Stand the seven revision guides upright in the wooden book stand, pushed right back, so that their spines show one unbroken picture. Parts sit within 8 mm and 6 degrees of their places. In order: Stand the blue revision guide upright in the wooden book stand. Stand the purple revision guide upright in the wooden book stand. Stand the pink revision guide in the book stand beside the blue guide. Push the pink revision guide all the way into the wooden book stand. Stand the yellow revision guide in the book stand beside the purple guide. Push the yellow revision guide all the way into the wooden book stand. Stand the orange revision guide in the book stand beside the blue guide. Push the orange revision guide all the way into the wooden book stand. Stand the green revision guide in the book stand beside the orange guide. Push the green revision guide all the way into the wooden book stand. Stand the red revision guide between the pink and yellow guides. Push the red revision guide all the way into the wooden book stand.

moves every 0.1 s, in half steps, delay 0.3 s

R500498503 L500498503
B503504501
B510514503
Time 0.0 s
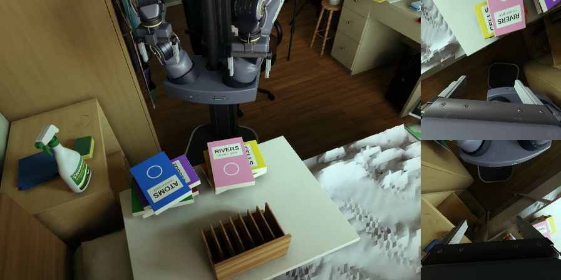C548 R440640475500600500598500479110e411587548 L517648454500600500402500521110e553589523

B520527506
B528538508
B533545509
B534545509
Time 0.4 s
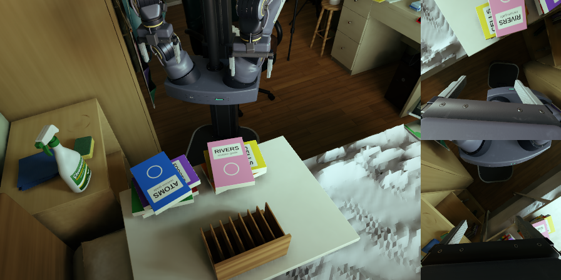C548 R442640472500600500598500479110e413587545 L519647452500600500402500521110e555589522

B531541509
B524532507
B514519504
hold
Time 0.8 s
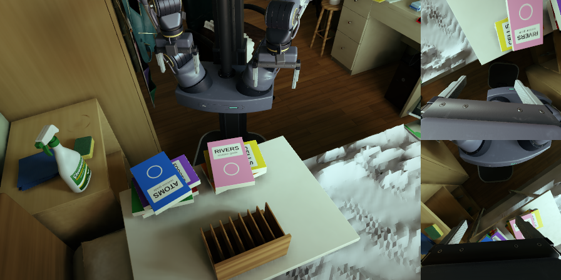C548 R460640454500600500598500482110e427587528 L538648435500600500402500518110e569589508

hold
hold
hold
hold
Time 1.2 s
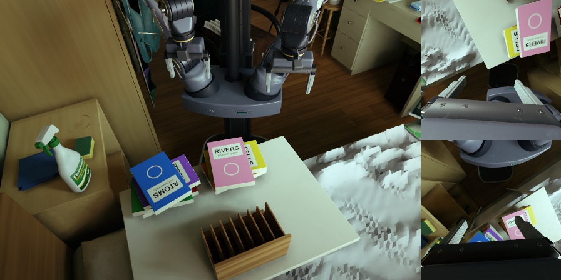C548 R467640447500600500599500483110e435587519 L544648430500600500402500517110e578589501

hold
hold
hold
R500502503 L500502503
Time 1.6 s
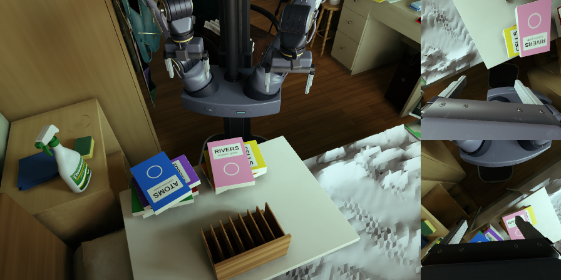C548 R467640447500600500599500483110e435587519 L544648430500600500401500517110e577589500

R498514501e502514499 L498514501e499514498
R498530501e502532499 L501530502e499532498
R500546503e500544500 L500546503e500544500
R500554503e498544501 L500554503e500544500
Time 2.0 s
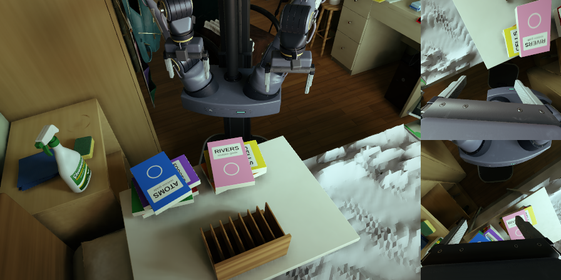C548 R467640447500600500599500483110e435587519 L544648430500600500402500517110e577589501

R500550503e500544500 L500550503e500544500
R500544503e500544500 L500544503e500544500
R501540502e500544500 L500538503e500544500
R500542503e499546498 L500540503e500546500
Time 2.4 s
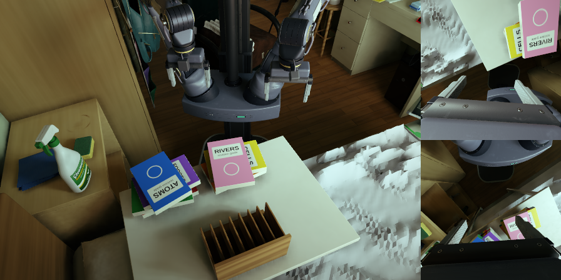C548 R467650447500600500599500483110e435594519 L544658430500600500401500517110e577597500

R500530503e502544499 L498530501e500546500
R500514503e502528499 L498516501e499528498
hold
hold
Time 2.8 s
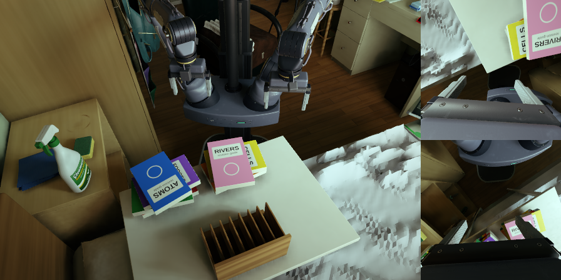C548 R467659447500600500599500483110e435603519 L544667430500600500402500517110e577606501

L500500503
hold
R498500501500500500460
R498502501497496497460
R496504501495492497460
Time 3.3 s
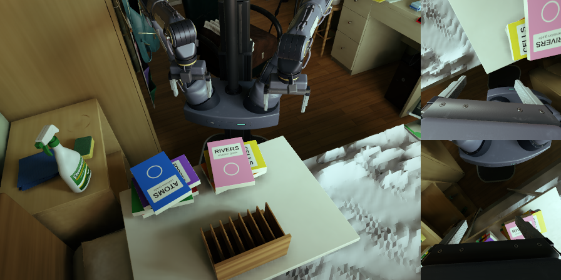C548 R467660447500600500599500483110e435607519 L544668430500600500402500517110e577609500

R492508499491482492500
R489512496484476487460
R488514495482470484460
R489516493482470484460
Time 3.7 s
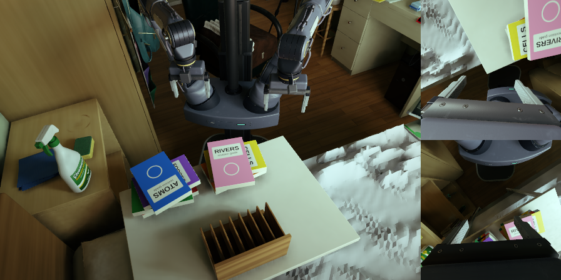C548 R466661447502600498599498487096e434607520 L544668430500600500402500517110e577609501

R488516492479470484466
R488518492477470485500
R487516490474470485500
R488516489473472486500
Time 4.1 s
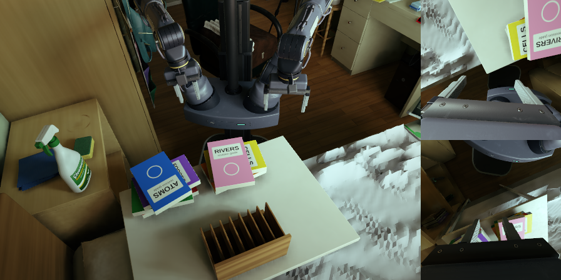C548 R464664445514598487599487508043e429608525 L544668430500600500402500517110e577609501

R488518486471474488500
R488518486470476489500
R487518482468478490500
R486518480464482491500
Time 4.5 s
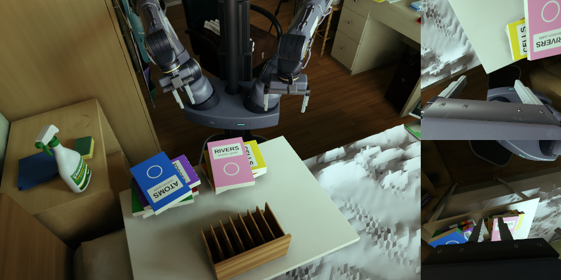C548 R461668442530591473592480534031e423610534 L544668430500600500402500517110e577609500

R485518479464484494500
R484518477462488498500
R482516476460492502500
R482516476460494505500
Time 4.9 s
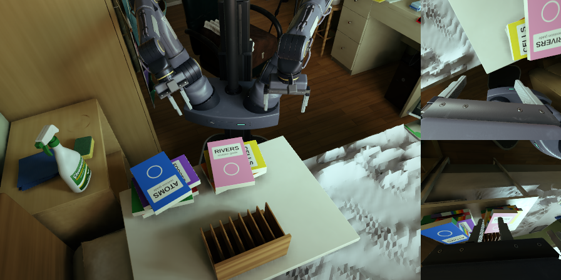C548 R459672438539582459586484549031e421611538 L544668430500600500402500517110e577609500

R481516474461498509500
R481516474462502514500
R481514474463506515500
R481512474466508518500
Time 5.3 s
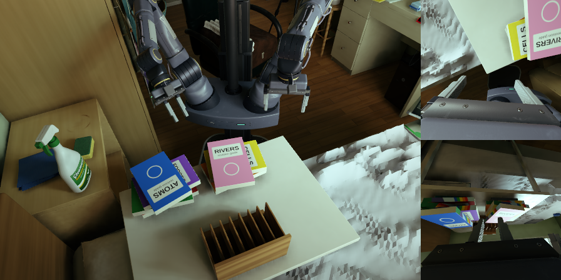C548 R455676432540567438583502556031e418613542 L544668430500600500402500517110e577609500

R480512473468512524500
R479512475469514526500
R483510480475512523500
R487508485481512521500
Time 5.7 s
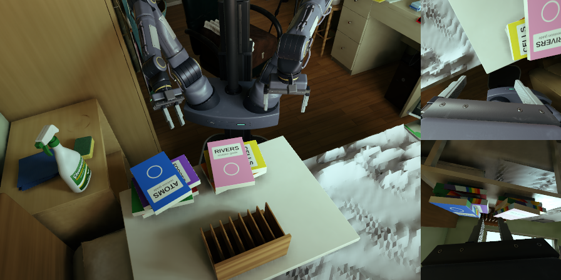C548 R451679427528555421583526548031e418613542 L544668430500600500402500517110e577609500

R486508486484512521500
R486510486485514526500
R484510484483514530500
R484512484483518533500
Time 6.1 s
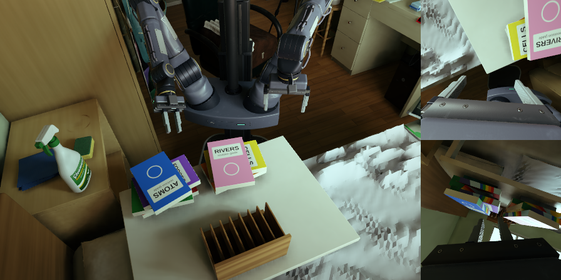C548 R448681423515546413582544537031e421611538 L544668430500600500402500517110e577609500

R483512486484518534500
R484512487488518536500
R487510490490518535500e523498431
R489510491491518536500
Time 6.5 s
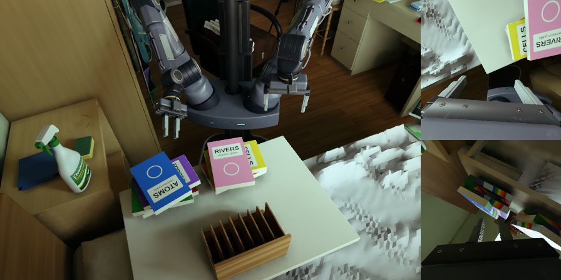C548 R445683420496537407574564523031e424609530 L544668430500600500402500517110e577609500

R488510492493520535500
R491510492494518536500
R492512494495518535500
R493512495497518537500
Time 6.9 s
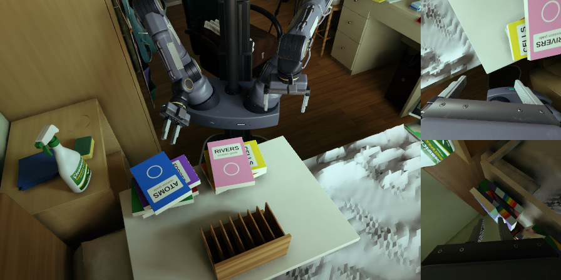C548 R442686417474526407555583508031e431609512 L544668430500600500402500517110e577609500

R495512497498520535500
R496512498500520537500
R496514498501518536500
R497514500501518536500
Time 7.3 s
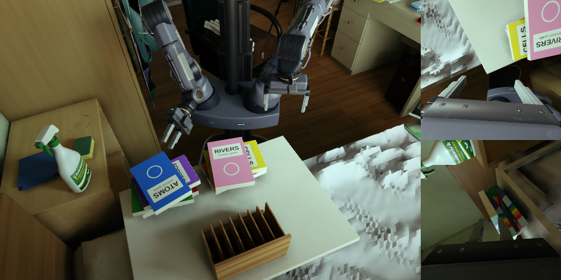C548 R440689416459517410535594501031e439610500 L544668430500600500402500517110e577609501

R500512500503518531500
R501510502502514524500
R500506503501508517500
R497502503501504510500
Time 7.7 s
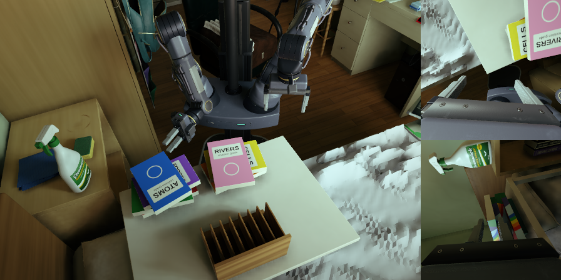C548 R440692415445505417511599499031e452615487 L544668430500600500402500517110e577609501

R498500501500502503500
hold
hold
hold
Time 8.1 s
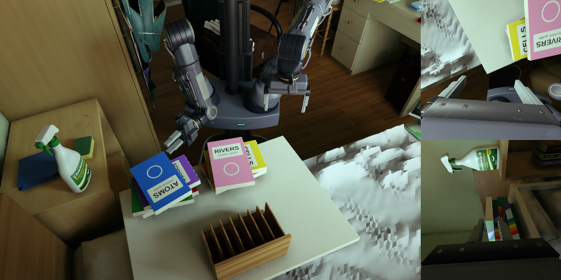C548 R440693415440500420499600500031e459619481 L544668430500600500402500517110e577609501

hold
R498498504
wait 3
R495496494 L492486506496502501460
R487492485 L483472511491504505460
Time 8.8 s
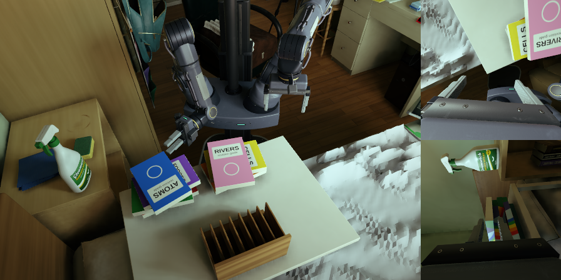C548 R440693415440500420500600500031e459619481 L544668430500600500402500517110e577609501

R478490474 L469450519483510511460
R476492468 L457438523477512516500
R473494465 L450436521474516522460
R470496465 L447440518475516526460
R472498466500500500500 L448450510479516528460
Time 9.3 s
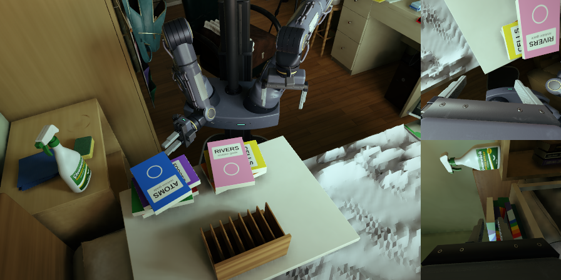C548 R438692412440500420500600500031e457619481 L541663431496600494402497521109e579610504

R474500469 L450458506480516529466
R482500476 L452466501482516531500
R488498486500500500469 L453470500482516531500
R495498497 L456476498483514533500
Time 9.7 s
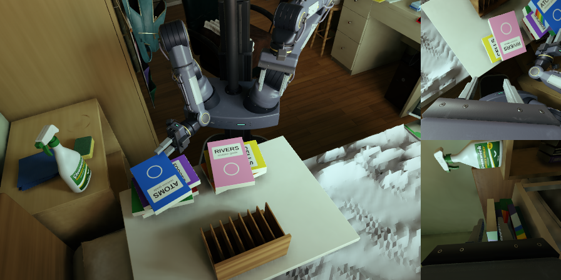C548 R432691404440500420500600500031e454620479 L531651435478595479406486532051e583611512

L456478498484512534500
L458480493484508537500
L458480491484506537500
L461482491485504536500
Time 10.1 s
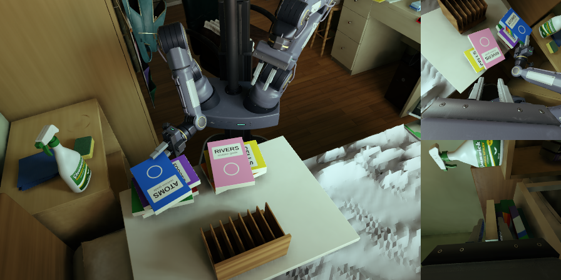C548 R429691400440500420500600500029e453620478 L520644434453583470417469546031e587613518

L461484491485504536500
R498488501 L463484490485500536500
R500478503 L464484488484496537500
R501464502495492497500 L466484487485494536500
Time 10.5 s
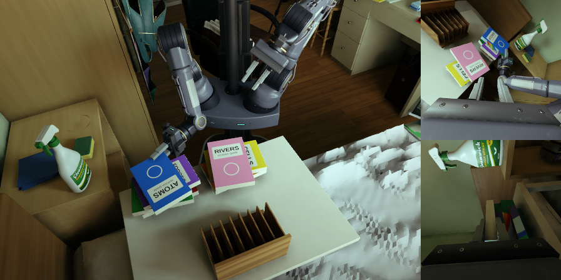C548 R429692400440500420500600500022e453620478 L513641432434567465427456553031e588614520

R504458499488484492500 L466484487485490536500
R506464498483476489500 L466484484488486536500
R509480498480472485500 L467484486490482535500
R509492498479468484500 L470484483492476530500
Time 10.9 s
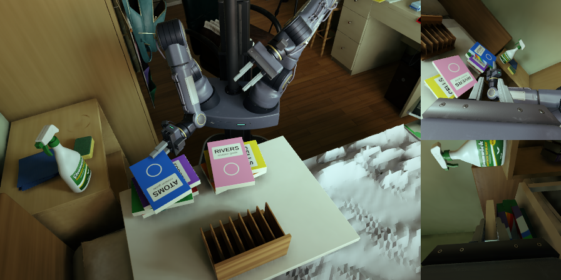C548 R430687400443500418501600500022e450617484 L504638428420542457440444557031e591615522

R509492498480468483500 L470486483495472528500
R514490498485468482500 L472488482499468524500
R520486499488470479500 L473490483503466519500
R527482498491470476500 L474492485507466512500
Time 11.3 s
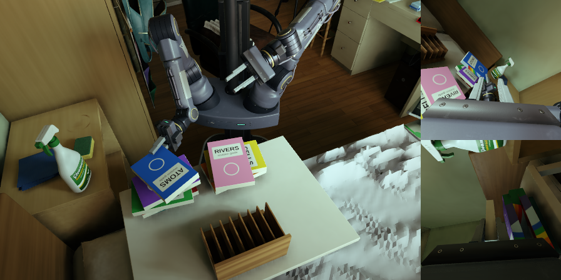C548 R431684400458495409510599490022e445616486 L499635425419522446446436555031e593616520

R533478499491470474500 L474496485514466507500
R538474499493470472500 L475504482520466502500
R538474499494472471500 L472510485525470495500
R543468498494472471500 L471516488528476490500
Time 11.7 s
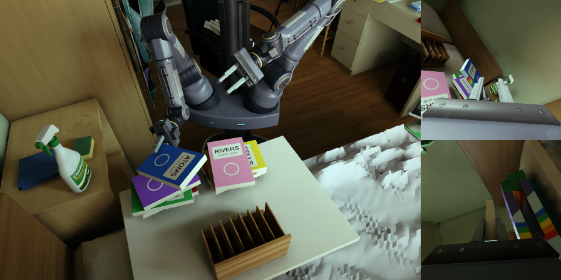C548 R436681399481492402529595487022e437615490 L492633421433513427444427538031e589614514

R546466498494472471500 L473522489531484487500
R551464499494472471500 L474526491532490486500
R552462500493472470500 L474528491531496484500
R552462500491474471500 L481522495524500488500
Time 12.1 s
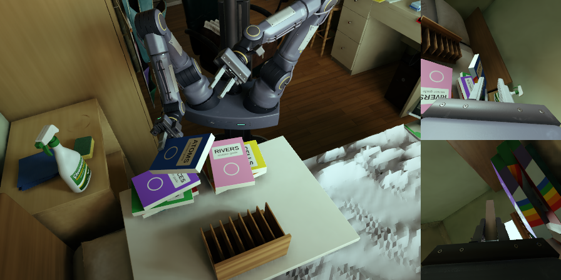C548 R443677398498491400547588491022e433614494 L487635417448527419436425516031e583611508

R550462500493476472500 L487516497516502492500
R540468501493482480500
R527478501496488485500
R513488503
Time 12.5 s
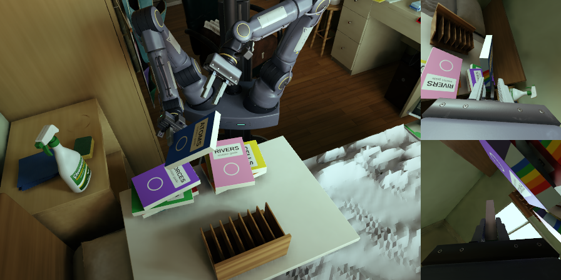C548 R454670398515486402565576499022e430613497 L482641415455548425428430498031e575608501

hold
R501496502499498498500
hold
hold
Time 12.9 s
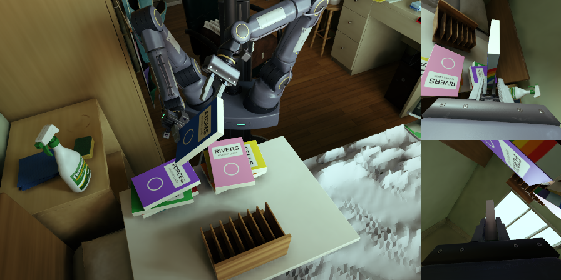C548 R460666398523482404572569504022e430613497 L481642415456552427427432496031e573608500

hold
hold
L500498503
R503496503 L501498504
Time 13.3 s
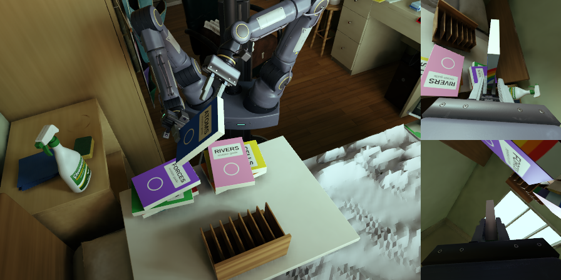C548 R460666398523482404572569505022e430613498 L481642415456551427427432496031e573608500

R503496503497500497500
hold
L500498503
hold
L497500500
L494506492
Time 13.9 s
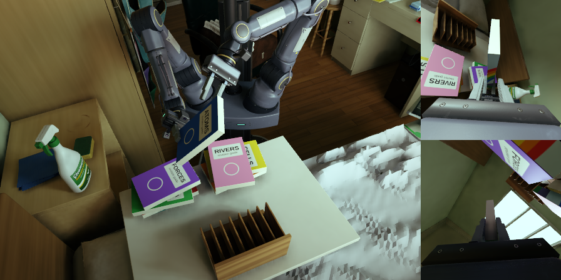C548 R460666398523481405573568504022e430613497 L481642415456551427427431496031e574608500

L489514483501500502500
L483520473
L480524470501500502500
L479522468
L481520471
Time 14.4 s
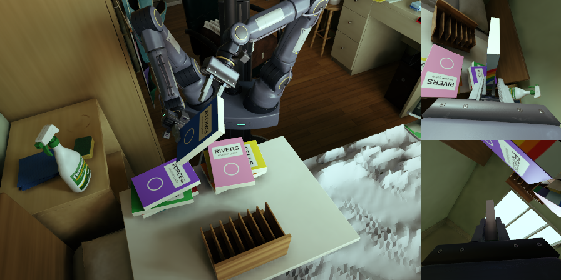C548 R460666398523481405573568504022e430613497 L479644413455552427428431496031e570608498

L483520473
L485516479
L490510485
L496504493
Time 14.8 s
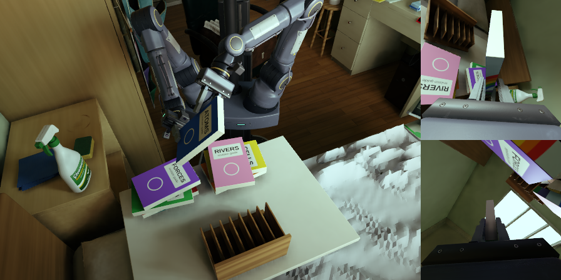C548 R460666398523481405573568504022e430613497 L476648407455552427428431495031e566608494

L499502498
hold
hold
L501498502500500500469
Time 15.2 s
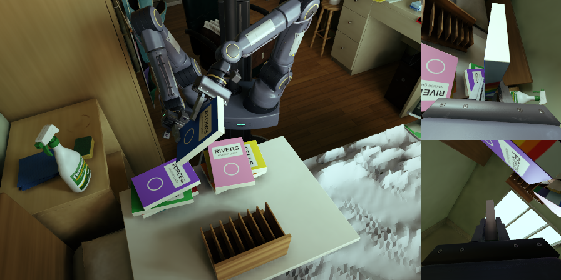C548 R460666398523481405573568504022e430613497 L473651403455552427428431495031e562608491

hold
hold
hold
hold
hold
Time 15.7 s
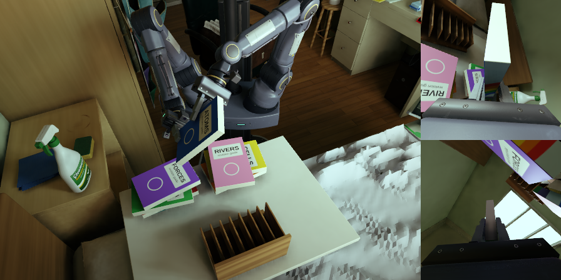C548 R460666398523481405573568504022e430613497 L473651403455552427428431495031e562608491

R501498502500500500512
hold
hold
hold
hold
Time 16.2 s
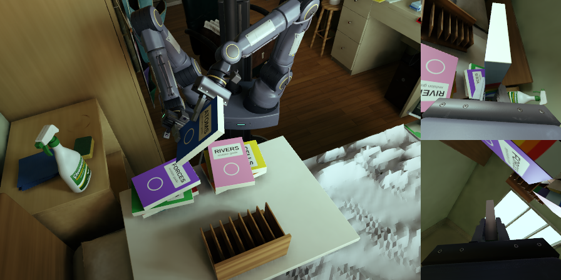C548 R460666398523482405573568505022e430613497 L473651403455552427428431495022e562608491

hold
R497500513
R493504529
R489508549
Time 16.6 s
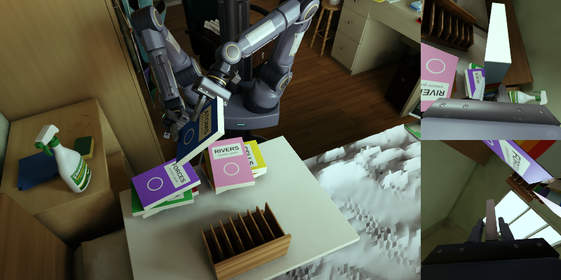C548 R460665398523481405573568504034e430613497 L473651403455552428428431495022e562608491

R486510564
R486510567
R488510560
R492510540500500503497 L504498499499498498500
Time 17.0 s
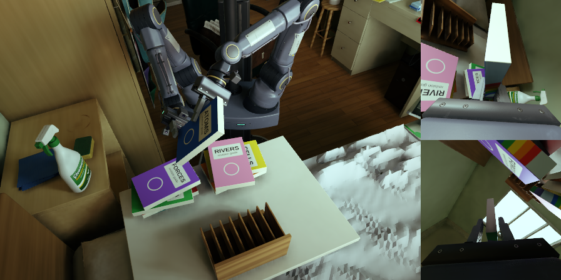C548 R458667404523481405573568504034e429613500 L473651403455552428428431495022e562608491

R494510518499500508500 L508504494499496493500
R495516504500498516500 L516510484500494484500
R496526498499496524500 L523518475499490474500
R494534500500494531500 L530522467501486467500
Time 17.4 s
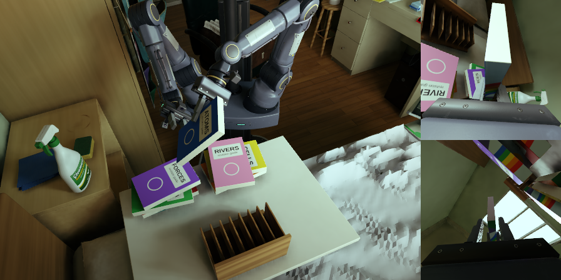C548 R456669415523482405572569504034e427612506 L473651402456553427427432494022e562608491

R494538500500494534500 L532526463500486463500
R492540499498492535500 L535526460502486462500
R494540500497492537500 L535524460502486462500
R492540499497492537500 L536524462502484462500
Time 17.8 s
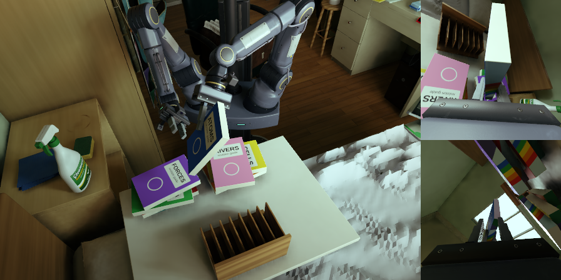C548 R454675414529486405558581506031e426613503 L478656397473561426416447487022e558608487

R493542501495492535500 L536524462500484463500
R492542499494492534500 L534522463500484463500
R492542499494492534500 L534522463500486463500
R492542499493490535500 L535520458502488465500
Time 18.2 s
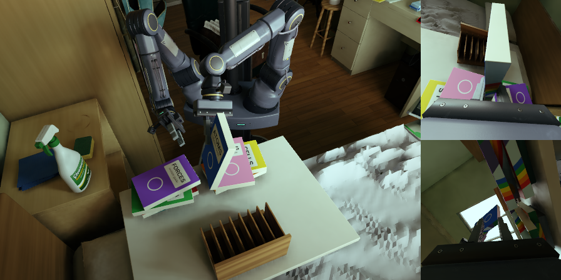C548 R453685414538493408533594507031e425616496 L486663387501567426406475475022e546611479

R491540502491490533500 L536518446501490473500
R493532501492492528500 L534512438500492484500
R497522500495496519500 L530508436
R498512501496498511500 L523502447
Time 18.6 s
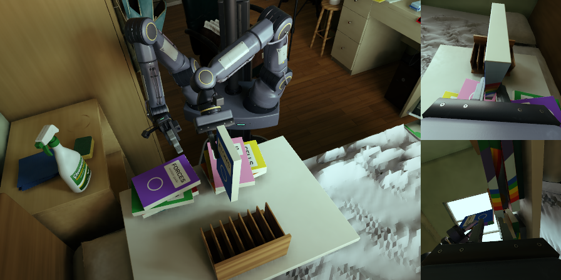C548 R451692413544498410512599503031e425618490 L492667380522566428406496467022e538614474

L516500463497500500500
L509498479
hold
hold
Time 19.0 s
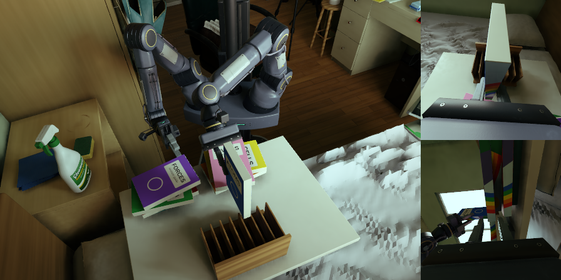C548 R450697413547500412500600500031e424621486 L497669367526565429406500465022e535619466

hold
hold
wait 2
L500494503
hold
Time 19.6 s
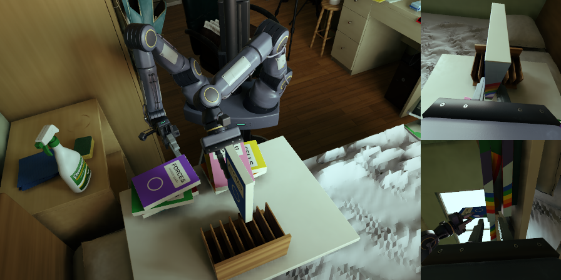C548 R450697413547500412500600500031e424621486 L498669365527565429406500465022e535620465

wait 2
L504502502
L507510502496502498500
L506518500
L506524495
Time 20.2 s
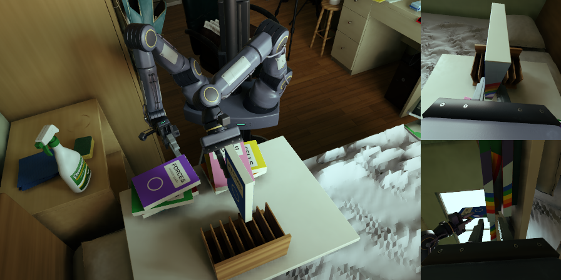C548 R450697413547500412500600500031e424621486 L498669365526565429406500465022e535620465

L511536475
L520552455
L525560440
L525556437
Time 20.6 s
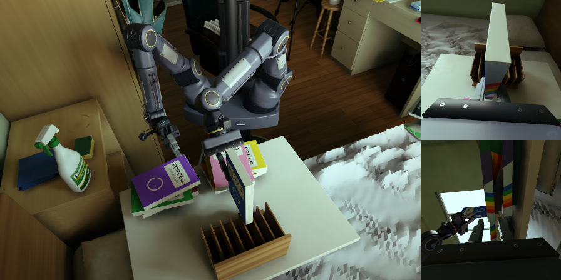C548 R450697413547500412500600500031e424621486 L498673365526564428406500466022e535620464

R501498502 L522548442
L517534455
L512518471
L509506482499500498511
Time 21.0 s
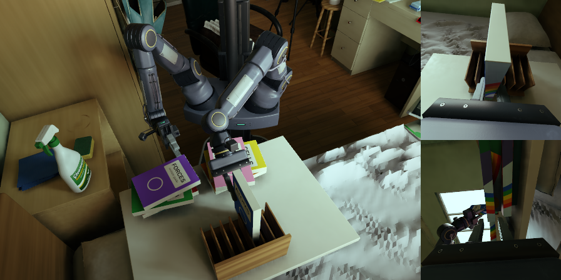C548 R450697413547500412500600500031e424621486 L503685353526564428406500466022e533627456

L503498495
hold
hold
hold
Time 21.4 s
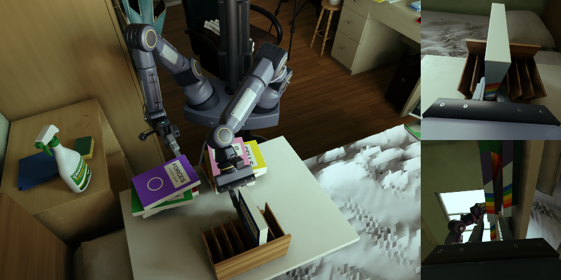C548 R450697413547500412500600500031e424621486 L505690346526564428406501466022e533632451

hold
hold
hold
hold
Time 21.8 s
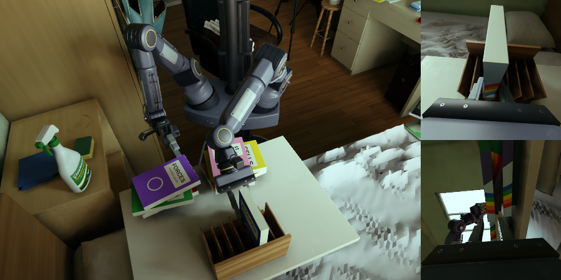C548 R450697413547500412500600500031e424621486 L505690346527564428406501466033e533632451

hold
L501500502
hold
L501500502
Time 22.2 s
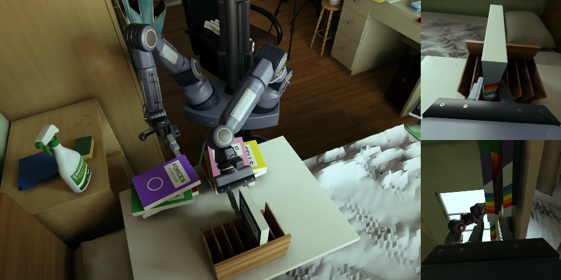C548 R450697413547500412500600500031e424621486 L505690346527564428406501466033e533632451

hold
hold
R508498494 L497500518
R514498483 L491496533498500501500e492480522
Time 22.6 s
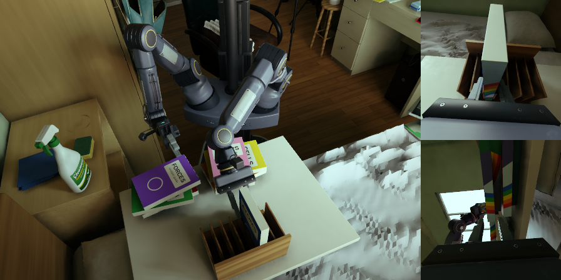C548 R450697413547500412500600500031e424621486 L505690346527564428406501466033e533632451

R522498471 L484482555496500501500
R524498464 L483464569491500502497
R526500460 L493436560480500507497
R522498464 L511416535469500513500
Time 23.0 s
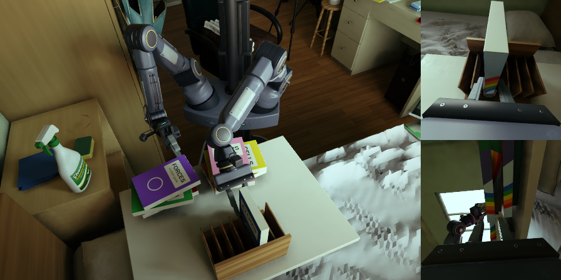C548 R451697411547500412500600500031e425621485 L505691349527564428406500466033e532630453

R517498470 L520418520464502517500
R511498483500500500469 L521436519466504518500
R506500492 L521452519465508521500
L520466520468510524500
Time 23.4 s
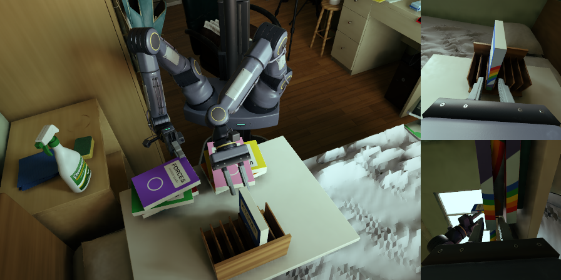C548 R456697403547500412500600500031e428623481 L503679359524554420406492466033e535620465

L521478519472512526500
L518484519473516527500
L518490519476518528500
R500496503 L518494519479520528500
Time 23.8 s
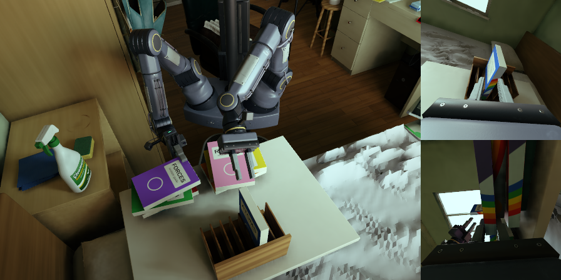C548 R457697401547500412500600500022e429623480 L507668364511534407408468477030e544612476

R500488503 L517496520480522529500
R501476502 L515498518483524530500
R503454497502502496500 L514500520485526528500
R505434493502502490500 L515502521488528529500
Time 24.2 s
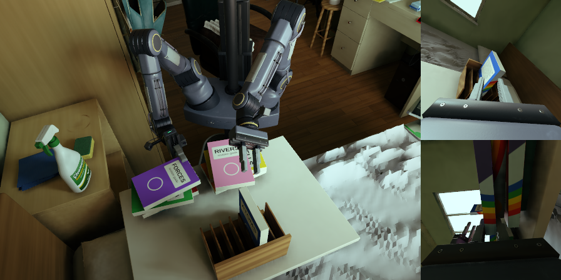C548 R457697401547500412500600500022e429623480 L511667367496521402413451493030e551611478

R507420486505504481500 L515504521489530527500
R509420479507504474500 L514506520492530528500
R509422477510504468500 L511508519495532525500
R506424476511504467500 L510510521498532525500
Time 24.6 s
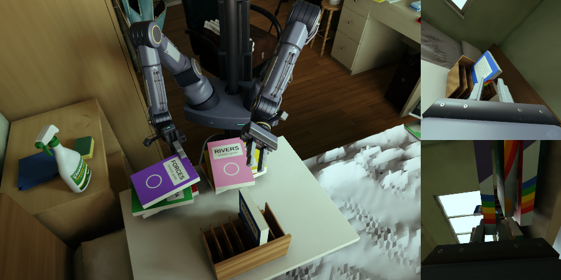C548 R457690400546501411504600504022e429619487 L514667370476508403425435513030e563612477

R506426476511504467500 L511510519499534524500
R508426475510504465500 L511512519502536524500
R505432475510504465500 L511514519505536522500
R505436475511504467500 L508518519508536522500
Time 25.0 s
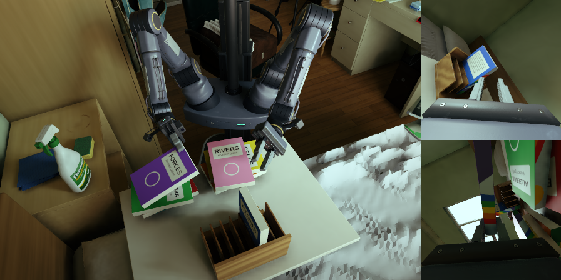C548 R459674395544500410526596512022e428614497 L517669374455498411443423530030e572615475

R505442475511504467500 L507518518511534519500
R504446473511504467500 L508520516513536518500
R504452473510502465500 L508522516514536514500
R502456475510502465500 L507528515516536513500
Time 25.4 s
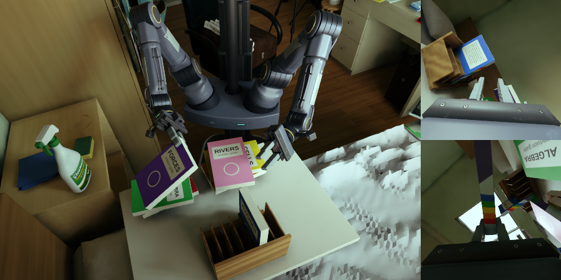C548 R461660389540499409552583522022e428612504 L519673378433491426468414539030e579621470

R504464473511502467500 L504528515517534511500
R504468473511502467500 L502530512519532510500
R504472473513502466500 L501532510522534508500
R505478475513502466500 L501536507524532506500
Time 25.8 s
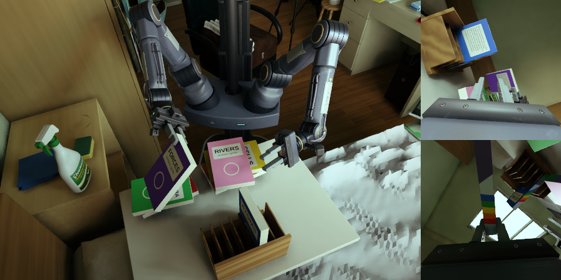C548 R461652384539498408569567528022e427612504 L521677380420491441485408536030e582624466

R505482475511502467500 L500540506524532504500
R505484475513502466500 L498544504525532502500
R505488475513502466500 L496544501526530499500
R505488475513502466500 L496544501524528498500
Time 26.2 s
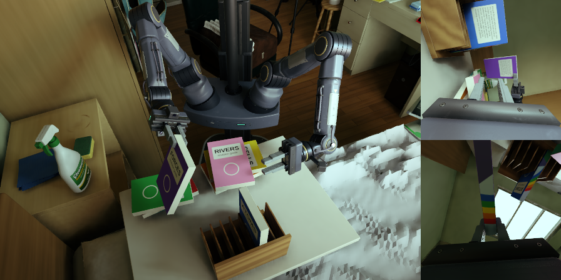C548 R463647378537499407583545533022e427613502 L521684382409493460497403524030e584631458

R506490476511502467500 L496536501517520496500
R509488474510502465500 L496524501510514497500
R513496463506502476500 L498508501504506499500
R517500452503502487500
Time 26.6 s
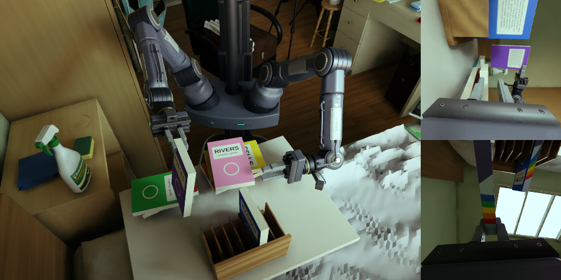C548 R464645372536500407592520535022e427614498 L521694382402498480501400506030e583639450

R517504457
R509500474499500498500 L500498503
R504498489
hold
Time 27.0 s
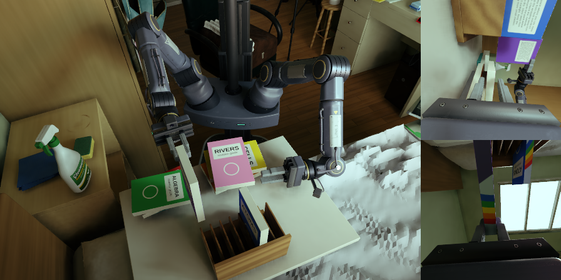C548 R467644364535500406594501535022e428617490 L521697382401500486500400500030e582642447

hold
hold
R498496504499500498500
L498498501
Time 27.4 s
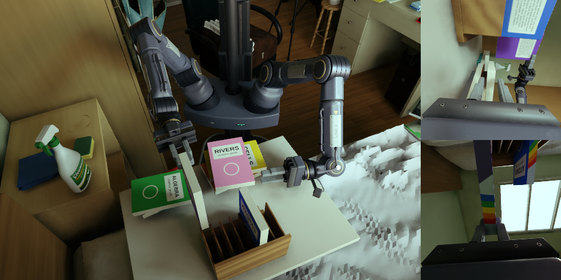C548 R468645360534500406594501534022e429619487 L521697382401500486500400501030e582642447

hold
L496496501
hold
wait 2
R503502503497500500500
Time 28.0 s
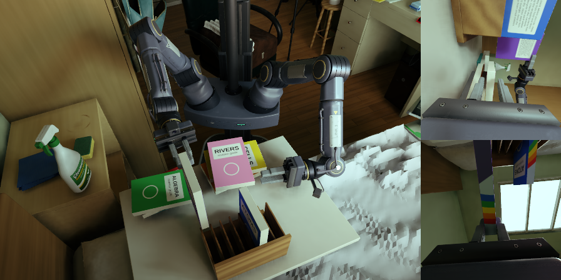C548 R468645360534501406594500534022e429619487 L520697382401500486500400501030e582642447

R503506503496500498500
R503514503e511504491
R503520497e511506485
R509532479e513518466 L500498503
R515538456e518530446
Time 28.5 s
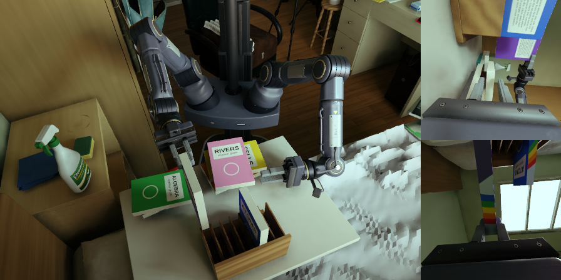C548 R469646360534500406594500534022e429619486 L520697382401500486500400501030e582642447

R521544441
R526544434
R526544434
R525540437 L500498503
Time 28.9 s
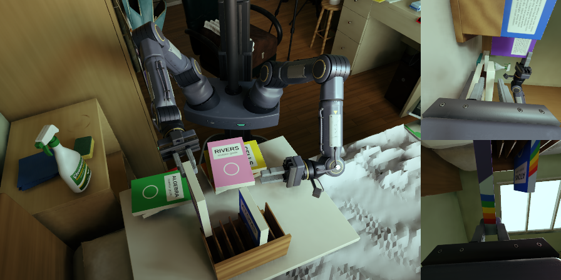C548 R471654354534499406594500534022e433624477 L520697382401500486500400501030e582642447

R520534446
R515524456
R508512475
R504506486500500500511
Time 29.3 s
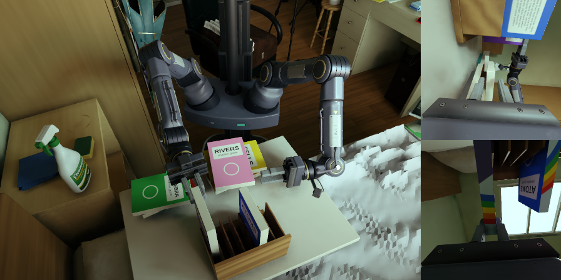C548 R476662341535499406594500535022e437632467 L520697382401500486500400501030e582642447

R502502496
hold
hold
hold
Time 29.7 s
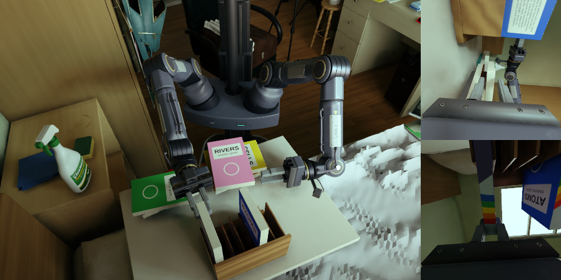C548 R478666334535500406594500535022e439639461 L520697382401500486500400501030e582642447

hold
hold
hold
hold
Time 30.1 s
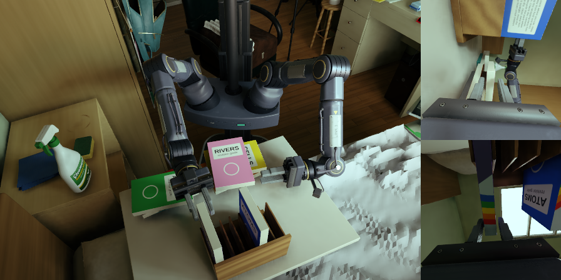C548 R478666334534499406594500534033e439639461 L520697382401500486500400501030e582642447

R498498504
hold
R497498503
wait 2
R494498518 L488498502
R488498536 L474498501
R482496562502498496500 L456498500
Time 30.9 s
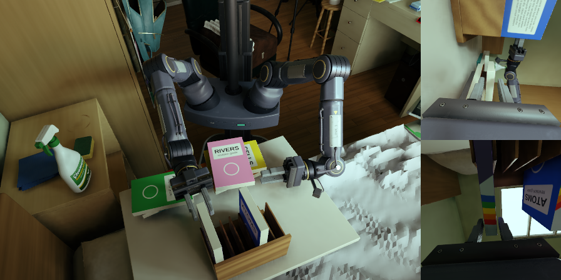C548 R478666334534499406594500534033e439639461 L520697382401500486500400501030e582642447

R483498579504496489497 L446498498
R496494579509494479500 L442498496
R511490566514492470500 L449498496
R520484559519490466500 L462500495
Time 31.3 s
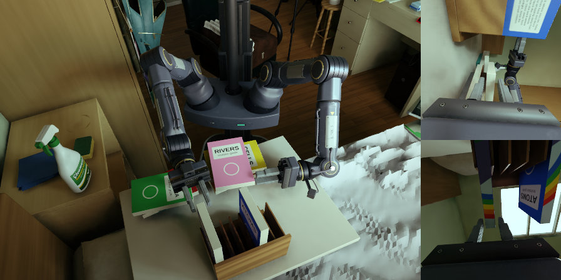C548 R475666345535499407593497535033e435632468 L513697381401500486500400501030e579642446

R518482558520488465500 L477498498500500500470
R516478562521488466500 L489498499
R513476562521490469500
R513474562521490469500 L500498503
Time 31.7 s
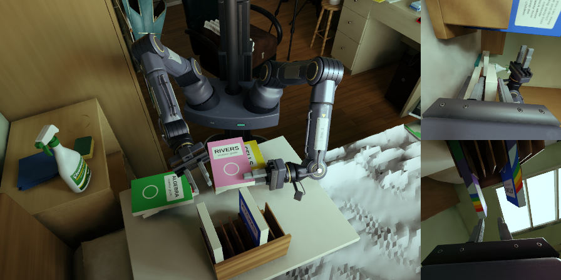C548 R478664356540502409589475539030e431627474 L505697380401500486500400500030e576643444

R511474566523490468500e465486545
R508478566523488468500e462490545
R510480568524488469500e461494543 L500496503
R508486566524490469500e457500542 L500490503
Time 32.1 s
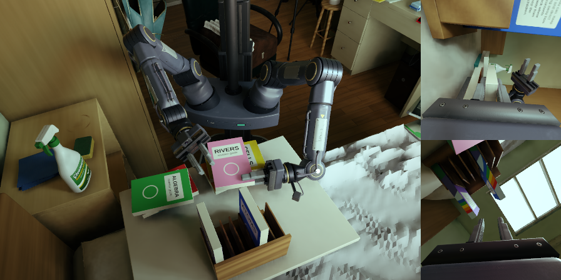C548 R480660368548505412577450539030e423623483 L504697380401500486500400500022e575643444

R508490569524490469500e458502540 L500478503
R509500570524488469500e458506537 L504458502502502499500
R509506573526488468500 L511440504503504500500
R509516576526488468500 L530428508502508506500
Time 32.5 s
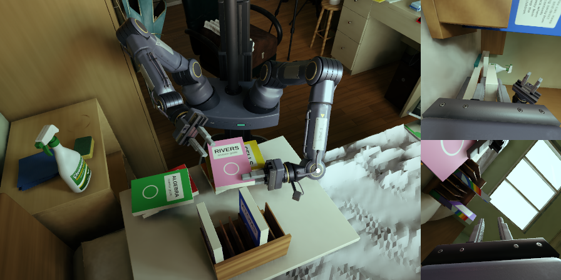C548 R482657382555509417561428533030e415621493 L504696380401500486499400501022e575643444

R510524578524488469500 L548426520499512514500
R511534582525490471500 L555432538497518515500
R513540583524490469500 L545442554496522514500
R514546585524490469500 L522460552497518513500
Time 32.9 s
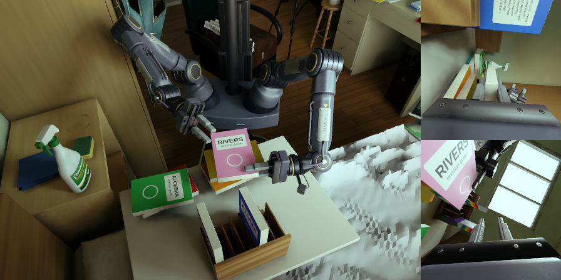C548 R483659397564510424541412523030e408622501 L509684381401499490501400501022e576638448

R513550581522490471500 L502480537498510510500
R509540560516492479500 L493494519
R506526542510494487500 L495496509
R502512522505496493500
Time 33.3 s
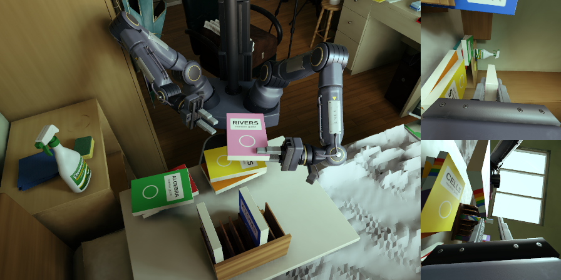C548 R486667413571508430520403509030e405622508 L516675390400491503510401503022e580635452

L500496503503500503500
R500500503
hold
R501498502
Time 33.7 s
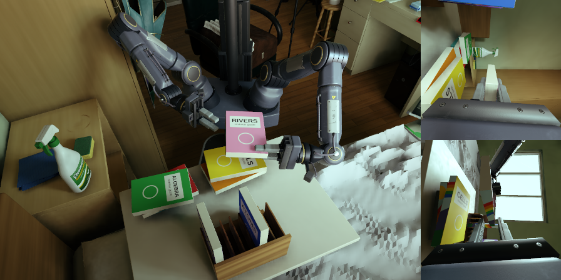C548 R487672421574506433511401503030e402623509 L515675391401489504511401504022e580635453

R507500496
R515502490497500500500
R526504481
R533504475499500498500
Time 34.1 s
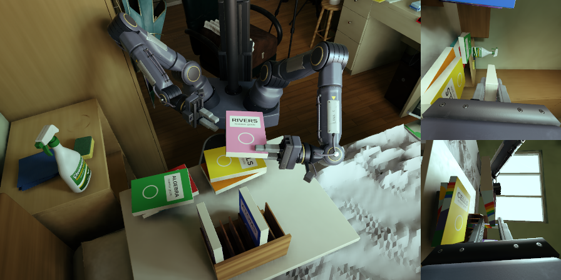C548 R487672421574507433511401503030e402623509 L515675391401489504511401504022e580635452

R537504472499500498500
R535502473
R531500474
R528500477
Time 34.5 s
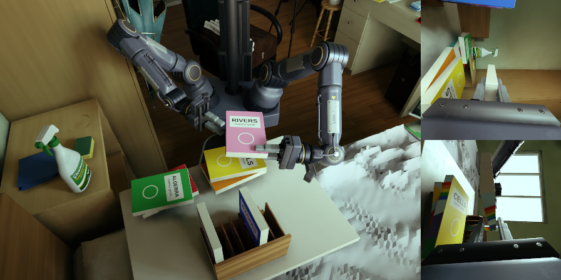C548 R493673416574505433511401504030e402626502 L515675391401489504511401504022e580635453

R520500483
R514500488
hold
hold
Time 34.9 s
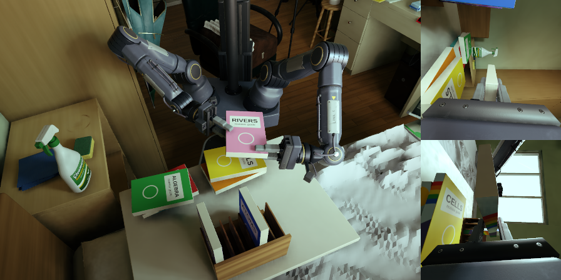C548 R499674411574505433511401504030e405628493 L515675391401489504511401504022e580635453

hold
R500498503500500500470
hold
hold
hold
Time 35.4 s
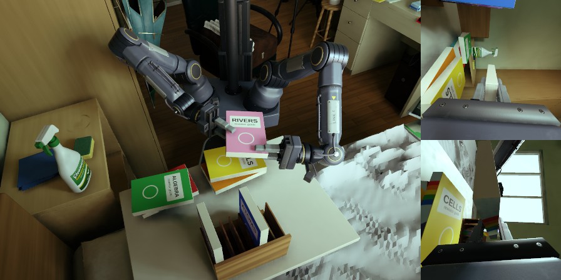C548 R500674409574505433511401504030e406629491 L515675391401489504511401504022e580635453

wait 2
L498498501501502502512
hold
L500498503
hold
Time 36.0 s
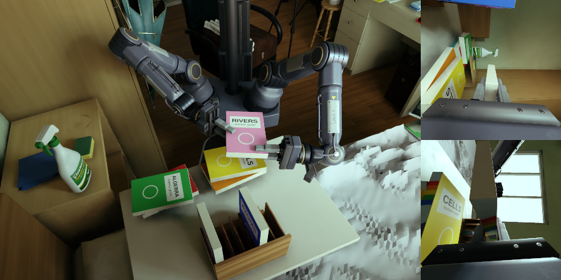C548 R500674409574505433511401504022e406629491 L515675391401489504511401504022e580635453

hold
hold
hold
hold
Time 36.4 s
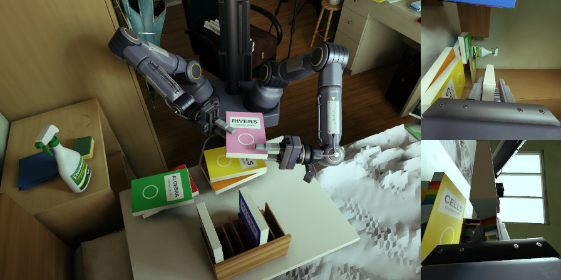C548 R500674409574506433511401504022e406628491 L515675391401489504512401503034e580635452

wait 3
R501494502
hold
R500496503
hold
L503498503
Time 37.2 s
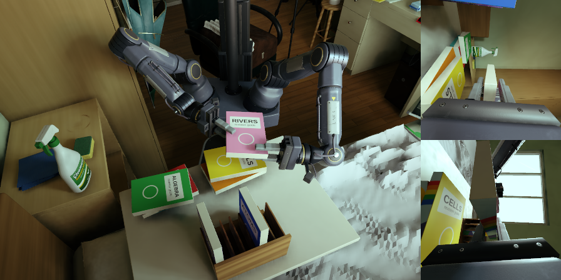C548 R500674409574506433511401504022e406628491 L515675391401488504512401503034e580635452

L517500501
L534502500499498498500
L551504499
L560504500
L557504499
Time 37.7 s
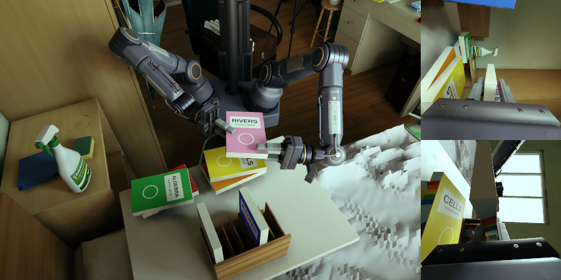C548 R500674409574506433511401504022e406628491 L517675391401489504512401503034e580635452

L545504501
R496496498502504496500 L523500502
R495494494505508491500 L507500502
R493492488510514487500 L500498503
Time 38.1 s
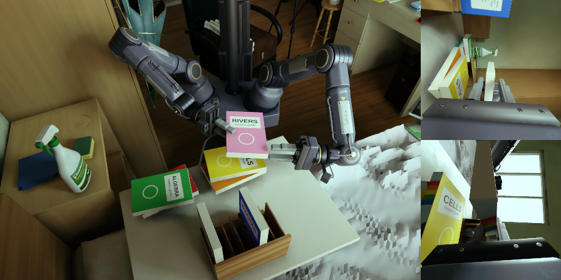C548 R500674409574506433511401504022e406628491 L529676391401489504511401504034e584637453

R492492484514520483500
R489492481517524480500
R488492479518526477500
R486490477519526476500
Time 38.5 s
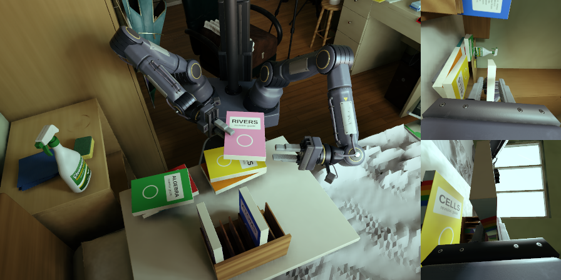C548 R499673407569505428505400498022e408627491 L531676391401489504511401504034e585637453

R488490479519526476500
R486490480520526478500
R486492480520524478500
R486492480520522478500
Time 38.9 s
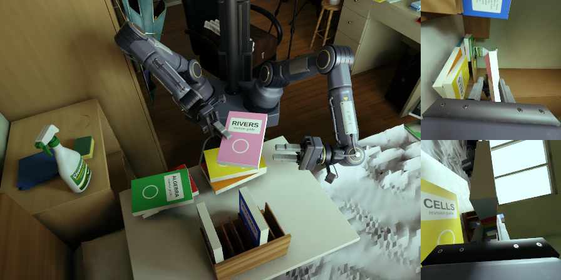C548 R497672402556506417489402485022e413624491 L531676391401489504511401504034e585637453

R488492479520524478500
R488492479520524478500
R487492482520522478500
R486494480521522475500
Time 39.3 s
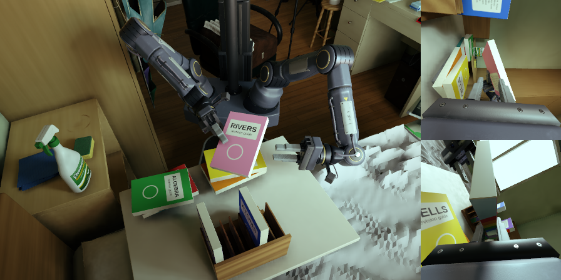C548 R494671397542513410471408474022e419620491 L531676391401489504511401504034e585637453

R487492482521522475500
R489494483522520476500
R489494483522520476500
R489494483523520475500
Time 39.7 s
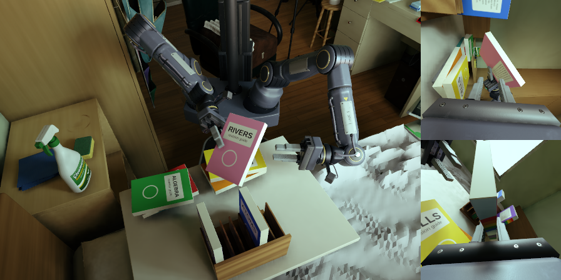C548 R492671393529522407452419466022e424618492 L531676391401489504511401504034e585637453

R490494482522518474500
R489492483522516474500
R489494483522516474500
R490492485522516474500
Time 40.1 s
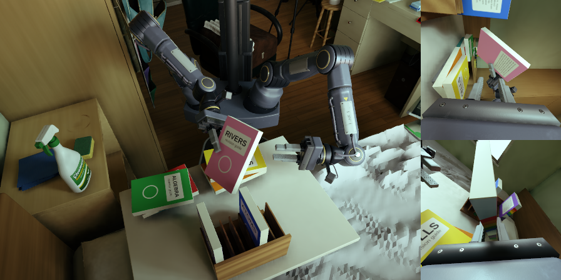C548 R490670388520535409433437461022e428616493 L531676391401489504511401504034e585637453

R490494485522516474500
R492492484521514472500
R492494484521512472500
R492492484522512471500
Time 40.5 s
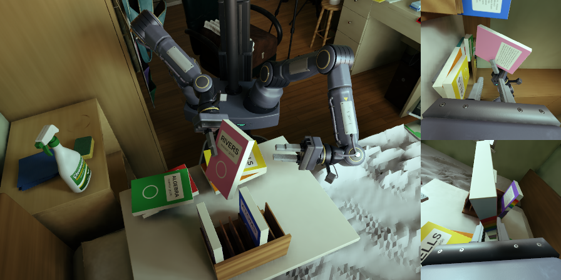C548 R488670385517546413420454460022e430616492 L531676391401489504511401504034e585637453

R493492485522510471500
R494492484521510469500
R495494481520508471500
R504498468513506478500
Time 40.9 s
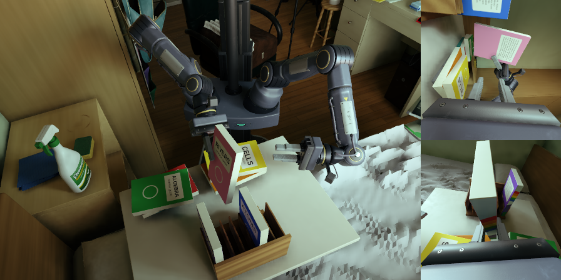C548 R487669381521558421409481462022e427619488 L531676391401489504511401504034e585637453

R511502454508504488500
R515504456
R511500473
R504496489
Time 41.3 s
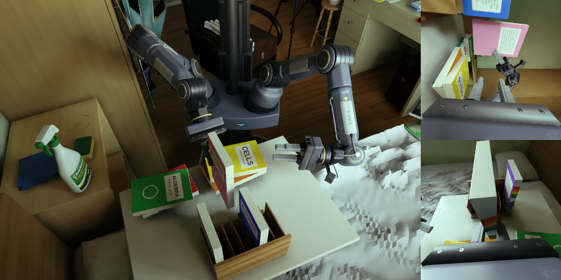C548 R487669375526564427406499465022e425623483 L531676391401489504511401504034e585637453

hold
hold
R500496503
R500498503499500498500 L497496503500500500521
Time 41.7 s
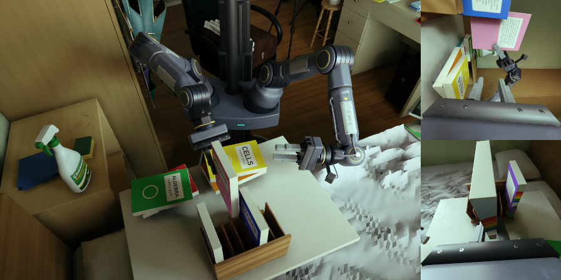C548 R489670370526564428406500465022e428627476 L531676391401489504511401504034e585637453

R500502503 L493486511501498504500
R498508501 L487474522501494510500
R500516500499500498500 L474462540501486517500
R502524496 L461456556501480523500
R507538481 L447462568503476526500
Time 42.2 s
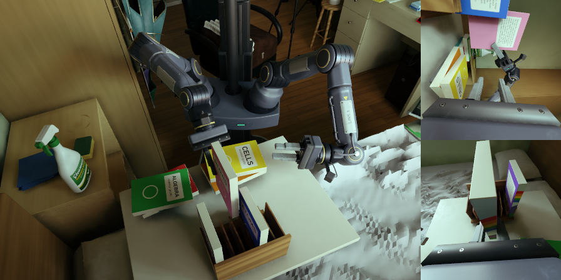C548 R489671370526564428406500465022e428627476 L530675392401487503513401503034e585637453

R515550462 L435474572505472525500
R519558448 L427492572507468520500
R521560444 L421502574508466516500
R519548451 L424510571511464507500
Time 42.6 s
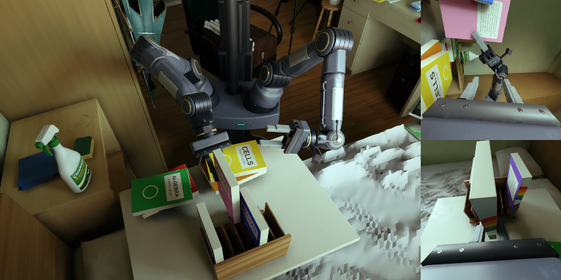C548 R490677367527564428406500466022e429629473 L522667403405471488528404505055e585628463

R516534460 L430516566512464498500
R509518474 L435520560512464490500
R504508483500500500511 L445526549511466485500
L452532540511468483500
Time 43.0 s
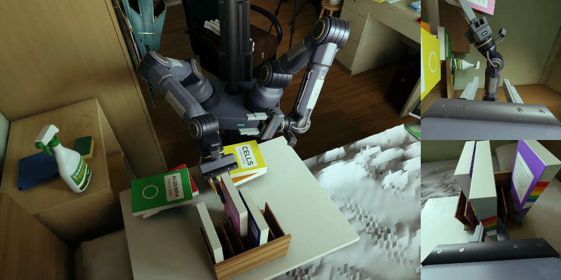C548 R494689355527564428406501466022e434638463 L506668417414465463535407507055e583622469

L459544529512468480500
L467558517512470474500
L472572510514472473500
R496498514 L479584500514476473500
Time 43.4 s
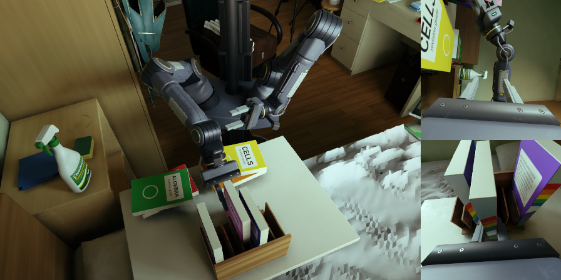C548 R495691352527565428406501466025e437642459 L495674426423477441524403506055e577619471

R492498528 L484594493512480474500
R483496543 L489576491509486479500e440536444
R481492549500500500467 L495552494505490488500e458526462
R487476540e487468532 L497524497e479514481
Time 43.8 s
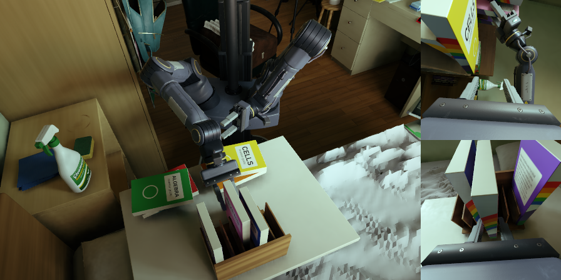C548 R495691354527564428406501466033e436642459 L490690427432497426505400500055e567622462

R495464519 L500508500502498499500e495506494
R500472506 Le501498502
R500490500
R502498490
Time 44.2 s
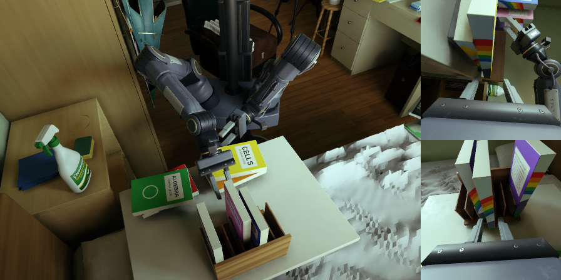C548 R492687362527564428406501465033e433634467 L489699426437504423497400497055e558628453

R509498479
R513498468
R515498464
R515498464
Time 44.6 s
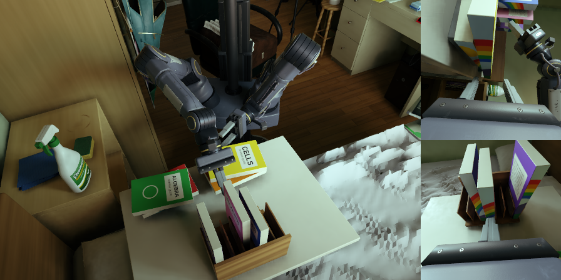C548 R492686360527565428406501466000e433634466 L489699426437505423497400496055e558628453

R512498471
R509498482
R505498491
hold
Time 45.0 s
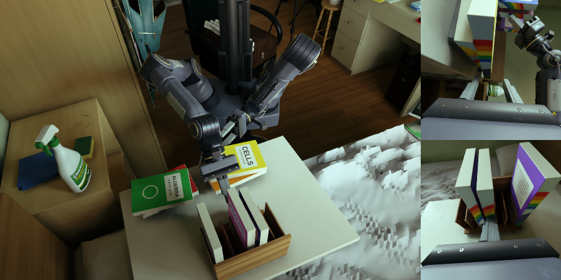C548 R495686353527565429406501465000e436640461 L489699426437505423497400496055e558628453

R500496497
hold
hold
hold
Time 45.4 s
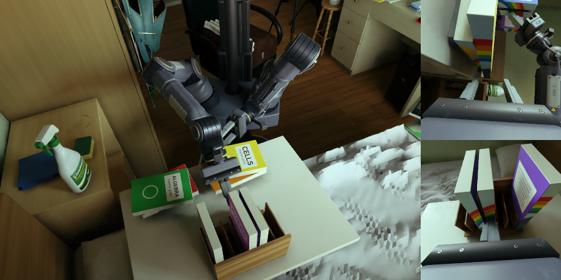C548 R496686351527565429406501466000e438642459 L489699426437505423497400496055e558628453

hold
L502500499
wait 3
R496498511 L496500493
R489498527497500500500 L490500482
R467496548490498501500 L481500471
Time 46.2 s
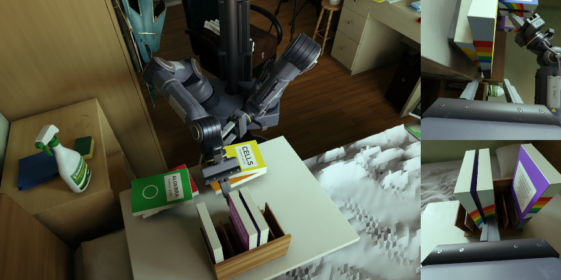C548 R496686351527565429406501466000e438642459 L489699425437505423497400496055e558628453

R445492565483496504531 L475500467
R430486575474494509500 L470502465
R430486575472494513500 L472502466
R448488562477494514500 L481500477500498500500
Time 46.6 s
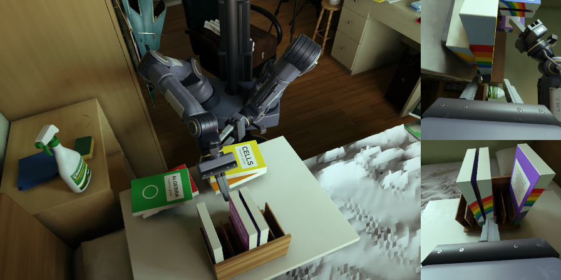C548 R492686357527562426406499465000e434637463 L486700421437505423497400496055e558628452

R466494547483494511500 L491500489
R474498537488494510500 L496500495
R473500536488496510500 L496500495500500500460
R465498542485496513500 L496498498500500500460
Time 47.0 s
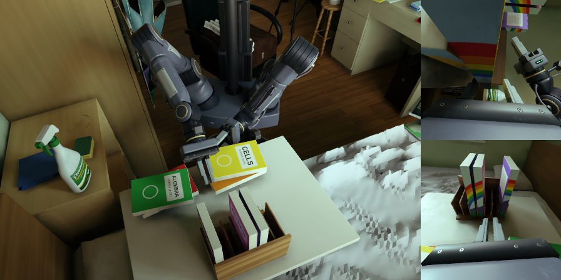C548 R479683370526550417409484462017e430622481 L482700415438505422497400496055e556629451

R457496554479492518500 L497498500500500500460
R452494558474488522500 L500498503499500498460
R449498561471488524500 L500498503499500498463
R453502555471488524500
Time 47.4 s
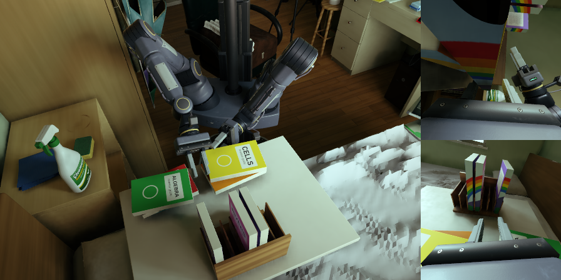C548 R473683378525544413412473461031e423621487 L481700414438505422497400496045e555630450

R454506551471488524500
R450510550471488524500
R448514546472488523500
R446518545472488523500 L501492502
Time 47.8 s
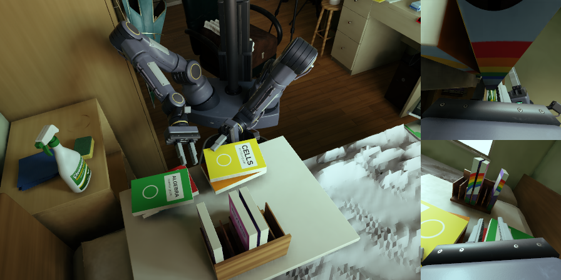C548 R463683390526530408421452462031e407625496 L481700414438505422497400496023e555630450

R445524546471490522500 L501482502
R440526550470492520500 L500468497496498495500
R437528553471494519500 L498456491494494490500
R445526549477496516500 L497458484492488481500
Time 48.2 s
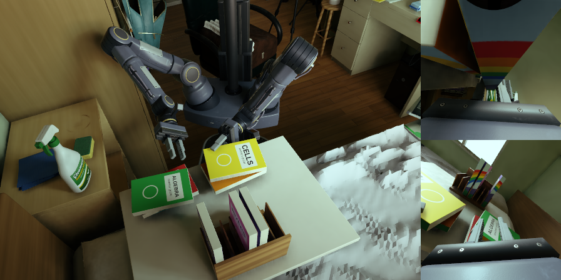C548 R452687400530516406434432468031e393633504 L481700414438505422497400496023e555630451

R461520538485498510500 L498474478490482472500
R480510520 L498486473489478468500
R500498503500500500500 L500500513502506509500
hold
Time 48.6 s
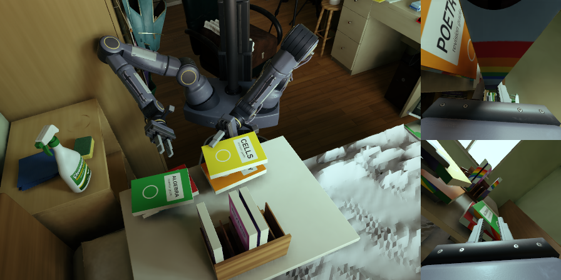C548 R441692409532503405443421478031e380647515 L480692410445509417486401499023e555622460

hold
R501498504
hold
L500498500497500497500
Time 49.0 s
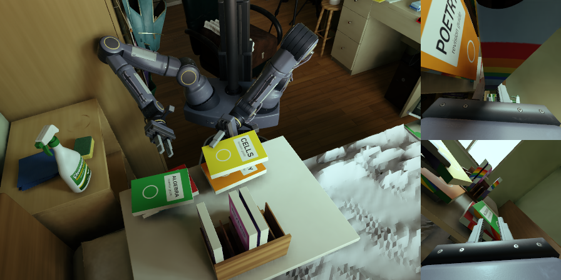C548 R441692409532503405443421478031e380647515 L480693411442507419490401498022e556622459

L500496497496498493500
L498494491494492487500
L497492484492486478500
L495490478491482474500
L495488475493480470500
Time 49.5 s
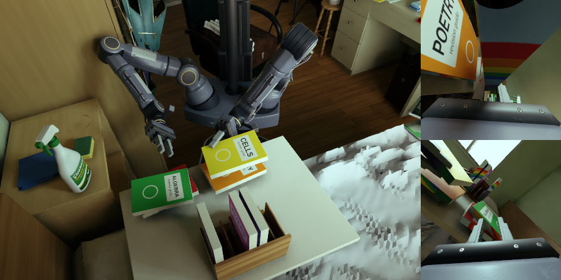C548 R441692409532503405443421478031e380647515 L480693410445509417486401499022e555622460

L495488475496480467500
L495488473497480466500
L495488473497480466500
L497490474500482466500
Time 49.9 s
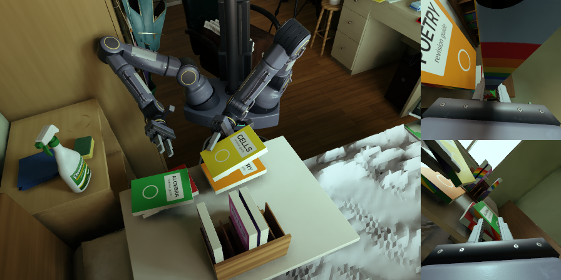C548 R441692409532503405443421478031e380647515 L479691406457514411469405500022e551620462

L496490477505482465500
L497490474507482465500
L495490475507482465500
L495490475510484465500
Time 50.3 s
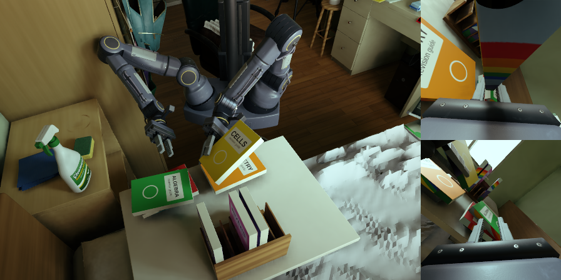C548 R441692409532503405443421478031e380647515 L478690400473523406448415494022e545618466

L494488477513486466500
L495488475516488466500
L496490477517488467500
L495490475520490468500
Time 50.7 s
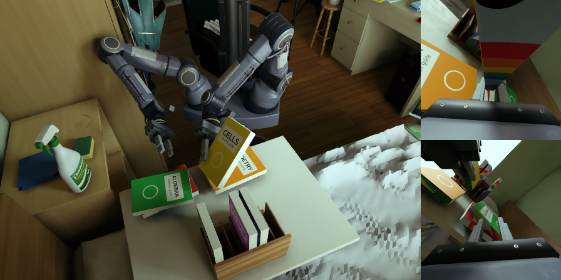C548 R441692409532503405443421478031e380647515 L477688394492534406431430481022e539617468

L494488477521492469500
L492488475522496471500
L492488475525498471500
L491488474527500473500
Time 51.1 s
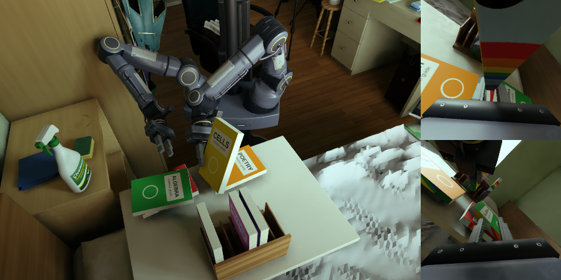C548 R441692409532503405443421478031e380647515 L476687388508547412420450466022e534619467

L489488475526504475500
L488486473528508477500
L490484472529512478500
L487484472527516480500
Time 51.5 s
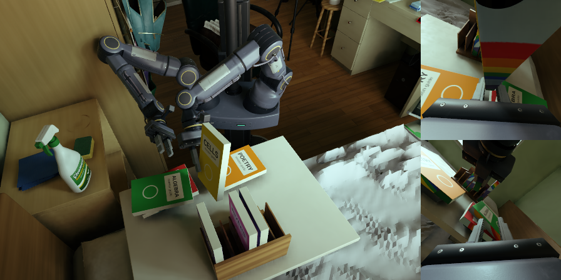C548 R441692409532503405443421478031e380647515 L474685382519561423413473458022e529623463

L493488467523516484500
L504494455514512488500
L514500449
L515502459499502498500
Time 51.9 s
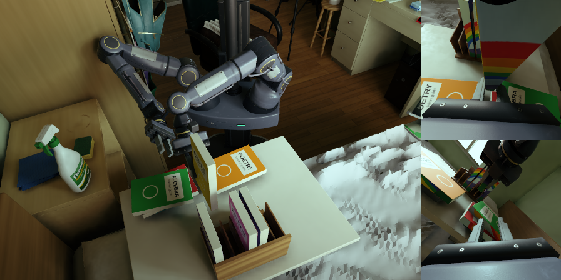C548 R441692409532503405443421478031e380647515 L471683376522573436407495463022e525629456

L508500478
L505496491
hold
hold
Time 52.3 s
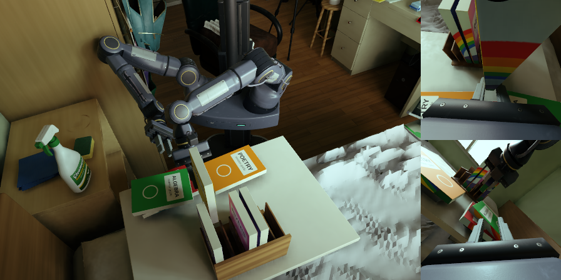C548 R440692409532503405443421478031e380647515 L474684367522576438406500466022e523636451

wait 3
L501494504
hold
L501494504500500500500
hold
hold
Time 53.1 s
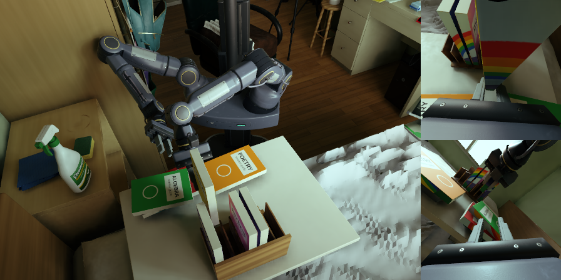C548 R441692409532503405443421478031e380647515 L474684366522575438406500466022e523636451

L503500500
L504504499
L506514498
L508522494
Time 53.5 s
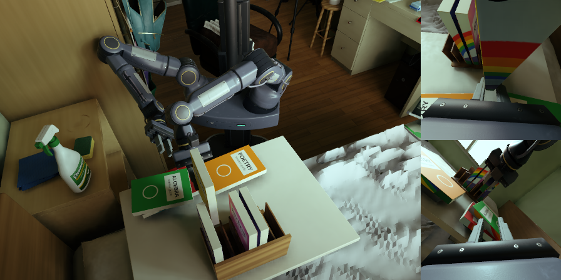C548 R441692409532503405443421478031e380647515 L474684366522576439406500466022e523636451

L512538474
L518548456
L523558444
L523554444
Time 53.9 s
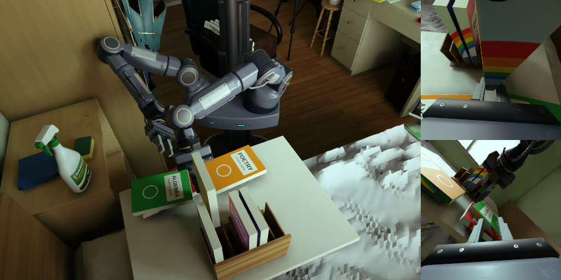C548 R441692409532503405443421478031e380647515 L475687365522576439406500466022e524637450

L519544451
L518532459497498500500
L511518473
L508508485498500501511
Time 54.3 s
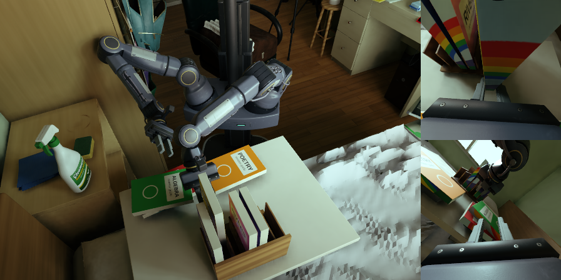C548 R440692409532503405443421478031e380647515 L479699355522576439406500466022e523645444

hold
hold
hold
L500500506
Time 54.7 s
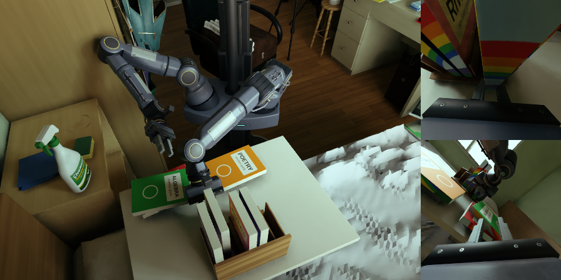C548 R440692409532503405443421478031e380647515 L481705348522576439406500466022e523651440

L494500518
L489496533499500498500
L485476541492500496500
L488456539485500494467
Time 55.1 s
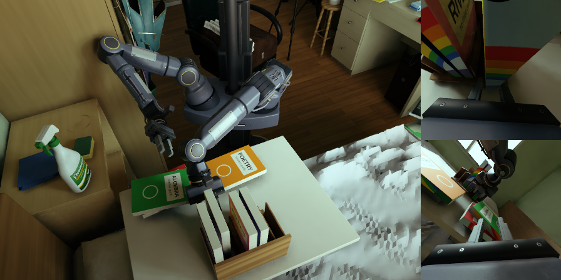C548 R441692409532503405443421478031e380647515 L481704348522576439406499466033e523651440

L492438525479498491500
L496436511479498491500e485472528
L500456503485500494500
L503480500493500498500
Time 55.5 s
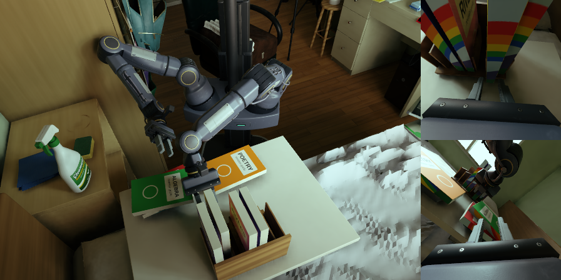C548 R441692409532503405443421478031e380647515 L479699355524571433406500466033e523643446

L505498493
L509498482
L511498473
L514498467
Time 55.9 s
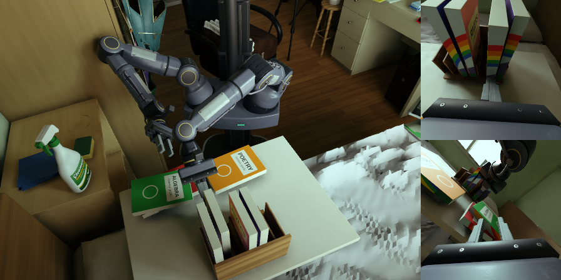C548 R441692409532503405443421478031e380647515 L478692355527564428406500466000e522640448

L514498470
L512498474
L507498484
L505498491
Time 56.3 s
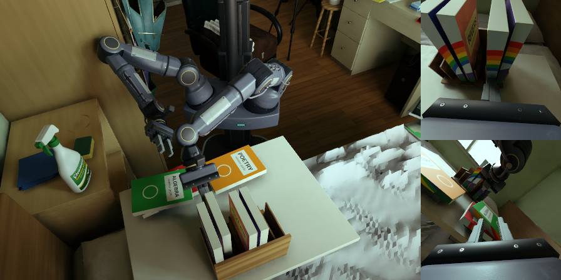C548 R441692409532503405443421478031e380647515 L481692349527564428406500465000e521644445

L502498499
hold
hold
R503500503503504500500 L497498515
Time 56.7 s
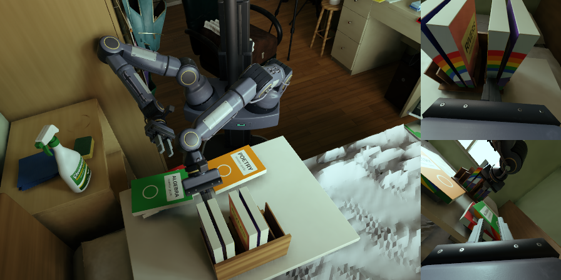C548 R441692409532503405443421478031e380647515 L482692346527564428406500465000e521646444

R508498504504510502500 L496496532500500500500
R529496507507516505500 L511490553510504502500
R547498510507518512500 L537484563519508505531
R575502518503512519500 L566476567528514508500
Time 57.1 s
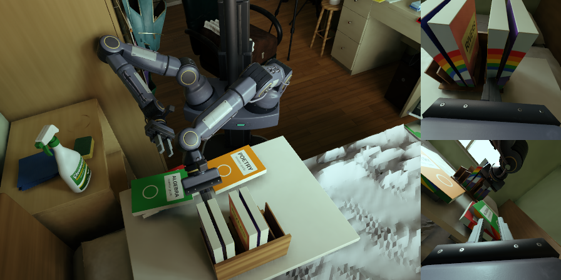C548 R441692409529505405443421478031e381644514 L480692349527564428406500466000e521644445

R593508521495502522500 L581472568530520511500
R606516521494492524500 L589466566529524512500
R612520518494486524500 L592464566526526512500
R610520520494482524500 L592464564520528512500
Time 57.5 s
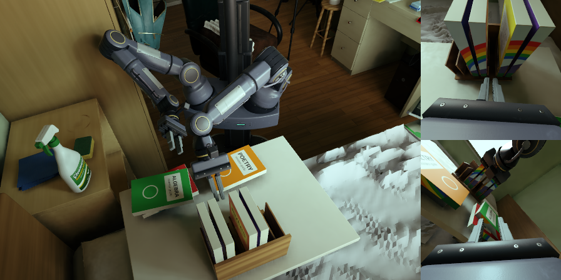C548 R454693412521509403450415482031e391637501 L491688362517576437403501474022e539631450

R610518523494478524500 L592462564515530511500
R607514528491478526500 L592460564509532508500
R605512535488480526500 L591460562505532506500
R601516543485484528500 L591460562501530502500
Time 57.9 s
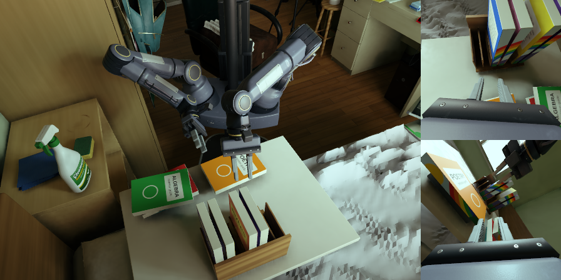C548 R474696416529508405465408481031e397641485 L508681373501584446401496491031e559623458

R597524547482488528500 L586464556499528498500
R590534545479494525500 L566472544497522497500
R576542538481498521500 L542482528499514498500
R556538529484498516500 L520490515
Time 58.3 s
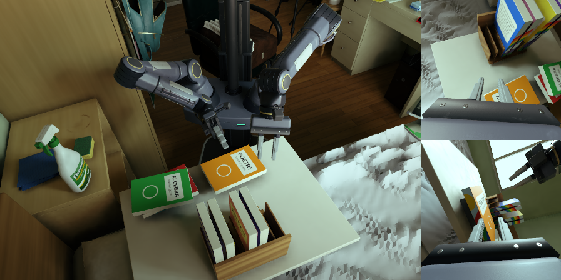C548 R495700423540507409486402487031e410645469 L526674385488586450401493512031e577617476

R535526520489500509500
R515512511
hold
hold
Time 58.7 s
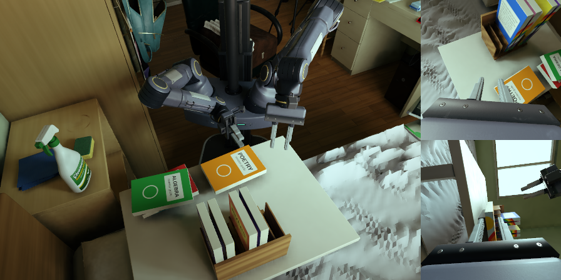C548 R509708430541501409500400499031e432657452 L534671390484585450402494521031e582614487

hold
hold
hold
R500498500 L498500501
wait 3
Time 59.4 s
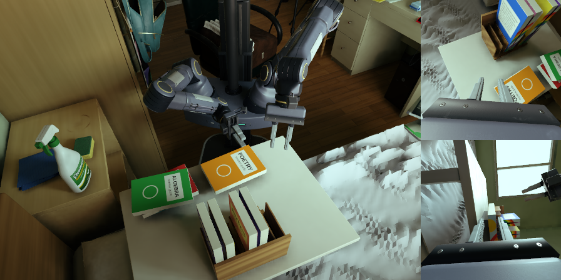C548 R510709431541500409500400500031e436660450 L534671390484585450402494521031e582614487

R504498492 L497500505496500495540
R508498478 L494500508492498491540
R513498463 L493502511484494484540
R518498456 L492502512478490480540
R520498455 L493500511472490476540
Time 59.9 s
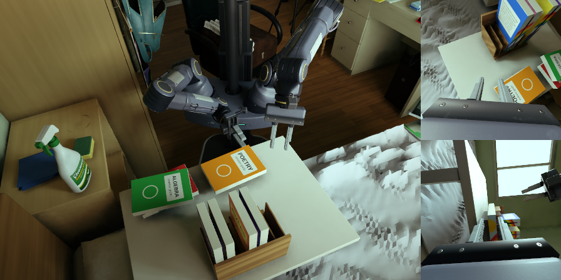C548 R511709430541500409500400500031e436660450 L534671390485585450402495521031e582614487

R519500458 L495494509469494476538
R516500469 L498490510468496477500
R510500481500498500469 L499488508466498479500
L501486504465502480500
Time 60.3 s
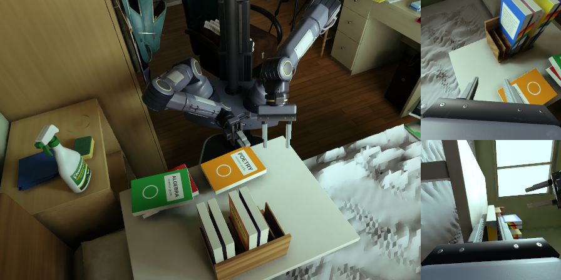C548 R514708421541500409500400500031e435658451 L532672392499578438402511515064e580612490

R500498497 L503484503465504480500
L504482505466506481500
L502484506467508483500
L504484505466512484500
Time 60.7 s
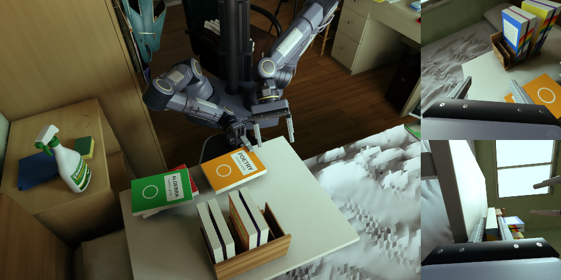C548 R516708416542500409500400500031e435658451 L532669393511558419405531509087e578611493

L504482505466514484500
R500492503 L504482505466518484500
R498480501 L502482506466520484500
R496454501502498496500 L502482506469522484500
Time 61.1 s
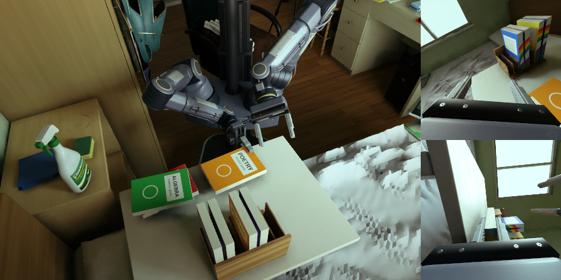C548 R517708416542500409500400500022e435658451 L533667394512539409410542506087e578611495

R492428496502494490500 L502482506472524485500
R487414490504490483500 L501486507474526485500
R482412484509488477500 L501490507476528486500
R479412478514488470500 L501492507479532484500
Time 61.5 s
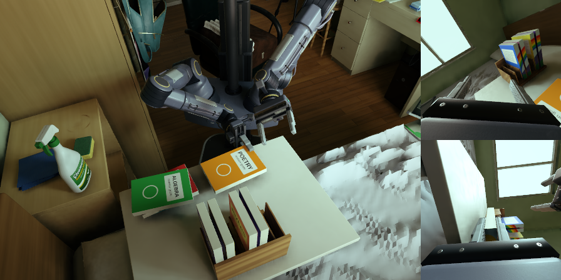C548 R516704415542501409498400498022e433655453 L534664394502516401416553507087e579611498

R479416478516490469500 L501492507482534484500
R481420477516494469500 L500496506486534483500
R481424474516496469500 L498500504490534485500
R483428473516498469500 L498506501496536483500
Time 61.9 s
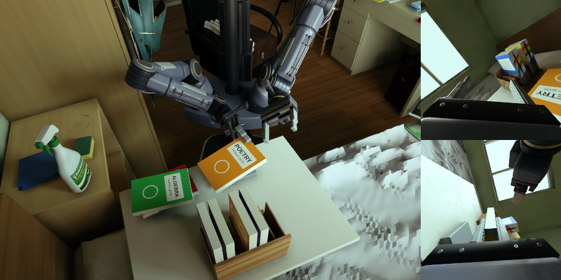C548 R513688412550502413482402488022e419644464 L534662395483500401424563513087e580610500

R481428471517502467500 L500510500500536482500
R483432470517504467500 L500514497505536481500
R483436470516504469500 L499518496509534479500
R483438467517506467500 L499522490513530478500
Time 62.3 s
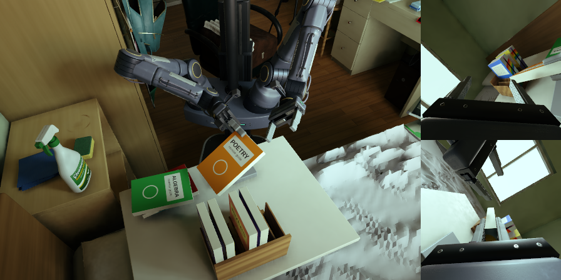C548 R510673407553502415461412474022e410639474 L534662395460497408436572525087e580610502

R486442468517508470500 L500524487515526480500
R487444466516508469500 L501518489513520484500
R487446466516510469500 L500512494508512488500
R486450465514512467500 L499506498
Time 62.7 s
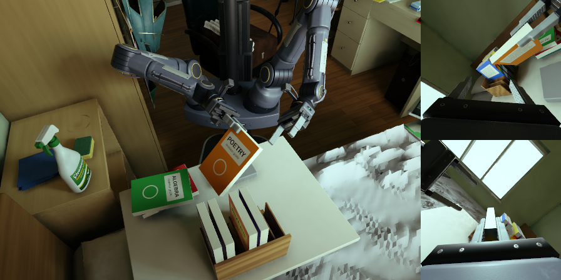C548 R506660400551502414441428463022e407636479 L535666394440509420454578543087e581611500

R489454465514512467500
R489460465513512466500
R490464466513512466500
R493474470511510467500
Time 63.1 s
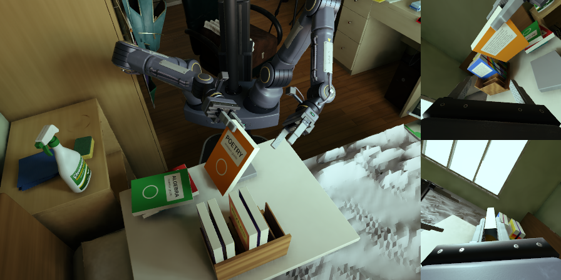C548 R504649392546503411424449460022e408634480 L535669392434519427466578552087e582612497

R494480471510510465500
R494492474510508465500
R497498474509506464500
R505506465507504474500
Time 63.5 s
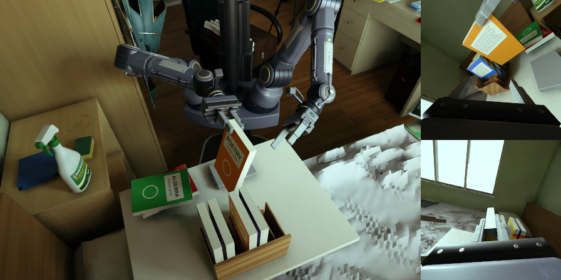C548 R502643385539502408412473462022e410636476 L535669391434519427466578552087e582612497

R514510454503502485500
R517508457 L500498503
R511506473
R502500490 L500498503500502500500
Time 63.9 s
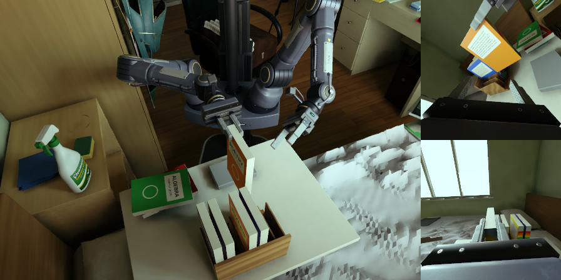C548 R502643377535500406406498465022e413645467 L535669391434519427466578552087e582612497

R500496500
R500496503 L500498503
hold
hold
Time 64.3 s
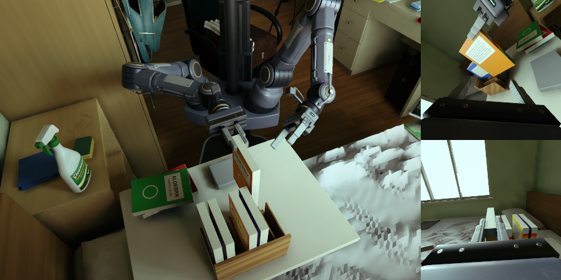C548 R504645371535500406406500465022e415647464 L535669392434519427466578552087e582612497

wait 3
R498494504
hold
hold
R500498503
R500500503
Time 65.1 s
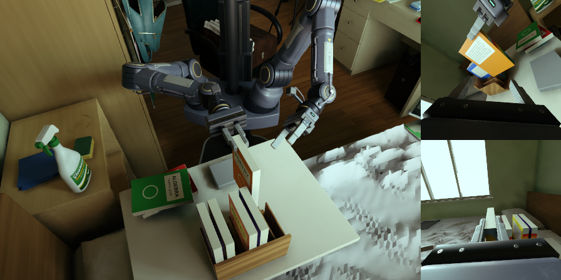C548 R504644371535500406406499465022e415646465 L535669392434519428466578552087e582612497

R501504502496500498500
R500510500
R500518500497500497500
R502528490
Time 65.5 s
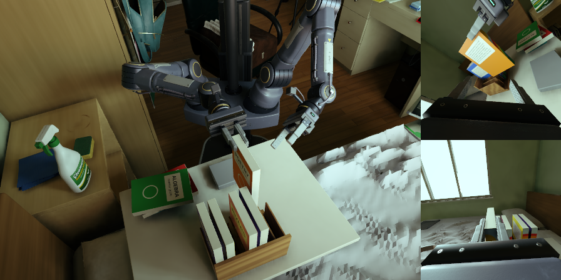C548 R504645372535500406406499465022e415646464 L535669392434519428466578552087e582612497

R509544474
R515558459
R517564455
R515556456
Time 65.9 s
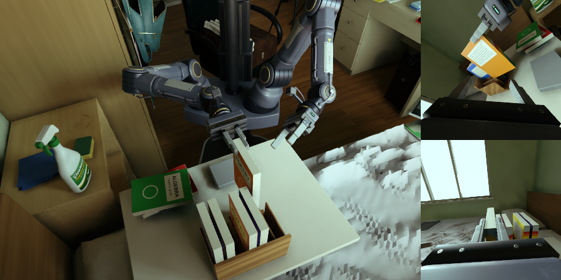C548 R505649371535499406406500465022e415651462 L535669392434519428466578552087e582612497

R513540463
R510524471
R507512484
R502504493500500500511
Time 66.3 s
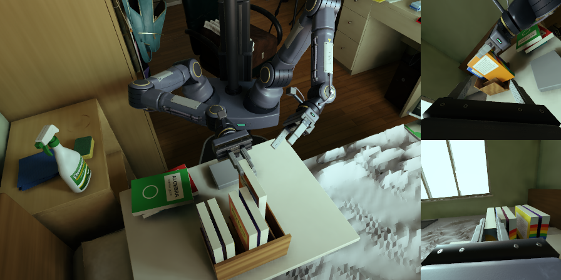C548 R508661361535499406406500465022e419661455 L535669391434519428466578552087e582612497

hold
hold
hold
hold
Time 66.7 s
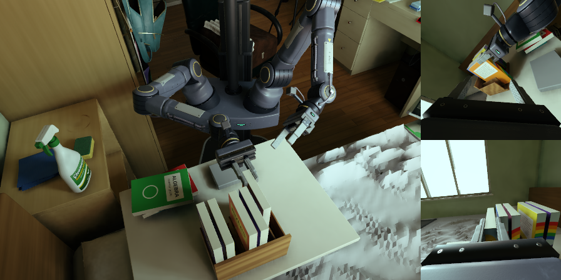C548 R510665357535499406406500465022e422665452 L535669392434519428466578552087e582612497

hold
R496498511
R490498529
R482502547
R478512560
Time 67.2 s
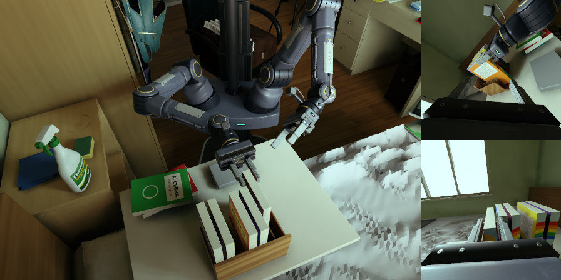C548 R510665356535499406406500465033e422665452 L535669392434519428466578552087e582612497

R481536552501500502467
R489564530
R496578508
R500578503
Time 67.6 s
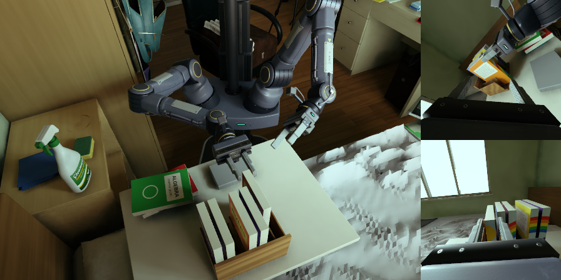C548 R507666364535499406406500465033e417664455 L535669392434519428466578552087e582612497

R502554496
R507526484
R513506468
R516498460
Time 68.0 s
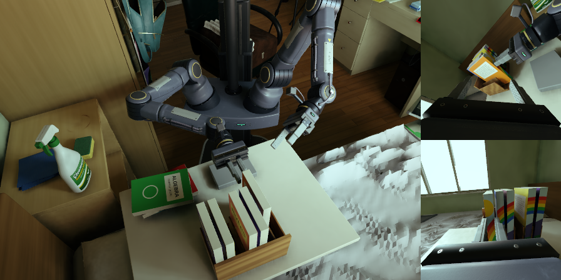C548 R505681368535499406406500465009e414674454 L535669391434519428466578552087e582612497

R515498456
R515498459
R511498470
R509498482
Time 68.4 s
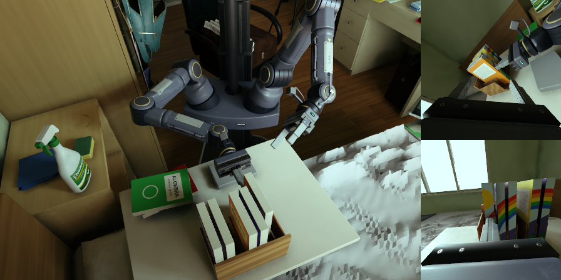C548 R508684361535499406406500465000e419678451 L535669392434519428466578552087e582612497

R502498490
hold
hold
hold
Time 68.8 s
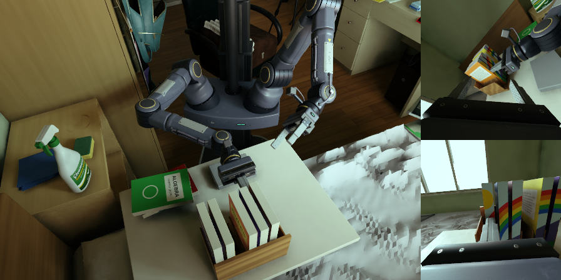C548 R510684355535499406406500465000e422678449 L535669392434519428466578552087e582612497

R494498518
R484498534501500502500 L496500501
R462492555502498512500 L486502499496502498500
R440486569502496522531 L469508494493506495500
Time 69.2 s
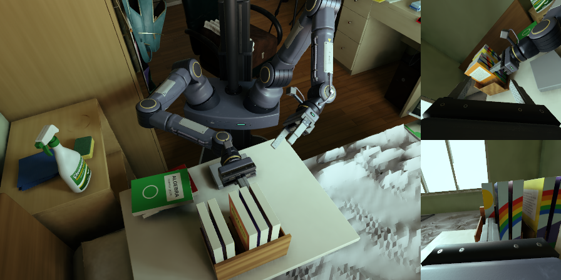C548 R510684355535500406406500465000e422678449 L535669392434519428466578552087e582612497

R421482577502496530500 L442520486485512492500
R415484573501498536500 L420528479481518490500
R417486567499500540500 L407534473477522488500
R421484564499502543500 L402536473476524486500
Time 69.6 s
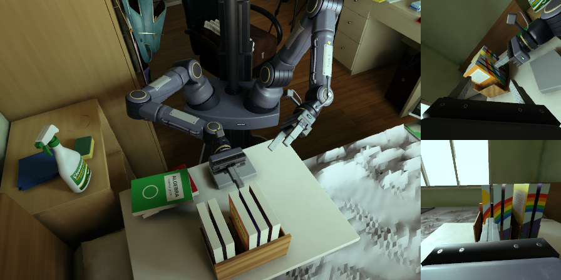C548 R499682369536505407408488463000e409667458 L529671390431517430471582549087e583613492

R429486559498504541500 L402536473474522488500
R438488557495508541500 L403536474474522488500
R450492555494512539500 L401538476476522486500
R457492554492516538500 L402538473476522486500
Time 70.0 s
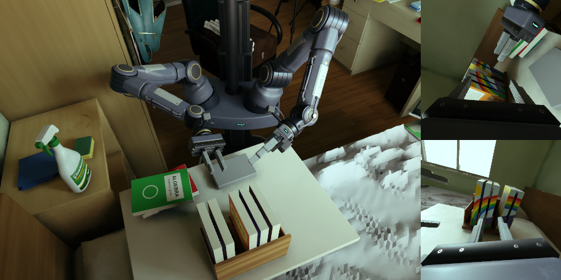C548 R483680381532514406414462465031e400648475 L509679384422513439485591538087e583621473

R468494553493520535500 L404538473474522488500
R474494553494524534500 L403538474474522488500
R479496556499526533500 L404538476476522486500
R482496554502526530500 L414534478478520487500
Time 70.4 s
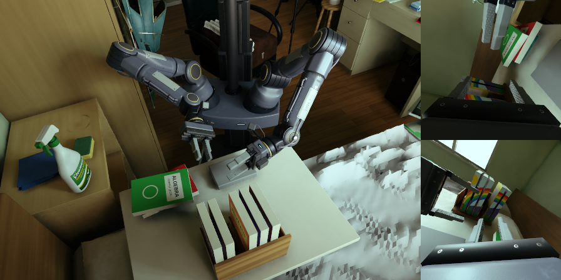C548 R475679391521516404423442474031e402637484 L492686378415511449497597525087e579628459

R482498554504528530500 L435526481484516490500
R481498552509530529500 L458516488488510495500
R480498551512530527500 L481506495
R475498545516528526500
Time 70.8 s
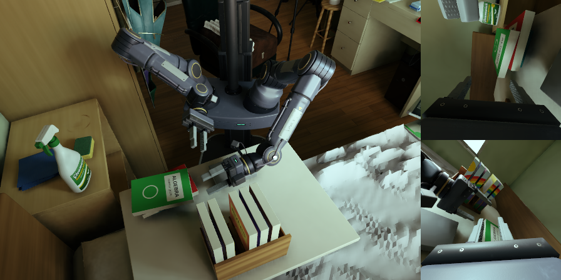C548 R470678403496518402437424488031e412626488 L471694373408511461510599507087e567641443

R470498538518528524500 L501498502
R467496533518526521500
R472496523516520516500
R480496514511512509500
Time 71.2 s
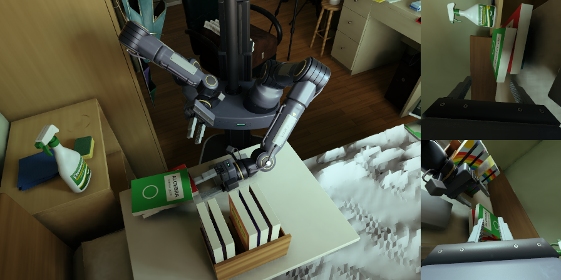C548 R465678411476524406448415491031e417622489 L469695372408511463510599504087e565642441

R490498506
R495500504501502502500
hold
hold
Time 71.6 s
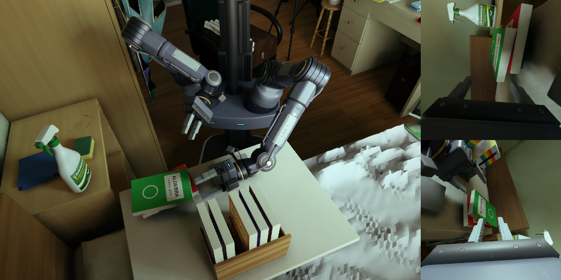C548 R460678415462529412456411489031e420620491 L469695372408511463510599504087e565642441

R501498502
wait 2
R502500499
hold
R501498502
hold
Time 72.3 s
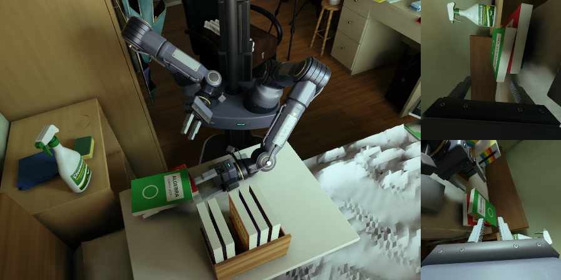C548 R460678415462529412456411489031e421620491 L469695372408511463510599504087e565642441

hold
L490500498
L476500494
L461502488
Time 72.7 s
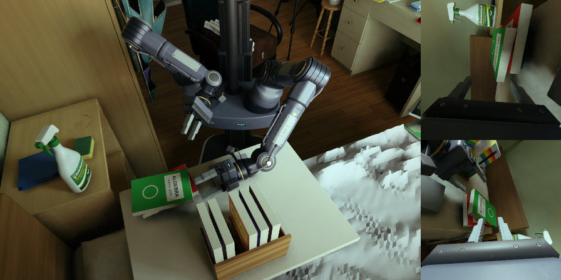C548 R460678415462529412456411489031e421620491 L469695372408511463510599504087e565642441

L453502484
L450504484
L456504485
L468504490
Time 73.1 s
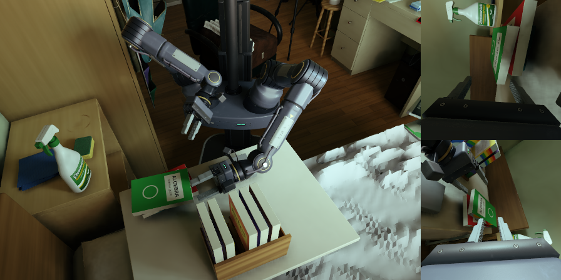C548 R460678415462529412456411489031e421620491 L465696370408511463511599504087e562644440

L479500494
L490498498500500500500
hold
hold
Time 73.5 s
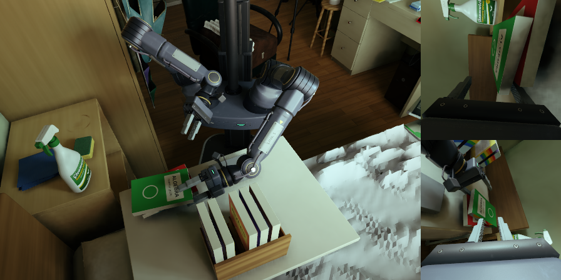C548 R460678415462530412456411489031e421620491 L456697367408511463511599504087e556648437

L501498502500500500460
L501498502500500500460
L501498502500500500460
hold
L500498503500500500460
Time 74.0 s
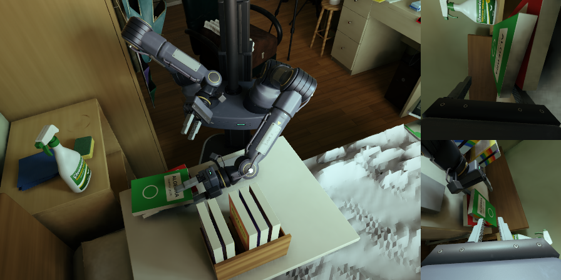C548 R460678415462529412456411489031e421620491 L455697366408511463511599504087e554648436

L500498503500500500460
L500496503500500500460
L500496503500500500460
L500496503500500500460
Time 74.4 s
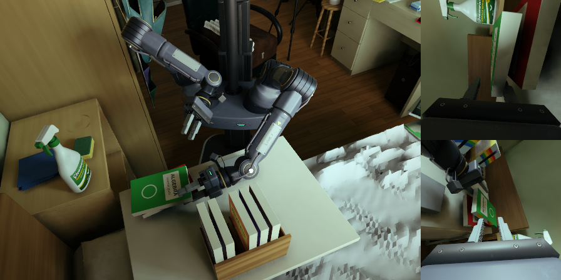C548 R460678415462529412456411489031e421620491 L455697366408512463511599504048e554648436

L500498503500500500471
hold
hold
L501494502
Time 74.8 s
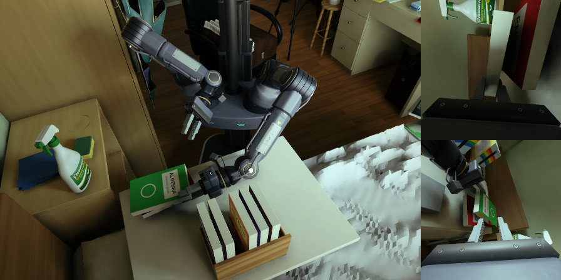C548 R460678415462529412456411489031e421620491 L455697366408512463511599504022e554648437

L501486502
L503474503
L511454509500500497500
L524440519502500490500
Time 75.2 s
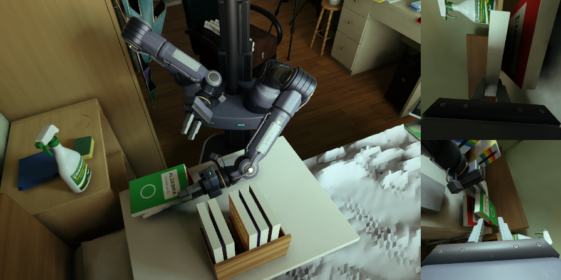C548 R460678415462529412456411489031e421620491 L455697366408513463512599504022e554648437

L546432537505500481500
L565438547507498471500
L575440552507496468500
L572444549506496469500
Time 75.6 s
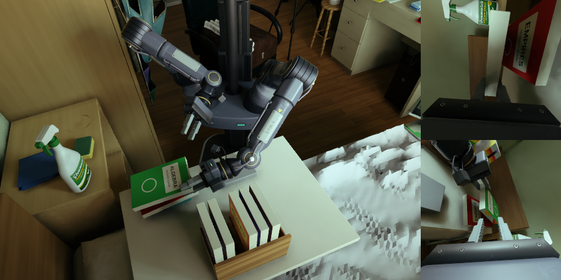C548 R460678415462529412456411489031e421620491 L458688369409518463518598505022e555640441

L558456538506498476500
L538472523504498486500
L517486511503498495500
hold
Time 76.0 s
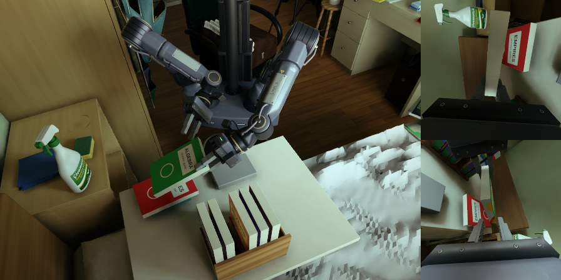C548 R460678415462529412456411489031e421620491 L473677379416540463540591509022e558621460

hold
hold
R496502495500498500500
R491508486499498498500
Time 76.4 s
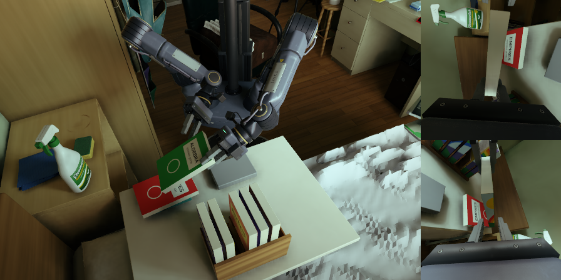C548 R460678415462530412456411489031e421620491 L476675381419545463545589511022e558617466

R485512473499498498500
R483516464499498498500
R482514463499498498500e483520480
R483514464
R486512465
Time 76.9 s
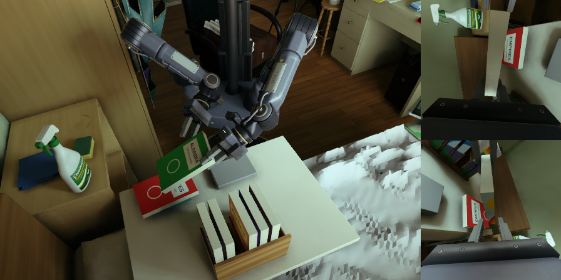C548 R459679412463529412456411489031e420621490 L476675381419545463545589511022e558617466

R487508469
R491506476
R493504485
hold
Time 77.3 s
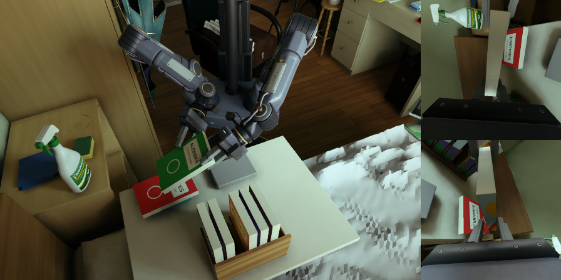C548 R455683404464529412455411489031e417624486 L476675381419545463545589511022e558617466

hold
hold
R501498502500498500469
hold
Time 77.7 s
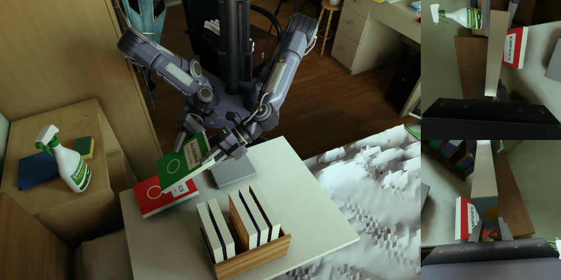C548 R454684400464529412455411489031e416626484 L476675381419545463545589511022e558617466

hold
hold
L501496502501500504500
hold
L500496503500500500512
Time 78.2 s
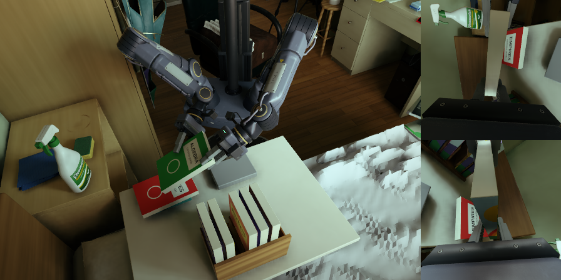C548 R454684400465529411455411489022e416626485 L476675381419545463545589511022e558617466

L500496503
L500496503500500503500
hold
hold
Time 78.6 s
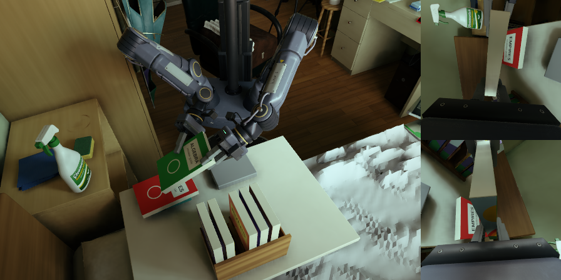C548 R454684400465529411455411489022e416626485 L476675381419546463545589511022e558617466

hold
hold
hold
L507496505
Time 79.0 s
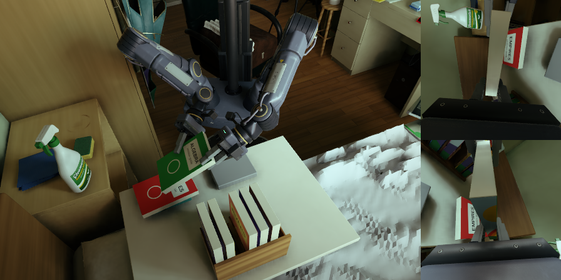C548 R454684400465530411455411488022e416626484 L476674381419545463544589511034e558617466

L519490510
L534480516
L545474522
L546474524
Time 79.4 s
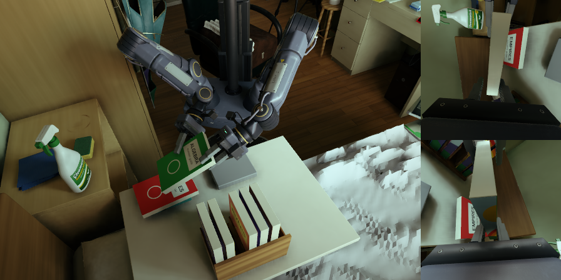C548 R454684400465530411455411488022e416626485 L476674381419545463544589511034e558617466

L538478520
L534484516502500499497
L534490516504500499500
R504496502497500497500 L548498523513502500500
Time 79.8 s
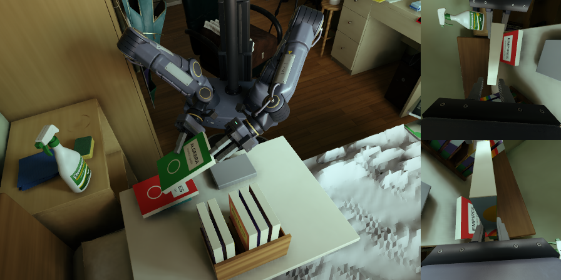C548 R454684400465530411455411488022e416626485 L485669385419545463544589511034e563615472

R514492498499500493500 L568504537520504502500
R529488494504500483500 L581512553525504505500
R546484490507498474500 L581522568529506510500
R559482487509496467500 L570532577531508516500
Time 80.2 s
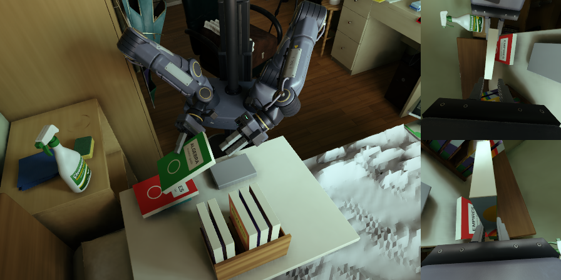C548 R455684399465531411453412488022e416626484 L496668390418547467544588518031e568613479

R565478484508496462500 L559540583528508521500
R570476483509496461500 L552542584528508524500
R568476485509496461500e503514479 L543538576526510525500
R568478485511496460500 L530530558524508519500
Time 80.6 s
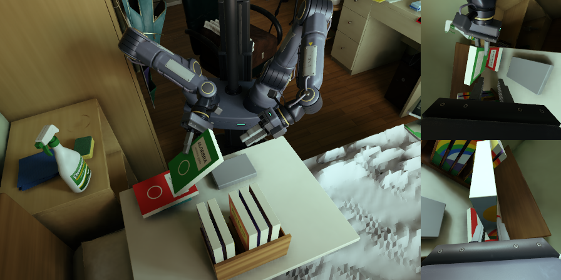C548 R464681397473542413439423482022e417626484 L509673402413545479538587532031e573612484

R567478483509496461500 L513520534519506510500
R570476483509496461500 L501510517
R568476485509496461500 L498504507504502502500
R568476485511496460500
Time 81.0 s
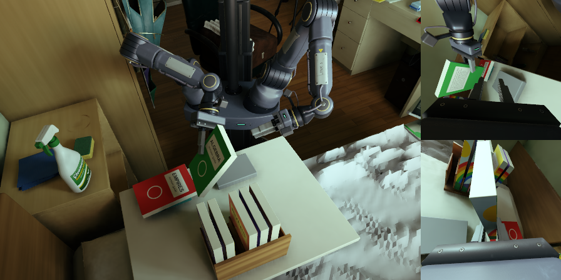C548 R478677393489555417420445474022e418628480 L517681416407534490526585545031e576613484

R568474485511496460500
R568474485510498463500e513528463
R569474486509498461500e516530463
R563480476509498467500
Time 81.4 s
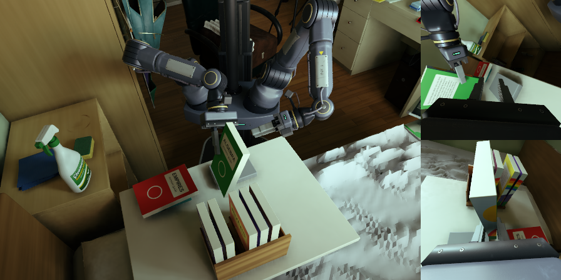C548 R494673389510564423409475468022e421632473 L517682417406533492526584548031e576613483

R552488459504498476500
R534498453501498489500
R519502463
R507500481
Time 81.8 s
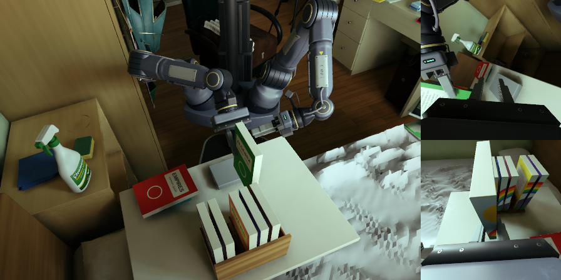C548 R506669385524565428406497466022e424637468 L517682417406533492526584548031e576613483

hold
R498496501
hold
hold
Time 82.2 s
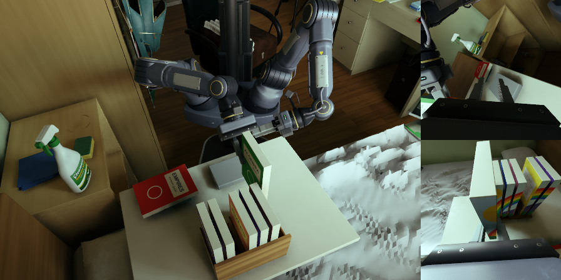C548 R510670378526565429406500465022e429641462 L517682417406533492526584548031e576613483

hold
hold
R498494504
hold
R498496504497500497500
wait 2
R500500500497500500500
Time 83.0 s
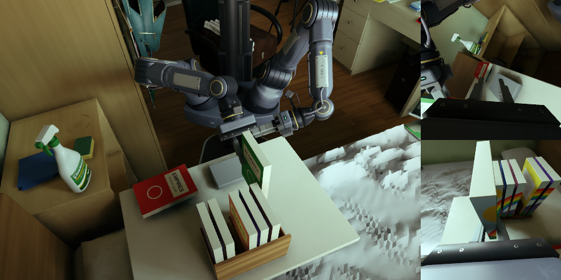C548 R510670378526565429406500465022e429641462 L517682417406533492526584548031e576613483

R500506497
R500514497497500500500
R500522494
R506538479
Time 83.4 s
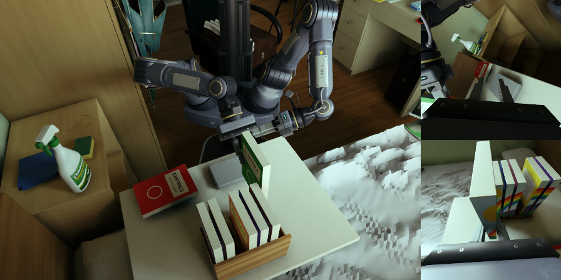C548 R510670378527564428406500465022e429641462 L517682417406533492526584548031e576613483

R513552460
R519560448
R521558444
R517548449
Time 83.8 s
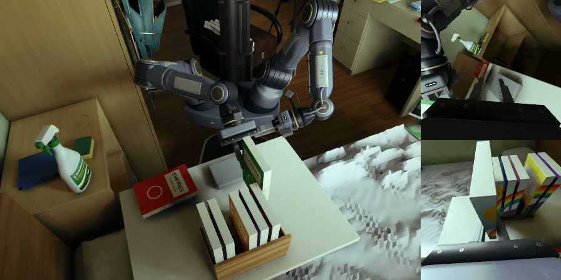C548 R510676376527564428406500465022e429643460 L517682417406533492526584548031e576613483

R513534460
R509518474
R506508485497500500511
hold
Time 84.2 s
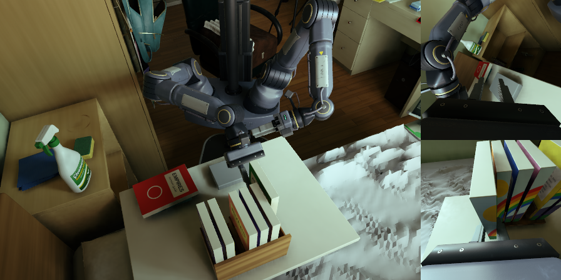C548 R515688364527564428406500465022e436652454 L517682417406533492526584548031e576613483

R500498500
hold
R498500504
R494500515
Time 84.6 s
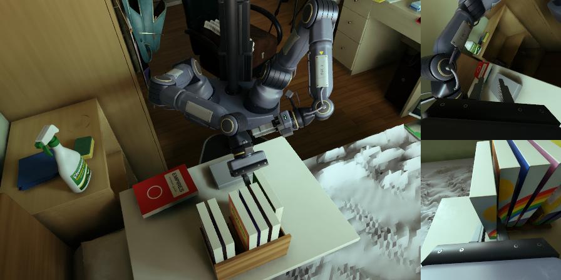C548 R516691360527564428406500465029e439655451 L517682417406533492526584548031e576613483

R489498527
R482494541
R480490548500500500467
R485476536503500500500
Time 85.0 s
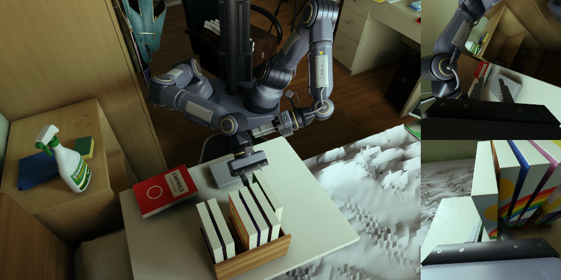C548 R516691361527563427406500465033e437654452 L517682417406533492526584548031e576613483

R494466518
R500472506
R500488500
R501496492
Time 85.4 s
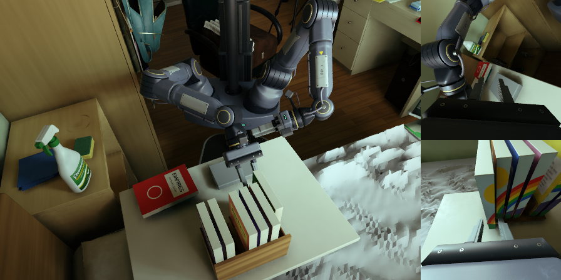C548 R513689369527564428406500465033e433650455 L517682417406533492526584548031e576613483

R506498482
R511500470
R515500464
R512498464
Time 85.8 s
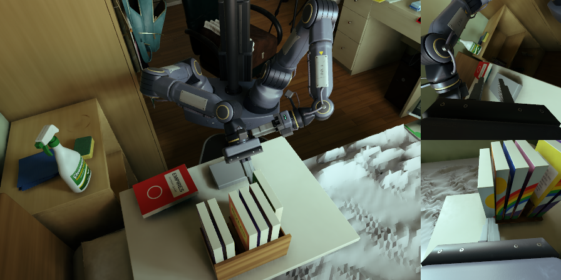C548 R513686368527564428406500465000e434649455 L517682417406533492526584548031e576613483

R510496471
R506498482
R504498492
R500498497
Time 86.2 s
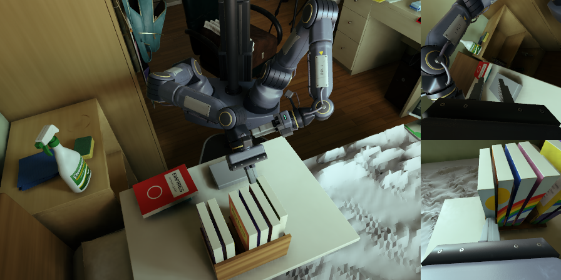C548 R516686360527564428406500465000e441653452 L517682417406533492526584548031e576613483

hold
L498498501
hold
R500498500
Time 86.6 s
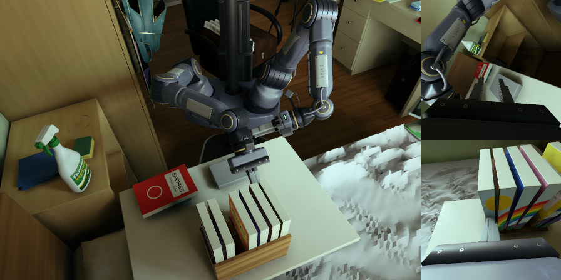C548 R517686359527565428406500465000e442654452 L517682417406533492526584548031e576613483

R496500511
R486500524498500501500
R462502539495500509500e454482517
R442500543491500521531
R427504535488500529500
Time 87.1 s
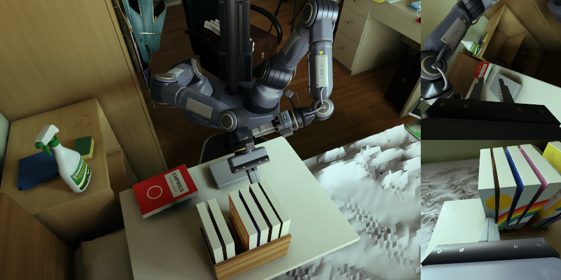C548 R516686360527564428406500465000e441653452 L517682417406533492526584548031e576613483

R423504523486498533500
R422504516484498534500
R425500513481498534500
R427500512480498532500
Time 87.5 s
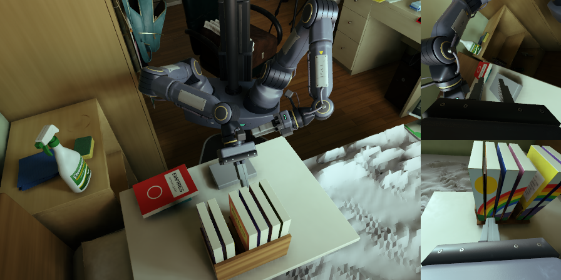C548 R505687367517562424408483466000e432648457 L517681417406533492526584548031e576613483

R428498513480498532500
R428496513477500532500e469484526
R429494515477500532500
R432494518476498531500
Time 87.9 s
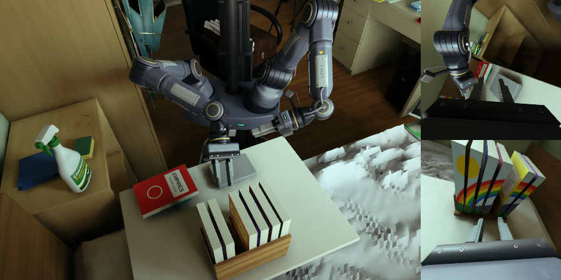C548 R489687369505554416415458468031e425642463 L517681417406533492526584548031e576613483

R434492521475498529500
R438492526475496529500
R442492528475496529500
R443492532475496529500
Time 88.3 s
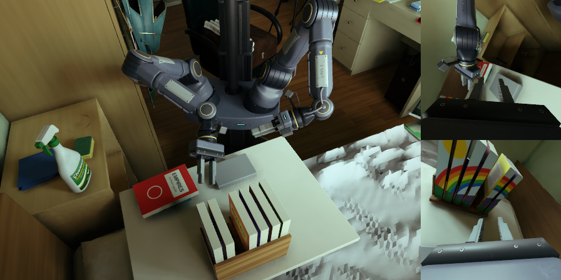C548 R475686372495539408427435476031e419638469 L517681417406533492526584548031e576613483

R447490536475496529500
R449490542475494529500
R453492550475490529500
R457498557476488528500
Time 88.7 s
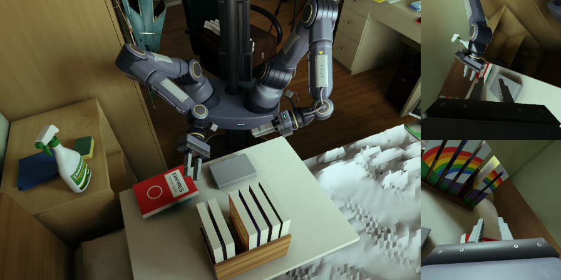C548 R462685379492518402445417489031e412635476 L517681417406533492526584548031e576613483

R462502563478486529500
R469508565482484528500
R474514572483480527500
R479524572486476527500
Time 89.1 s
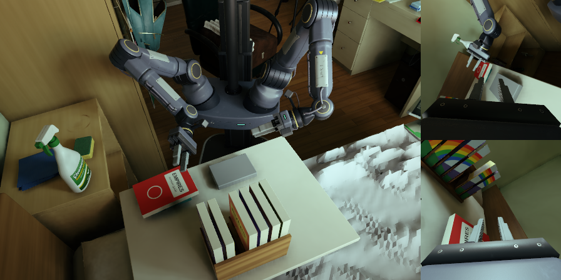C548 R454684388497502400461408499031e406635482 L517681417406533492526584548031e576613483

R485536570489474527500
R493546558495472525500
R500556550498470523500
R505566535502470522500
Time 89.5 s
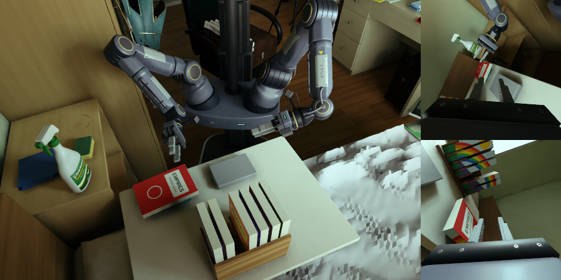C548 R449688402512492401480402505031e399635490 L517681417406533492526584548031e576613483

R510570521505470519500
R511554507504478515500
R507538502503484510500
R506518500
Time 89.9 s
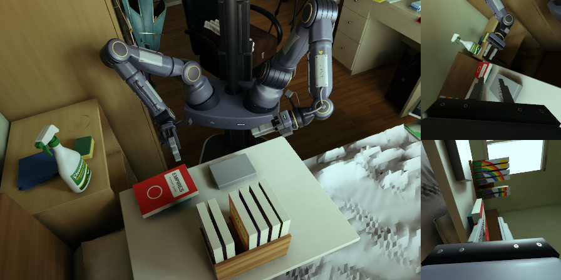C548 R449701411533496406494400503031e392639494 L517681417406533492526584548031e576613483

hold
hold
hold
hold
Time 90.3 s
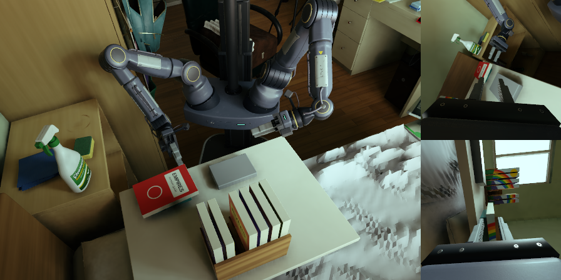C548 R450708411542500409500400501031e390644492 L517681417406533492526584548031e576613483

hold
R503498500
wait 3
R506498492
R512500480
R520500465500498500500
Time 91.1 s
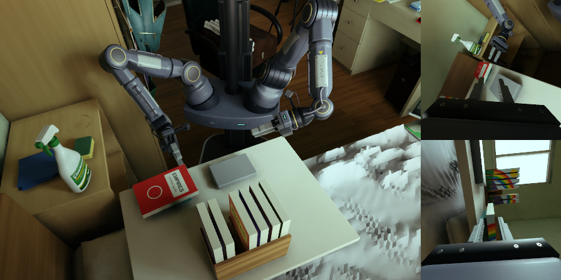C548 R450708411542500409500400501031e390644492 L517681417406533492526584548031e576613483

R524500457
R524498454
R522498458
R514498467
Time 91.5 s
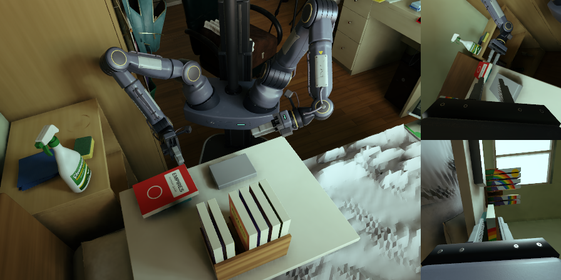C548 R453708406543499410500400501031e391645489 L517681417406533492526584548031e576613483

R510498481
R504498492
hold
hold
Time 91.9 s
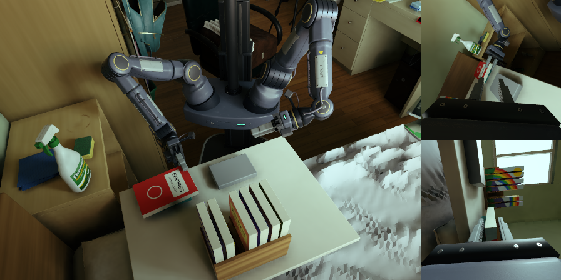C548 R457708398543500410500400500031e393648483 L517681417406533492526584548031e576613483

R501498502500500500469
hold
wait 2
R500498503
hold
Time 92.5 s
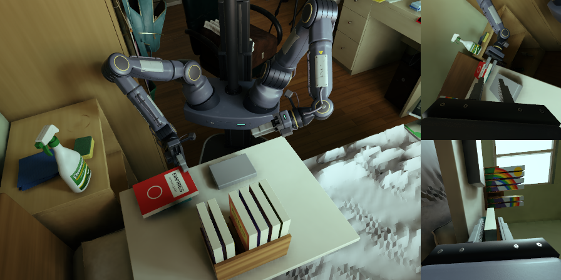C548 R457708397543500410500400500023e394648482 L517681417406533492526584548031e576613483

R500496503
R500488503
R501478502
R503456497500502497500
R508438494502504490500
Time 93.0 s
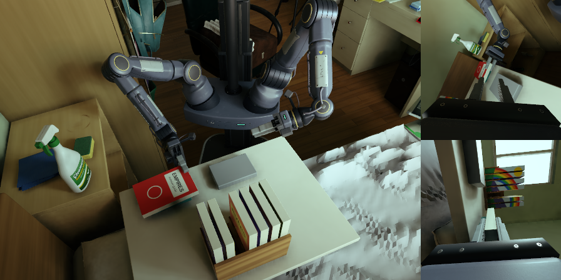C548 R457708397543500410500400500022e394647483 L517681417406533492526584548031e576613483

R514428486502506480500
R519434479504508471500
R522440476507508468500
R520440478509508467500
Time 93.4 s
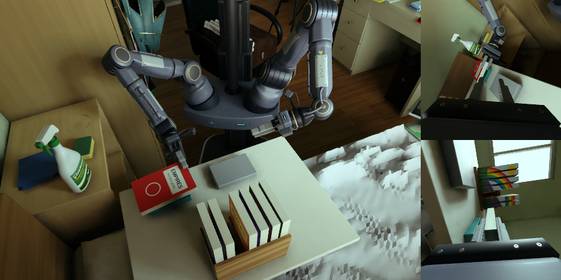C548 R458699396541501409494400497022e396642486 L517681417406533492526584548031e576613483

R519442479509508467500
R520442478509506464500
R519444479507504465500
R520444480509504467500
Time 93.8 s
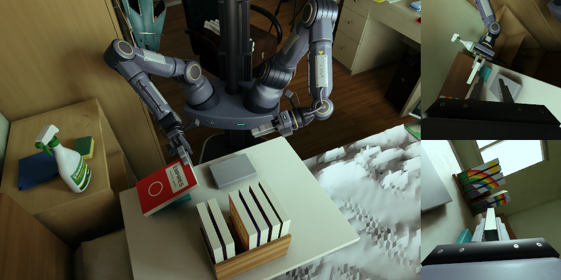C548 R462687391535498406470405491022e399637487 L517681417406533492526584548031e576613483

R519448482509504467500
R520448480509504467500
R519448479510502465500
R519446482510502465500
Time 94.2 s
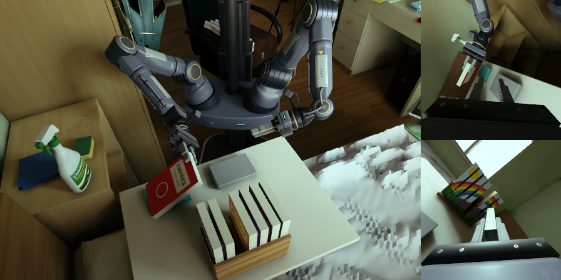C548 R467675386531498405444419484022e402634488 L517681417406533492526584548031e576613483

R517450483510500465500
R520450483509500467500
R519450482510500465500
R519452482510498465500
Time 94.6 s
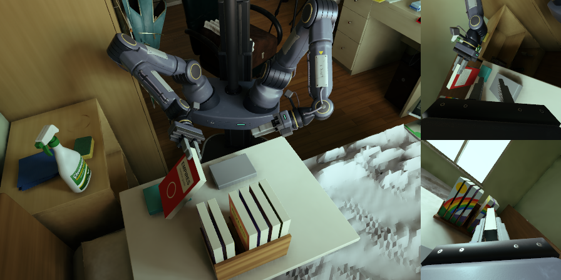C548 R470667382529499404427435479022e404632488 L517681417406533492526584548031e576613483

R519450482509498464500
R517454483510498465500
R520450483510496465500
R520450483510496465500
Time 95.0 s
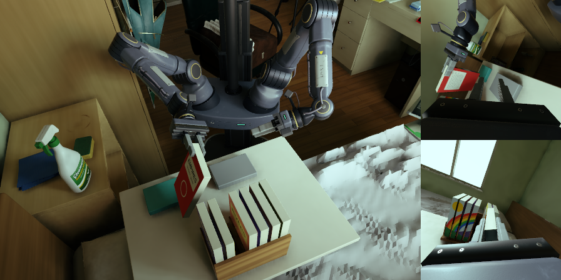C548 R474657378530500405414458473022e405631487 L517681417406533492526584548031e576613483

R518452485509496464500
R520456483509496467500
R520470468506496476500
R521488454503498487500
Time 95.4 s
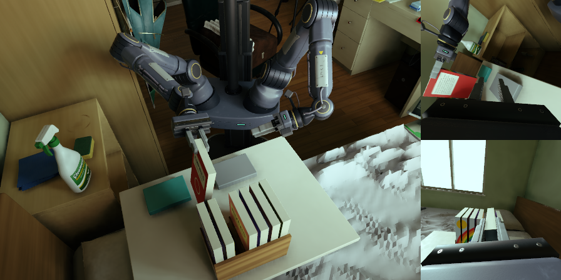C548 R478648374532501405407483468022e407631486 L517681417406533492526584548031e576613483

R518500456
R512502471499500498500
hold
R500498500
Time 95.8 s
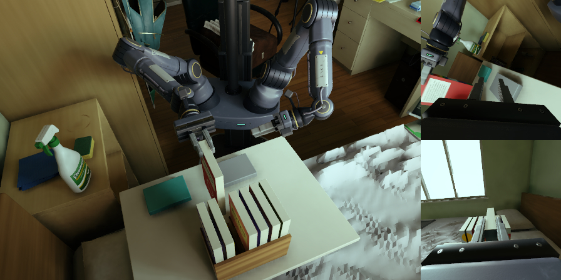C548 R482644366535500406406499465022e410633481 L517681417406533492526584548031e576613483

hold
R500496503499500498500
hold
R498502501
R497508500499500498500
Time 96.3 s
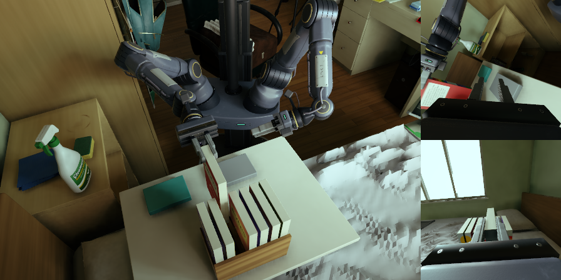C548 R484644363535500406406499465022e412634477 L517681417406533492526584548031e576613483

R497516500
R502522496
R509538482499500498500
R515550464
R517560455
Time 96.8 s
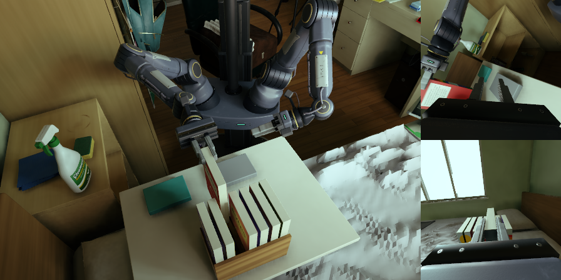C548 R483646363534500406406500466022e411636476 L517681417406533492526584548031e576613483

R518558456
R516546463
R513532468
R509516479
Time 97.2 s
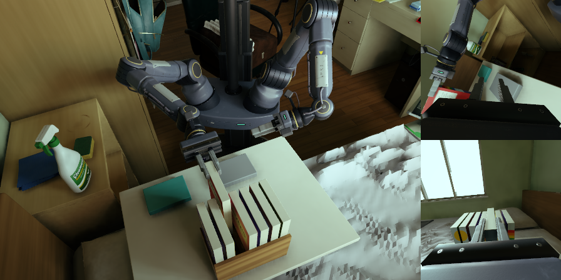C548 R486657356534499406406500466022e411646467 L517682417406533492526584548031e576613483

R505508488500500500511
hold
hold
hold
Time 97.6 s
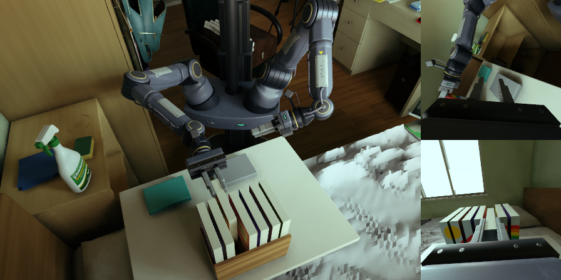C548 R489665349534500406406500466022e415655460 L517682417406533492526584548031e576613483

R498500501
hold
R498500504
R493498519
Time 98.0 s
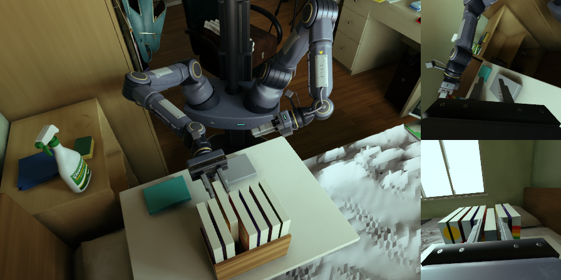C548 R489665348534500406406500466033e415655460 L517681417406533492526584548031e576613483

R487500537e478486521
R481506558
R477522563500500500467
R485550544
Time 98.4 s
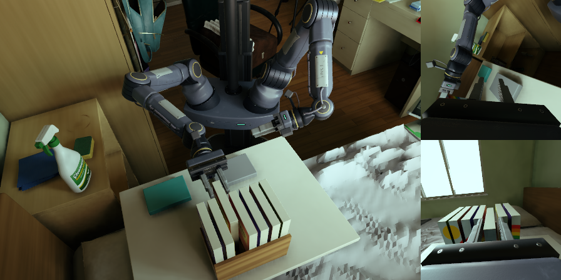C548 R488665349534500406406500466033e414655460 L517682417406533492526584548031e576613483

R494576518
R500582503
R500568500
R505540491
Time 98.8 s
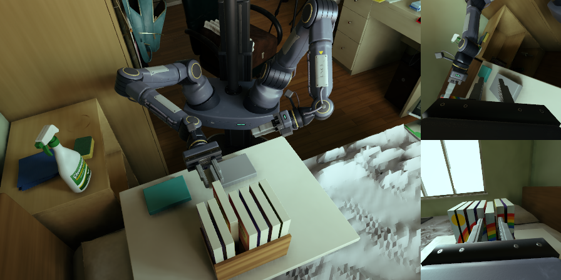C548 R484670360534499406406500466026e406655465 L517681417406533492526584548031e576613483

R510516478
R515500464
R518498456
R517498455
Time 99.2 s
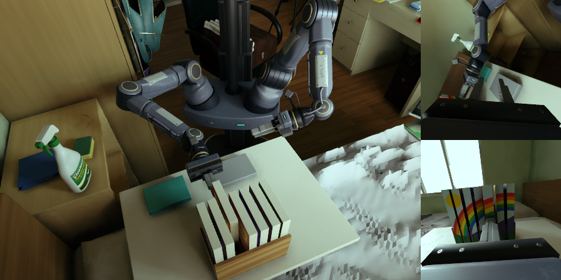C548 R485684359534499406406501466000e404667461 L517681417406533492526584548031e576613483

R513498463
R508498478
R504498489500500500500
R503498497
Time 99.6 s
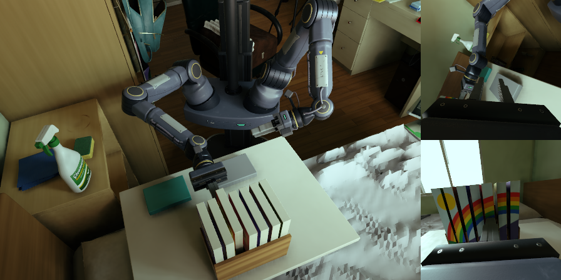C548 R488684350534500406406500466000e412670456 L517681417406533492526584548031e576613483

hold
hold
hold
R496498514
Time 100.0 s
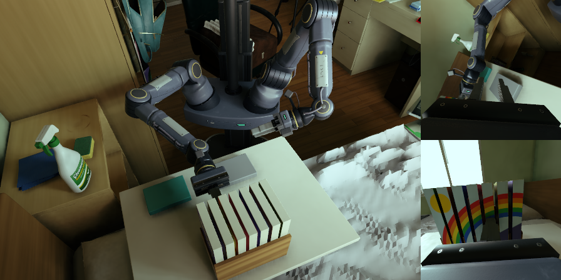C548 R489684347534500406406500466000e413670455 L517681417406533492526584548031e576613483

R490496529500500500540
R480484551500500500540
R474474569500500500540e458458540
R470460577500500500540
R472456573500500500540
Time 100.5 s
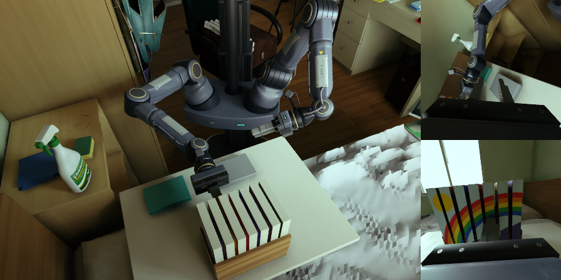C548 R489684350535500406406500465000e411669456 L517682417406533492526584548031e576613483

R480462554500500500540
R488474536
R494486518
hold
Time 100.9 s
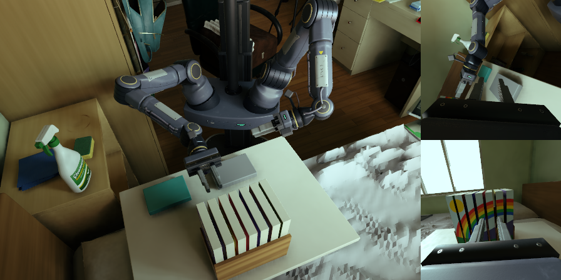C548 R483677365534500406406500466041e402658467 L517681417406533492526584548031e576613483

hold
hold
hold
hold
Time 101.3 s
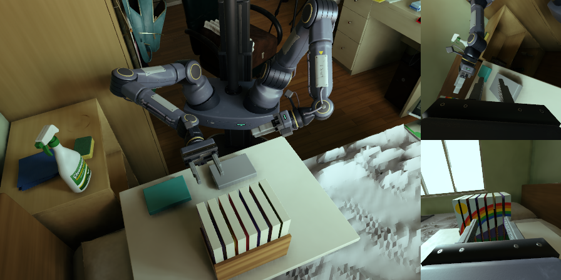C548 R481674368535500406406500465060e401656469 L517681417406533492526584548031e576613483

hold
hold
hold
hold
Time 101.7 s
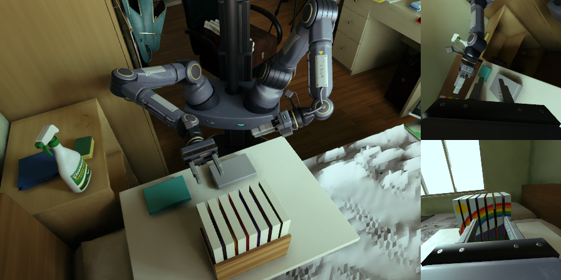C548 R482674368535500406406500465060e401656469 L517681417406533492526584548031e576613483

hold
hold
hold
hold
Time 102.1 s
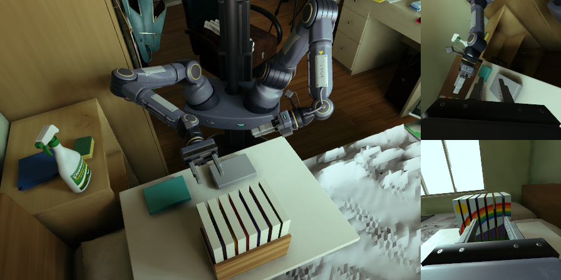C548 R482674368535500406406500465060e401656469 L517681417406533492526584548031e576613483

done
